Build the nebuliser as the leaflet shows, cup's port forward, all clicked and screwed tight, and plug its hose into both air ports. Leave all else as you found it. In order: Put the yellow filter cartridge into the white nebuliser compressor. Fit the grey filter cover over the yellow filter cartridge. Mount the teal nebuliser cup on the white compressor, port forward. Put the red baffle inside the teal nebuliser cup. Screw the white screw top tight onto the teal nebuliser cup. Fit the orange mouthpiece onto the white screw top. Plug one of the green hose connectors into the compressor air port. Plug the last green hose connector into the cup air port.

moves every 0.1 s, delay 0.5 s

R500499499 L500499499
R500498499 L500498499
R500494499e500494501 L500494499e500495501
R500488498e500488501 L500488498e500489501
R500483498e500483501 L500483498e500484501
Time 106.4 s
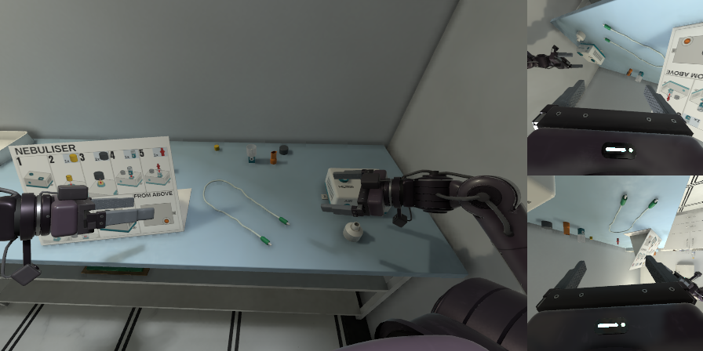C543 R543599343421543543455507411110e612593244 L439581315568551552427541555110e373566208 E479543

R500479498e501480501 L500479498e500481501
R500475499e501479503 L500475499e500480503
R500476499e501479503 L500476499e500480503
R500478499e501479502 L500479499e500480502
R500480499e500480501 L500481499e500481501
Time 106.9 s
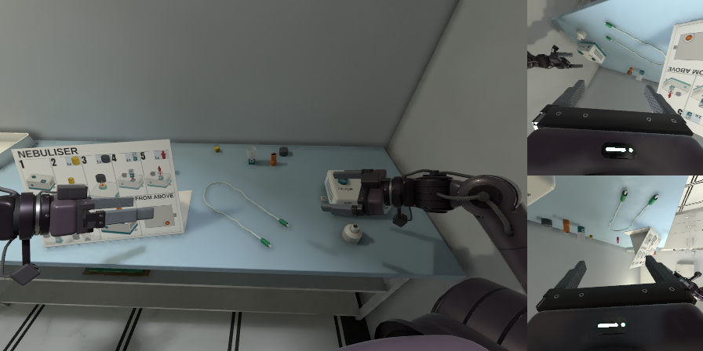C543 R543599343421543543455507411110e612593244 L439581315568551552427541555110e373566208 E479543

R500479499e500480501 L500480498e500481501
R500479499e500479501 L500479498e500480501
R500479499e501479501 L500479499e500479501
R500478499e501480501 L500478499e500480502
R500480498e500480501 L500480499e500482501
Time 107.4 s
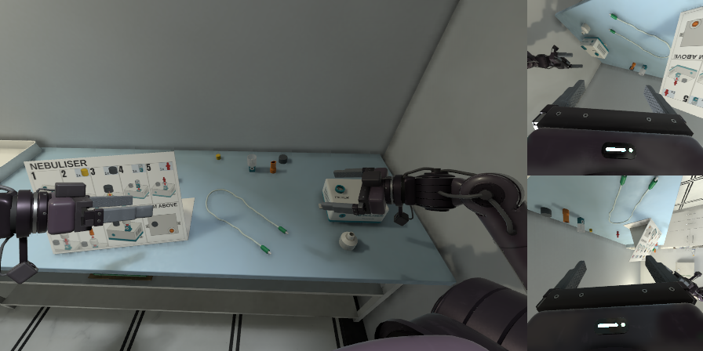C543 R543598343421543543455506411110e613594244 L439580315568551552427541555110e373567209 E479543

R500480498e500480501 L500480499e500481501
R500480499e500480501 L500480498e500481501
R500478499e501479502 L500479498e500481501
R500479499e501480501 L500480499e500481502
R500481499e500481501 L500480499e500482502
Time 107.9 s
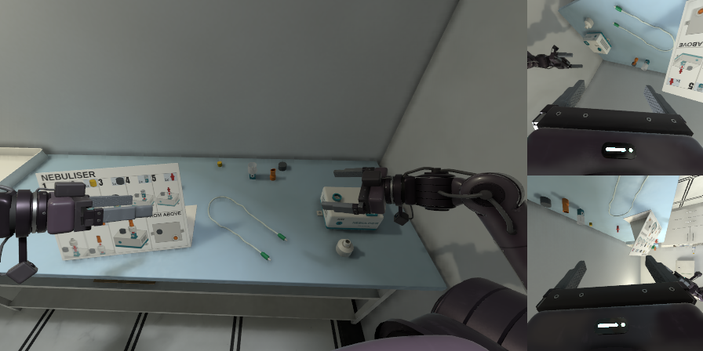C543 R543597343421543543455507411110e613594245 L439579315568551552427541555110e373567209 E479543

R500480499e500480501 L500480498e500481501
R500479498e500479501 L500480498e500480501
R500481498e500479500 L500481498e500480501
R500485498e500480499 L500485499e500481500
R500490499e500486500 L500490499e500487500
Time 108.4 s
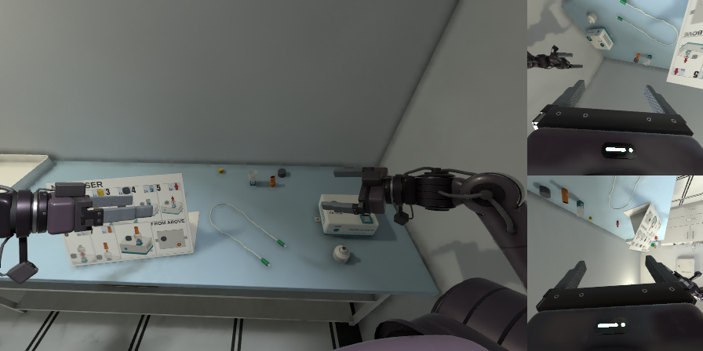C543 R543598343421543543455507411110e613594245 L439580315568551552427541555110e373567209 E479543

hold
hold
hold
hold
R501498498
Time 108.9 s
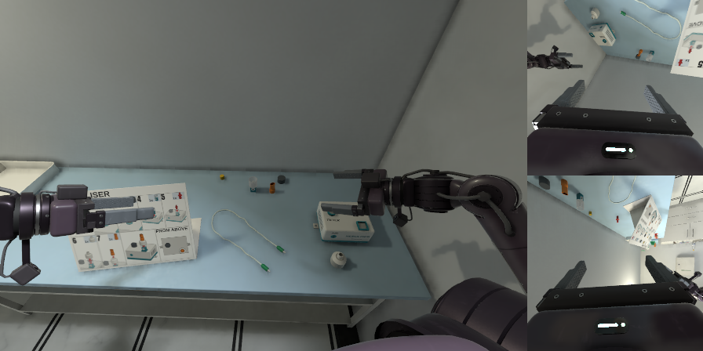C543 R543599343421543543455507411110e613594244 L439581315568551552427541555110e373567209 E479543

R500499498499500500460 L500500497499499500460
R494505497493504502460 L497508494493494497460
R488511496485509505460 L494518490485489493460
R483514495478513507500 L492526486480484491460
R480517494474516507460 L490530484477481490468
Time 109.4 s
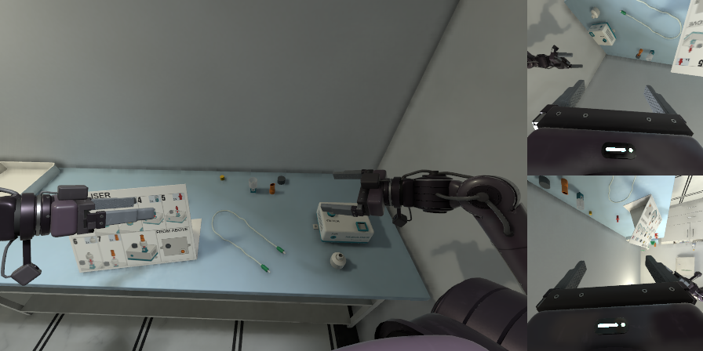C543 R543599343421543543455507411110e613593244 L439581315568551552427541555110e373566208 E479543

R479519493473517507470 L489531484476479489500
R479519493474518508500 L490531484476478489500
R480519494474519508500 L491530485477477489500
R480519494474520508500 L491529485478476490500
R480519494475520508500 L492529485479476490500
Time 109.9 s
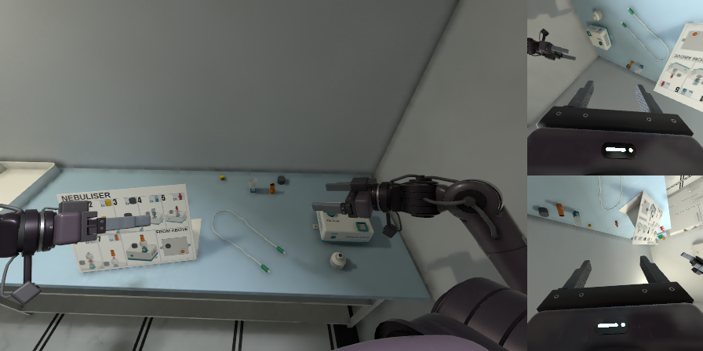C543 R537605342423548543443479421083e611595244 L436591311564557552424559528070e373565204 E479543

R480518493476520508500 L492529486480476490500
R481518493476521508500 L491529486480475490500
R481519494476523508500 L491529485481474490500
R481519494477523507500 L492528485482473490500
R481518493477523507500 L493528486483473490500
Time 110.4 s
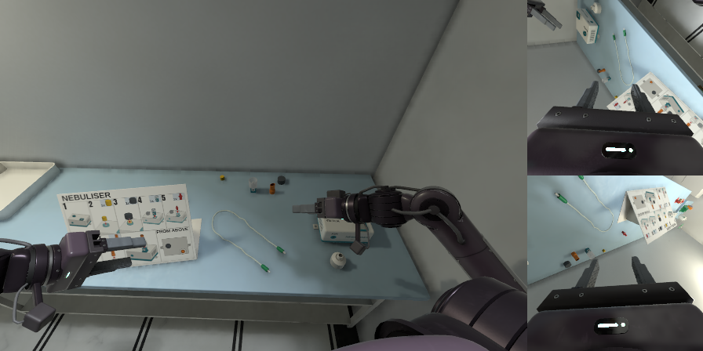C543 R526616339431559542428439467060e610597249 L431608303555567550441573466060e374563196 E479543

R481518493478524507500e482515513 L492528487483472490500
R481518494479524507500e478518511 L492528487483472490500
R480518494479525507500 L492527486484472491500
R481518494480526507500 L493527486485471491500
R481517493481526507500 L494526487486471491500
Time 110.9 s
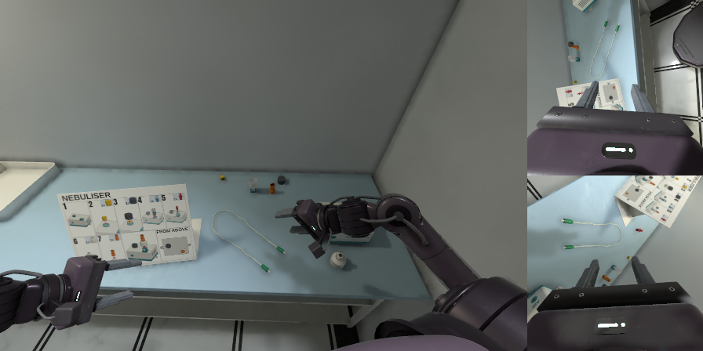C543 R514627336439568540437427529060e606602255 L426625296544576548485559421060e375560191 E479543

R482517493481526507500 L494526487487470491500
R482517494481527507500 L494526487487470491500
R482518494482528506500e465517498 L494525488487470492500
R481518494483528506500e463516494 L494522489489473493500
R481517493483528506500 L496518490492478494500
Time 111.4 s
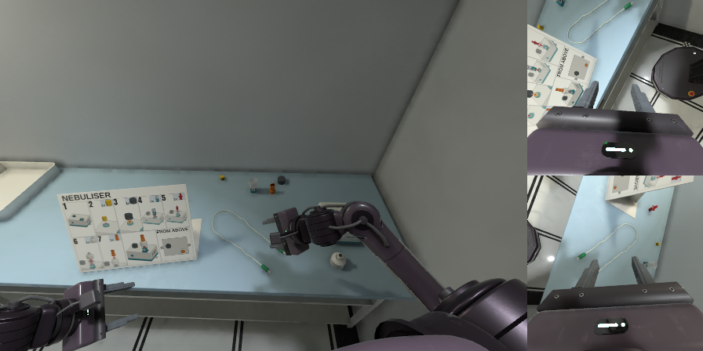C543 R503638333449577538474444578060e594611261 L421641289533583545542530414060e375560189 E479543

R482517493484528505500 L498511494495487497500
R483517494485528505500
R486515495488526504500 L501499499
R489511495491521503500
R494506497495512502500
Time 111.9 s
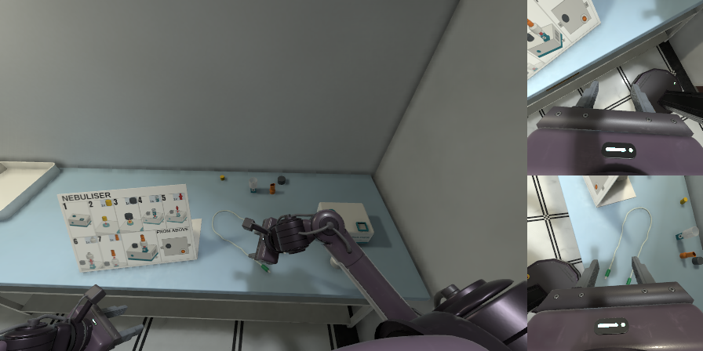C543 R492648330458584535527475593060e577620260 L418655282523588541584503446060e376564189 E479543

R499502498498503501500
hold
hold
hold
hold
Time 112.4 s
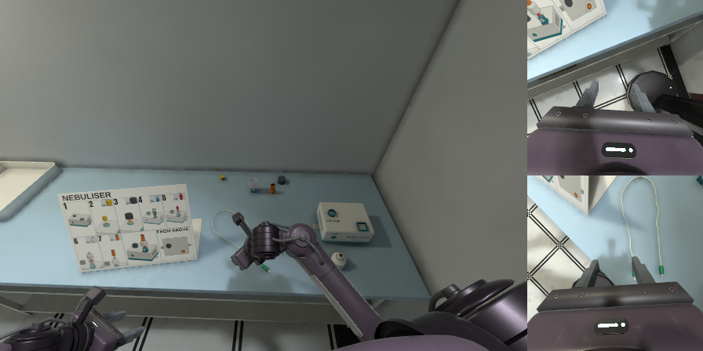C543 R484656328467589532566498575060e565624256 L417657282522589540588500452060e377565190 E479543

R502499500
R503498499 L502499499
hold
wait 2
R501500500 B501500498
B503500492
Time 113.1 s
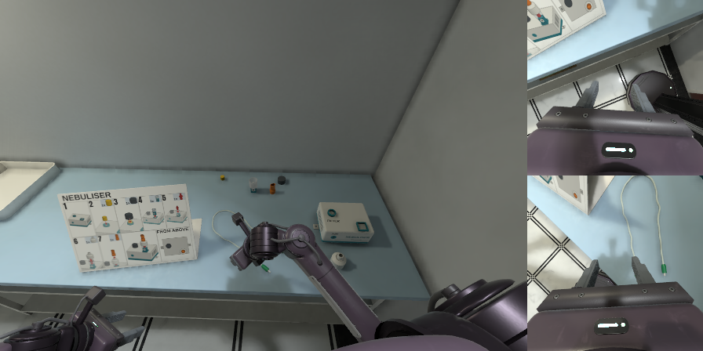C543 R483657328467589531568500573060e563624255 L417657282522589540588500452060e376565190 E479543

B507499482
B510499471
L502499501 B514498462
B517497453
B520497446
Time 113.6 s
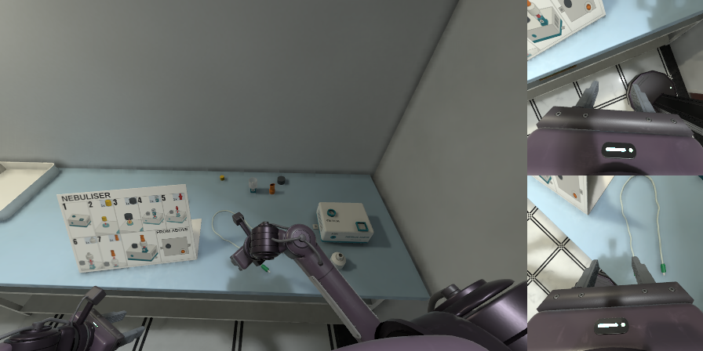C543 R484656328467589531568500573060e563624255 L417657282522589540588500452060e377565189 E479543

B522497439
B525496433
B526496429
B527496426
B528495423
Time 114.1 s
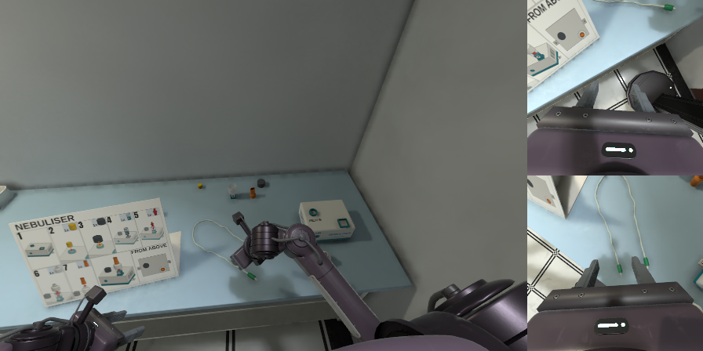C543 R484656328467589531568500573060e563624256 L418657282522589540588500452060e377566190 E479543

B528495422
B528495423
B527496425
B526496429
B524496433
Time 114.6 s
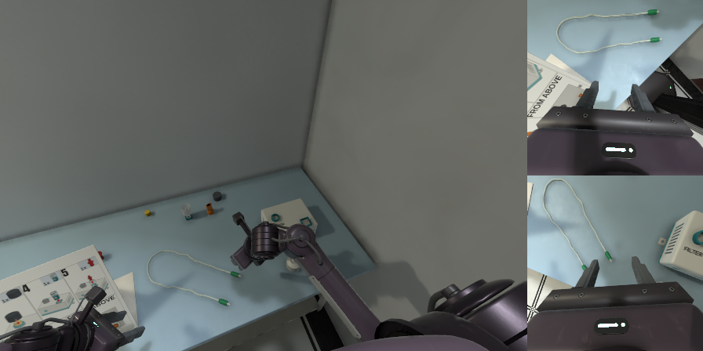C543 R484656328467589531568500573060e563624255 L418657282522589540588500452060e378565184 E479543

B522496439
B520497446
B517498454
B514498462
B511499471
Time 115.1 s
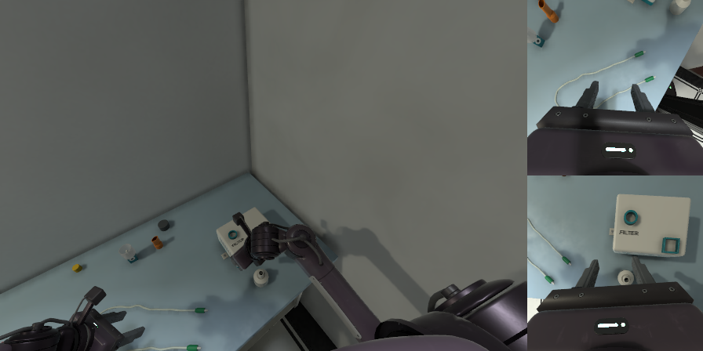C543 R484656327467589531568500573060e563624254 L418656281522589540588500452060e378565184 E479543

B507500481
B503500491
hold
hold
hold
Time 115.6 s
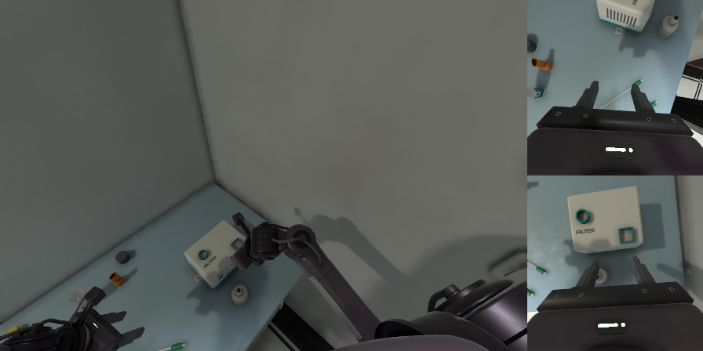C543 R484656327467589531568500573060e564624254 L418656281522589540588500452060e376565189 E479543

hold
hold
hold
hold
hold
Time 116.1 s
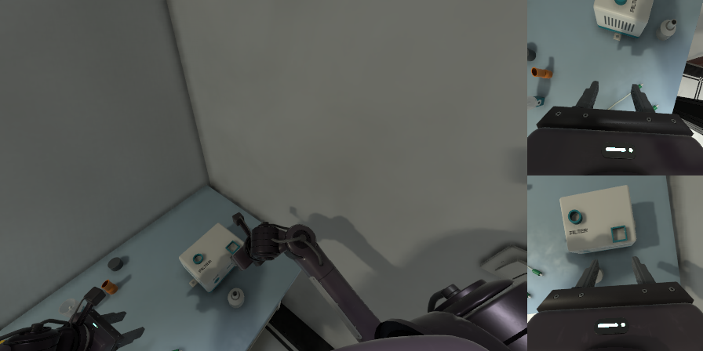C543 R484656327467589531568500573060e563624255 L418656281522589540588500452060e376565190 E479543

hold
hold
E511503
E537508
E570516
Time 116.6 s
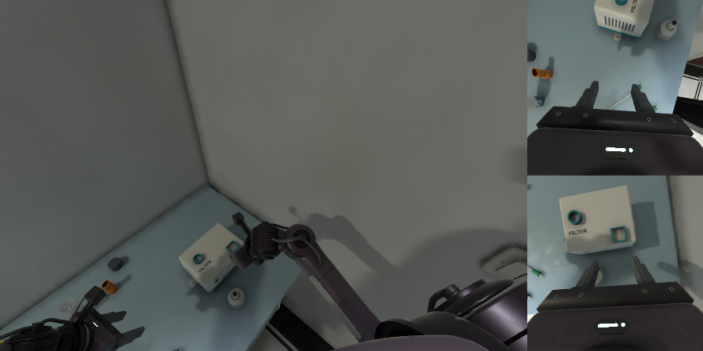C543 R484656327467589531568500573060e563624255 L418656281522589540588500452060e376565189 E479543

E602523
E622528
E628529
E617527
E593521
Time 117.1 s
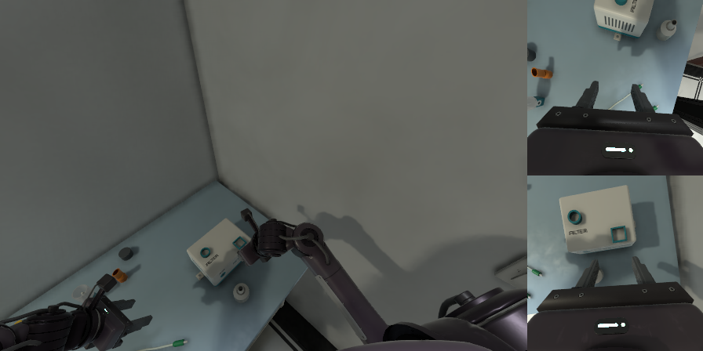C544 R493656329470589534575500567060e566624249 L423656289525589538583500445060e374565201 E484544

E558513
hold
hold
hold
hold
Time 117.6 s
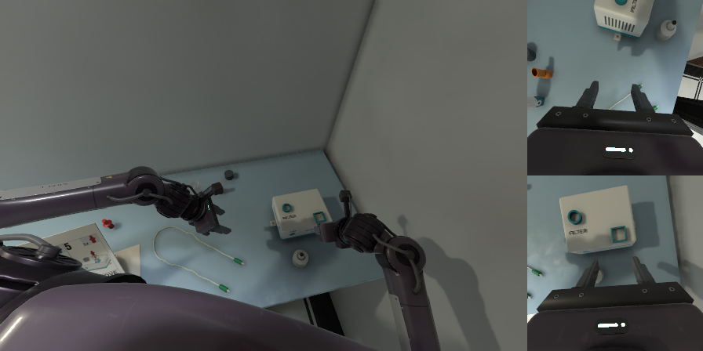C553 R555653316496589545600500509060e566621209 L475653326543589515534500406060e383562284 E520552

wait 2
L491503510500493500487
L480507522500485500500
L473510530500480499500
L469511534501478499500
L466512536501476500500
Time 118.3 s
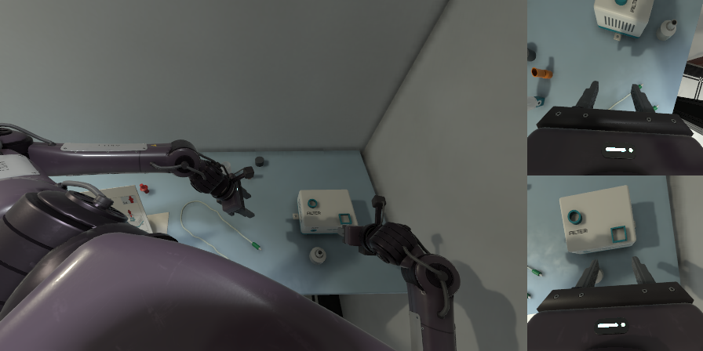C554 R567652307503589545600500494060e563620200 L490652329544589509519500402060e393561301 E529554

L466512537501476500500
L466512536501476500500
L466512536501476500500
L466512536501476500500
L466512536501475500500
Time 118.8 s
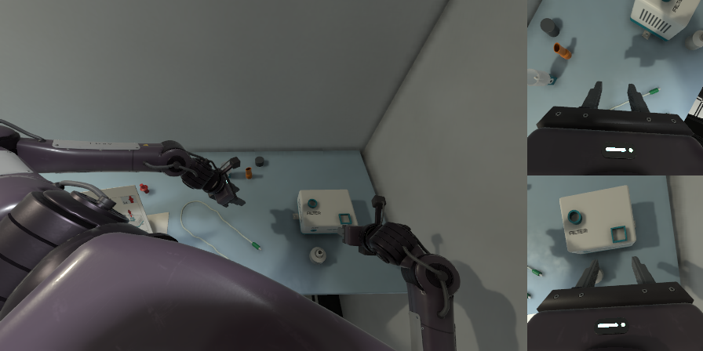C554 R567652307503589545600500494060e563620200 L478657342541589521546500411047e391556300 E529554

L465511535501475500500
L465511535501476500500
L465512535501476500500
L465512534501476500500
L465511535501476500500
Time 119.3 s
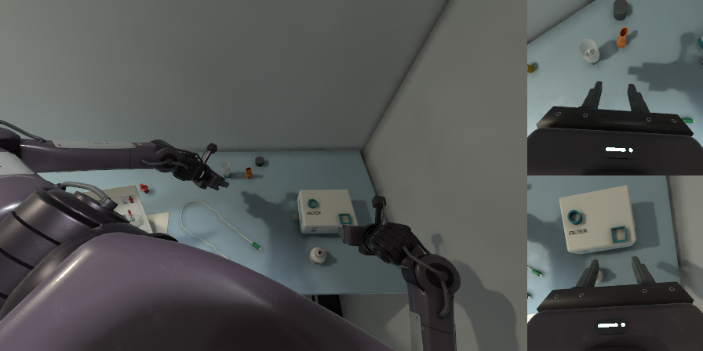C554 R567652307503589545600500494060e563620200 L459664363527588538581500442047e391557300 E529554

L465511534501476500500
L465511534501476501500
L467511532500477501500
L473509526500481500500e527520515
L480505519501485500500e522512514
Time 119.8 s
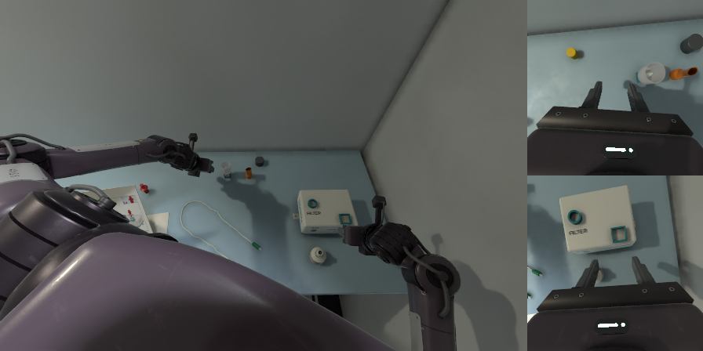C554 R567652307503589545600500494060e563620200 L439671384507588547599500486047e395568301 E529554

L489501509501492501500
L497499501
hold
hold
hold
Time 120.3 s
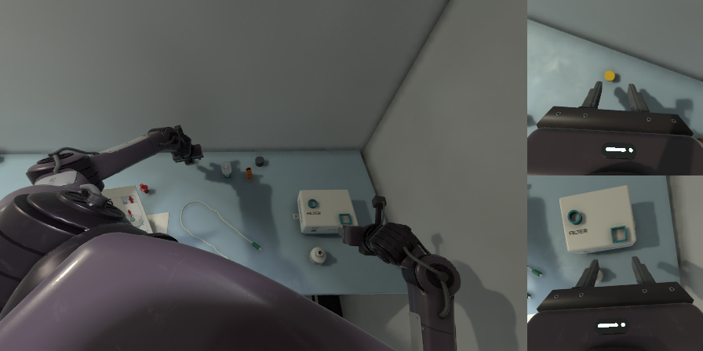C554 R567652307503589545600500494060e563620199 L420679402486588546596500529047e406582306 E529554

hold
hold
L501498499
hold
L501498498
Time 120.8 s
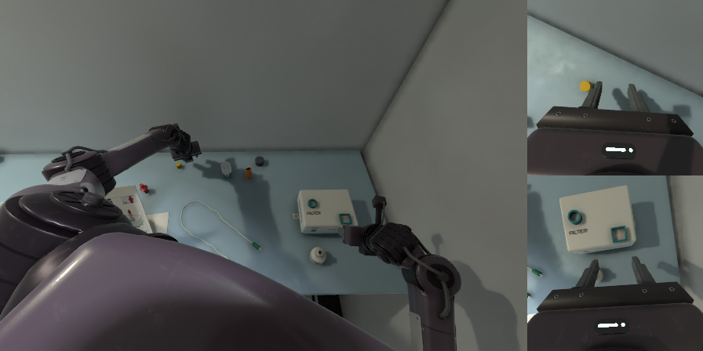C554 R567652307503589545600500494060e562620200 L417679405482587545593500536047e409583308 E529554

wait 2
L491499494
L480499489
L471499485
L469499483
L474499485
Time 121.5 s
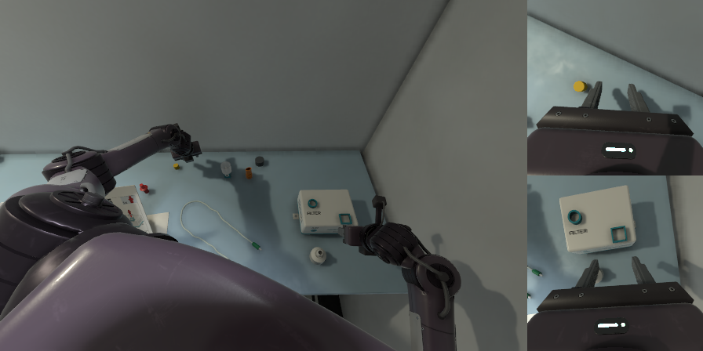C554 R567652307503589545600500494060e562620200 L418679405482587545593500536047e409583308 E529554

L482498489
L490498494
L497499497
hold
hold
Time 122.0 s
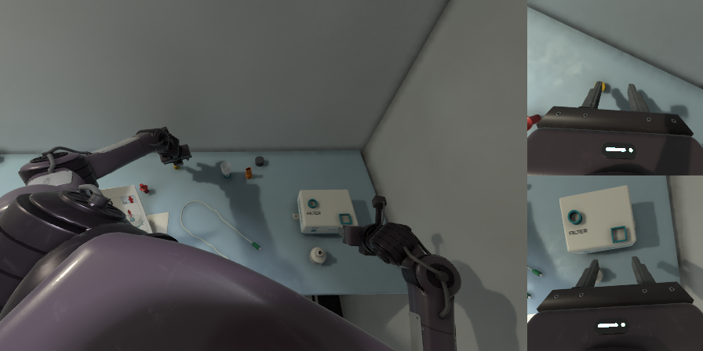C554 R567652307503589545600500494060e562620199 L406679399482587545593500536047e403579304 E529554

hold
hold
hold
L500498497
hold
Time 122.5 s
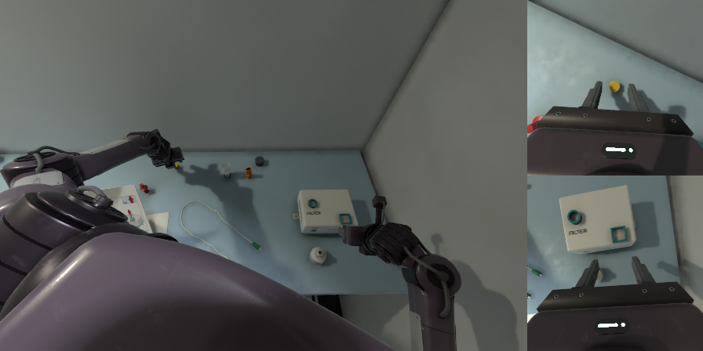C554 R567652307503589545600500494060e562620200 L401679397482587545593500536047e400577302 E529554

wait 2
L500506501
L499513503
L499514504
L499511503
L499506501
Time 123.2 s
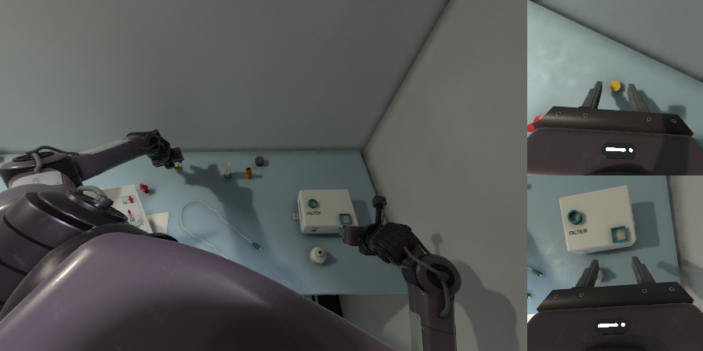C554 R567652307503589545600500494060e562620200 L401679397482587545593500536047e400576302 E529554

hold
hold
L500498498501499500465
hold
L501498499500500500500
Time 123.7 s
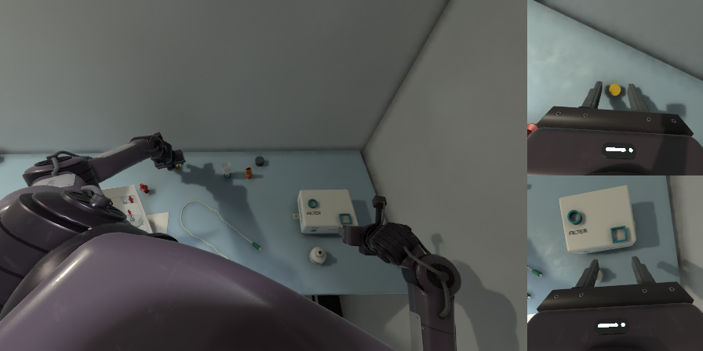C554 R567652307503589545600500494060e562620200 L400685399482588545593500536047e405582304 E529554

hold
hold
hold
hold
hold
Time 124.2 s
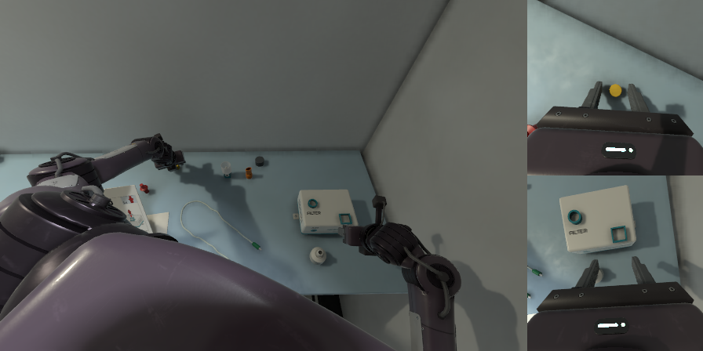C554 R567652307503589545600500494060e562620200 L400686399482587546593500537047e405582304 E529554

L506487494500502500500
L514476490500504500500
L526476486500507500500
L538481483500510500500
L545486482500512500500e492485498
L548489481500513499500
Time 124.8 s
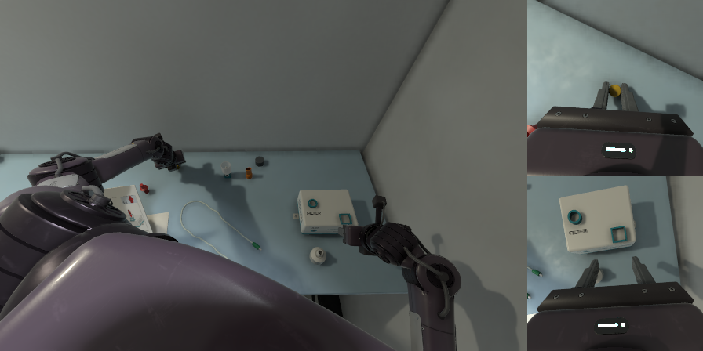C554 R567652307503589545600500494060e562620200 L400686399482587545593500536022e405582304 E529554

L550491481500513499500
L549492480500514500500
L549492479500514500500
L549491479500514500500
L550491480500513500500
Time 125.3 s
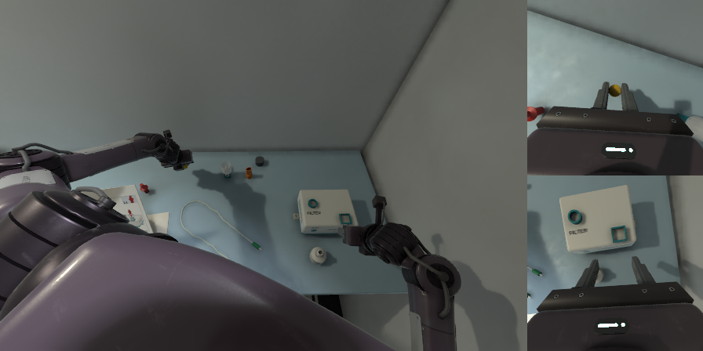C554 R568652307503589545600500494060e563620200 L416676392489587548598500521022e397572301 E529554

L550492480500513500500
L550492480500514500500
L549491480500514500500
L549491479500513499500e510511506
L549492479500513499500
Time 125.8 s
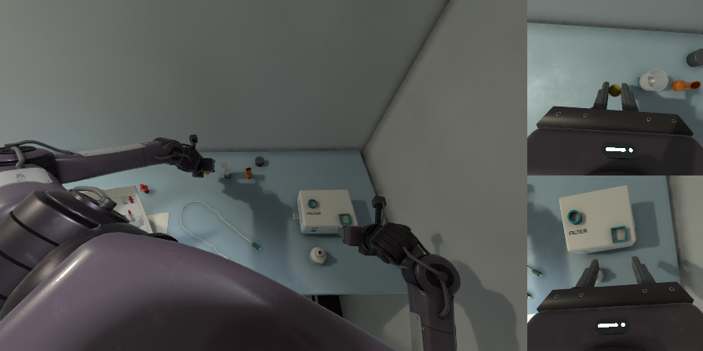C554 R567652307503589545600500494060e563620199 L441672382501587549600500498022e395571300 E529554

L549492480500514500500
L549492479500514500500
L549491479500514500500
L549491479500513500500
L549491479500513500500
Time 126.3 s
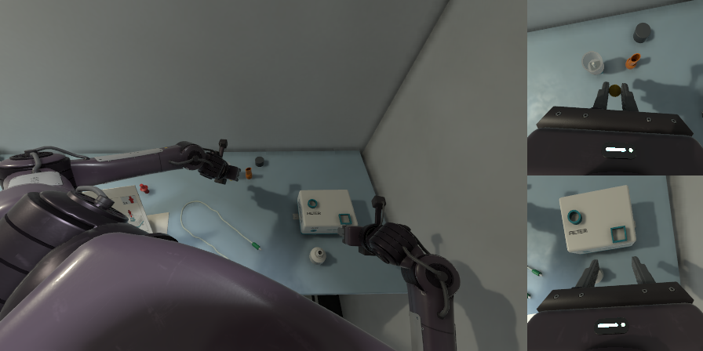C554 R567652307503589545600500494060e563620200 L471667370515587546595500469022e399576302 E529554

L549492479500513500500e527516510
L549492479500514500500
L549491479500514500500
L549492479500513500500
L547493479500513499500
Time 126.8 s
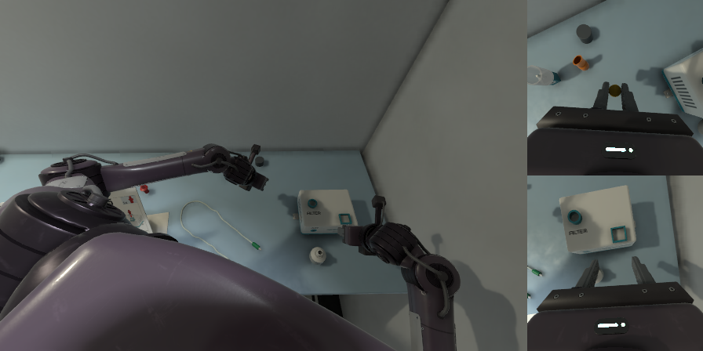C554 R567652307503589545600500494060e562620200 L499663359527587541584500445022e408586305 E529554

L542495480500512500500
L536498483500510500500
L528503487500507500500
L520507491500505499500
L511505494
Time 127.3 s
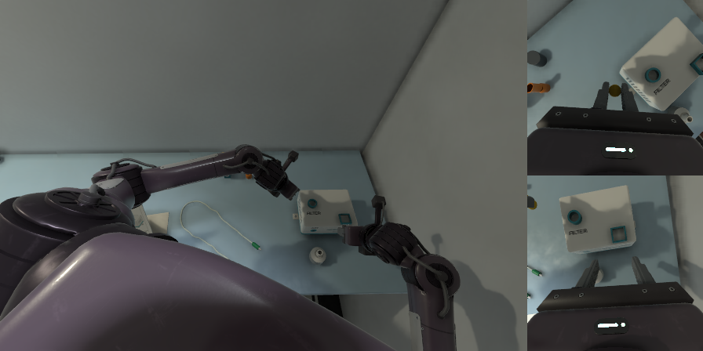C554 R567652307503589545600500494060e562620200 L526658348536587532567500425022e425594310 E529554

L502501497500501500500
L499499499
hold
hold
hold
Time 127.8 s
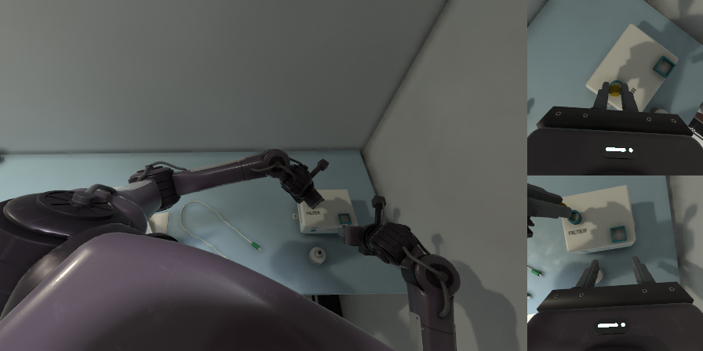C554 R567652307503589545600500494060e562620200 L545659341542587525553500415022e438599311 E529554

L500500500
hold
L499499500
hold
hold
hold
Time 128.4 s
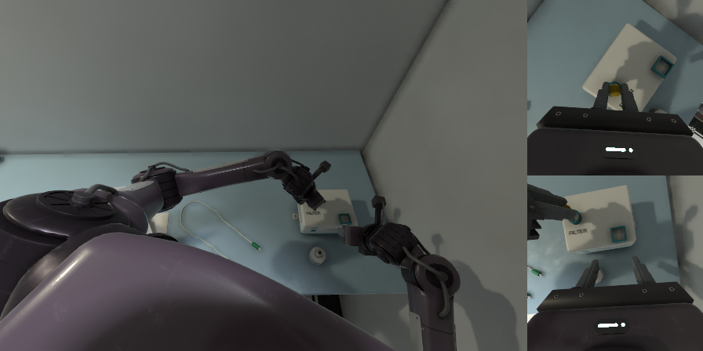C554 R567652307503589545600500494060e562620200 L546660340542587525552499415022e439599311 E529554

L500500499e501497503
L499502499
L499504499
L499506498
L500505498
L500504499
L500503499
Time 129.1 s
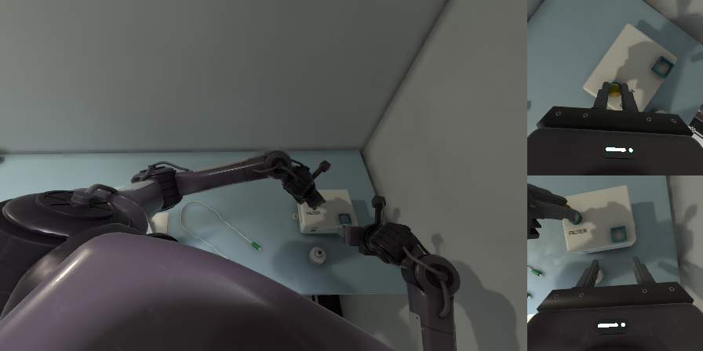C554 R567652307503589545600500494060e562620200 L546660340542587525552499415022e439598312 E529554

hold
hold
hold
hold
hold
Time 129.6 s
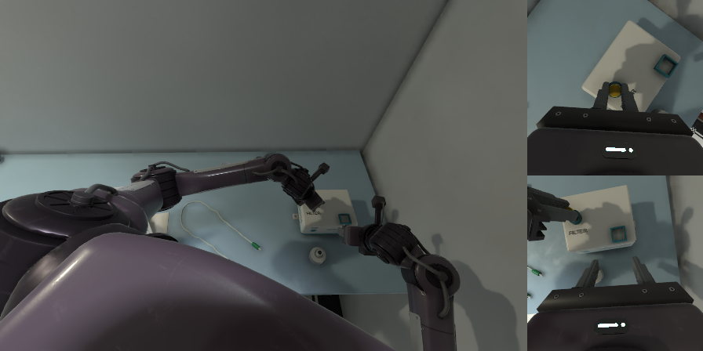C554 R567652307503589545600500494060e562620200 L546662341542587525552500415022e439599312 E529554

L498499498
L498499498
hold
hold
L498501498
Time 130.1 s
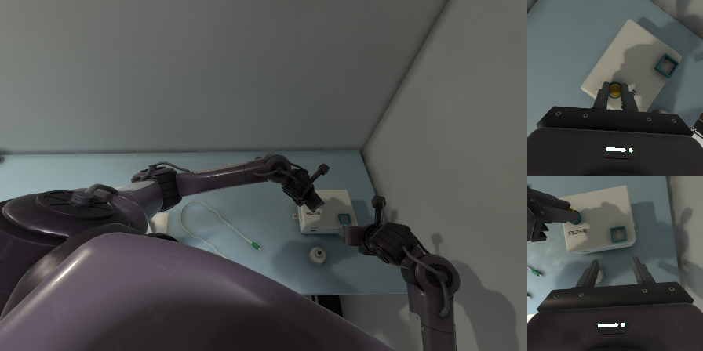C554 R567652307503589545600500494060e562620199 L545663340542587525552499415022e439599311 E529554

L498503498
hold
L498502498500500501516
hold
hold
hold
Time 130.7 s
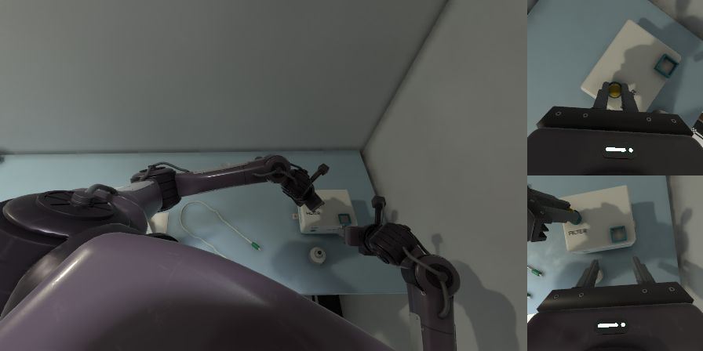C554 R567652307503589545600500494060e562620199 L545663340542587525552499415022e439599311 E529554

hold
hold
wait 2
L499500499
hold
hold
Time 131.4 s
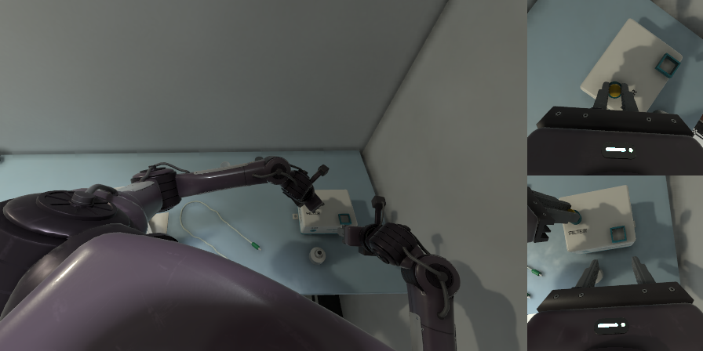C554 R567652307503589545600500494060e562620199 L545664340542587526552500415022e439599311 E529554

hold
hold
hold
hold
L500499499
hold
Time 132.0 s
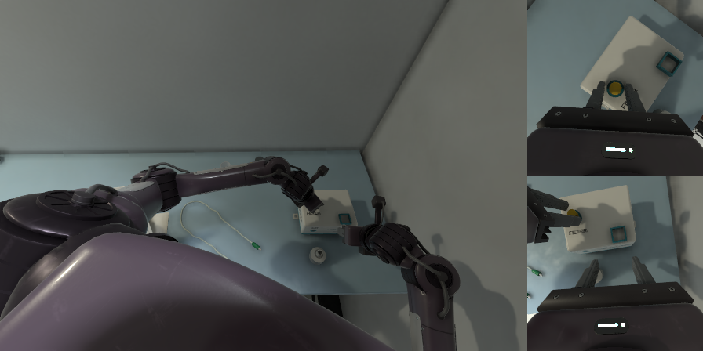C554 R567652307503589545600500494060e562620200 L545665340542587525552500415038e439599311 E529554

hold
L495487502500499500500
L487477506500497500528
L477486520500493500500
L470501534500489500500
L467510540500487500500
L468513542500487500500
L468514542501487500500e492494503
L468513540501487500500
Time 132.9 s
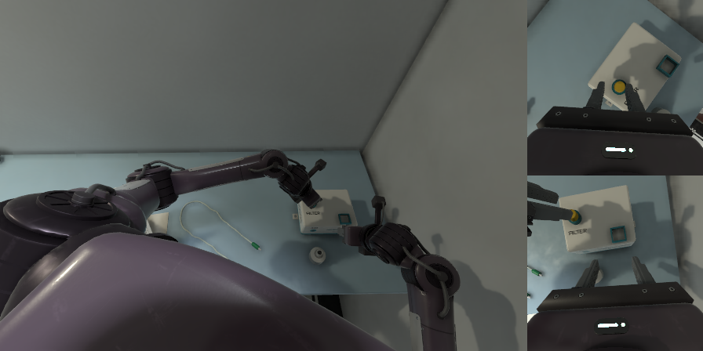C554 R567652307503589545600500494060e562620200 L541659343541587527555500416038e437598312 E529554

L468512540500486500500
L467513541500486500500
L468513540501487500500
L468513540501487500500
L468513540500487500500
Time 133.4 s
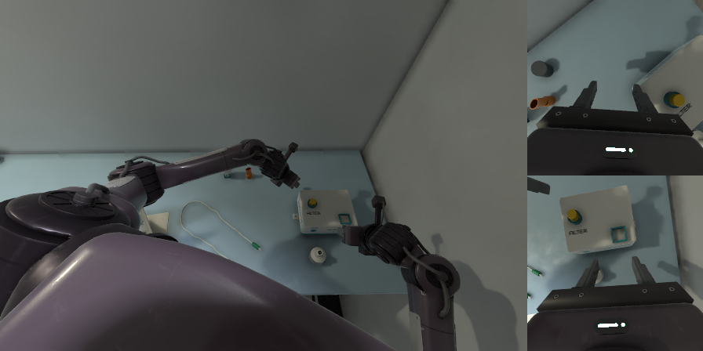C554 R567652307503589545600500494060e562620199 L524665366533587536574500433066e430595312 E529554

L469512539500487500500
L474510532500489500500e514496508
L480507524501492501500
L489503512501496501500
L498500501
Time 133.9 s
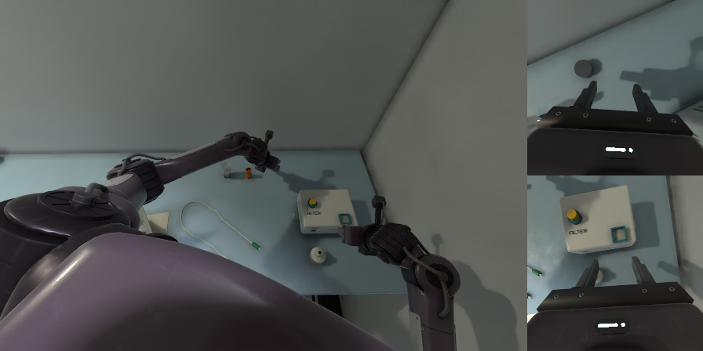C554 R567652307503589545600500494060e562620199 L505673389523587543589500454066e429594313 E529554

hold
hold
hold
hold
L501509502
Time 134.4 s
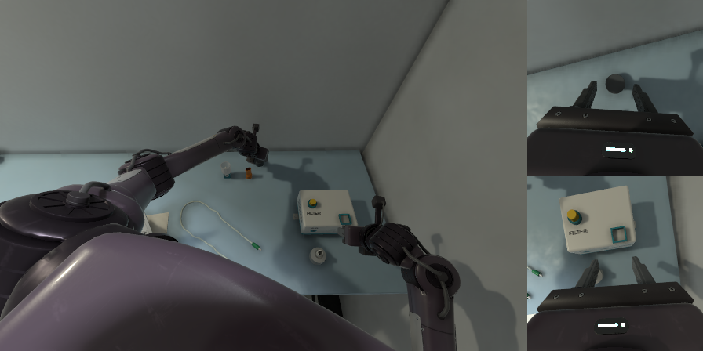C554 R567652307503589545600500494060e562620199 L495678403516587546595500468066e435593315 E529554

L502518505
L503520505
L503516504
L502508501
hold
hold
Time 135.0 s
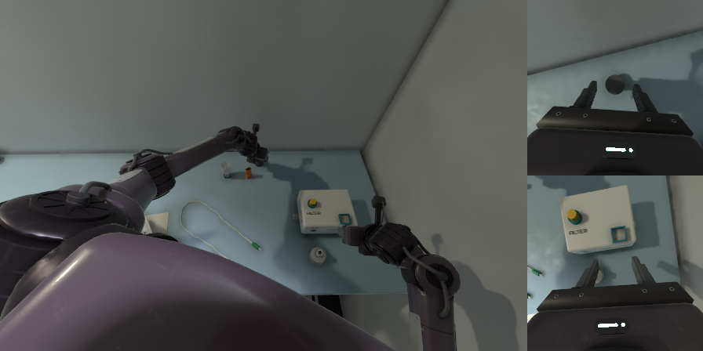C554 R567652307503589545600500494060e562620199 L495680404516587546595500468066e437593316 E529554

L499499498500500500465
hold
hold
hold
hold
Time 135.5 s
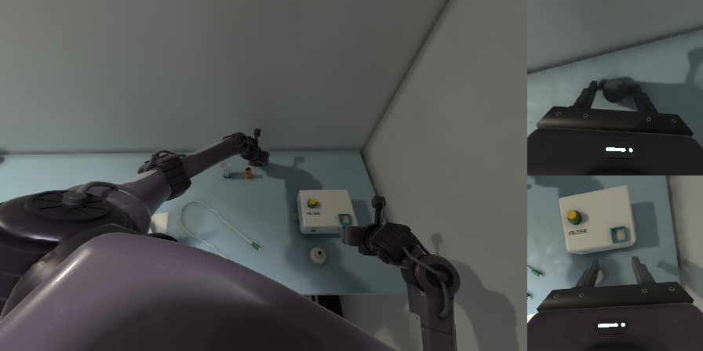C554 R567652307503589545600500494060e562620199 L496687406516587546595500468066e444594316 E529554

hold
hold
hold
hold
hold
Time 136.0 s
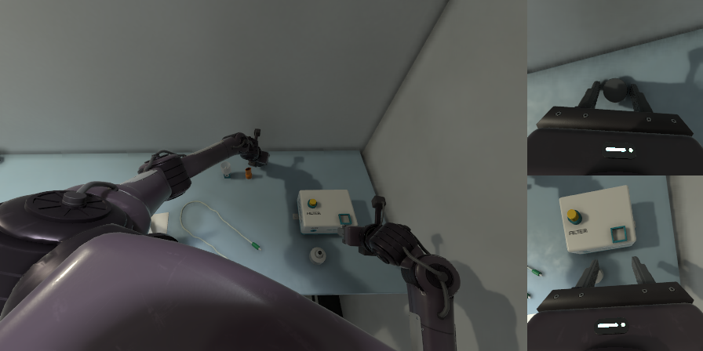C554 R567652307503589545600500494060e562620199 L496687406516587546595500467047e444594316 E529554

L500483496
L502469491500501500500
L510468479500505500500
L521472468500509500500
L529478462500511500500e486498497
L534482458500513500500
L535485457500513500500
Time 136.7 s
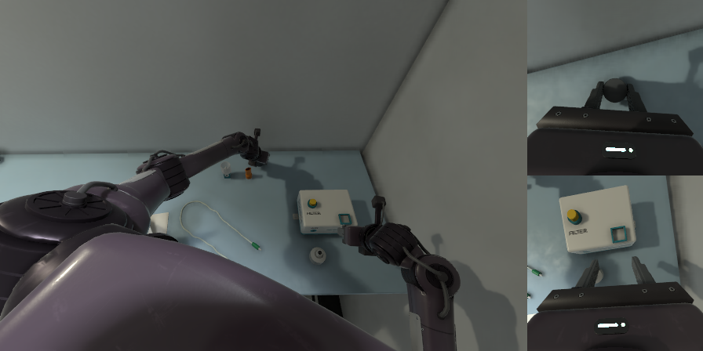C554 R567652307503589545600500494060e562620199 L496687406516588546595500467041e442594316 E529554

L534485457500513500500
L533484457500514500500
L533484456499514500500
L533485456499513500500e508502501
L533485457500513500500e511502502
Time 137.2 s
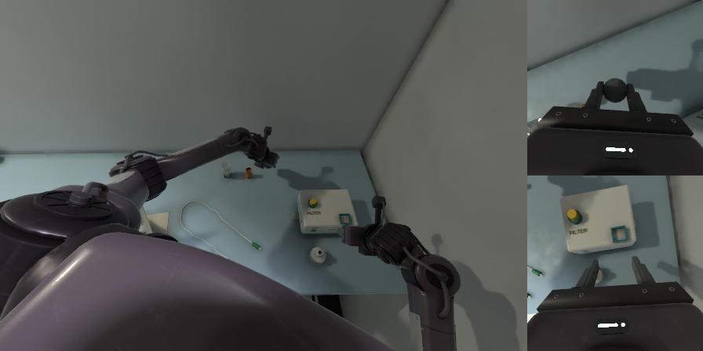C554 R567652307503589545600500494060e562620200 L508670389523587543588500452041e431593314 E529554

L533484458500513500500e514504502
L533485457500513500500e516505501
L531489460500512500500e518505501
L526496466500511500500
L517507477500507500500
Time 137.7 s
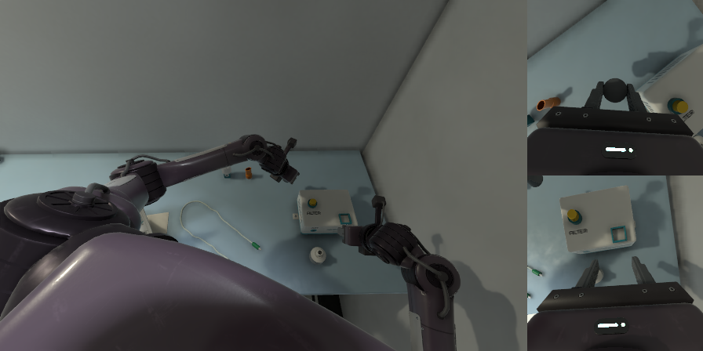C554 R567652307503589545600500494060e562620200 L527662365534587535573500431041e431594313 E529554

L508516488500503500500
L502512495
hold
L499499499
hold
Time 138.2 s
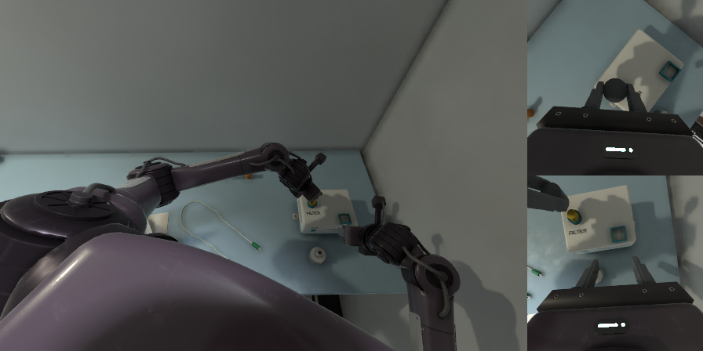C554 R567652307503589545600500494060e562620200 L543657344541587527554500416041e438597313 E529554

hold
L500500499
L500502499
L500504499
L499505499
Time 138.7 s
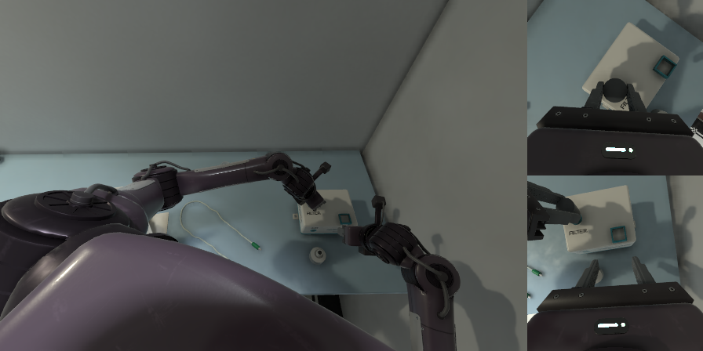C554 R567652307503589545600500494060e562620199 L546661340541587526552500415041e440598312 E529554

L499506499
L499506499
hold
hold
hold
L500503499
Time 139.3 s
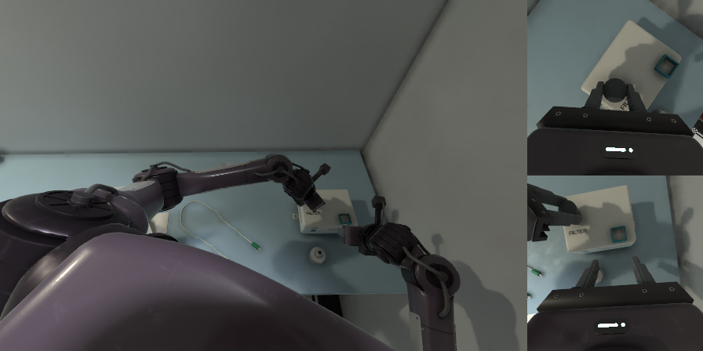C554 R567652307503589545600500494060e562620200 L546663340541587526552500415041e440599312 E529554

L500507499
L500508499
L499510499
L499511499
L499511499499500501500
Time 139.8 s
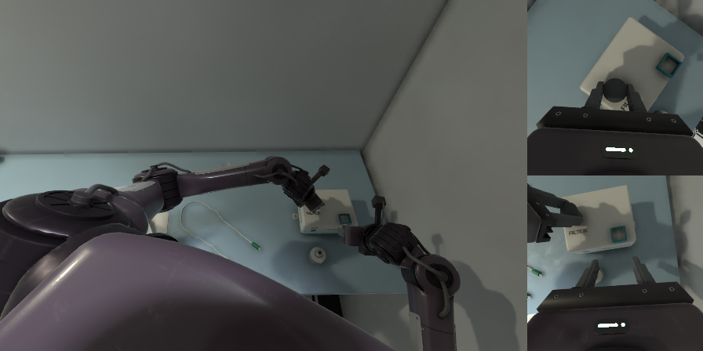C554 R567652307503589545600500494060e562620200 L546665340541587526552500415041e440599311 E529554

L500507499
L499503499
L499500499
L500497499
hold
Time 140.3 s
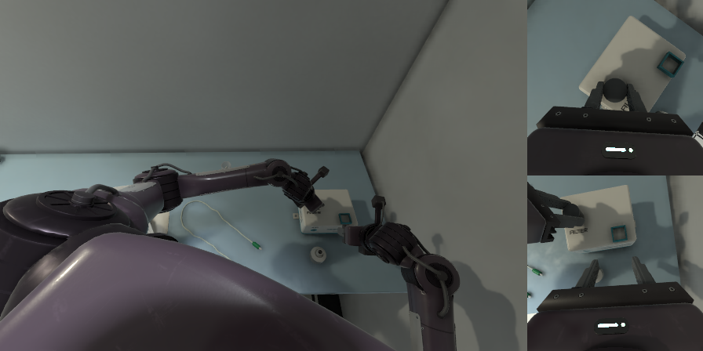C554 R567652308503589545600500494060e563620201 L547666341542587526552500415041e441599312 E529554

L500496499
hold
hold
L500499499
hold
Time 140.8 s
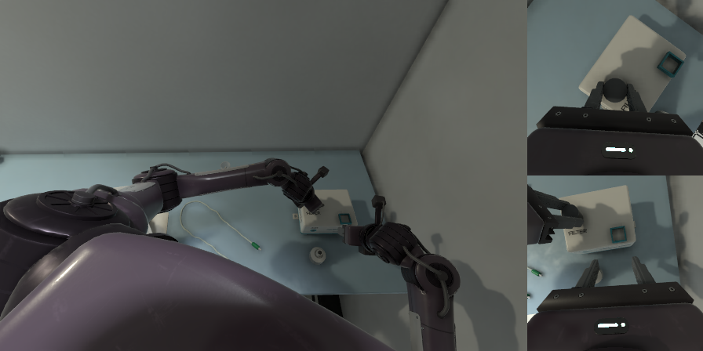C554 R567652307503589545600500494060e562620200 L546666340542587526552500415041e439599311 E529554

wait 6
L500499499500500500519
hold
hold
hold
hold
hold
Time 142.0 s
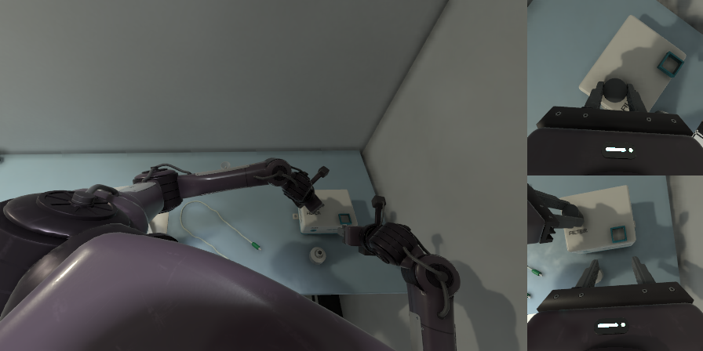C554 R567652307503589545600500494060e562620200 L546666340541587526552500415041e440599311 E529554

L498497498
L496483498
L491472499500500500506
L478475506500498500500
L465485514500496501500
L458495519499495501500
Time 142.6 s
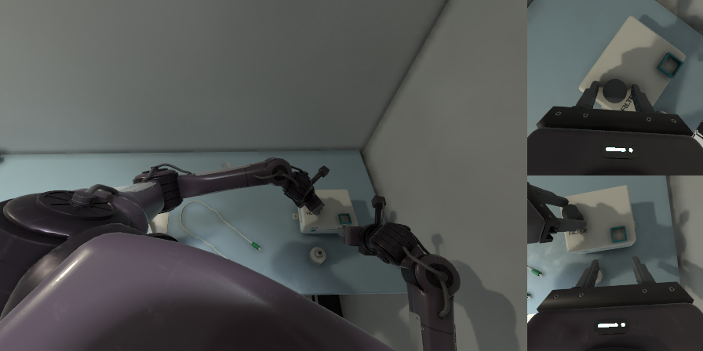C554 R567652307503589545600500494060e562620200 L546666341542587526552500415060e440599311 E529554

L455502522499495500500
L454506523500495500500
L455506523500495500500e470482497
L455505523500495501500
L455505523500495501500
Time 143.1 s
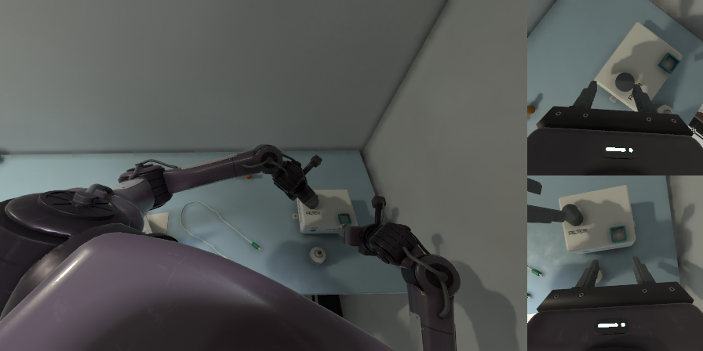C554 R567652307503589545600500494060e562620200 L536656344540588527555500416066e432596312 E529554

L455506523500494500500
L454506523500494500500
L455505523500495501500
L455504523500495501500
L455505522499495500500
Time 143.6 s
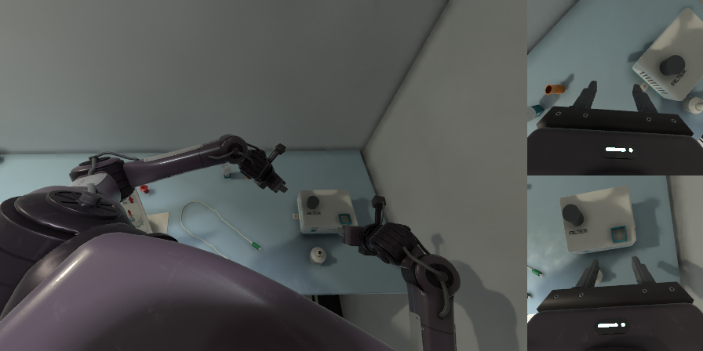C554 R567652307503589545600500494060e562620200 L514658355538588529562500422066e415587309 E529554

L455505523500494500500
L455506522500494501500
L457505521500495501500
L465503517500496500500
L475502512500497500500
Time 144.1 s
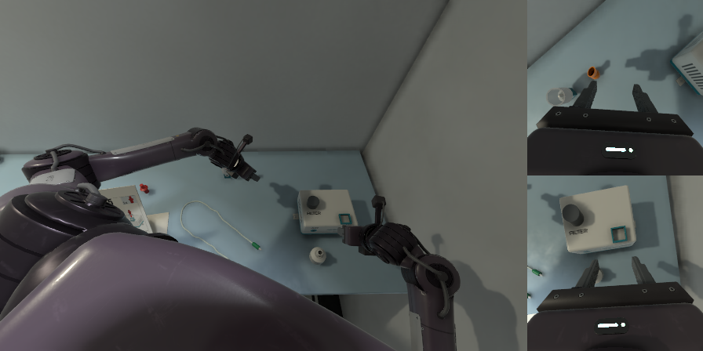C554 R567652307503589545600500494060e563620200 L486662370533589533571500429066e403578306 E529554

L487501506
L496499501
hold
hold
hold
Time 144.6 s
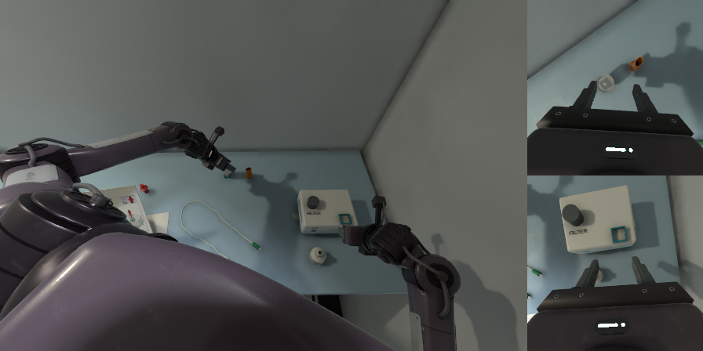C554 R567652307503589545600500494060e563620200 L464665382529589535577500436066e399573304 E529554

L501501499
L503511501
L505521504
L506523505
L505520504e514513506
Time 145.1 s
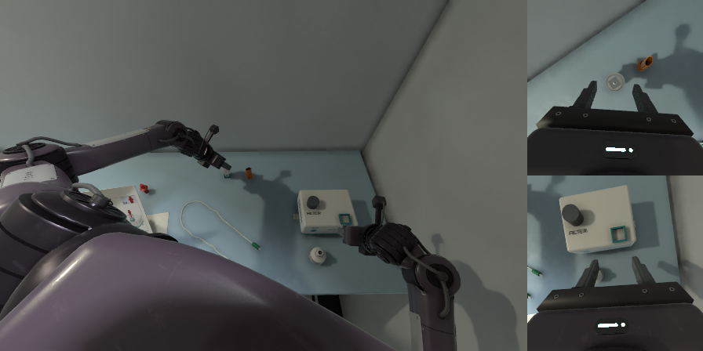C554 R567652307503589545600500494060e563620199 L459665385529589535578500437066e399572304 E529554

L503511501
hold
hold
L500498498500500500465
hold
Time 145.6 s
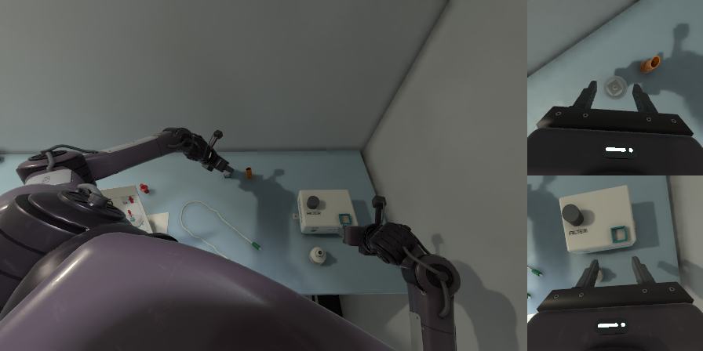C554 R567652307503589545600500494060e563620199 L461675387529589535578500437066e403579305 E529554

hold
hold
hold
hold
hold
hold
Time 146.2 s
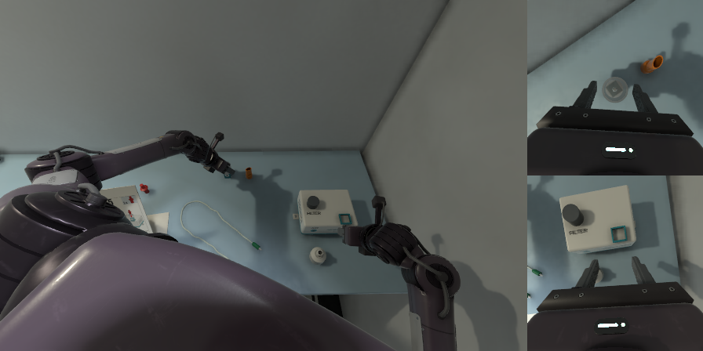C554 R567652307503589545600500494060e563620199 L461677387529589535578500437066e405580306 E529554

L500499499
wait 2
L499486497
L498473496
L497470495
L498475495
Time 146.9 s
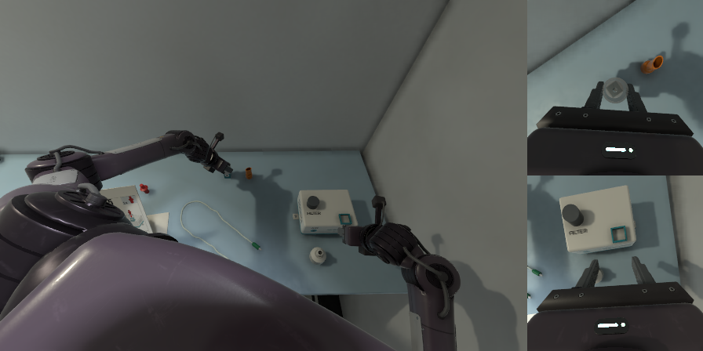C554 R567652307503589545600500494060e563620199 L461677387529589535578500437041e405580306 E529554

L499484497
hold
hold
hold
B499499500
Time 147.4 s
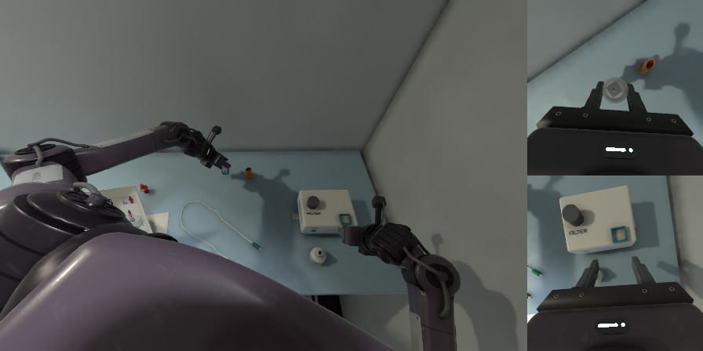C554 R567652307503589545600500494060e563620199 L460668386529589535578500437041e401574305 E529554

B491495500
B478489499
B468484499
L500494492 B466482499
B472485500
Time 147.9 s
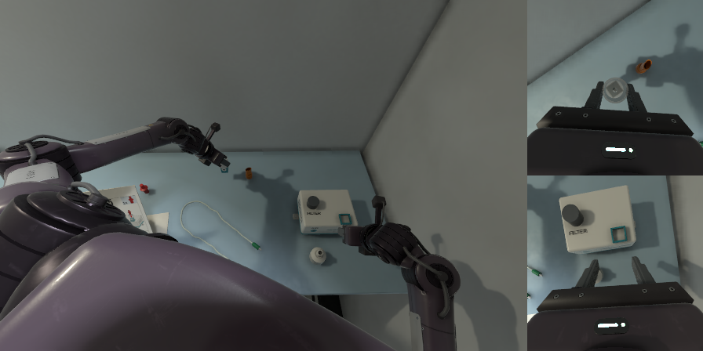C554 R567652307503589545600500494060e563620199 L460664386529589535578500437041e399572305 E529554

B486492500
hold
hold
hold
hold
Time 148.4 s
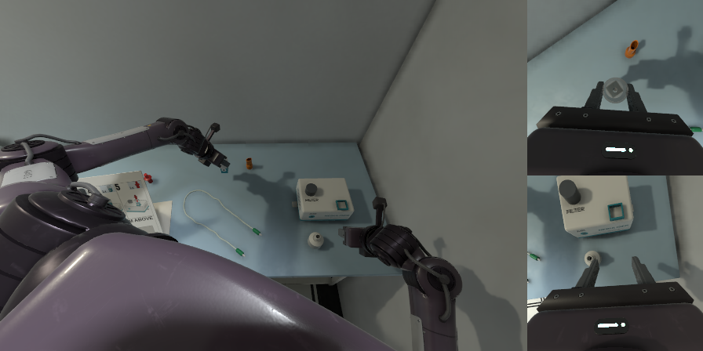C554 R567652307503589546600500494060e563620201 L460663386529589536578500437041e399572307 E529554

hold
hold
hold
hold
hold
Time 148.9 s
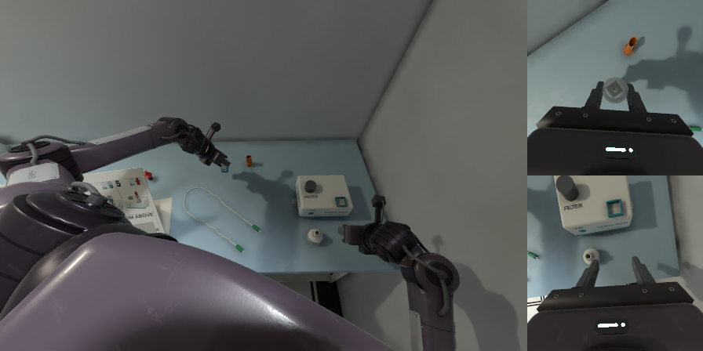C555 R567653307503590544600500494060e563620198 L460665386529589535578499437041e400573303 E529554

R500500500 L513497494
R500499497 L528492485
L538489479
L544488478
L545488479
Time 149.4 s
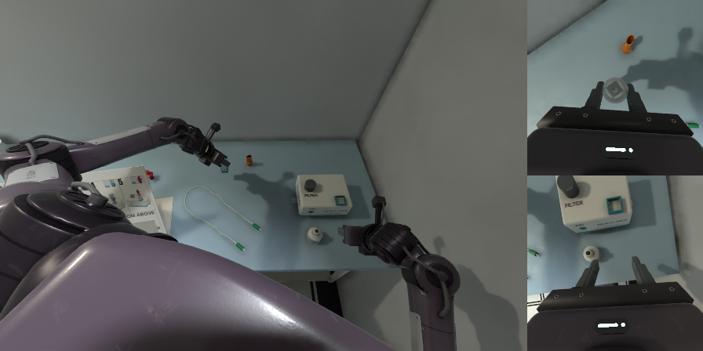C554 R567652308503589545600500494060e563620200 L460664386529589535578500437041e400572305 E529554

L545489480
L545489479
L546488478
L545488478
L545488478
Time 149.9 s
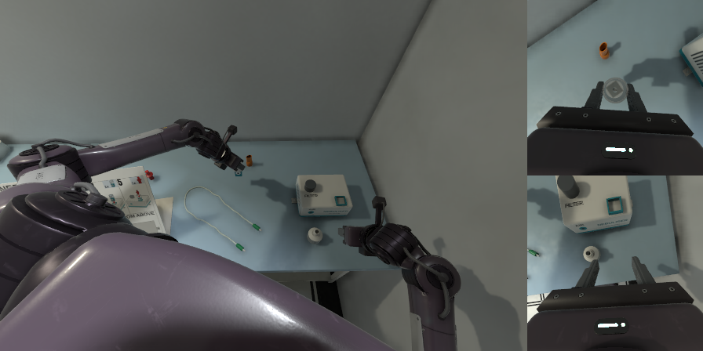C554 R567652307503589545600500494060e563620199 L478660378529589535578500437041e402576306 E529554

L545488477e531515511
L545488478
L545488479
L545489479
L546491479
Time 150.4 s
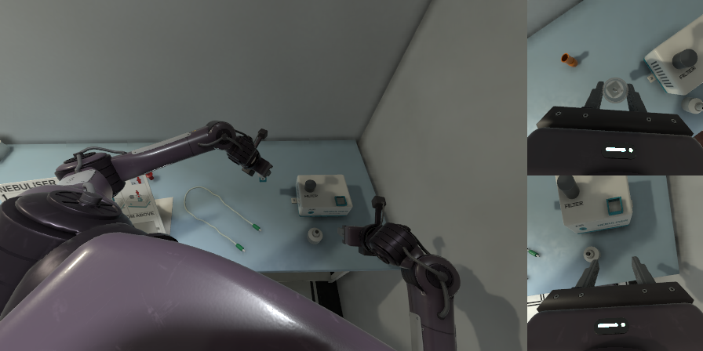C554 R567652307503589545600500494060e563620199 L503654366529589535578500437041e412585309 E529554

L547491480
L547492482
L548495483
L548498486
L548500489e543494501
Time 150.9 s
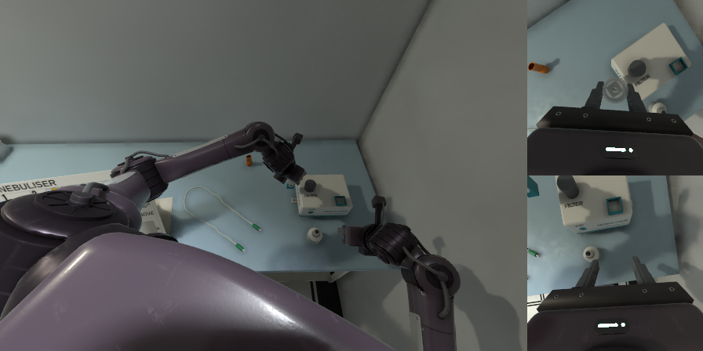C554 R567652307503589545600500494060e562620199 L528648355529589535578500437041e431593314 E529554

L543502492
L537505493
L528510494
L518512496
L507507498
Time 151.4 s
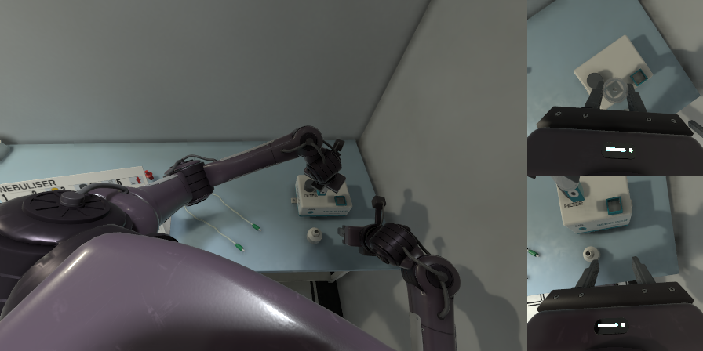C554 R567652307503589545600500494060e562620199 L555646347528589535578500437041e457597315 E529554

L500502500
hold
hold
hold
hold
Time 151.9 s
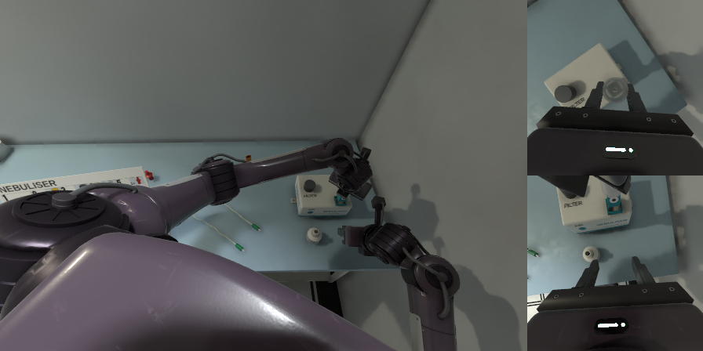C554 R567652307503589545600500494060e562620199 L571651344528589535578500437041e473594314 E529554

L499500498
L498501497
L498503498
L499504499
L499505499
L499504499
L499503499
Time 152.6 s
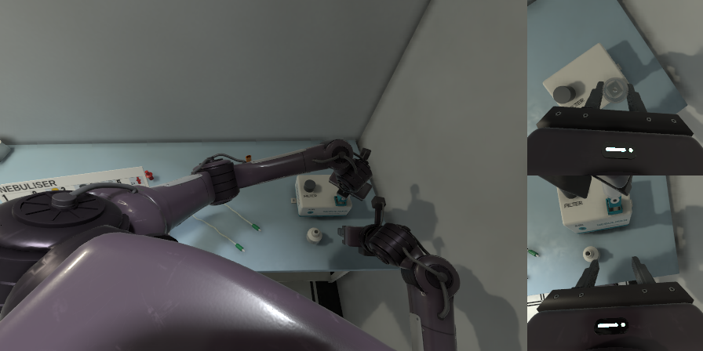C554 R567652307503589545600500494060e562620199 L572651344529589535578500437041e473594314 E529554

hold
hold
hold
hold
hold
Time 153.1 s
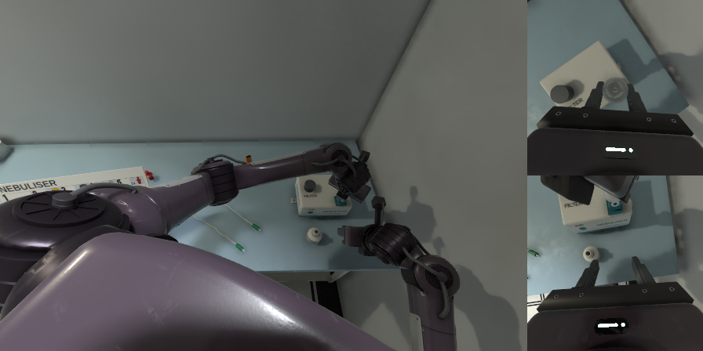C554 R567652307503589545600500494060e563620199 L572653344529589536578500437041e473595314 E529554

hold
L498498499
hold
hold
hold
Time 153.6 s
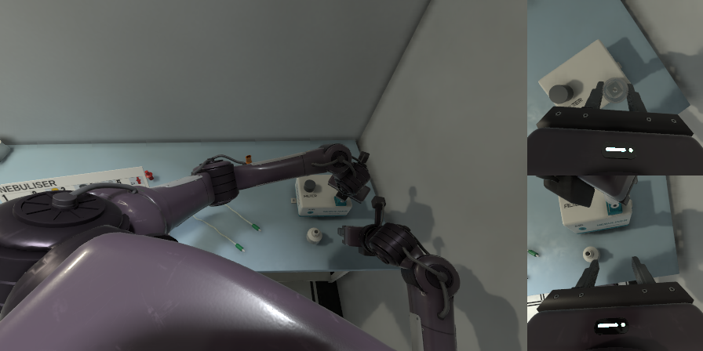C554 R567652307503589545600500494060e562620199 L572654344528589535578500437041e473595313 E529554

L499503499
L499507499
L499508500
L499510500
L499511500
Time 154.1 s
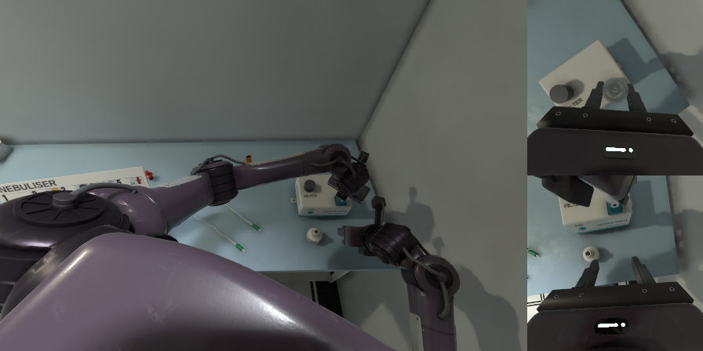C554 R567652307503589545600500494060e562620199 L571654344529589535578500437041e472595313 E529554

hold
L499507500
L499503500
L499500500
L499497500
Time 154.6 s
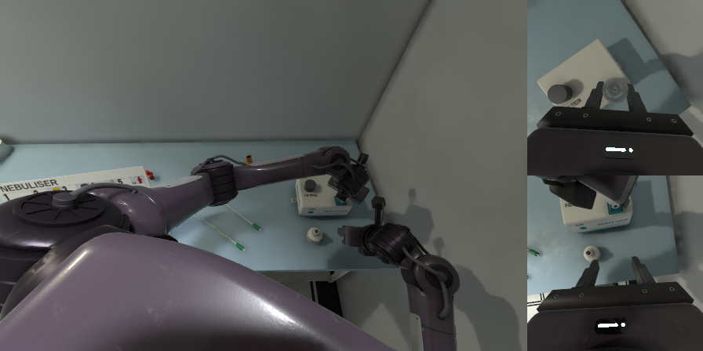C554 R567652308503589545600500494060e563620200 L572656344529589536578500437041e473595314 E529554

hold
hold
L499499499500500500500
hold
hold
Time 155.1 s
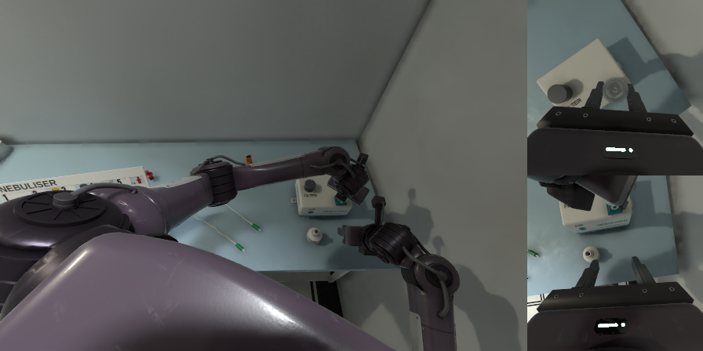C554 R567652308503589545600500494060e563620200 L572655344529589536578500437041e472595314 E529554

hold
L499499499500500500519
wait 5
L499498499
L498489498
L497478497
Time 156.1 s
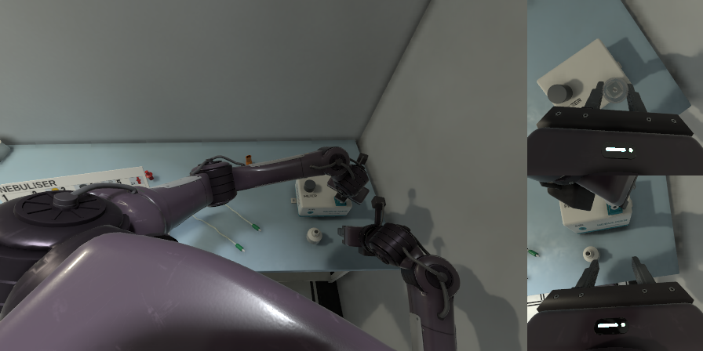C554 R567652307503589545600500494060e562620199 L571656343529589536578500437041e472595313 E529554

L496475496
L496477496
L497486497
hold
L499499499
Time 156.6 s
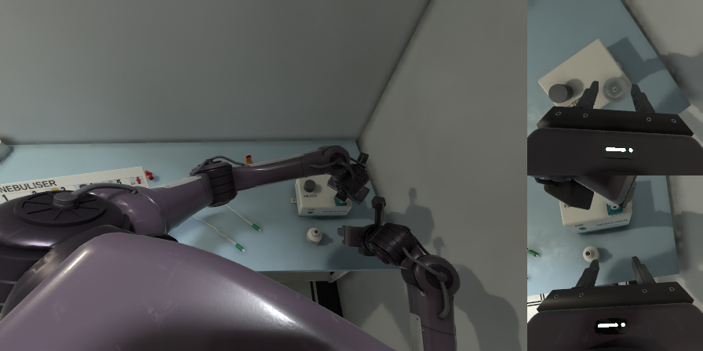C554 R567652307503589545600500494060e562620199 L571655343529589536578500437060e472595313 E529554

hold
hold
L499499499 B500505503
B499515509
B498527517
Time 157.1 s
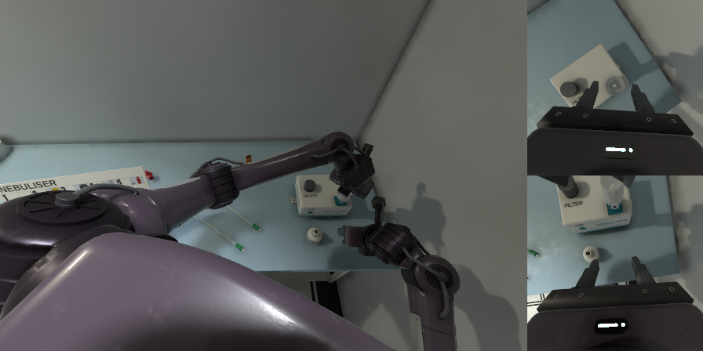C554 R567652307503589545600500494060e562620199 L570644342529589536578499437060e472596312 E529554

B498537524
B497546530
B496553534
B496557536
B496557536
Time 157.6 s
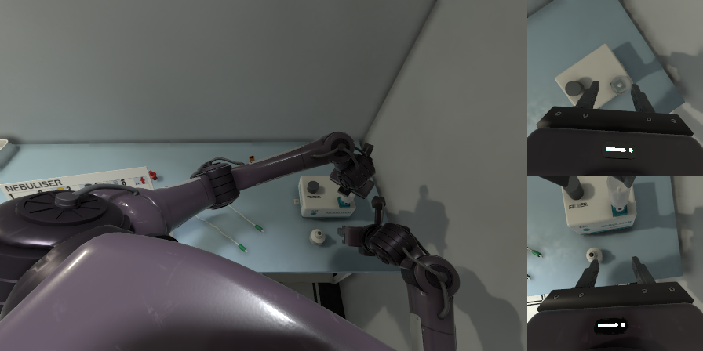C554 R566653308502589545600501494060e560620200 L569644342529589536578500437060e470596313 E529554

B496554535
B496549532
B497542528
B498533522
B498523515
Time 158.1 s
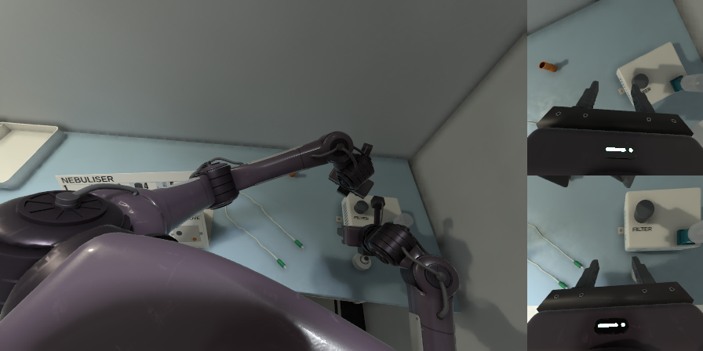C554 R567652307503589545600500494060e565620196 L570644342529589536578499437060e477596310 E529554

B499511506
hold
L503499497500500501500
hold
hold
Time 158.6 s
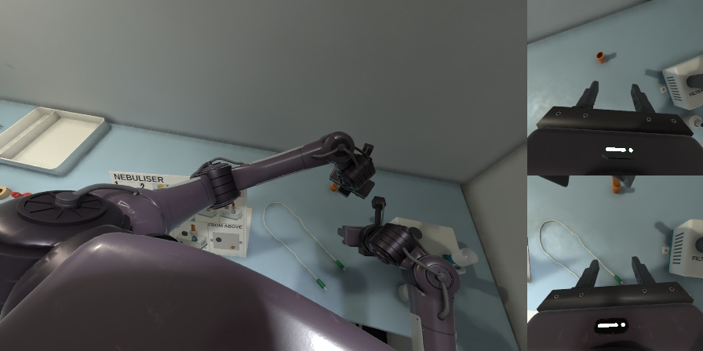C555 R567652307503589545600500494060e564620198 L571644342529589535578499437060e474596311 E529554

hold
hold
hold
hold
hold
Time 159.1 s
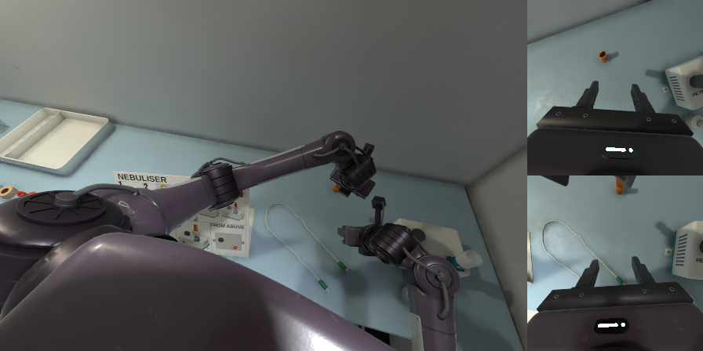C554 R566653307502589545600500494060e561620200 L570644342529589535578500437060e472596313 E529554

E496501
E477504
E447510
E414515
E388520
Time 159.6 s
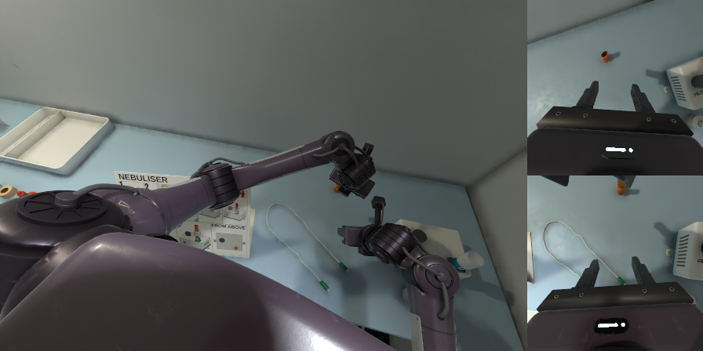C554 R567652307503589545600500494060e562620199 L570644342529589535578500437060e473596312 E529554

L499499499 E375522
E378522
E397518
E429513
hold
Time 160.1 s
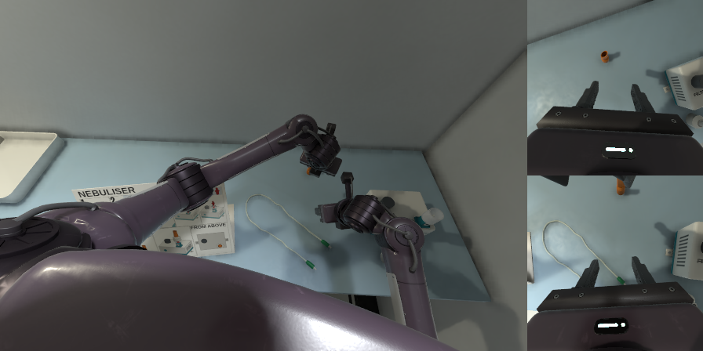C557 R545651322491589544598500519060e568619216 L540643357519589541591500459060e453595303 E514557

hold
hold
hold
hold
hold
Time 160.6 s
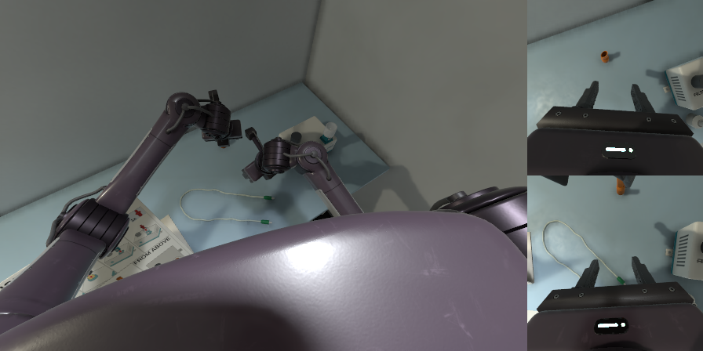C563 R489650334469589533572500569060e565617257 L466642360494589545599500514060e422593269 E482563

hold
Le497494504
Le492485510
L500499499e488479513
Le488476514
Le489475513
Le491474513
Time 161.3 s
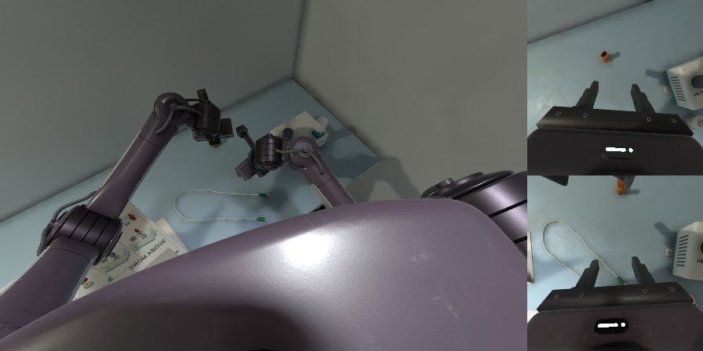C563 R486650334468589532570500571060e564617259 L462642359493589545599500517060e420593266 E480563

Le493475512
Le495474512
Le496477510
hold
L500499498
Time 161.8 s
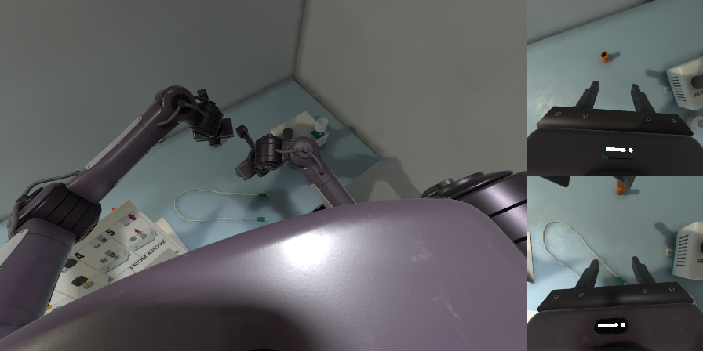C563 R486650334468589532570500571060e564617259 L462642359492589545598500517060e415583272 E480563

hold
hold
L486495491500501500495
L472491483500502500500
L462487476500503500500e464492477
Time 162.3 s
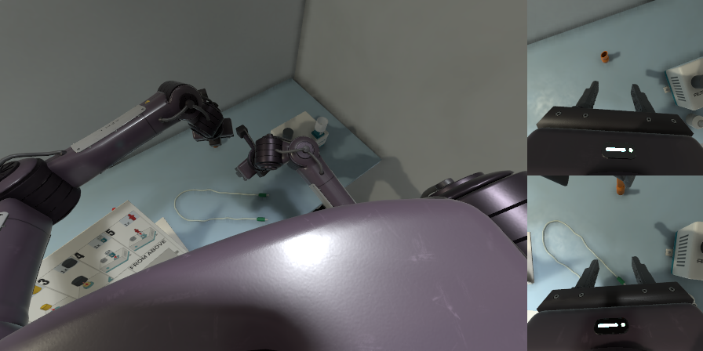C563 R486650334468589532570500571060e564617259 L462641359492589545598500517060e412571277 E480563

L457485473499504500500e461489472
L455483473499504500500e463490468
L456482473499503500500e466487467
L457481473499503500500
L458480474499504500500
L458480474499504500500
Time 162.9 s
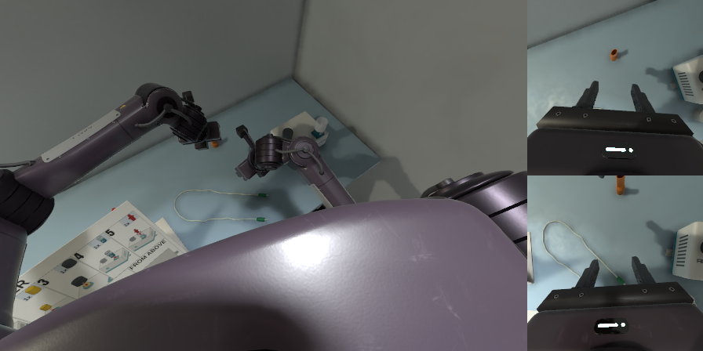C563 R486650334468589532570500571060e564617259 L452638353494589545599500514060e401570270 E480563

L457480474500503500500
L457482474500503500500
L457487473499504500500
L457498473499504500500
L458510474499503500500
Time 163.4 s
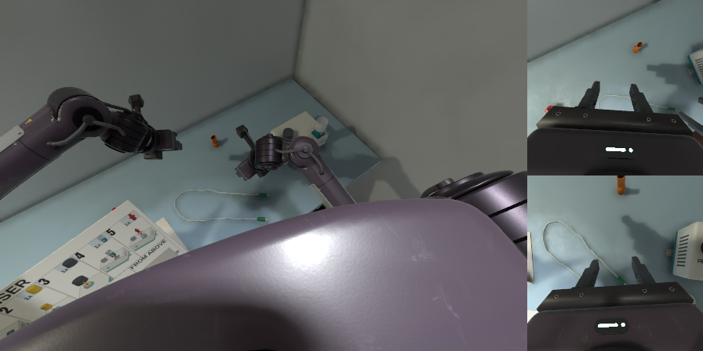C563 R486650334468589532570500571060e565617259 L427628338497590544600500507055e382562250 E480563

L460522476499503500500
L465531479500503500500
L470538482500502501500
L474543483500502501500
L477545484500502500500e501504496
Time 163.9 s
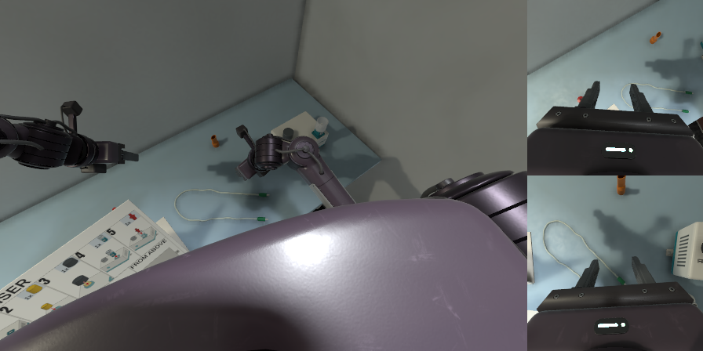C563 R486650334468589532570500571060e565617260 L402621324500590544600500500055e373555226 E480563

L479546486500501500500
L480546487500501500500
L482546487500502500500
L485538489
L489529491500501501500
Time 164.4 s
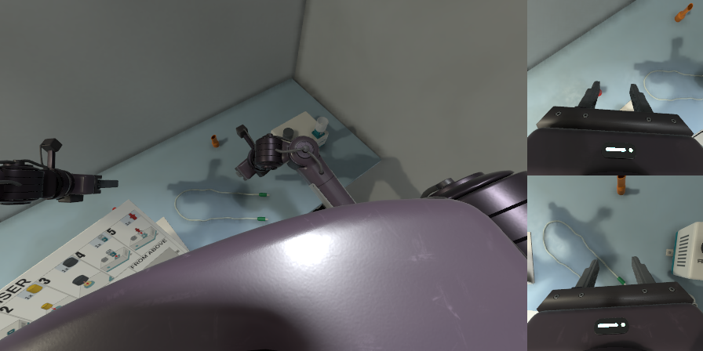C563 R486650334468589532570500571060e565617260 L383640313502590543600500495055e373555212 E480563

L494515495
hold
hold
hold
hold
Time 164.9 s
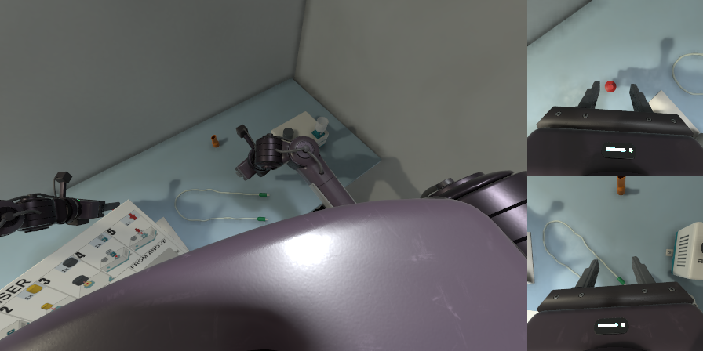C563 R486650334468589532570500571060e565617260 L372665306504591542600499492055e374560214 E480563

hold
L502499500
L502499501
hold
hold
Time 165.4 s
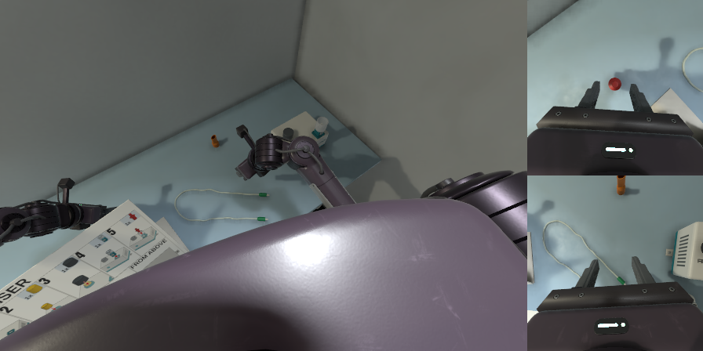C563 R486650334468589532570500571060e565617260 L370669305504591542600500491055e374562214 E480563

hold
L502507502
L503515504
L503517504
L502514504500499500500
L501507502
hold
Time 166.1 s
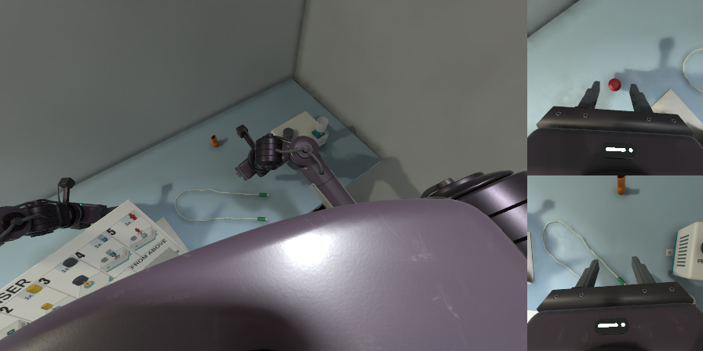C563 R486650334468589532570500571060e565617260 L370669305504591542600500491055e374562215 E480563

hold
L501498499500500500460
L501499499500500500460
L501499500500500500460
hold
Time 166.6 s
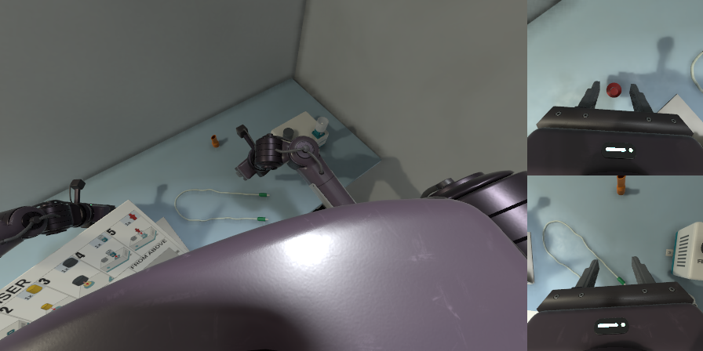C563 R486650334468589532570500571060e565617260 L371677308504591542600500492055e376567219 E480563

L502499499500500500460
L502499499500500501464
hold
hold
hold
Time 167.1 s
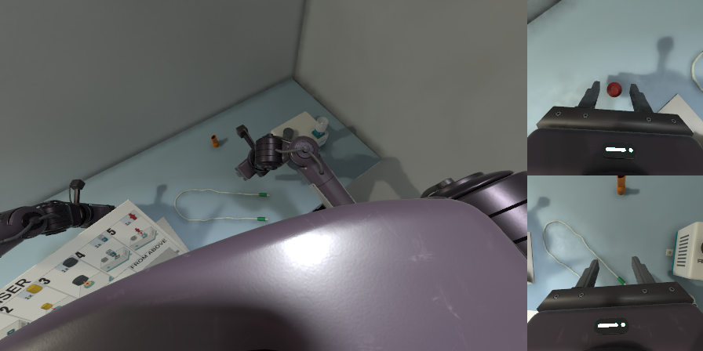C563 R486650334468589532570500571060e565617260 L370677308504591542600500492051e376567219 E480563

hold
L501489498
L501479497
L500477496
L501481497
L501489498
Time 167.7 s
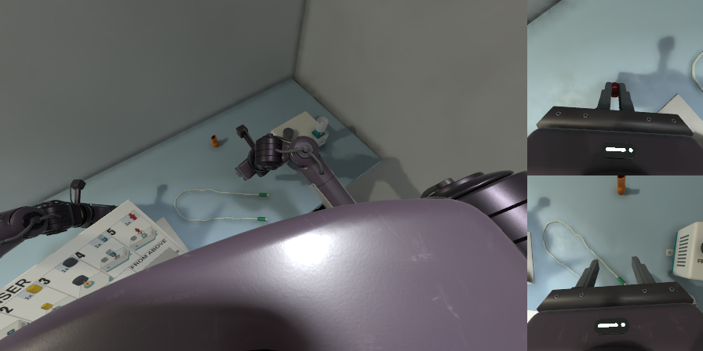C563 R486650334468589532570500571060e565617260 L370677308503591542600500492013e376567219 E480563

hold
L501499500
hold
hold
B500497494
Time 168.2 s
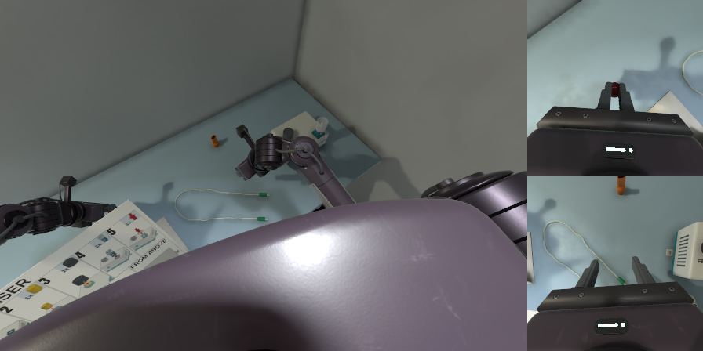C563 R486650334468589532570500571060e565617260 L370668306503591542600500492013e374563215 E480563

B501492482
B501487469
B501482458
B502477449
L503498500500500500500 B502473440
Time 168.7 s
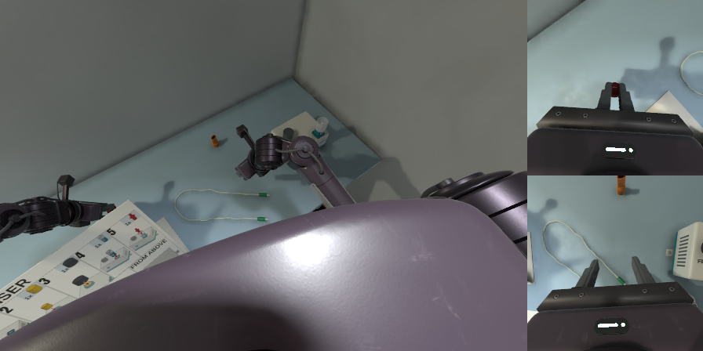C563 R486650334468589532570500571060e565617260 L370668306503591542600500492013e374562215 E480563

B501470433
B501469429
B501468427
B501468426
B501469428
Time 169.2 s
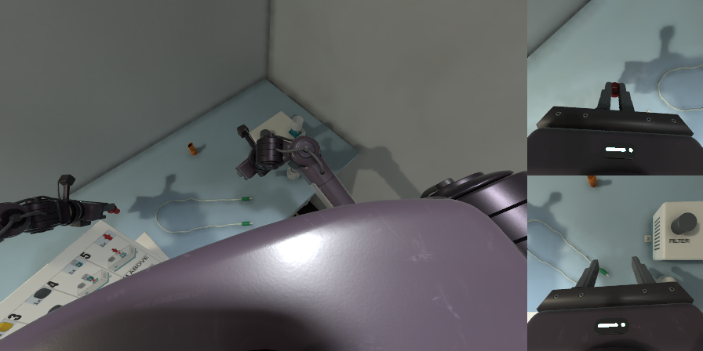C563 R487650335468589532570500571060e566617260 L371668307503591542600500492013e375562215 E480563

B501470432
B502473438
B502477447
B501481456
B501485467
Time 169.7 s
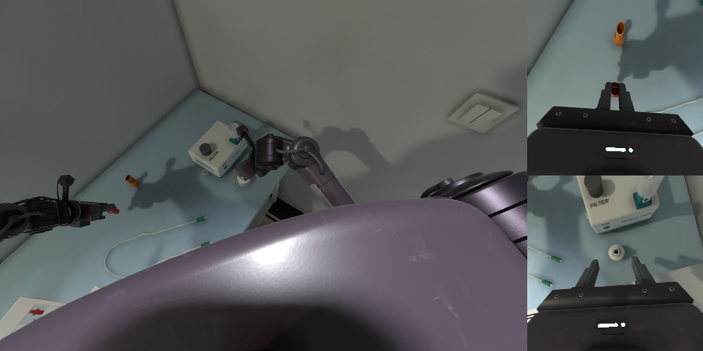C563 R487650334468589532570500571060e568617258 L371668306504591542600500492013e376562219 E480563

B501491479
B500496491
hold
hold
hold
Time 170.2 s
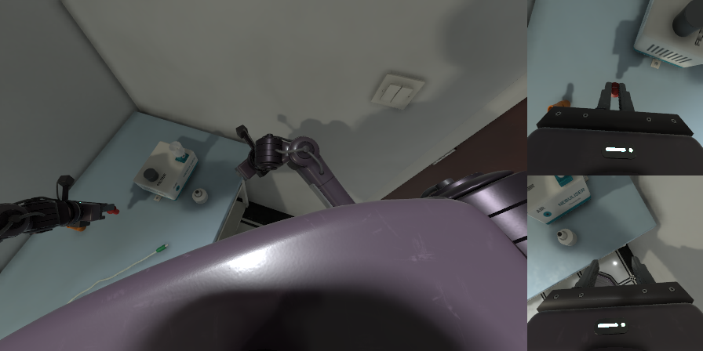C563 R486650334468589532570500571060e564617259 L370667306503591542600500492013e373562214 E480563

hold
hold
hold
hold
hold
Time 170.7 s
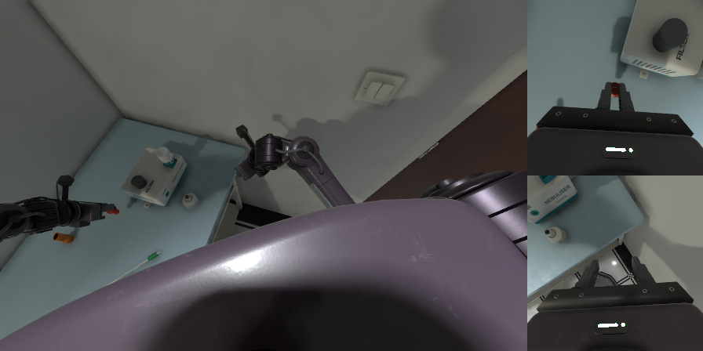C563 R486650334468589532570500571060e565617260 L370668306504591542600500492013e374562215 E480563

L508487506
L517473515
L524464522
L529462525500501500500
L531463528
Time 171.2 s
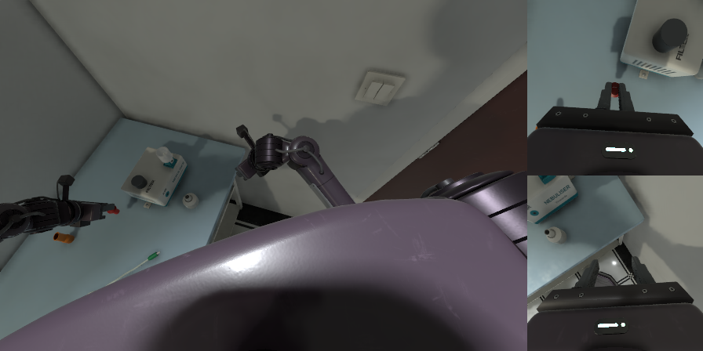C563 R486650334468589532570500571060e565617260 L370667306504591542600500492013e374562214 E480563

L532467530
L534472532
L537475534500501500500
L538478534e508503540
L538479534500501501500
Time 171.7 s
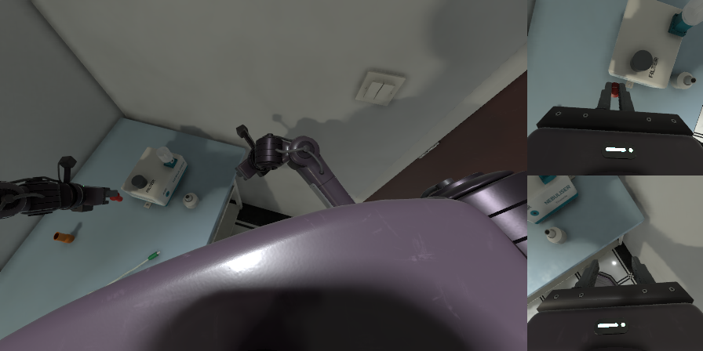C563 R487650334468589532570500571060e565617260 L380654315504590542600500491013e374560217 E480563

L536480533
L535482531
L526494523
L517505515
L509506506
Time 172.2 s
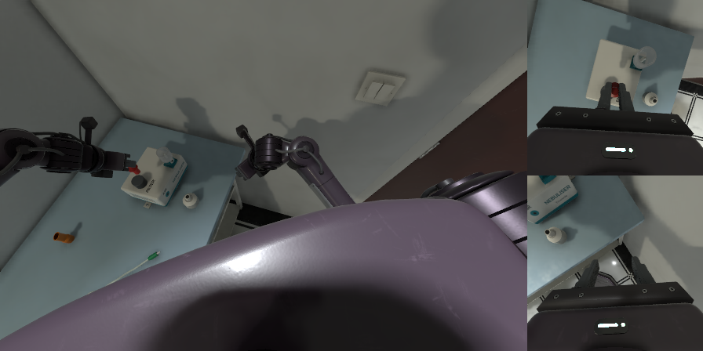C563 R486650334468589532570500571060e565617260 L397640332505591542600500490013e376562234 E480563

hold
hold
L500499499
hold
L501501500
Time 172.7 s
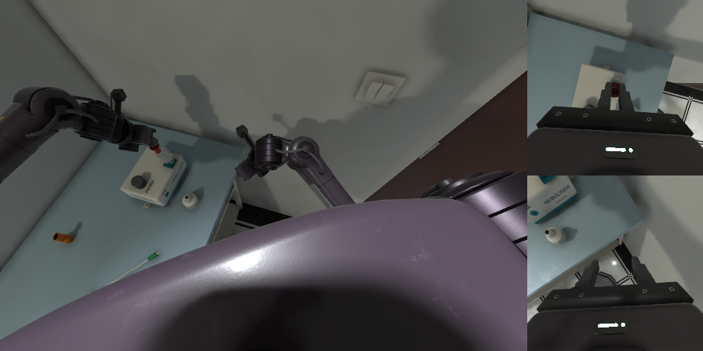C563 R486650334468589532570500571060e565617259 L414634348504591542599501490013e383564250 E480563

L501503500
L501507499
L501511499
L501514499
L501516499
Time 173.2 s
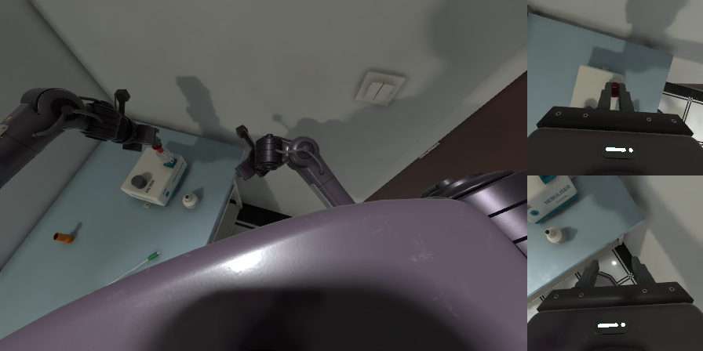C563 R486650334468589532570500571060e565617259 L414634349504591542599500490013e383565251 E480563

L500515499
L501513499
L501508498
hold
hold
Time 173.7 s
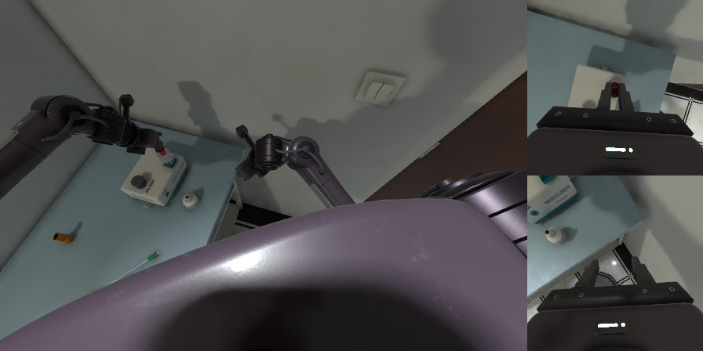C563 R486650334468589532570500571060e565617259 L415639349504591542599500489013e384567251 E480563

hold
L501499500500500500516
hold
hold
hold
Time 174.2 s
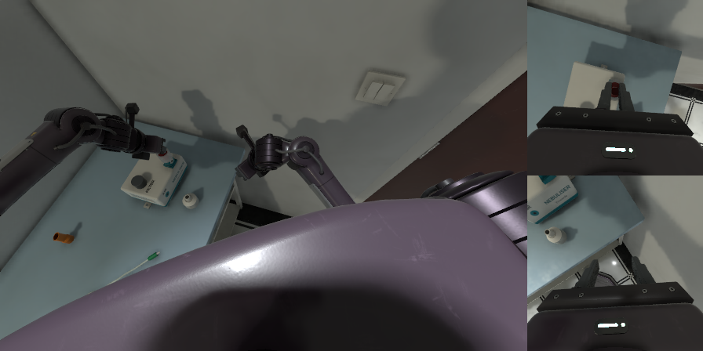C563 R486650334468589532570500571060e565617259 L414646349504591542599500490013e385569251 E480563

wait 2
L501492498
L501479496e496490500
L502471492499503500540e494486499
L505471488498508500540e495487499
L512484483495515501540
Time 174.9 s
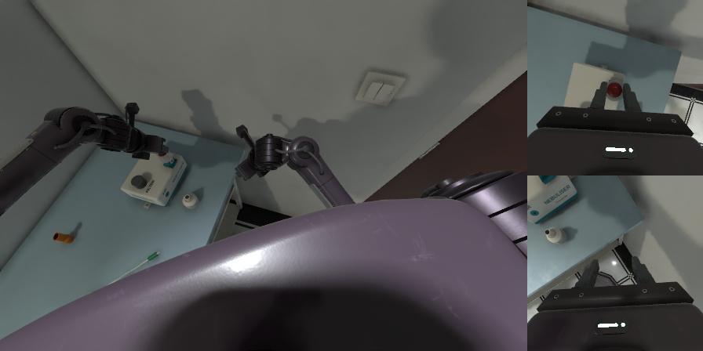C563 R486650334468589532570500571060e565617259 L414646349504591542599500490029e385569251 E480563

L518504478493524502540
L521519475491529503531
L520524475491530505500
L519524475492530505500
L518525474493530506500
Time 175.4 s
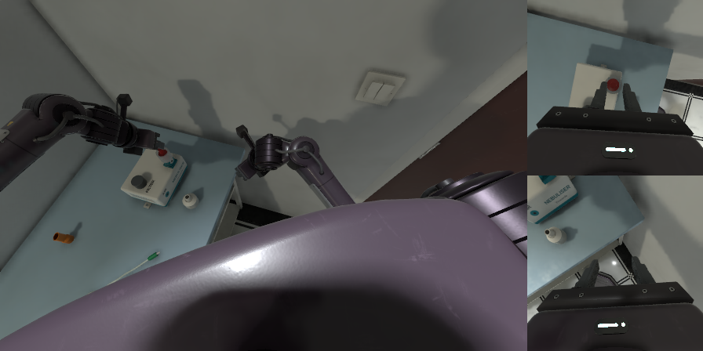C563 R486650334468589532570500571060e565617259 L415635346507591541599500484031e382564250 E480563

L516527475494530507500
L513529476494530508500
L510531477495530509500e513503517
L507533479497530509500
L505531482498527508500
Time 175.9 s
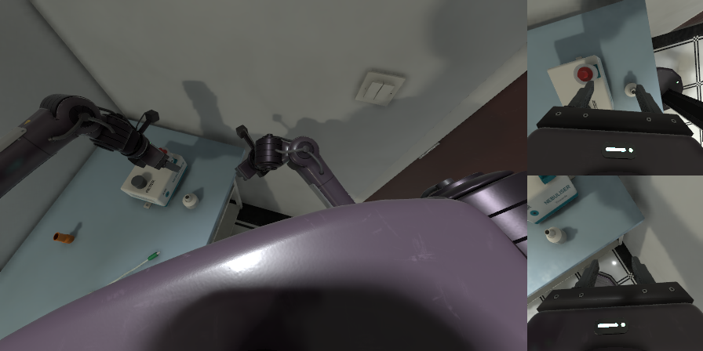C563 R486650334468589532570500571060e565617259 L425644333516597520577500436076e385564253 E480563

L502526486498521506500
L500517491499513504500
L501507495500505502500
hold
hold
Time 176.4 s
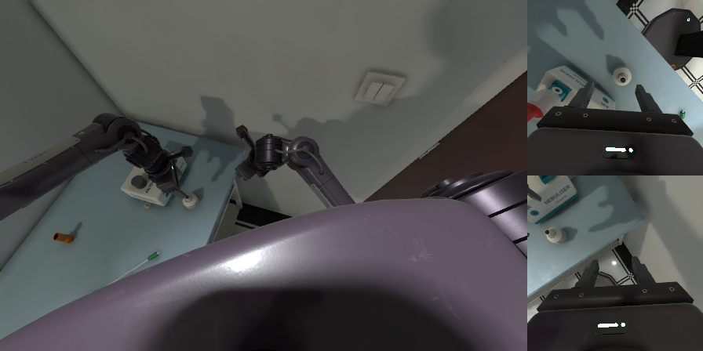C563 R486650334468589532570500571060e565617259 L432661321507600502528501404076e390567260 E480563

hold
L500511499
L500523499
L500527499
L501525500
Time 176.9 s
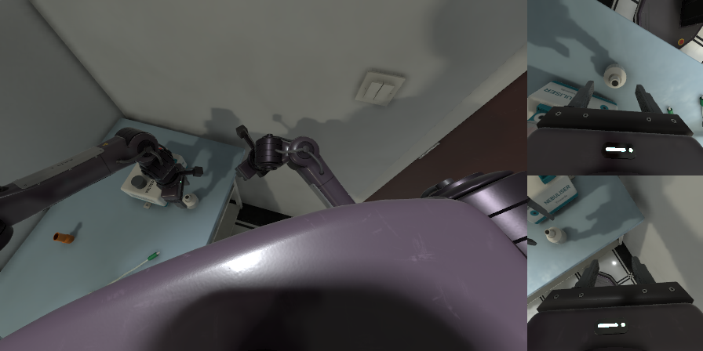C563 R486650334468589532570500571060e565617259 L432669317500600500506500400076e393569262 E480563

L501522500
L501518499
L500510498
hold
hold
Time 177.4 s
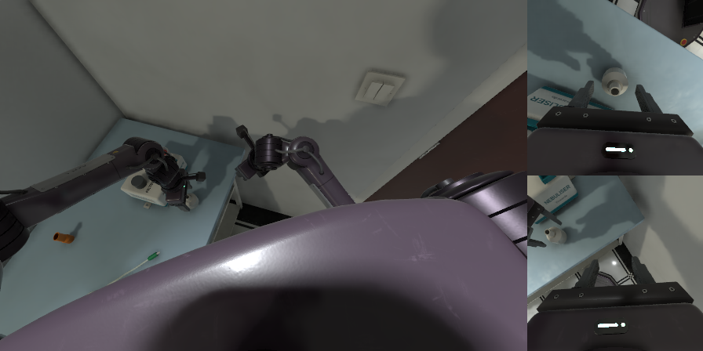C563 R486650334468589532570500571060e565617259 L432679317500600500507500400076e395573263 E480563

L500499500501500500467
hold
hold
hold
hold
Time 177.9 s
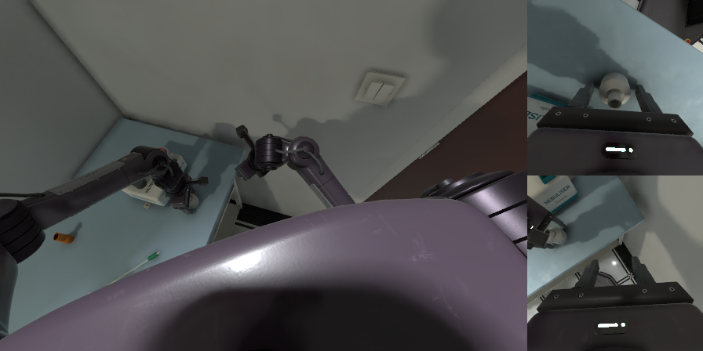C563 R486650334468589532570500571060e565617259 L432686317500600500507500400076e398577263 E480563

hold
hold
L501499499500500500492
hold
hold
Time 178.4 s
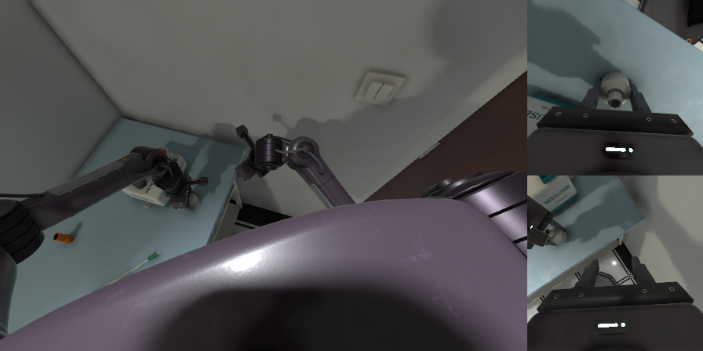C563 R486650334468589532570500571060e565617259 L432686317500600500507500400051e398577263 E480563

L500499499
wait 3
R485500503504495505504 L501484499
R468501507508490510500 L500468499
R459502510511487513500 L499461501499501501500
R452502511512485516500 L498459504499504500500e492478505
R449502511512485518500 L492459513500509500500
R447501510512484520500 L487461521500515500500
R447500509510484520500 L485462525499517500500
R448500509509484521500 L485461526500518500500
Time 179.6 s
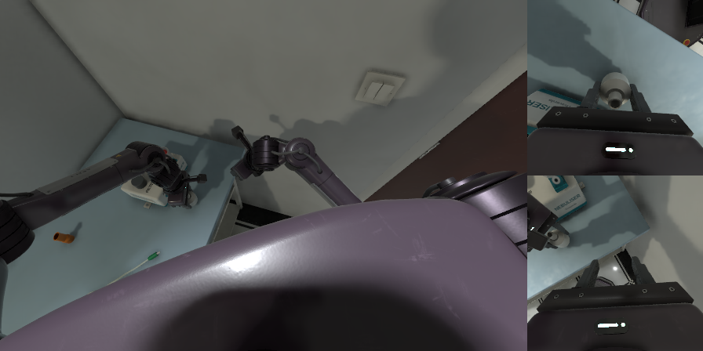C563 R479650336459585534565501576060e571615266 L432679317500600501506501400051e395574262 E480563

R448500508508484521500 L485460527500518500500e506472514
R451500507506485520500 L485461526500518500500e510464519
R457500505504488516500 L485465526500518500500e514463520
R465501504502492511500 L485472526500518500500e518470519
R470503503501495506500 L487485524500516500500e521483519
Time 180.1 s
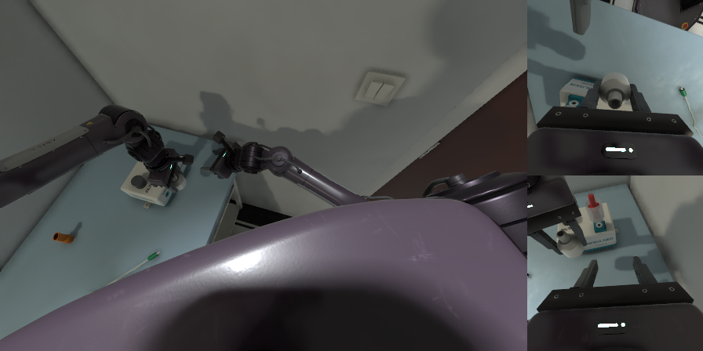C563 R451651342425558532540500592064e568613277 L427657326500600500486500401051e393562266 E480563

R473504503e465487514 L489498520501513501500
R475504502500500501500 L493511512501508501500
R479504502 L497519504
R489503500 L499515500
hold
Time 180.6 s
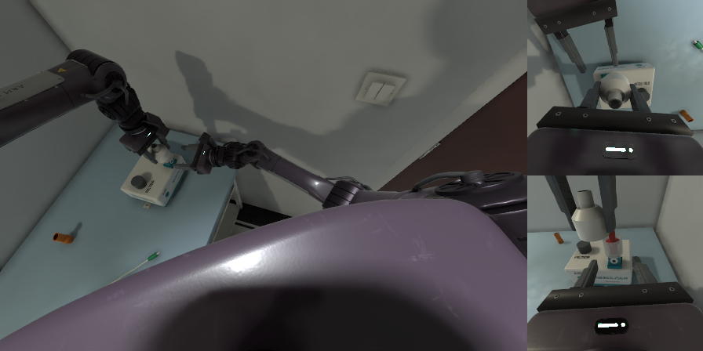C563 R425653346405528515516500599064e548610288 L418638341501600500452500412051e398544274 E480563

R502499498
L503498498500501500500
R502499499
hold
hold
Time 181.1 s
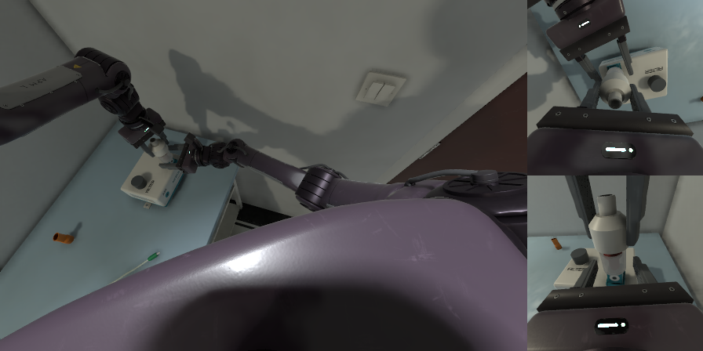C563 R413655347404526514514500599064e533605293 L414643347500600500441500419051e405545279 E480563

hold
L501499497
hold
hold
hold
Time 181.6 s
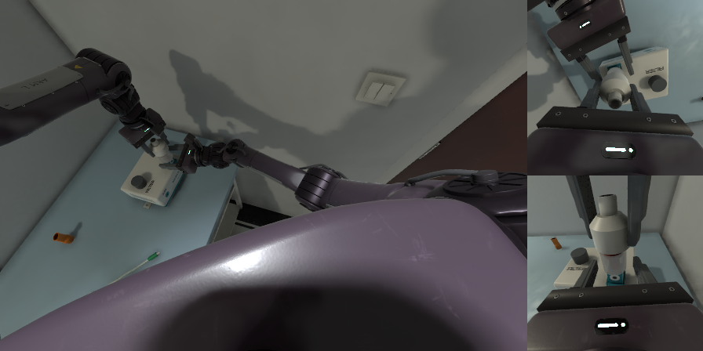C563 R413656348404526514515500599064e533605293 L414643348500600500440500420051e404545279 E480563

R500499499 L502502498
R498499499501500500470 L502504498
L501503499
hold
hold
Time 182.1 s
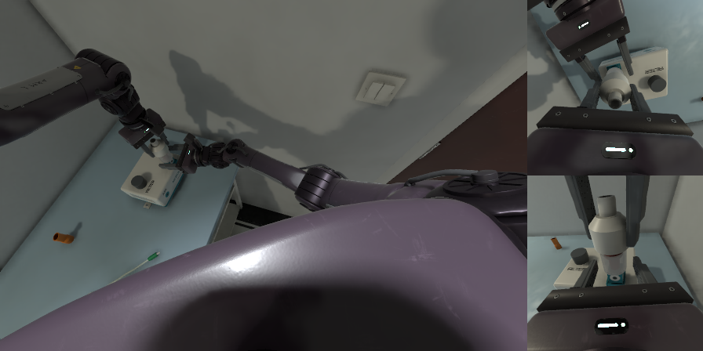C563 R413656347404526514515500599064e533605293 L414643347500600500440500420051e404545279 E480563

hold
hold
R502499499
R502502499500500500492
R503505499
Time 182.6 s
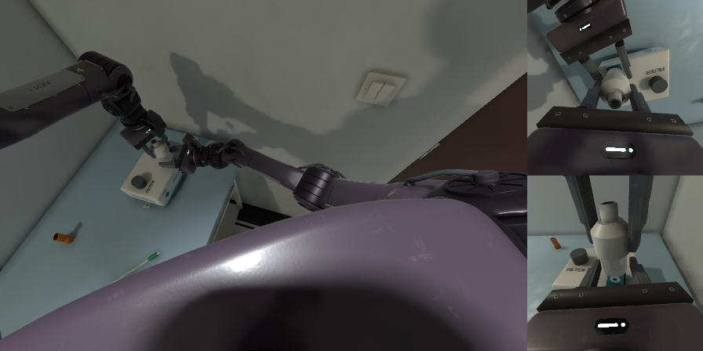C563 R412656347404526514515500599045e532604293 L414645347500600500440500420051e405546279 E480563

hold
R503506499
hold
hold
hold
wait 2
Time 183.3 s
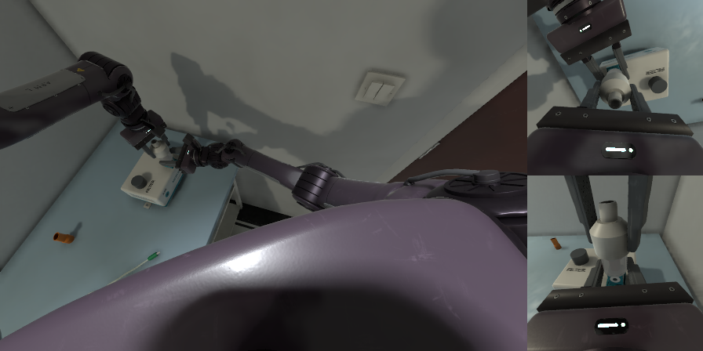C563 R412656348404525514514499599041e531604294 L414644348500600500440500420051e405546279 E480563

L500499500
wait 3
L500501499
L500502499
L501503499
L501504499
L501504499
hold
hold
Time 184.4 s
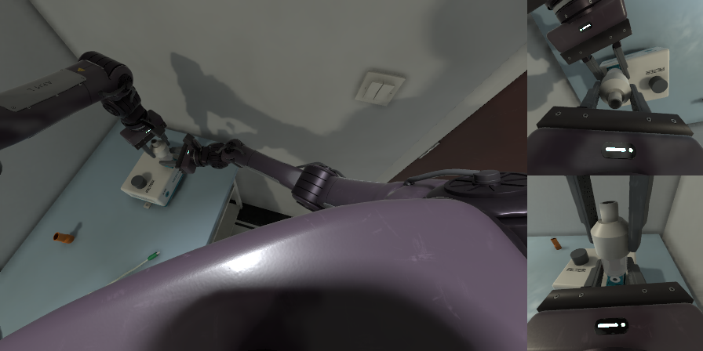C563 R412656348404525514514499599041e531604294 L414645348500600500440500420051e405546280 E480563

L501501499
L501499499
hold
hold
L501501499
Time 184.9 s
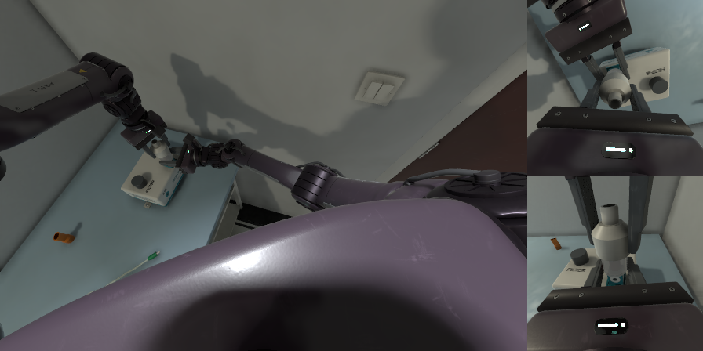C563 R412656348404525514514499599041e530604295 L414645348501600500440500420051e405547280 E480563

L501504499
hold
hold
hold
L501500499
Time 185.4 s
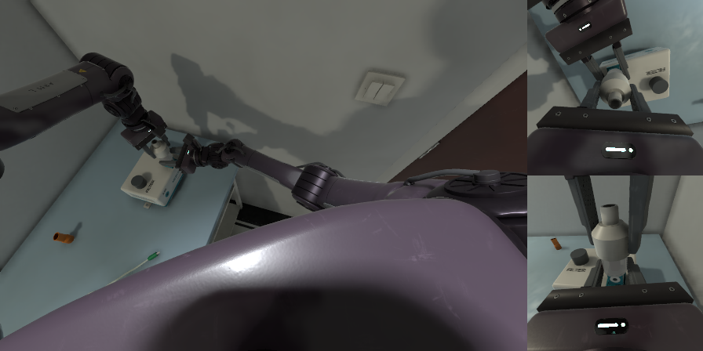C563 R412656348404525514514499599041e531604294 L414645348500600500440500420051e405547280 E480563

L501502499500503500500
L501502499500522500500
L501503500500543500500
L501503500500552500500
L502503499501554500500
L501503499501554500500e503495503
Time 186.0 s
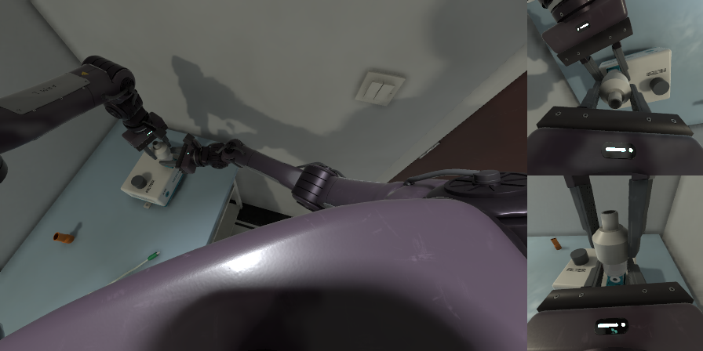C563 R412656348404525514514499599041e531604294 L414647348500600500440500420051e405548280 E480563

L501503499500553500500e505500503
L502503499501553500500e502502501
L502503499501554499500e501503501
L501503499500554499500e503504502
Re497498502 L502503499501554500500e502504501
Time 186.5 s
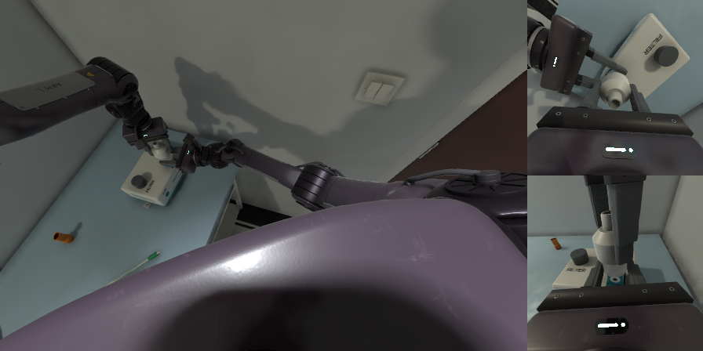C563 R412656348404525514514499599041e530604295 L414647348500600500402500482051e407544281 E480563

L502503499501553500500
L501503499500554499500
L501503499501554499500
L501503499501550499512
L501503499500531499500
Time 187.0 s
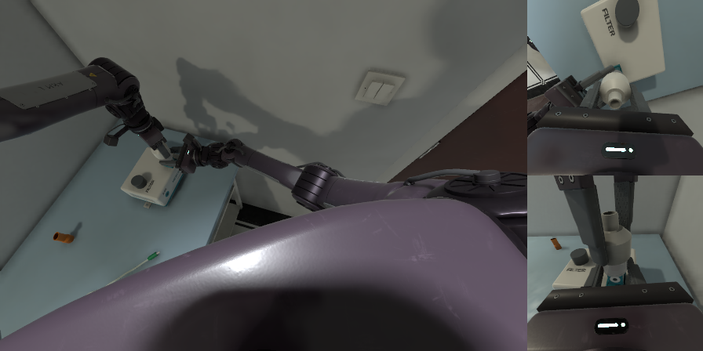C563 R412655348404525514514499599041e531604295 L414646348500600500433501574051e408542282 E480563

hold
L501503499501502499500
L500500499501497500500
L500498499500479500500
L500499499500461500500
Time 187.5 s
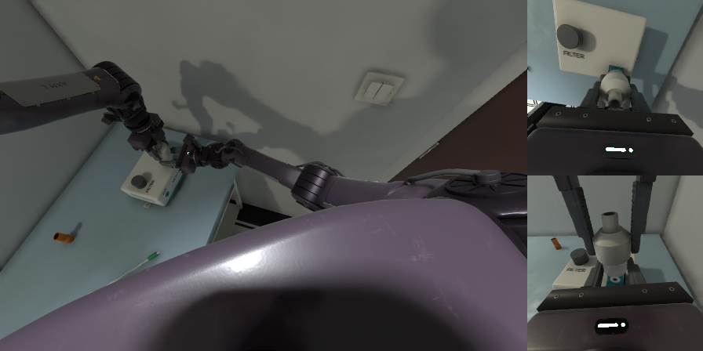C563 R412656348404525514514499599041e530604295 L414647348500600500527500596051e410538283 E480563

L499500500500453500500
L500500499499452500500
L501500499499452500500
L501500499500452500500
L500500499500452500500
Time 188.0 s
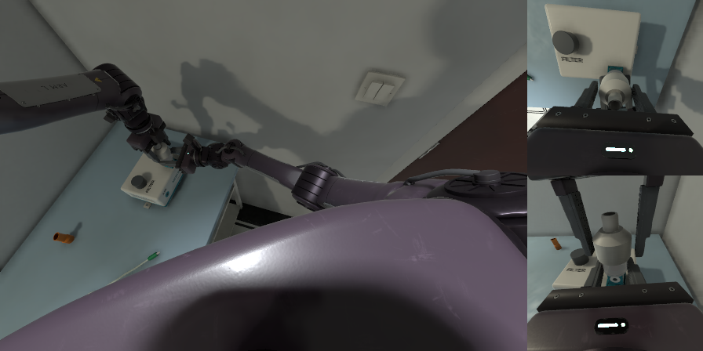C563 R412656348404524514514499599041e531604294 L415648348501600500522500598063e409538282 E480563

L501499499500452500500
L501499499500452500500
L501500499500452500500
L501500499499452500500
L500500499499452500500
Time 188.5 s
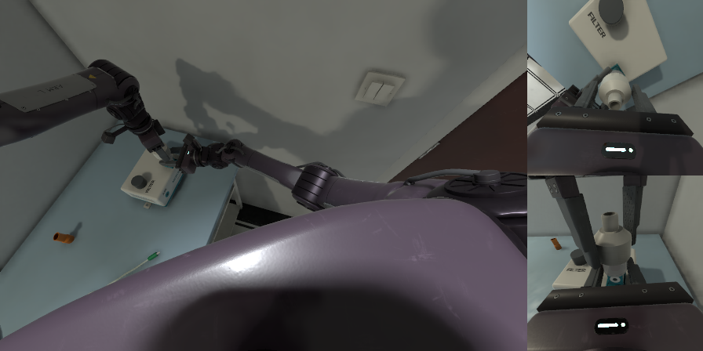C563 R412656348404524514514499599041e531604294 L414648348501600500436500576063e407545281 E480563

L501499499500452500500
L500499498500452500500
L500500498500452500500e503505503
L501500499499452500500
L502499500500453500500e504501503
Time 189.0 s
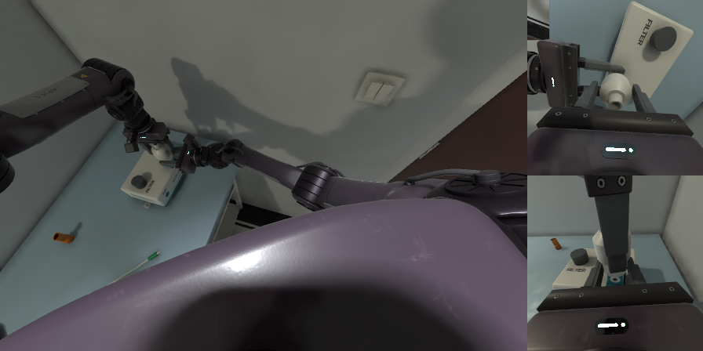C563 R412656348404525514514499599041e531604294 L415648348501600500400501493063e405551279 E480563

L501500499500452500500e503498504
L500499499500452500500
L501499499499452500500e506502504
L501500499499452500500
L501499500500455500481e504499503
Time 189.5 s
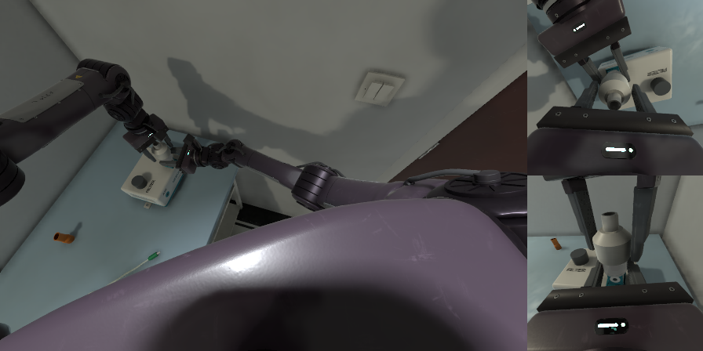C563 R412656348404525514514499599041e531604294 L414648348501600500446501416063e405555278 E480563

L500500498500472500500
hold
hold
hold
hold
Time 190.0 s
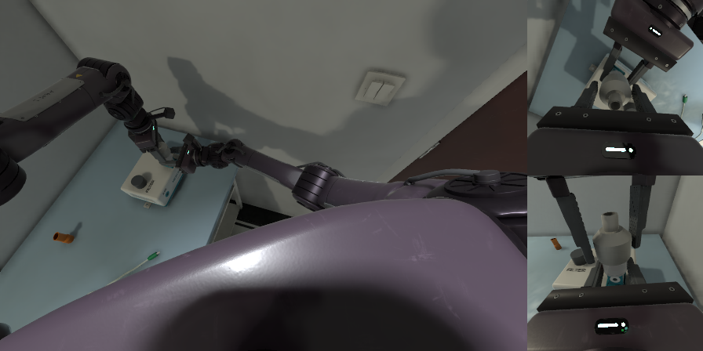C563 R412656348404524514514499599041e531604294 L415648348501600500536500407063e405555278 E480563

L501500499500503500500
L501500499500521500500
L501500499500539500490
L501500499500547500500
L501500499500548500500
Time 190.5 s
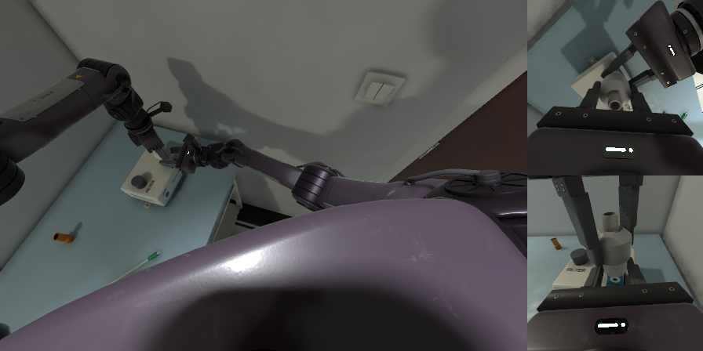C563 R412656348404525514514499599041e531604294 L414648348501600500557500418052e404554278 E480563

L501500499501548500500e504489506
L501500499501548500500
L501500499501548500500
L501500499501548500500
L501500500501548500500
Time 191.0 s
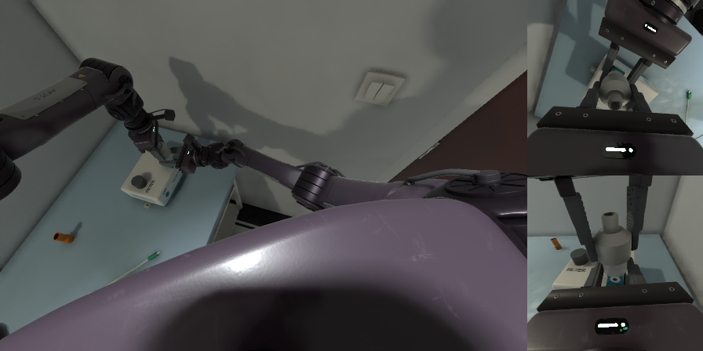C563 R412656348404525514514499599041e531604294 L414648348501600500520500402051e405552279 E480563

L501500500501548500500
L501500499501548500500e503497502
L501500499501549499500e501500501
L501500499501548499500e500503501
L501500499501548499500e501503500
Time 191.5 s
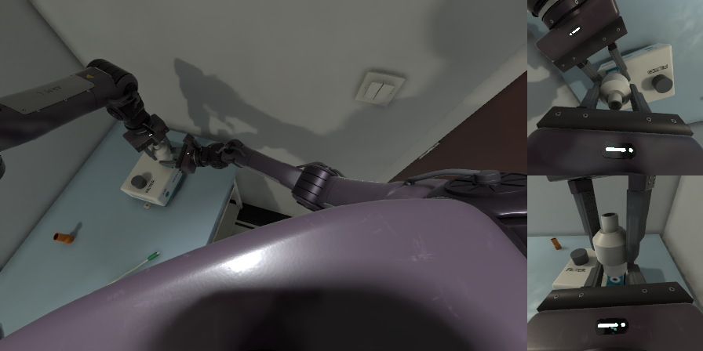C563 R412656348404524514514499599041e531604294 L414648348500600500426500432051e406546281 E480563

L501500499501548499500e501501501
L501500499501548499500e501501501
L501500499500548499500e502504502
L501499499500548499500e502505501
L501499499500548499500
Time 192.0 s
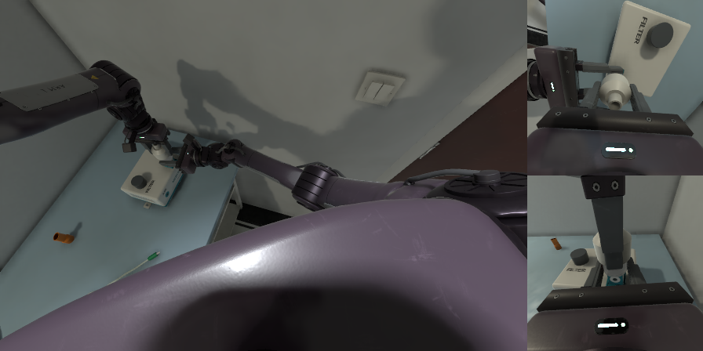C563 R412656348404524514514499599041e531604294 L414648348500600500402500519051e407543281 E480563

L501499499500548499500
L501499499500548499500
L501499499500545499500
L501499499500527500500
L501499499500509500500
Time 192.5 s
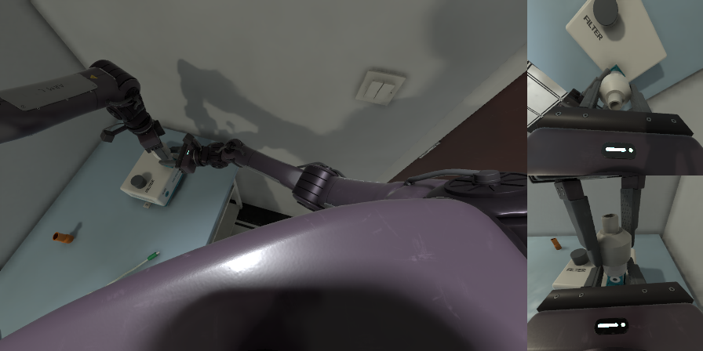C563 R412655348404524514514499599041e531604294 L414648348500600500457500590051e407543281 E480563

hold
hold
L501499499500499500511
hold
hold
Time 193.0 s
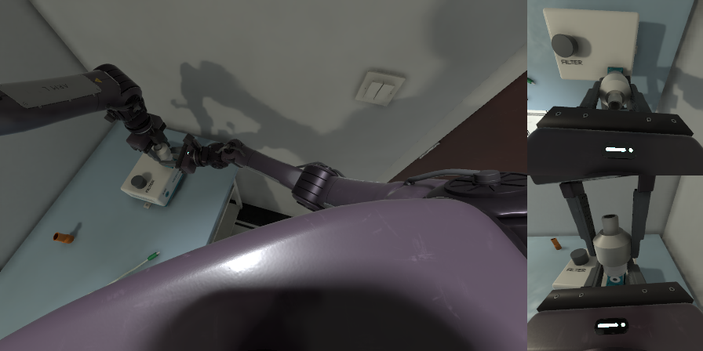C563 R412656348404524514514499599041e531604294 L414648348500600500535500594051e410538282 E480563

hold
L500500499500497500500
L500500499500480500500
L500500499500461500500
L500500499500453500500
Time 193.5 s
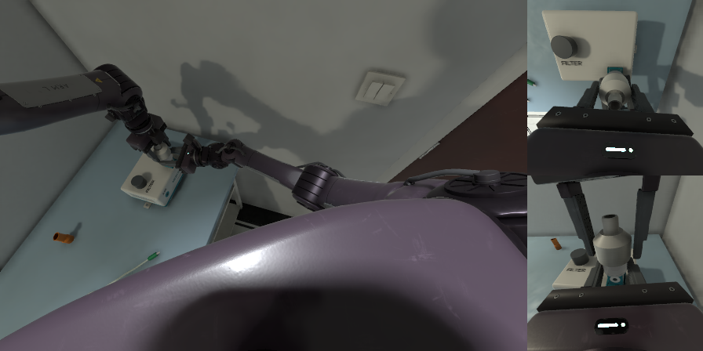C563 R412656348404524514514499599041e531604294 L415648348500600500535500593062e410538282 E480563

L501499499500452500500
L501499499500452500500
L501500499500452500500
L500500499500452500500
L500500499499452500500
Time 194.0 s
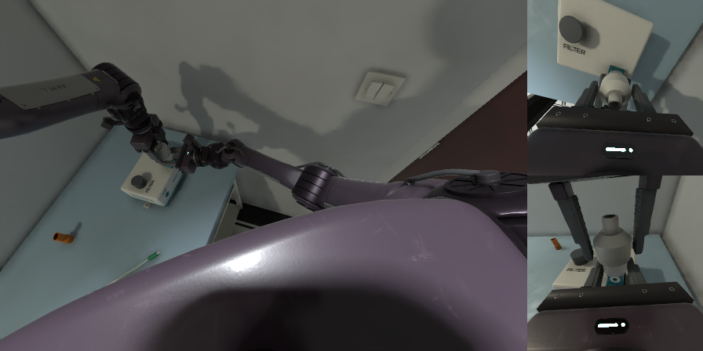C563 R412656348404524514514499599041e531604294 L414648348500600500496500600062e408540282 E480563

L501499499500452500500
L502499499500452500500
L500500499500452500500
L500500499500452500500
L501500499500452500500
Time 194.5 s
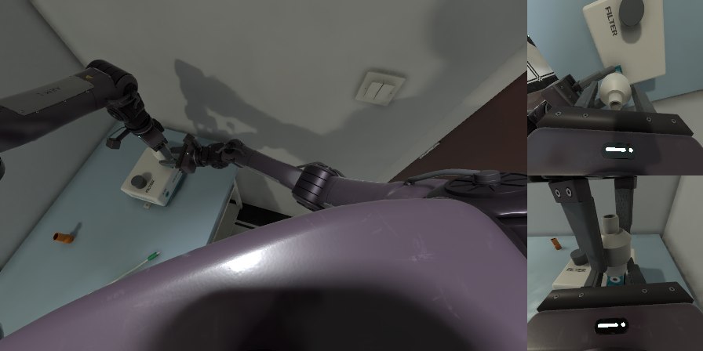C563 R412656348404524514514499599041e531604294 L414648348500600500422500563062e406547280 E480563

L501499499499452500500
L501499499499452500500e506505502
L501500499500452500500e503500501
L500500499500452500500
L500499499500452500500e503500502
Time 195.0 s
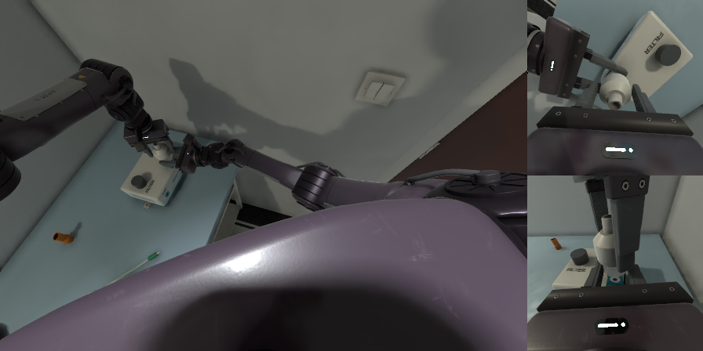C563 R412656348404524514514499599041e531604294 L414648348501600500403501475062e405553279 E480563

L501500499500452500500
L501499500500452500500e504500502
L501500498499452500500
L501498499499456500500e506500504
L501500498500473500500
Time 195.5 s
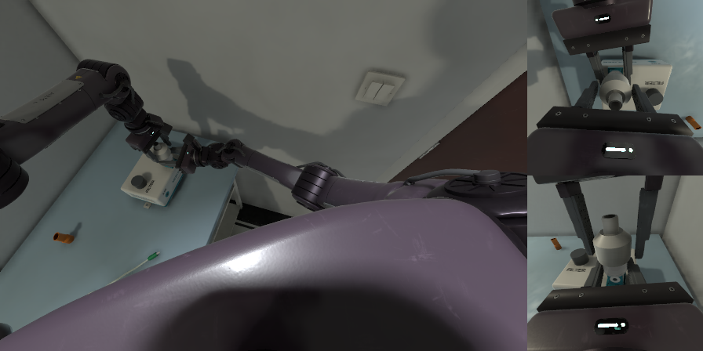C563 R412656348404524514514499599041e531604294 L414649348501600500472501404062e405555278 E480563

L501499499500491500500
hold
L501499499500500500481
hold
hold
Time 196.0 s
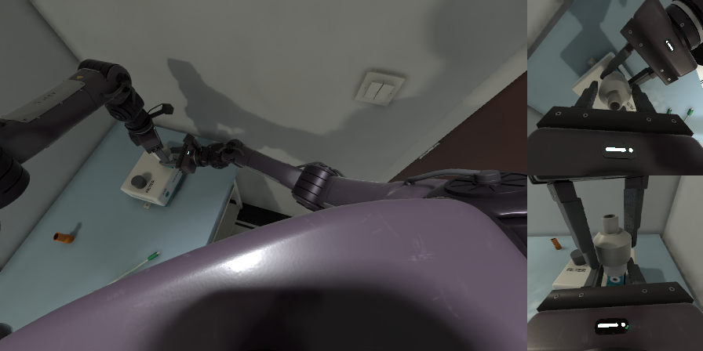C563 R412656348404524514514499599041e531604294 L414649348500600500554500416062e405555278 E480563

hold
hold
hold
L501500499500504500500
L501500499500521500491
L501500499500538500500
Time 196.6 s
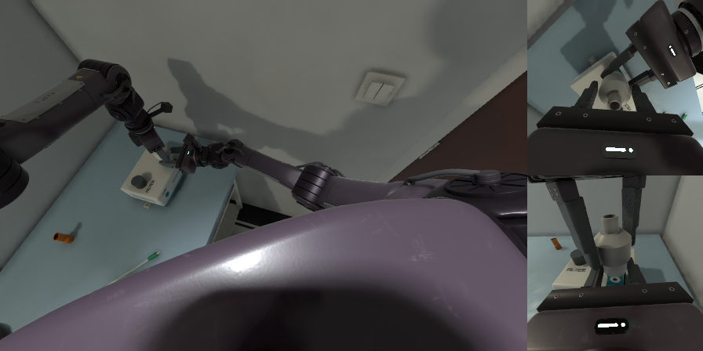C563 R412656348404524514514499599041e531604294 L414648348500600500558500418058e405555278 E480563

L501500499501545500500
L501500499501547500500e503490505
L501500499500547500500
L501500499501547500500
L501500499501548500500
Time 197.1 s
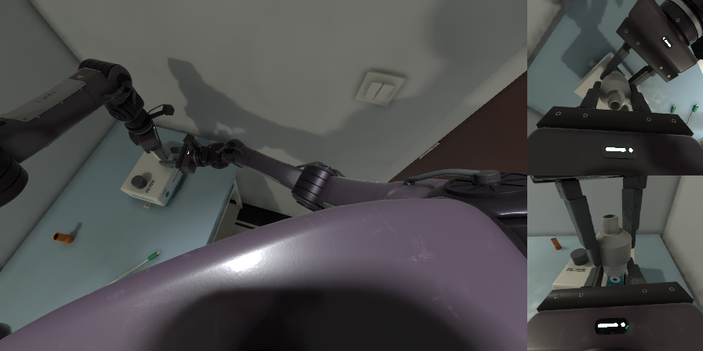C563 R412656348404524514514499599041e531604294 L414649348500600500538500407051e405555279 E480563

L501500500501547500500
L501500500501547499500
L501500500501547499500
L501500500501547499500
L501500500501547499500e504495502
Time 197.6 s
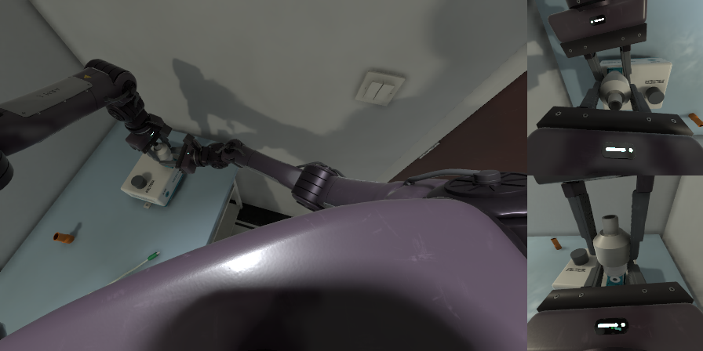C563 R412656348404524514514499599041e531604294 L414649348500600500450500413051e406549280 E480563

L501500500501547499500e502500501
L501500500501546499500e500504502
L501500500501540499500
L501500499500532499500e502505501
L501500499500525500500
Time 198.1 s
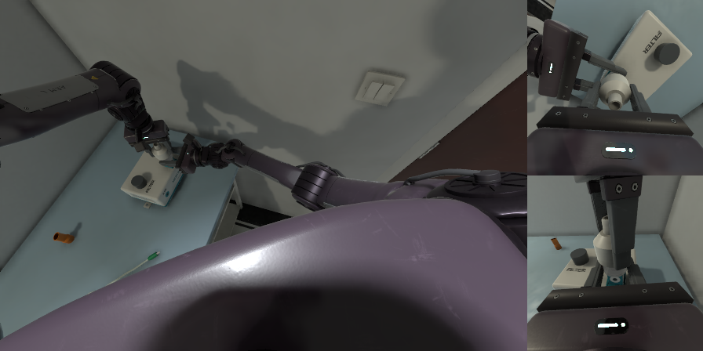C563 R412656348404524514514499599041e531604294 L414649348500600500401500487051e407544281 E480563

L501500499500518500500
L501500499500510500500
hold
hold
L501500498500503500517
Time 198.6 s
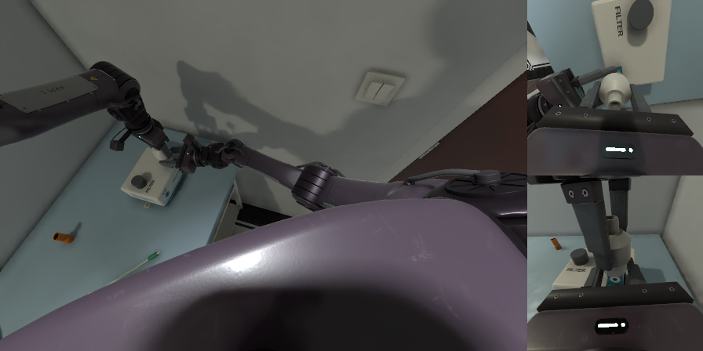C563 R412656348404524514514499599041e531604294 L414649348500600500417500555051e407544281 E480563

hold
hold
hold
L500499499
hold
L500497500
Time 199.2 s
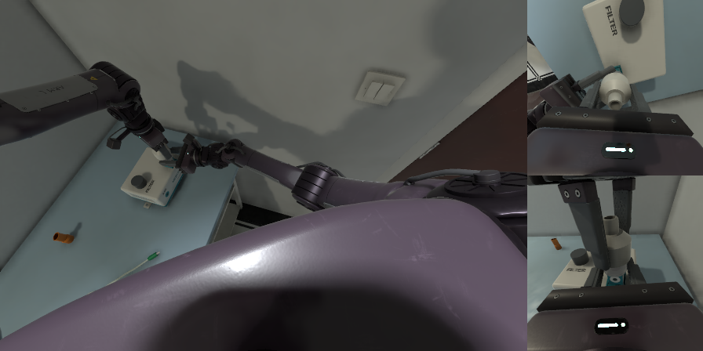C563 R412656348404524514514499599041e531604294 L414649348500600501422500563051e407543281 E480563

L500484499
L500471498500498500485
L497472492499489500500
L493480486498479501500
L490490481497471501500
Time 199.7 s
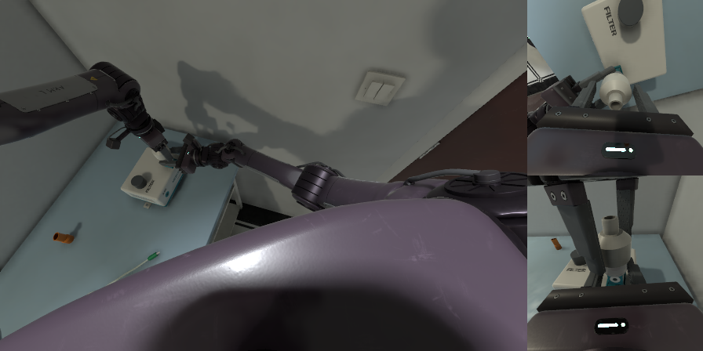C563 R412656348404524514514499599041e531604294 L415649348501600500424500565068e407543281 E480563

L490499479496466501500
L490505477496465501500
L490506478496465501500
L491507477496465500500
L492507477497464500500
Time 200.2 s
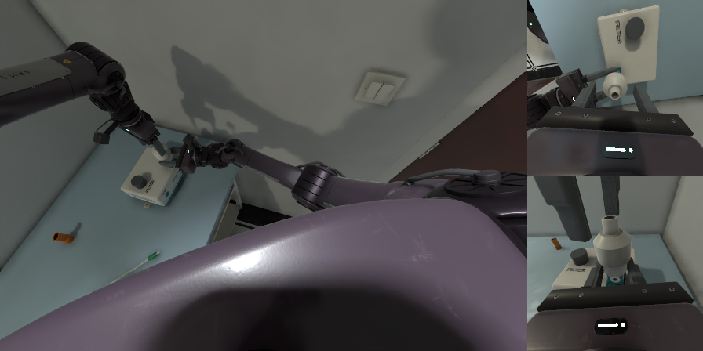C563 R412656348404524514514499599041e531604294 L412637344500600499411500546068e402537277 E480563

L493507477497464499500
L493506478496465498500
L493506478497465498500e487502484
Re496497501 L495507478497465498500e486501482
L496506478498464497500e484506477
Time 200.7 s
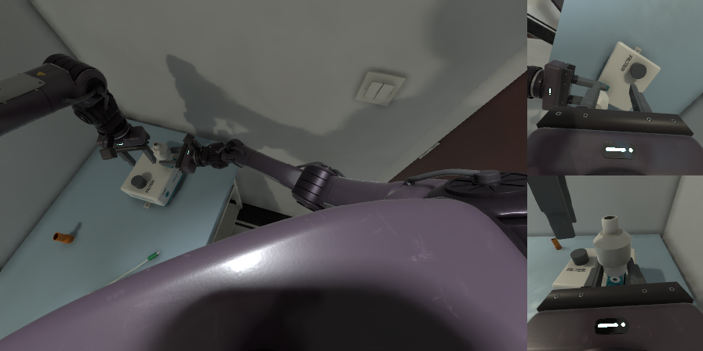C563 R412656348404524514514499599041e531604294 L407639333502600492401501486053e394541271 E480563

L496507478498464497500
L495506479498465497500
L496506479499465496500
L496506479499465496500
L496506480499465497500
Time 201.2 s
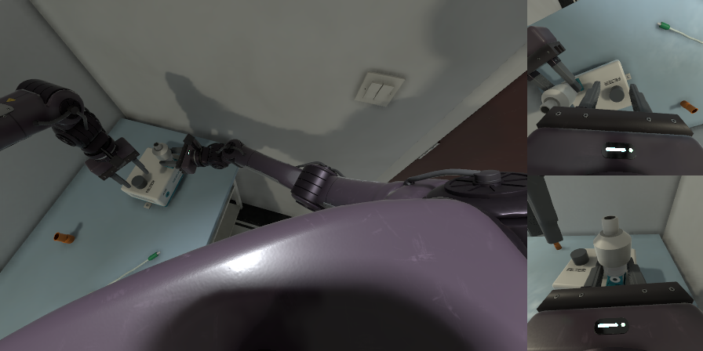C563 R412656348404524514514499599041e531604295 L403644321511599491433501426053e385545260 E480563

L495506481500464497500
L493506481501464496500
L490506481502465496500
L487507482502465497500
L484508483502465497500
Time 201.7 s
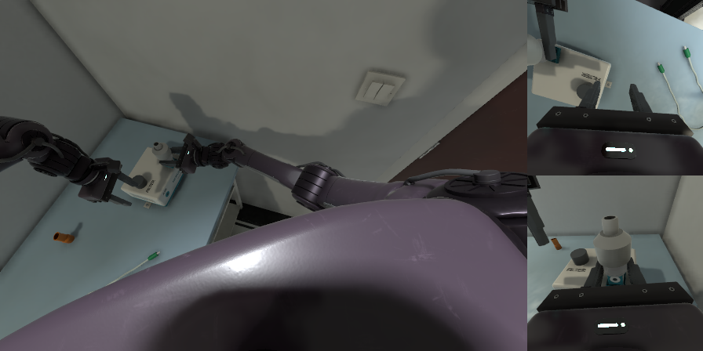C563 R412656348404524514514499599041e531604295 L400648308522598501503500400053e376550242 E480563

L482508484503465498500
L478508485503464498500
L474509485503465498500
L470509486504465499500
L466510487504464500500
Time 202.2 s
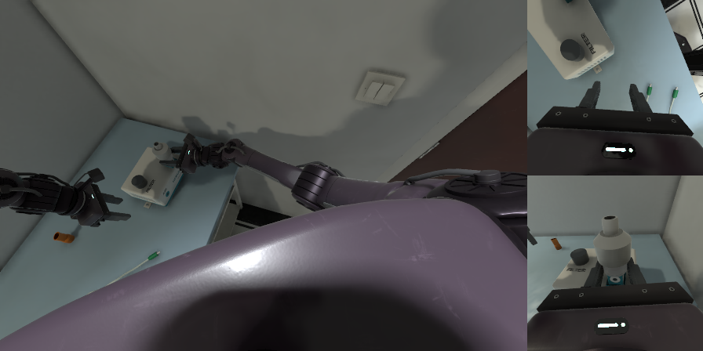C563 R412656348404524514514499599041e531604295 L394652298521596519566500425053e372552220 E480563

L462511488504464500500
L458511488504465500500
L453511489503465501500
L450512490503465501500
L448513490503466502500
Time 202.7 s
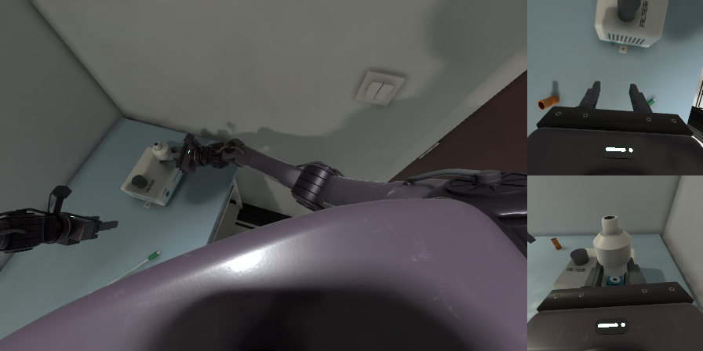C563 R412656349404524514514499599041e531604295 L379657290505593535599500485053e373550204 E480563

L448512490503467503500
L456509491503472502500e498508516
L468507493502478502500
L483502498501488502500
L496501498
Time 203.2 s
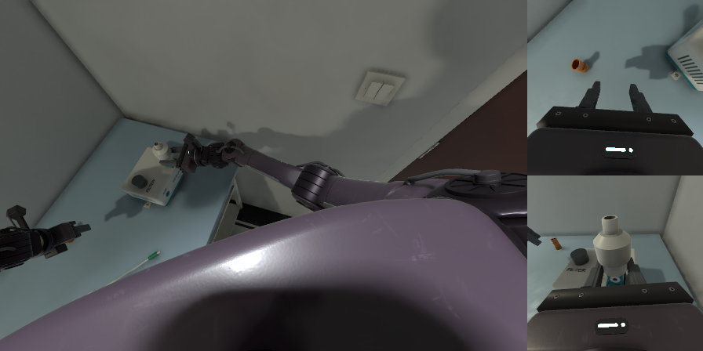C563 R412656349404525514514499599041e531604295 L352664284479591536586500551053e374550201 E480563

hold
hold
hold
hold
hold
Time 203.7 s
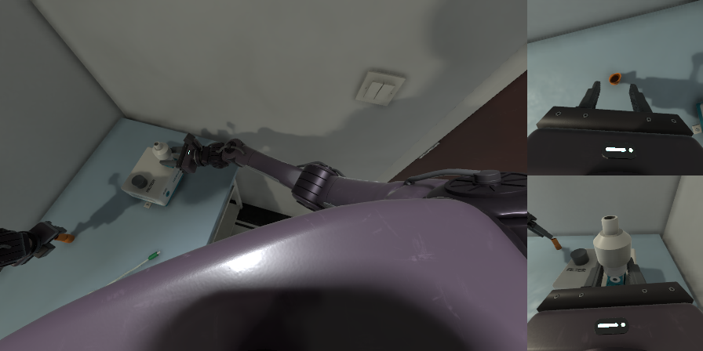C563 R412656348404525514514499599041e531604295 L334669280463589527559500581053e373554207 E480563

L502499501
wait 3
L497511502
L494523504
L495527505
L495526505
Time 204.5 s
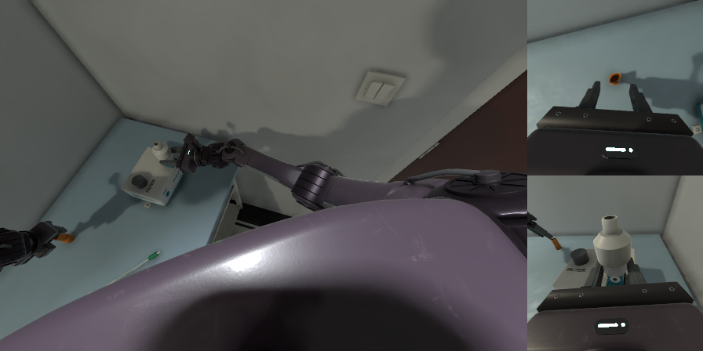C563 R412656349404525514514499599041e531604295 L334669280463589527559500580053e373554208 E480563

L495523504
L496518503500500500500
L499510501
hold
L501499500
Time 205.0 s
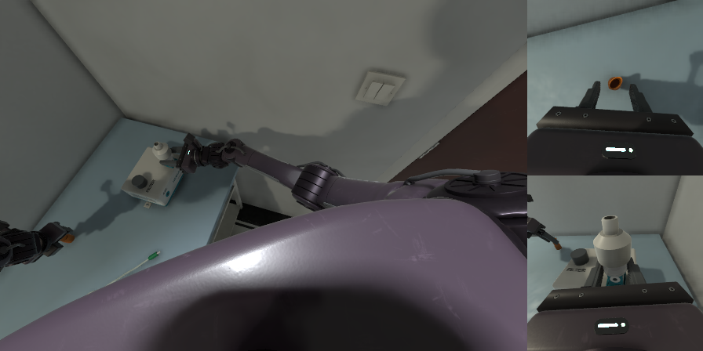C563 R412656348404525514514499599041e531604295 L332679282463589527559500580053e374559213 E480563

L501499500500500500465
L501499500
hold
hold
hold
hold
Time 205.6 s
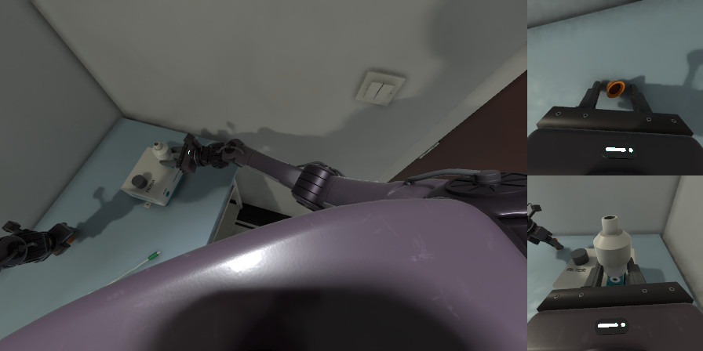C563 R412656349404525514514499599041e531604295 L330685284463589527559500580053e375565219 E480563

hold
hold
hold
hold
L502484498
L505469497
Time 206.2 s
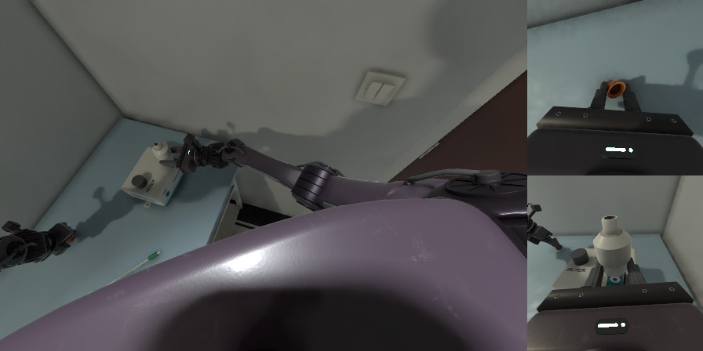C563 R412656349404525514514499599041e531604295 L330685284464589527559500580028e375565219 E480563

L508461499
L512461503500501500500
L521465514500505500500
L532471524500508500500e498489500
L538476529499509500500
L539478531499509500500
L540481532500509500500
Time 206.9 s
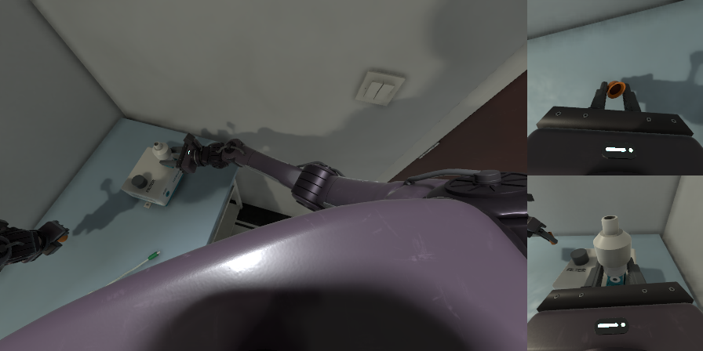C563 R412656349404525514514499599041e531604295 L332674283463589527559500580028e374558213 E480563

L540481532500509500500
L539480532500510500500
L540480532500510499500
L540481532500509499500
L540480532500509500500
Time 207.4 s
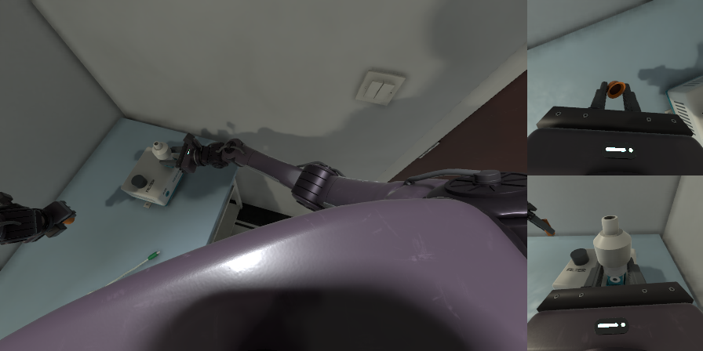C563 R412656349404525514514499599041e531604295 L348658295467589532570500571028e373553211 E480563

L540480532500510500500e502500528
L540480532500510500500e504500531
L540481531500509500500e506500533
L540481531500509500500e508501534
L540480532500510500500e510500535
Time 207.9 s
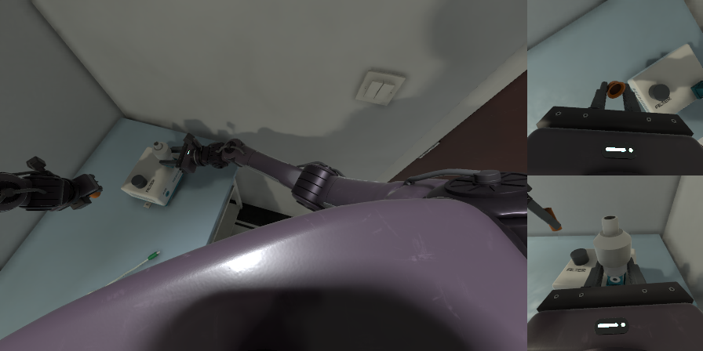C563 R412656348404525514514499599041e531604295 L370648314474589537582500557028e373554220 E480563

L540481531500510500500e511497535
L538483530500509500500
L535487528500508500500
L528495522501506500500
L520503514501504500500
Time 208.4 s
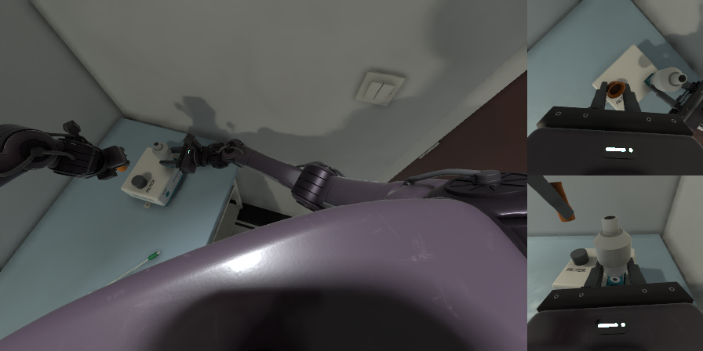C563 R412656348404525514514499599041e531604295 L392637331482589542591500541028e375555237 E480563

L511504506
L503501502500501500500
hold
L501499499
hold
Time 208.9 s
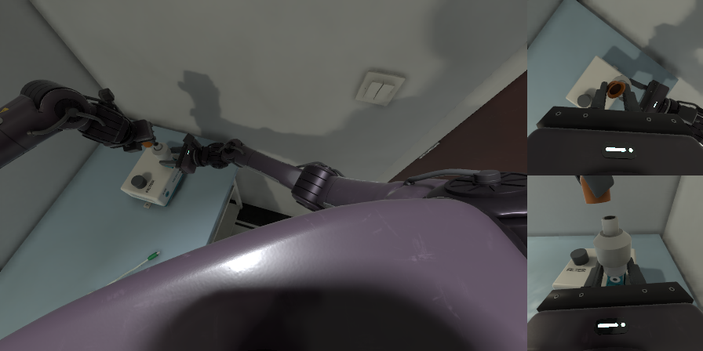C563 R412656348404524514514499599041e531604294 L411630347489589544597500526028e382554253 E480563

L501500500
L500502500
L501504499
L501506499
L501506499
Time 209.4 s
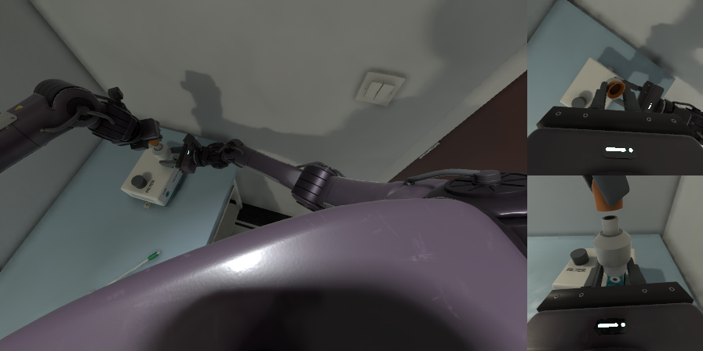C563 R412656348404525514514499599041e531604294 L414631349490589544597500524028e383555255 E480563

L501506500
L501503500
hold
hold
L501503500
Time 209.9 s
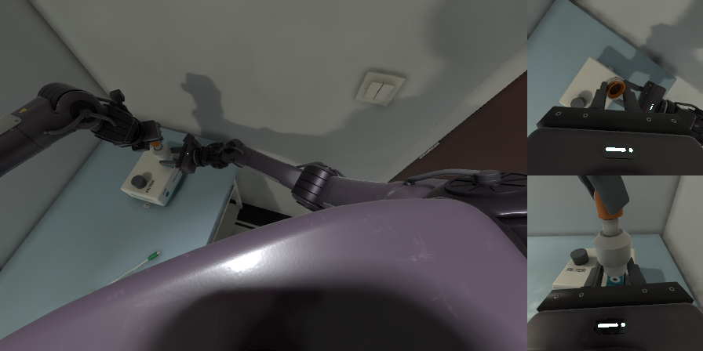C563 R412656348404525514514499599041e531604294 L414633349490589544597500524028e383556255 E480563

L501507500
L500511500
L500512500
L500511500
L500513500
L500513500
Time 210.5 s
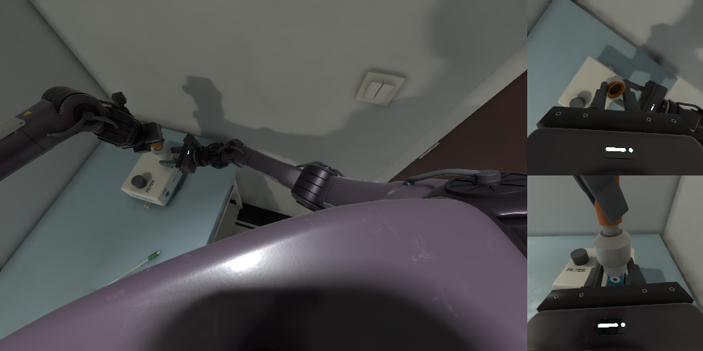C563 R412656348404524514514499599041e531604295 L414635349490589544597500524028e383556256 E480563

hold
L500507500e502498504
L500503500e502497504
L500500500
L501498500
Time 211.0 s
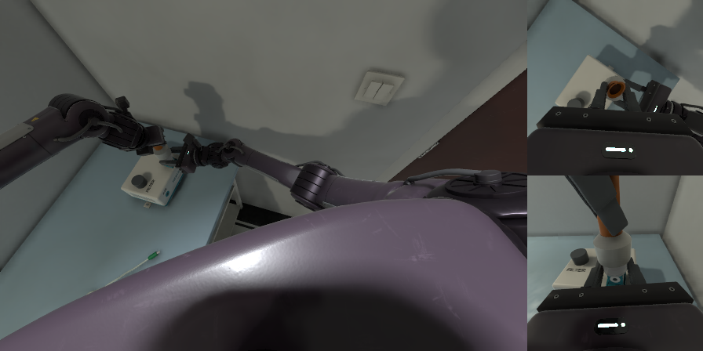C563 R412656349404525514514499599041e530603296 L414638349490589545597499524028e383558256 E480563

hold
hold
L501498500500500500523
hold
hold
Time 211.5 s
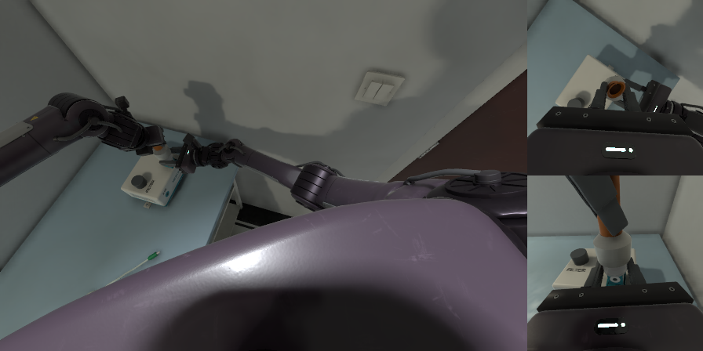C563 R412656348404525514514499599041e530603295 L414638349490589544597500524028e383557256 E480563

hold
hold
L501500499
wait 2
R503506499499500499523
hold
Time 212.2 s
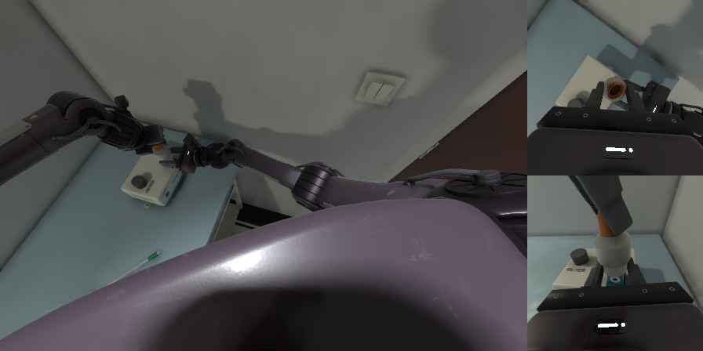C563 R412656348404525514514499599041e531604294 L414637349490589544597499524047e384557256 E480563

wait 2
R502501499
hold
R509495497 L502490497
R522491495 L502477496
R533489494500501499496 L503470492500501500491
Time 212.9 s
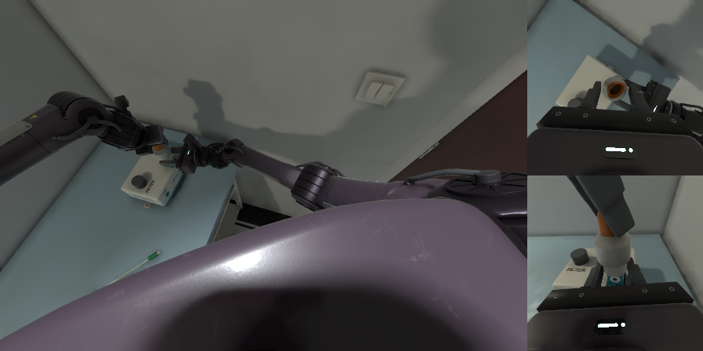C563 R412657348404525514514500599047e530604295 L414637349490589544597499524051e384557256 E480563

R538488494500502498500 L504471484500504500500
R542489495499505495500 L503484473500508500500
R546493495498509490500 L502504462500512500500
R549496495497511487500 L502518455500515500500e485503460
R551497495496513486500 L502523454500515500500e488502460
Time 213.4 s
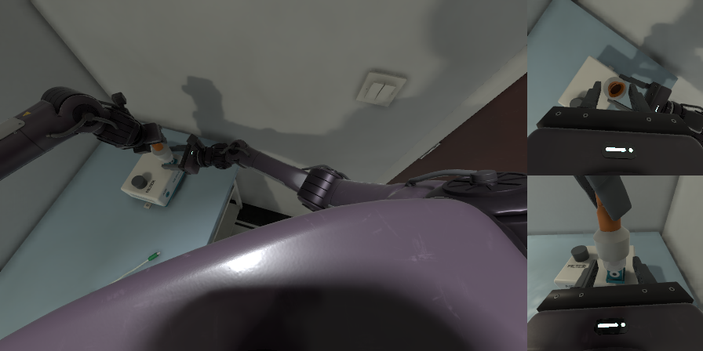C563 R417656347404526514514500599064e537607292 L415633348490589544597499524051e384555254 E480563

R553499496495514486500 L502525455500515500500e491502460
R554500496494514485500 L503525456500516500500e493501460
R554499496493515485500 L503524456500516500500e496500461
R554499495492515486500 L503524456500515500500e498499463
R554499495491514487500 L503525456500515500500e499497465
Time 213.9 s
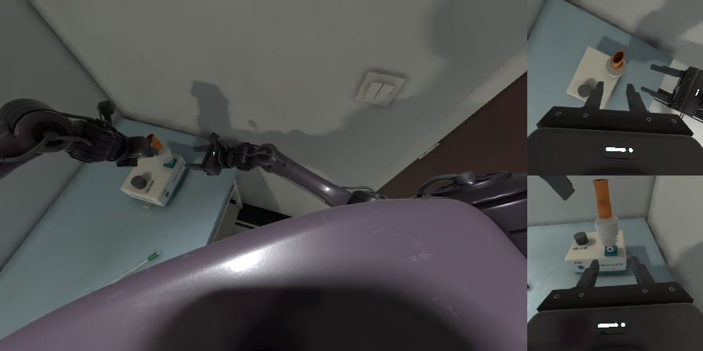C563 R440652345412540524527500596060e561613281 L415629332498589545600500506042e376553239 E480563

R554499495491514487500 L503525455500516500500e501496468
R554499494490514487500 L503524455500516500500e502494472
R554499493489514487500 L502524455500515500500
R549499494489513489500 L502524455500515500500
R540500495491511491500 L502524455500515500500
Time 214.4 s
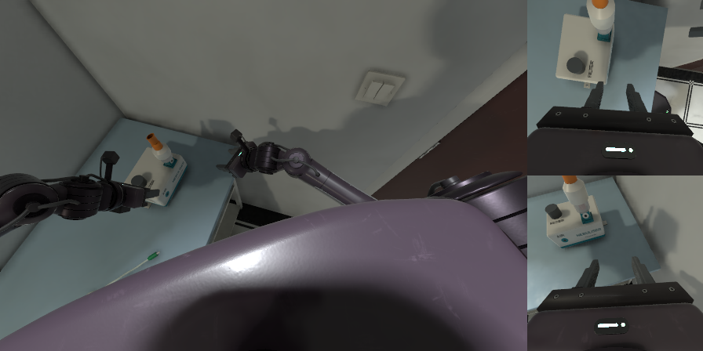C563 R470651342436566539552500585060e580611271 L416643307511589544597500476042e372553217 E480563

R526500497494507494500 L502525455500515500500
R511501499 L502525454500516500500
L502524455500516500500
R501501499499501500500 L502524455500515500500
L502521459500513500500
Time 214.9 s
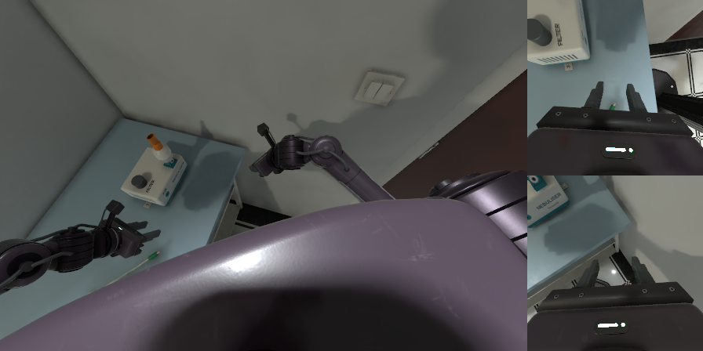C563 R499650339464585538572500569060e585610265 L417657283523589539586500449042e373550201 E480563

L502517467500511500500
L502511479500507500500
L501504491500503500500
hold
hold
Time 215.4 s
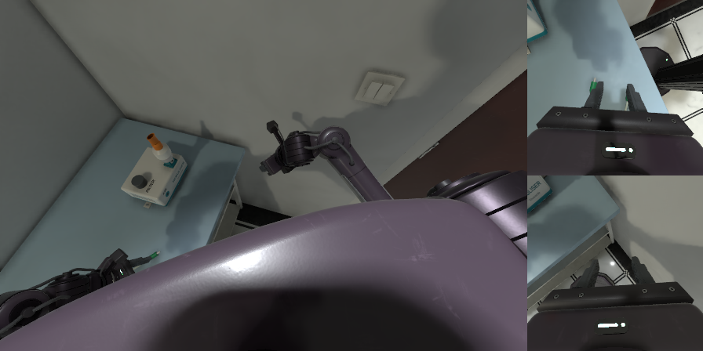C563 R506650339471589536577499564060e581612263 L418670260533589531569500427042e375549196 E480563

L502499500
hold
hold
L502499499
hold
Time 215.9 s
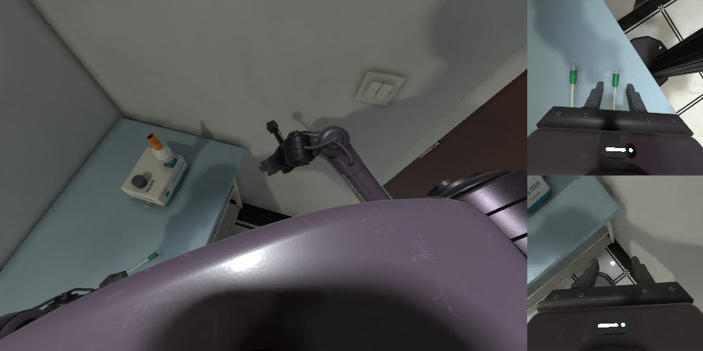C563 R506650339471589535577500564060e581612264 L418677248538589526558500418042e375549195 E480563

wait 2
L504510501
L507520502
L507521503500499501500
L506518503
L505510501
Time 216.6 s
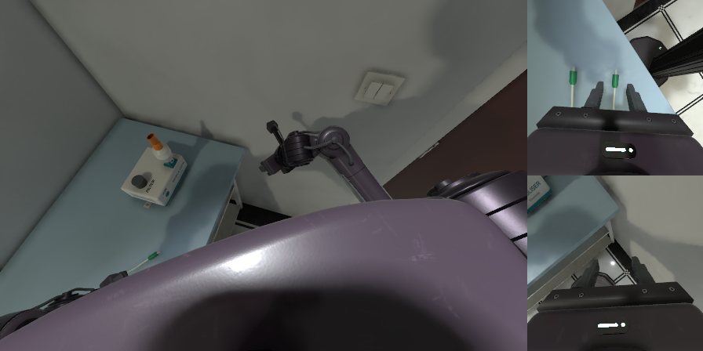C563 R506650338471589535577500564060e581612264 L418677248538589526558500418042e375549195 E480563

hold
L501499499500500500500
L501499499500500500465
L500499500
hold
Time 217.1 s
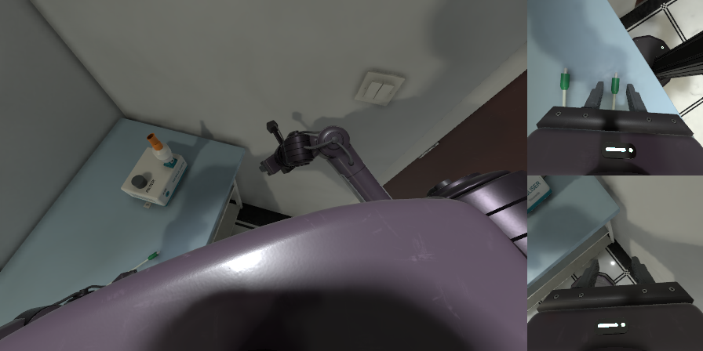C563 R506650338471589535577500564060e581612263 L421685249537589527558500419042e374556202 E480563

hold
hold
hold
hold
hold
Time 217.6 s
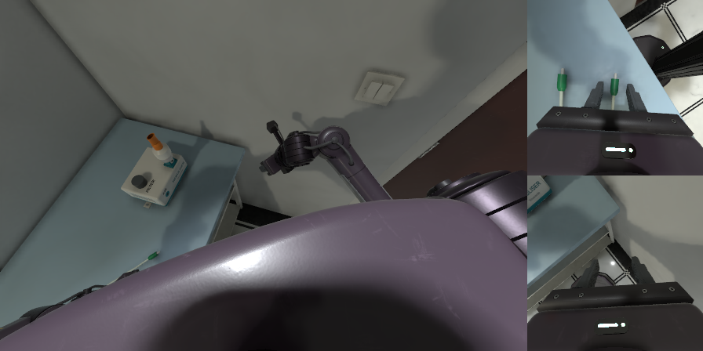C563 R506650338471589535577500564060e581612264 L421686249537589526558500419038e374557202 E480563

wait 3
L500500499
hold
hold
L499484499
L498471499500498500500
L500473506500492499500
L502482515499486499500
L503492520499483499500
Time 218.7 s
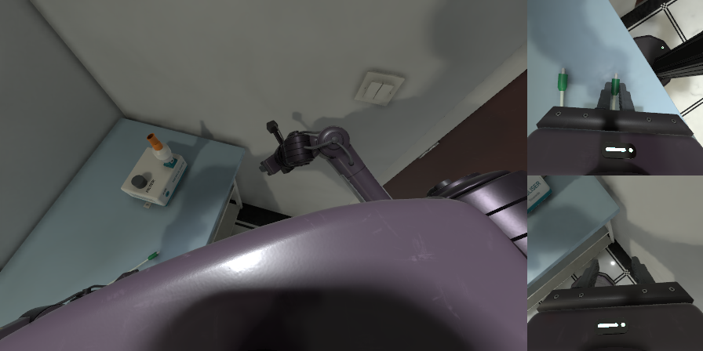C563 R506650338471589535577500564060e580612263 L421686249537589526558500419014e374557202 E480563

L504498521499482499500
L504500520499481499500
L504499520499481499500
L504499520499482499500
L504499520499482499500e498508514
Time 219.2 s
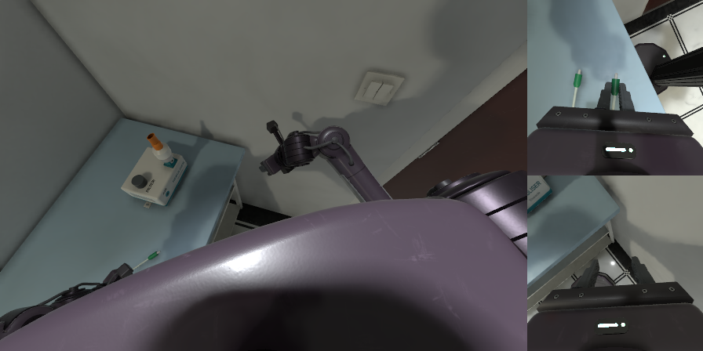C563 R506650339471589535577500564060e580612264 L420675254533589531570499429014e375550197 E480563

L504500520500481498500
L503500520500481498500
L504500518500482499500
L504499520500482499500
L504499519500482498500
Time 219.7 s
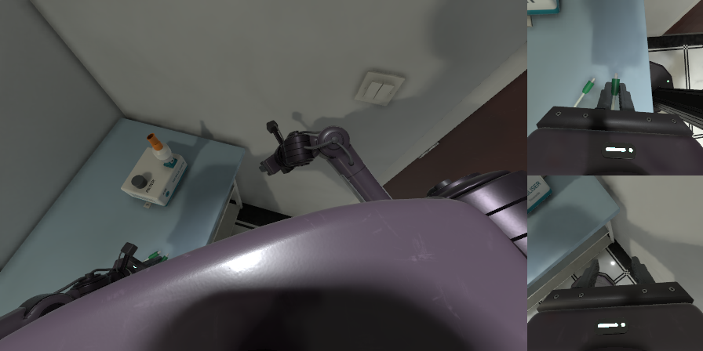C563 R506650338471589535577500564060e581612263 L422676265523589539591495458014e374554200 E480563

L503499519500482498500
L503499519500481499500
L503499519500481499500
L504500518500482499500e503513519
L504500519500482498500e503512520
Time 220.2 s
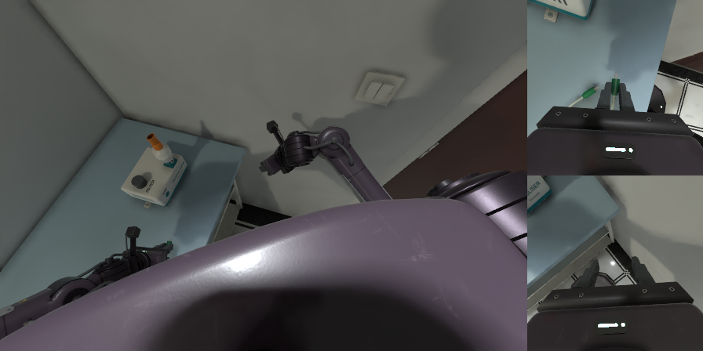C563 R506650338471589535577500564060e581612263 L423676277511589545599492493014e374560208 E480563

L503499519501482498500
L503499518501482499500
L503500518501481499500
L503500519501481499500
L504500518501482499500
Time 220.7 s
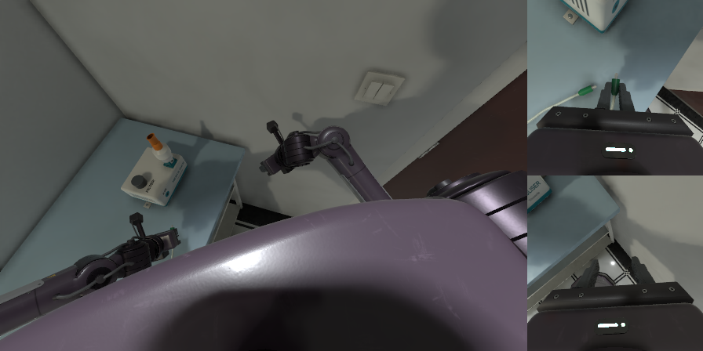C563 R506650338471589535577500564060e580612263 L424676286498589546596489526014e375567216 E480563

L503500518501482499500
L503500517501482499500e513519515
L503500518501481499500e516521515
L503500518502481499500e519524510
L503500517502482499500e523529502
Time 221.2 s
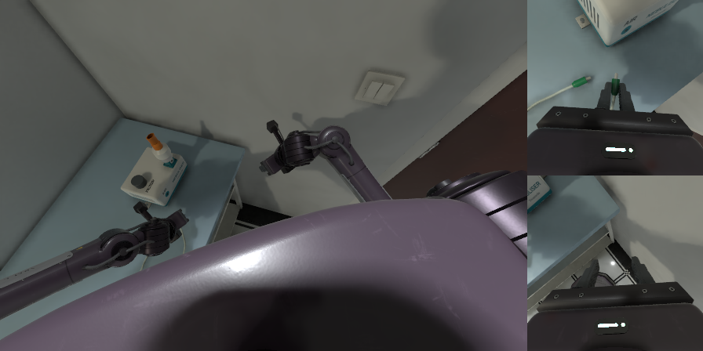C563 R506649338471589535577500564060e580612263 L426676298483588544578485560014e379575225 E480563

L502500516502483499500e524529499
L500500515501484499500e524526500
L498499513501487500500e520520500
L495499510501490500500e515514499
L489499509501494500500e507506500
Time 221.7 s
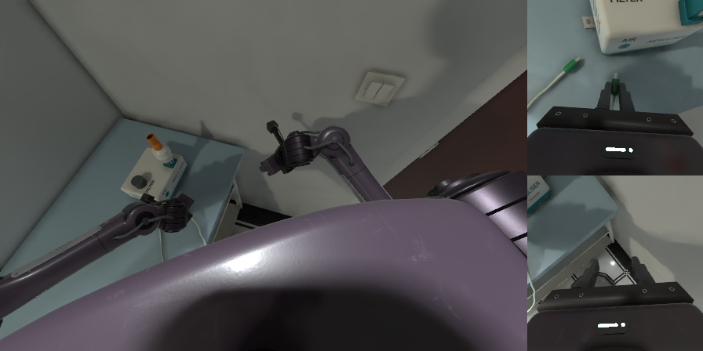C563 R506650338471589535577500564060e580612263 L427676309470588538552482584014e387587232 E480563

L484499508501497500500
L488499504
hold
hold
hold
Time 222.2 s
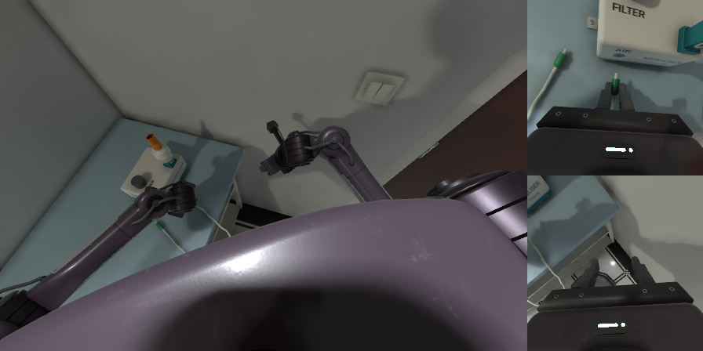C563 R505650338471589535577500564060e580612263 L425676316462588531529480594014e398599231 E480563

hold
L499500500
L497500501
L495499501
L493499501
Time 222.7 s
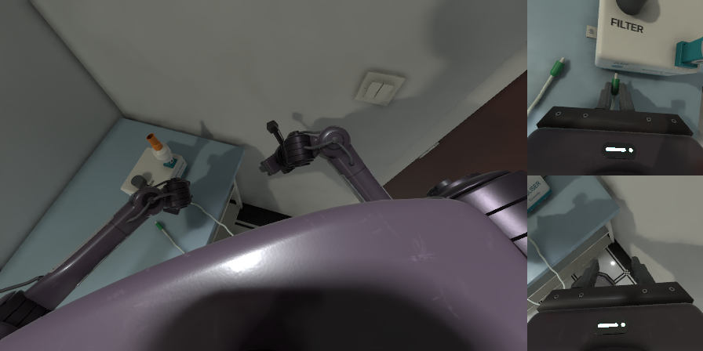C563 R506650338471589535577500564060e580612263 L421676318462587531527479594014e398599231 E480563

L492499501
L493499502
L496499501
hold
hold
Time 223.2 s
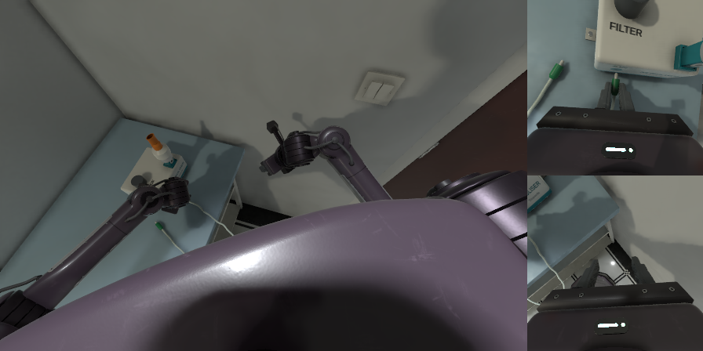C563 R506650338471589535577500564060e580612263 L420677319462587531527479594014e398599231 E480563

L495498501
L493497502
L491497502
L490498503
L488498503
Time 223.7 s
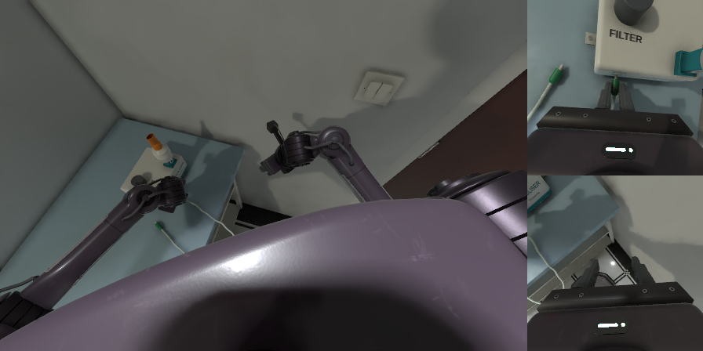C563 R505650338471589535577500564060e580612263 L417677320462588530528479594014e397599231 E480563

L486498504
L485498504
hold
L492498502
L496499501
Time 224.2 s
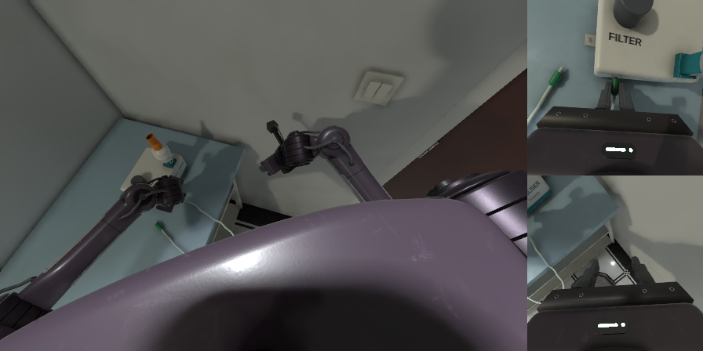C563 R505650338471589535577500564060e579612263 L416677320463588530528480594013e397599230 E480563

L499499500
L501499499
L501499499
hold
L501499499
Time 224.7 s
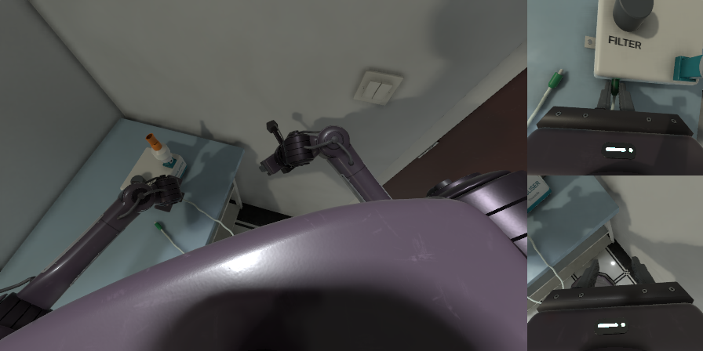C563 R505650338471589535577500564060e579612263 L415677320463588530528480594013e396598230 E480563

hold
hold
hold
L502499499
hold
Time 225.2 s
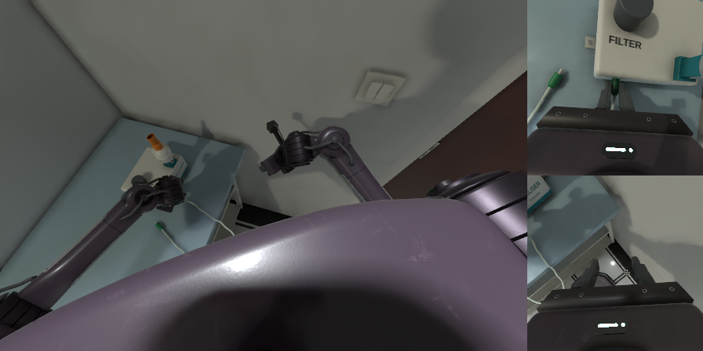C563 R506650338471589535577500564060e580612263 L416677320462587530527479594013e397598230 E480563

hold
L502499499500500500517
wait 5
L503493496
L508482492
L510474488500504500530
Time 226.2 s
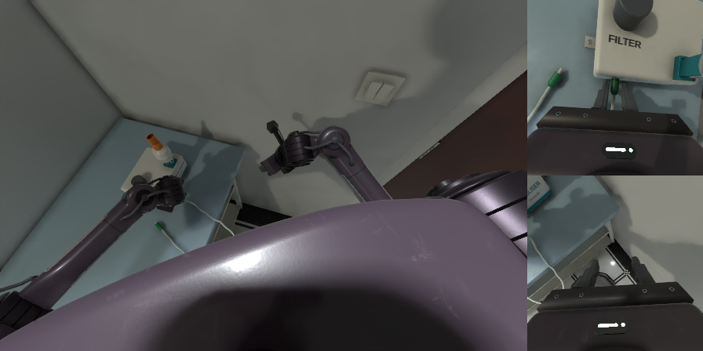C563 R506650338471589535577500564060e580612263 L416677320462587530527479594029e397598230 E480563

L508472484498510501500e496499487
L503477482497516502500e489492486
L499484483497520502500
L496489484497522502500
L495490484497523502500
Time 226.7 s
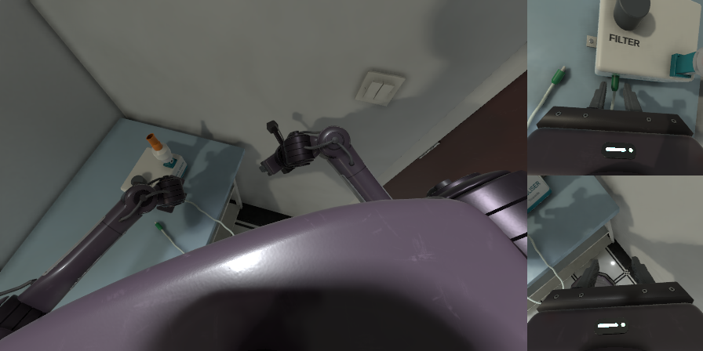C563 R506650338471589535577500564060e580612263 L418673318462587530527479594030e398599228 E480563

L496490484497523502500
L497490483497523502500
L497489483497522503500
L497489483498522503500
L497490483498522503500
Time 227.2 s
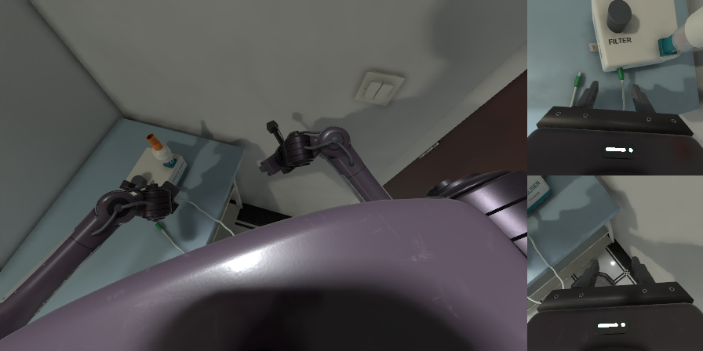C563 R506650338471589535577500564060e580612263 L419662310470588538556484581060e390593219 E480563

L496490483498523503500
L496489483499523503500
L497489483500522503500
L497491485500520503500
L498493488499516503500
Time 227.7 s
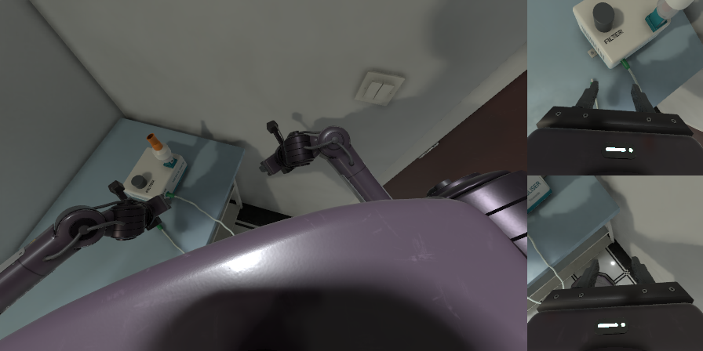C563 R506650338471589535577500564060e580612263 L417657302482589543584491553060e380577210 E480563

L499495492500510502500
hold
hold
L502499499500500500500
L501499499
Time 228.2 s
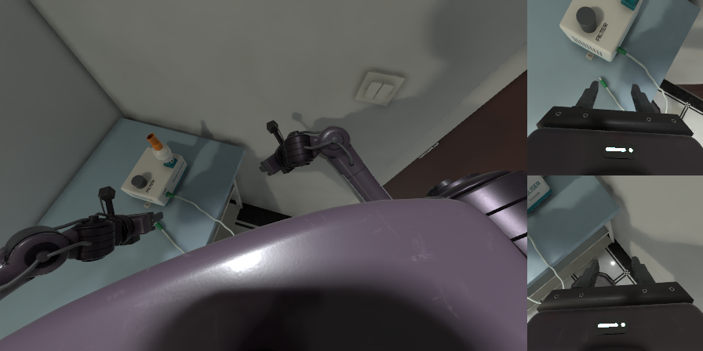C563 R506650338471589535577500564060e581612263 L415651292497589546600498509060e375560201 E480563

B500504504
B499514516
B497528530
B495538542
B495543547
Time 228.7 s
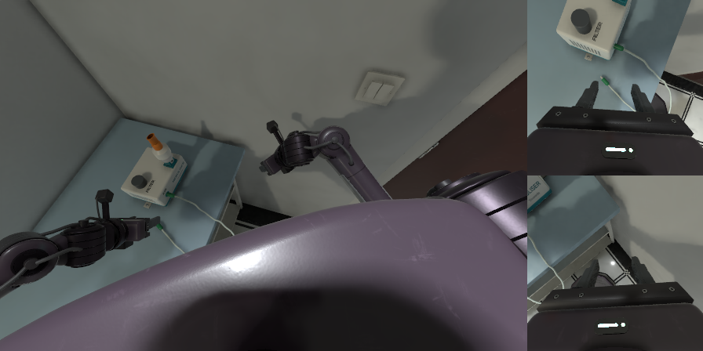C563 R506650338471589535577500564060e580612263 L414650290500589546600500500060e375557200 E480563

B495542546
B496534537
B497521524
hold
hold
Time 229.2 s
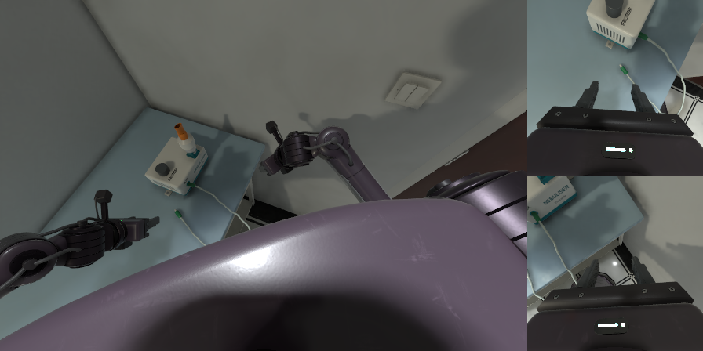C563 R504650337470589535577501564060e578612262 L413649290499589545600501500060e372556198 E480563

R505501502
hold
hold
hold
hold
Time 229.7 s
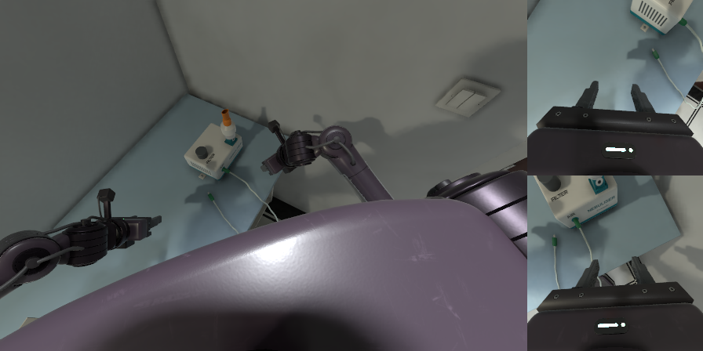C563 R508650339471589536577500564060e583612264 L416650291500589546600500500060e377557201 E480563

hold
hold
hold
R487506494500500500482
R471513487
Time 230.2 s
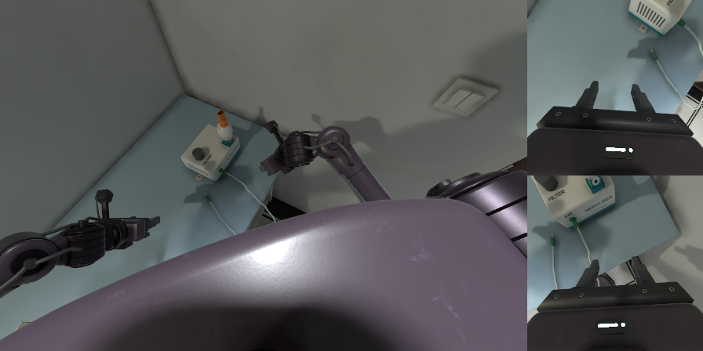C563 R506650338471589535577500564060e581612263 L414650290500589546600500500060e376557200 E480563

R461518483 L499500498
R456521482501500501500
R456522481
R457523481
R456523480
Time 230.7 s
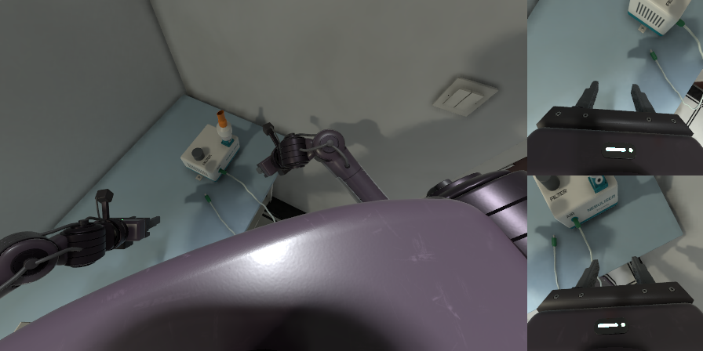C563 R501652337471589535577500564060e580612263 L414650290500589546600500500060e374557199 E480563

R456522480501501501500
R455522480
R456521481
R463518484
R473513488e473500507
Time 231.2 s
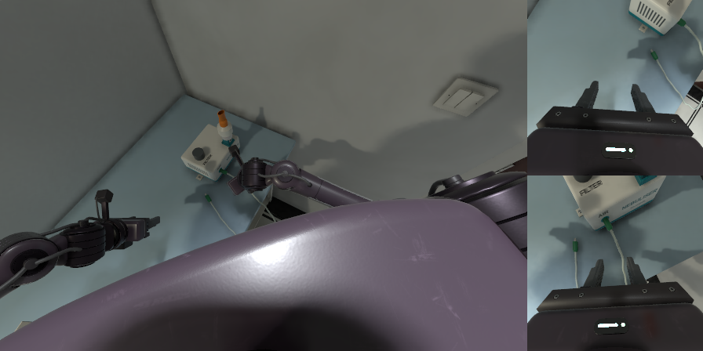C563 R477664327471589536577500563042e578611275 L414650290500589546600500500060e375557200 E480563

R486506493
hold
hold
hold
R498510501500503501500
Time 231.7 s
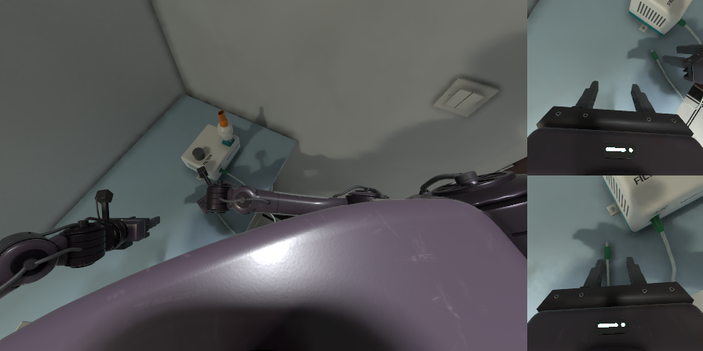C563 R454676318471588537578500563042e560612284 L414650290500589546600500500060e375557200 E480563

R495520503500505501500
R495521505500503500500
R496517504
R499510502
hold
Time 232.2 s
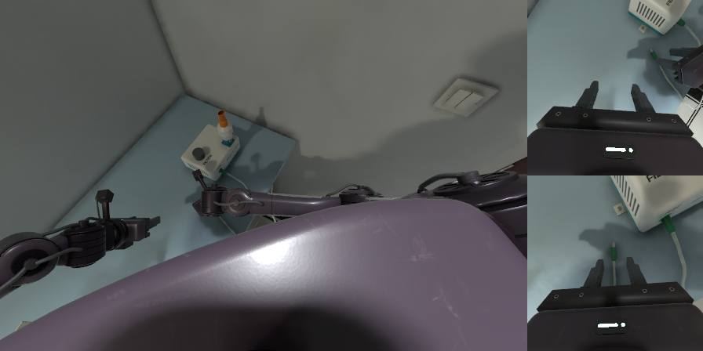C563 R452677317471588537578500562042e556612285 L414650290500589546600500500060e375557200 E480563

hold
R502499499500501500465 L502499499
hold
hold
hold
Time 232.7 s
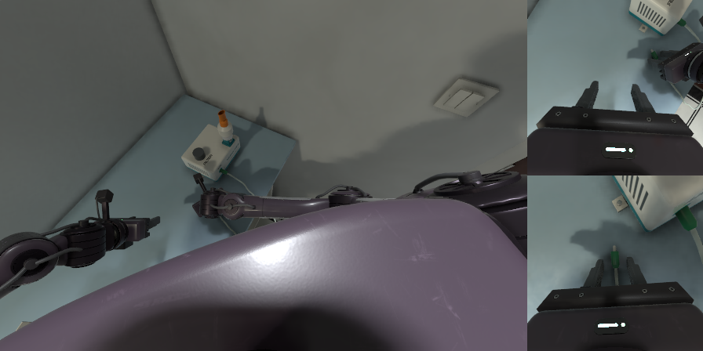C563 R449687319472588538581500559042e551612285 L414650290500589546600500500060e376557200 E480563

hold
hold
hold
hold
R503484498 L508498513502505500508
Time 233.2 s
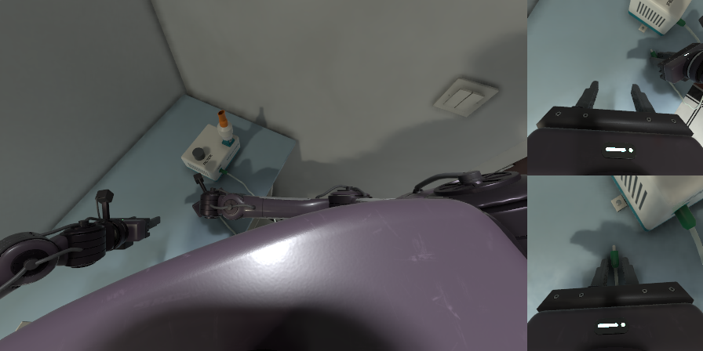C563 R449687319473588538581500558018e551612285 L415650290500589546600500500060e375557200 E480563

R506469497 L516496528505510500500
R517464499 L522494538506513500500
R528465505500499500500 L526493543507515499500
R532473520500497500500 L528493545508516498500
R532482534500495500500 L527493545508516498500
R530488541500493500500e514501492 L526493545508516498500
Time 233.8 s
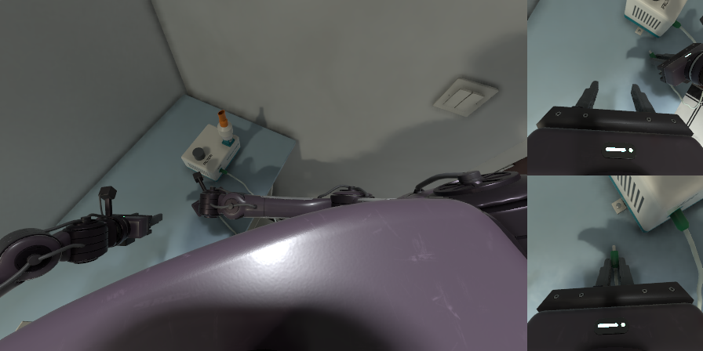C563 R450682318472588538581500558014e552612285 L417649295503588548600500495060e376558201 E480563

R529491543500491500500 L526494544508516497500
R528492544500489500500 L527494544507516496500
R528492543500488500500 L528493544507516496500
R527491541500485500500 L528492543507516496500e515510542
R524492537500483500500 L527492542506516496500
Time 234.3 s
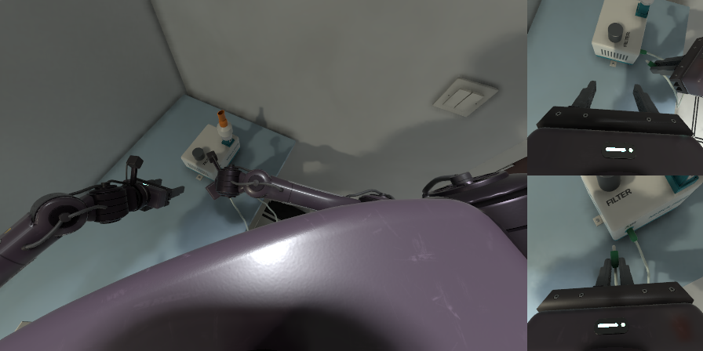C563 R464667329470588536577501563014e565613281 L430646319520580556594500466068e378574213 E480563

R517494532500485500500 L527493542506516495500
R509495526500488500500 L527494542506516495496
R497496520500492499500 L525496539505515495500
R489497513500496499500 L523500534504513495500
R490498506 L519508524503508497500
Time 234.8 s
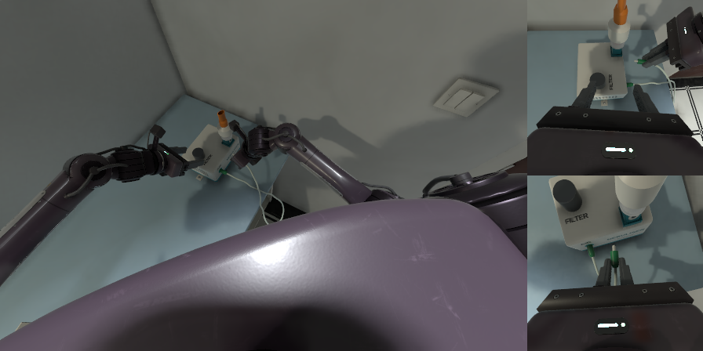C563 R479663353462588528560500580014e567612282 L445643344544570556579500438068e386584233 E480563

L515515515502504499500
L512521509
L511523506500500500500
L510523505
L509520505
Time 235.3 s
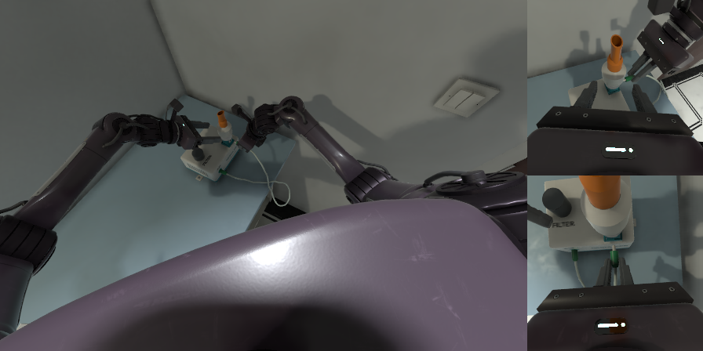C563 R479661364458589521545501589014e562607293 L459642365565560546558500418064e399584258 E480563

L505511502
hold
hold
hold
hold
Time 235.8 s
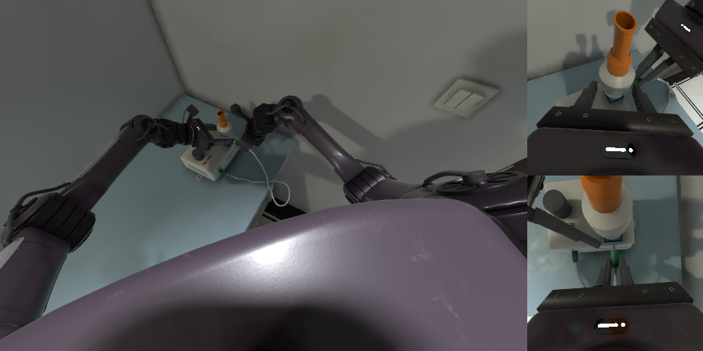C563 R479661365459589521546500589014e561607294 L465653371567559545556500417064e412585269 E480563

hold
L500499498
R499499499 L499499498
R499499498
hold
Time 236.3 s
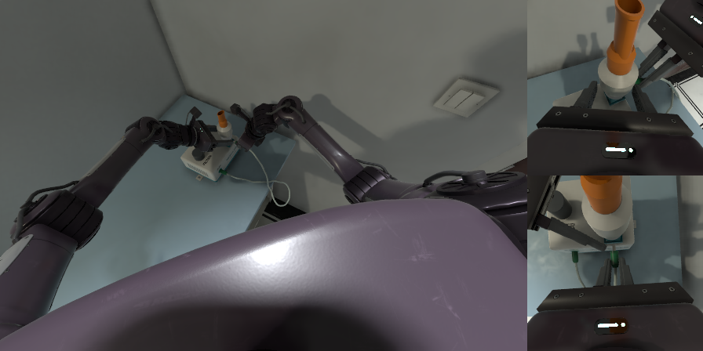C563 R479661365458588521546500589014e561607294 L466656372567559545556500417064e414585270 E480563

hold
hold
L502500498
L503501498500500500470
L502500498
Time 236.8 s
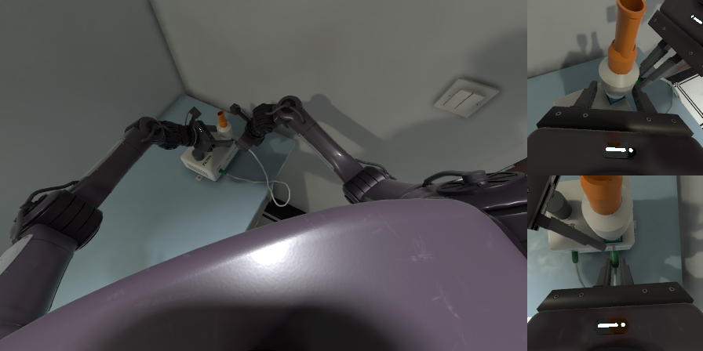C563 R479661364458589521546500589014e561607294 L466657372567559545556500417064e414585270 E480563

hold
hold
hold
hold
hold
R499499499 L499501497501500500492
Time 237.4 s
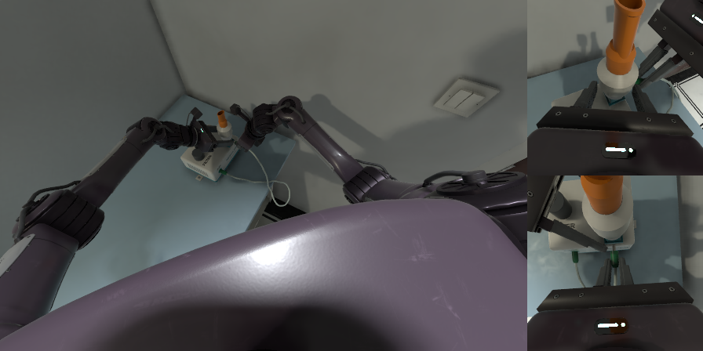C563 R479661364458589521546500589014e561607294 L466657372567559545556500417061e415585270 E480563

R497499500 L499503497
R495499501 L499504497500500500500
R493499502
R492499504
R493499504
R496499501
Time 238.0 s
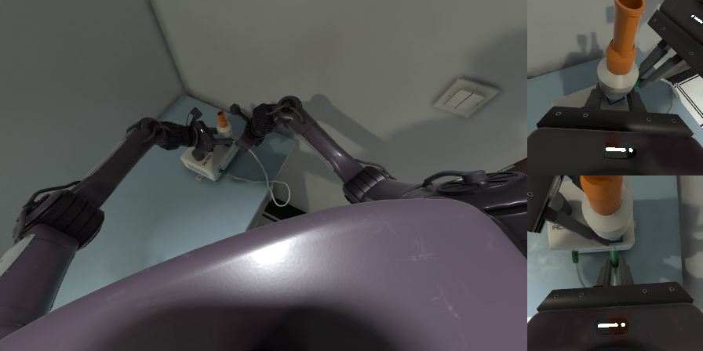C563 R478661365458589521546500589014e561607294 L466657372567558545556500417041e415585270 E480563

hold
hold
R496498501
R493497503
R492497503
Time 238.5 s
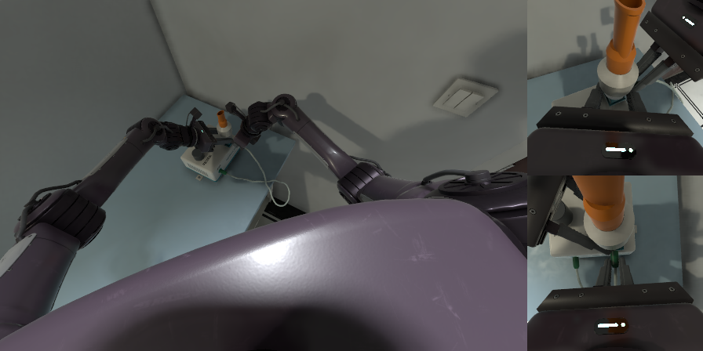C563 R475661367459589521545500589014e558606296 L466657372567558546556500417041e415585271 E480563

R491497504
R489497505 L499504497
R488497505
R490497504
hold
R494497503
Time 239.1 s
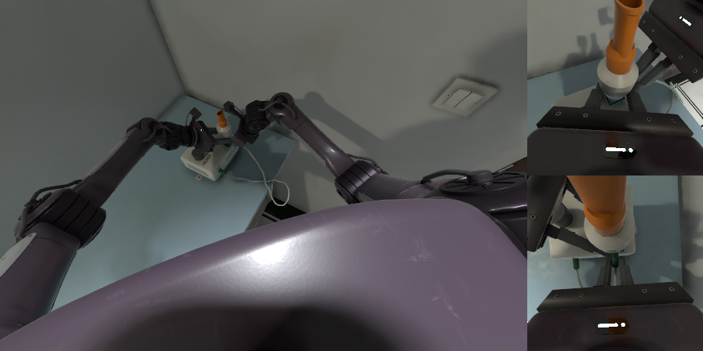C563 R474661367460589520545500589014e556605298 L466657372567558546556500417041e415585271 E480563

R497498501
R500499499
R501499498
R501499498
hold
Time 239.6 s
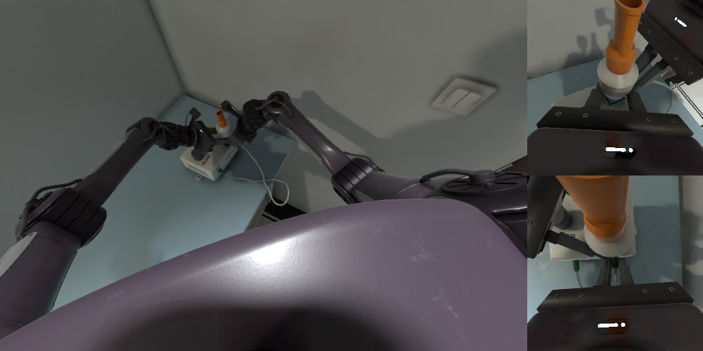C563 R472661368460590520545500589014e553605299 L465657373567558546556500417041e415585272 E480563

hold
R501499498500499500510
R501499498500499500508
hold
hold
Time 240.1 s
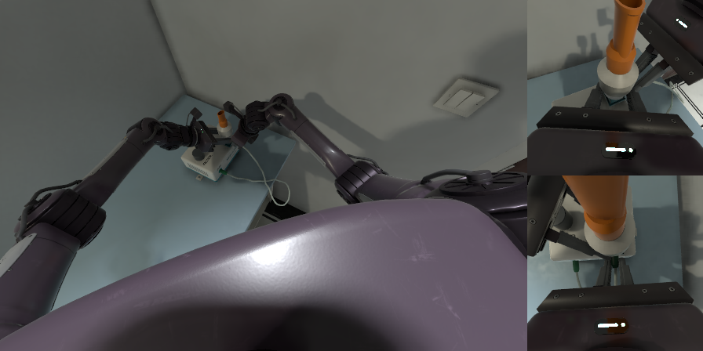C563 R473661367459589521546500589014e556606297 L467657372568558545556500417041e415585271 E480563

R502497499
R504493497
R508488495 L499502497
R511483494 L499500498
R509485495 L500499498499499501523
R505493496
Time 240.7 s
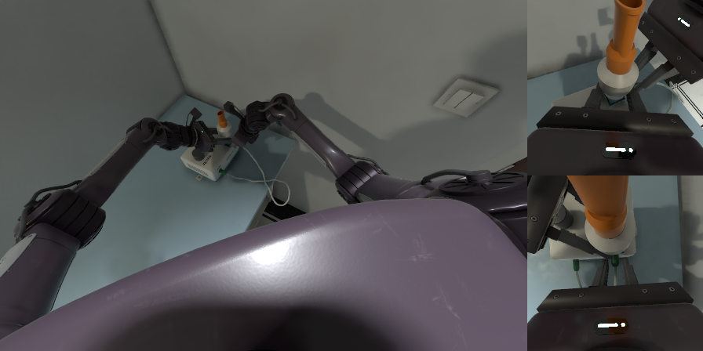C563 R474661367458589521545500589022e557606297 L466657372568558546556500417041e415585271 E480563

L500499498500500500500
hold
hold
hold
R502493497500500500528 L497494496500500500504
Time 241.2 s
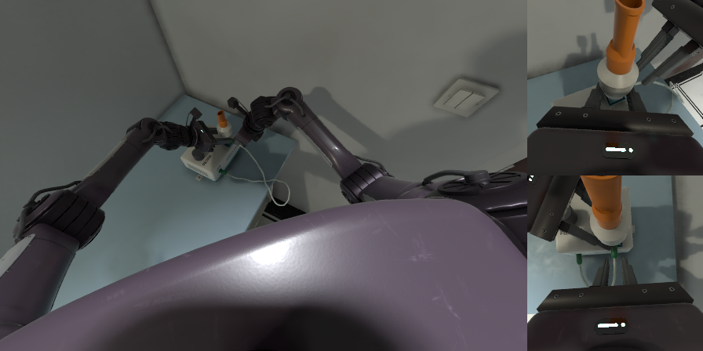C563 R478655365458588521545500589022e559606295 L466657372567558546556500417041e415585270 E480563

R506482495 L492485492
R510472494 L489476490
R512465492e504492511 L487470489
R512465492e507489515 L488466489500500500500
R511471494e513484519 L490464491
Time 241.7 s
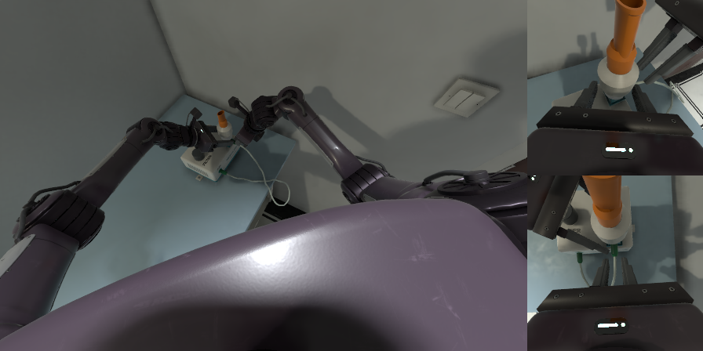C563 R478655365458589521545500589022e560606295 L466657372567559545556500417064e415585270 E480563

R507482496e516482519 L494464494
R504492498e509489512 L497463497
Re501496505 L500462499
L500462498
L500464498
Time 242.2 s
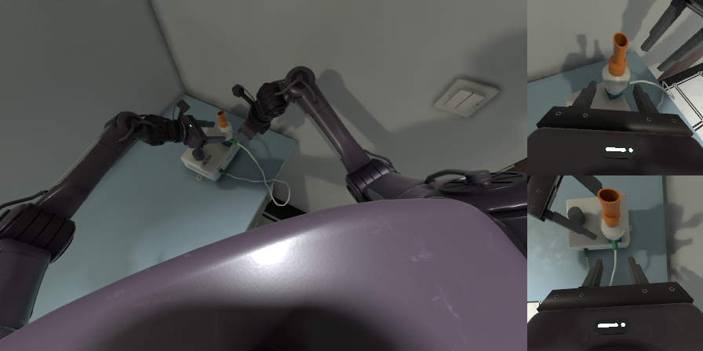C563 R484640362458588521545500589050e563604298 L460644368567559546556500417068e404584263 E480563

L500471498e496487505
L501480499
L501491499
hold
hold
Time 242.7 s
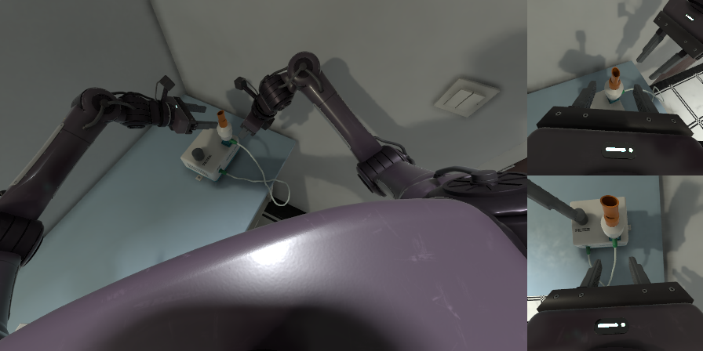C563 R485635361458589521545500589050e568599302 L458623366567559546556500417068e397578260 E480563

hold
hold
hold
R500499498
hold
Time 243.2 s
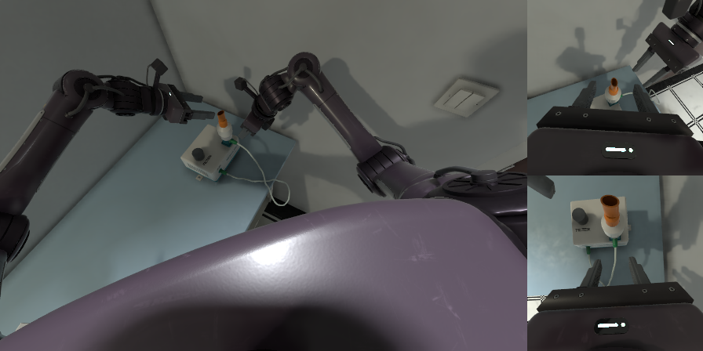C563 R486635361458589521545500589050e568599302 L458614366567559545556500417068e395575261 E480563

hold
hold
hold
hold
hold
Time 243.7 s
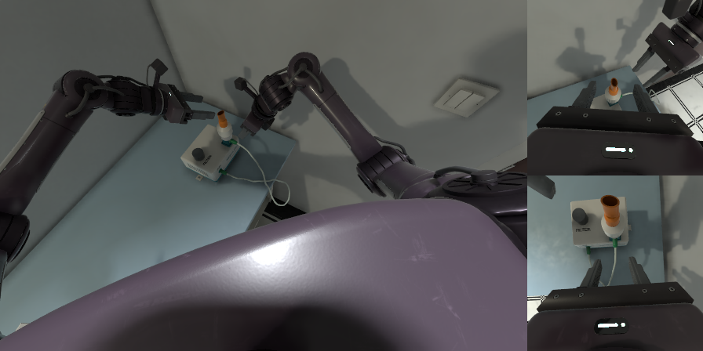C563 R486635361458589521545500589050e568599303 L458614366567559545556500417068e395575261 E480563

hold
hold
hold
hold
hold
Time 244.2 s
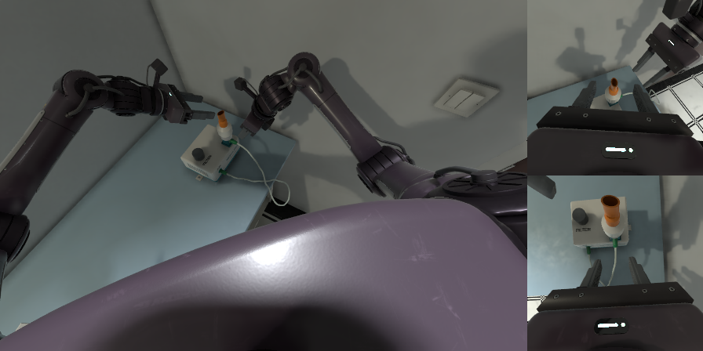C563 R485635361458589521545500589050e568599302 L458615366567559545556500417068e395575261 E480563

done
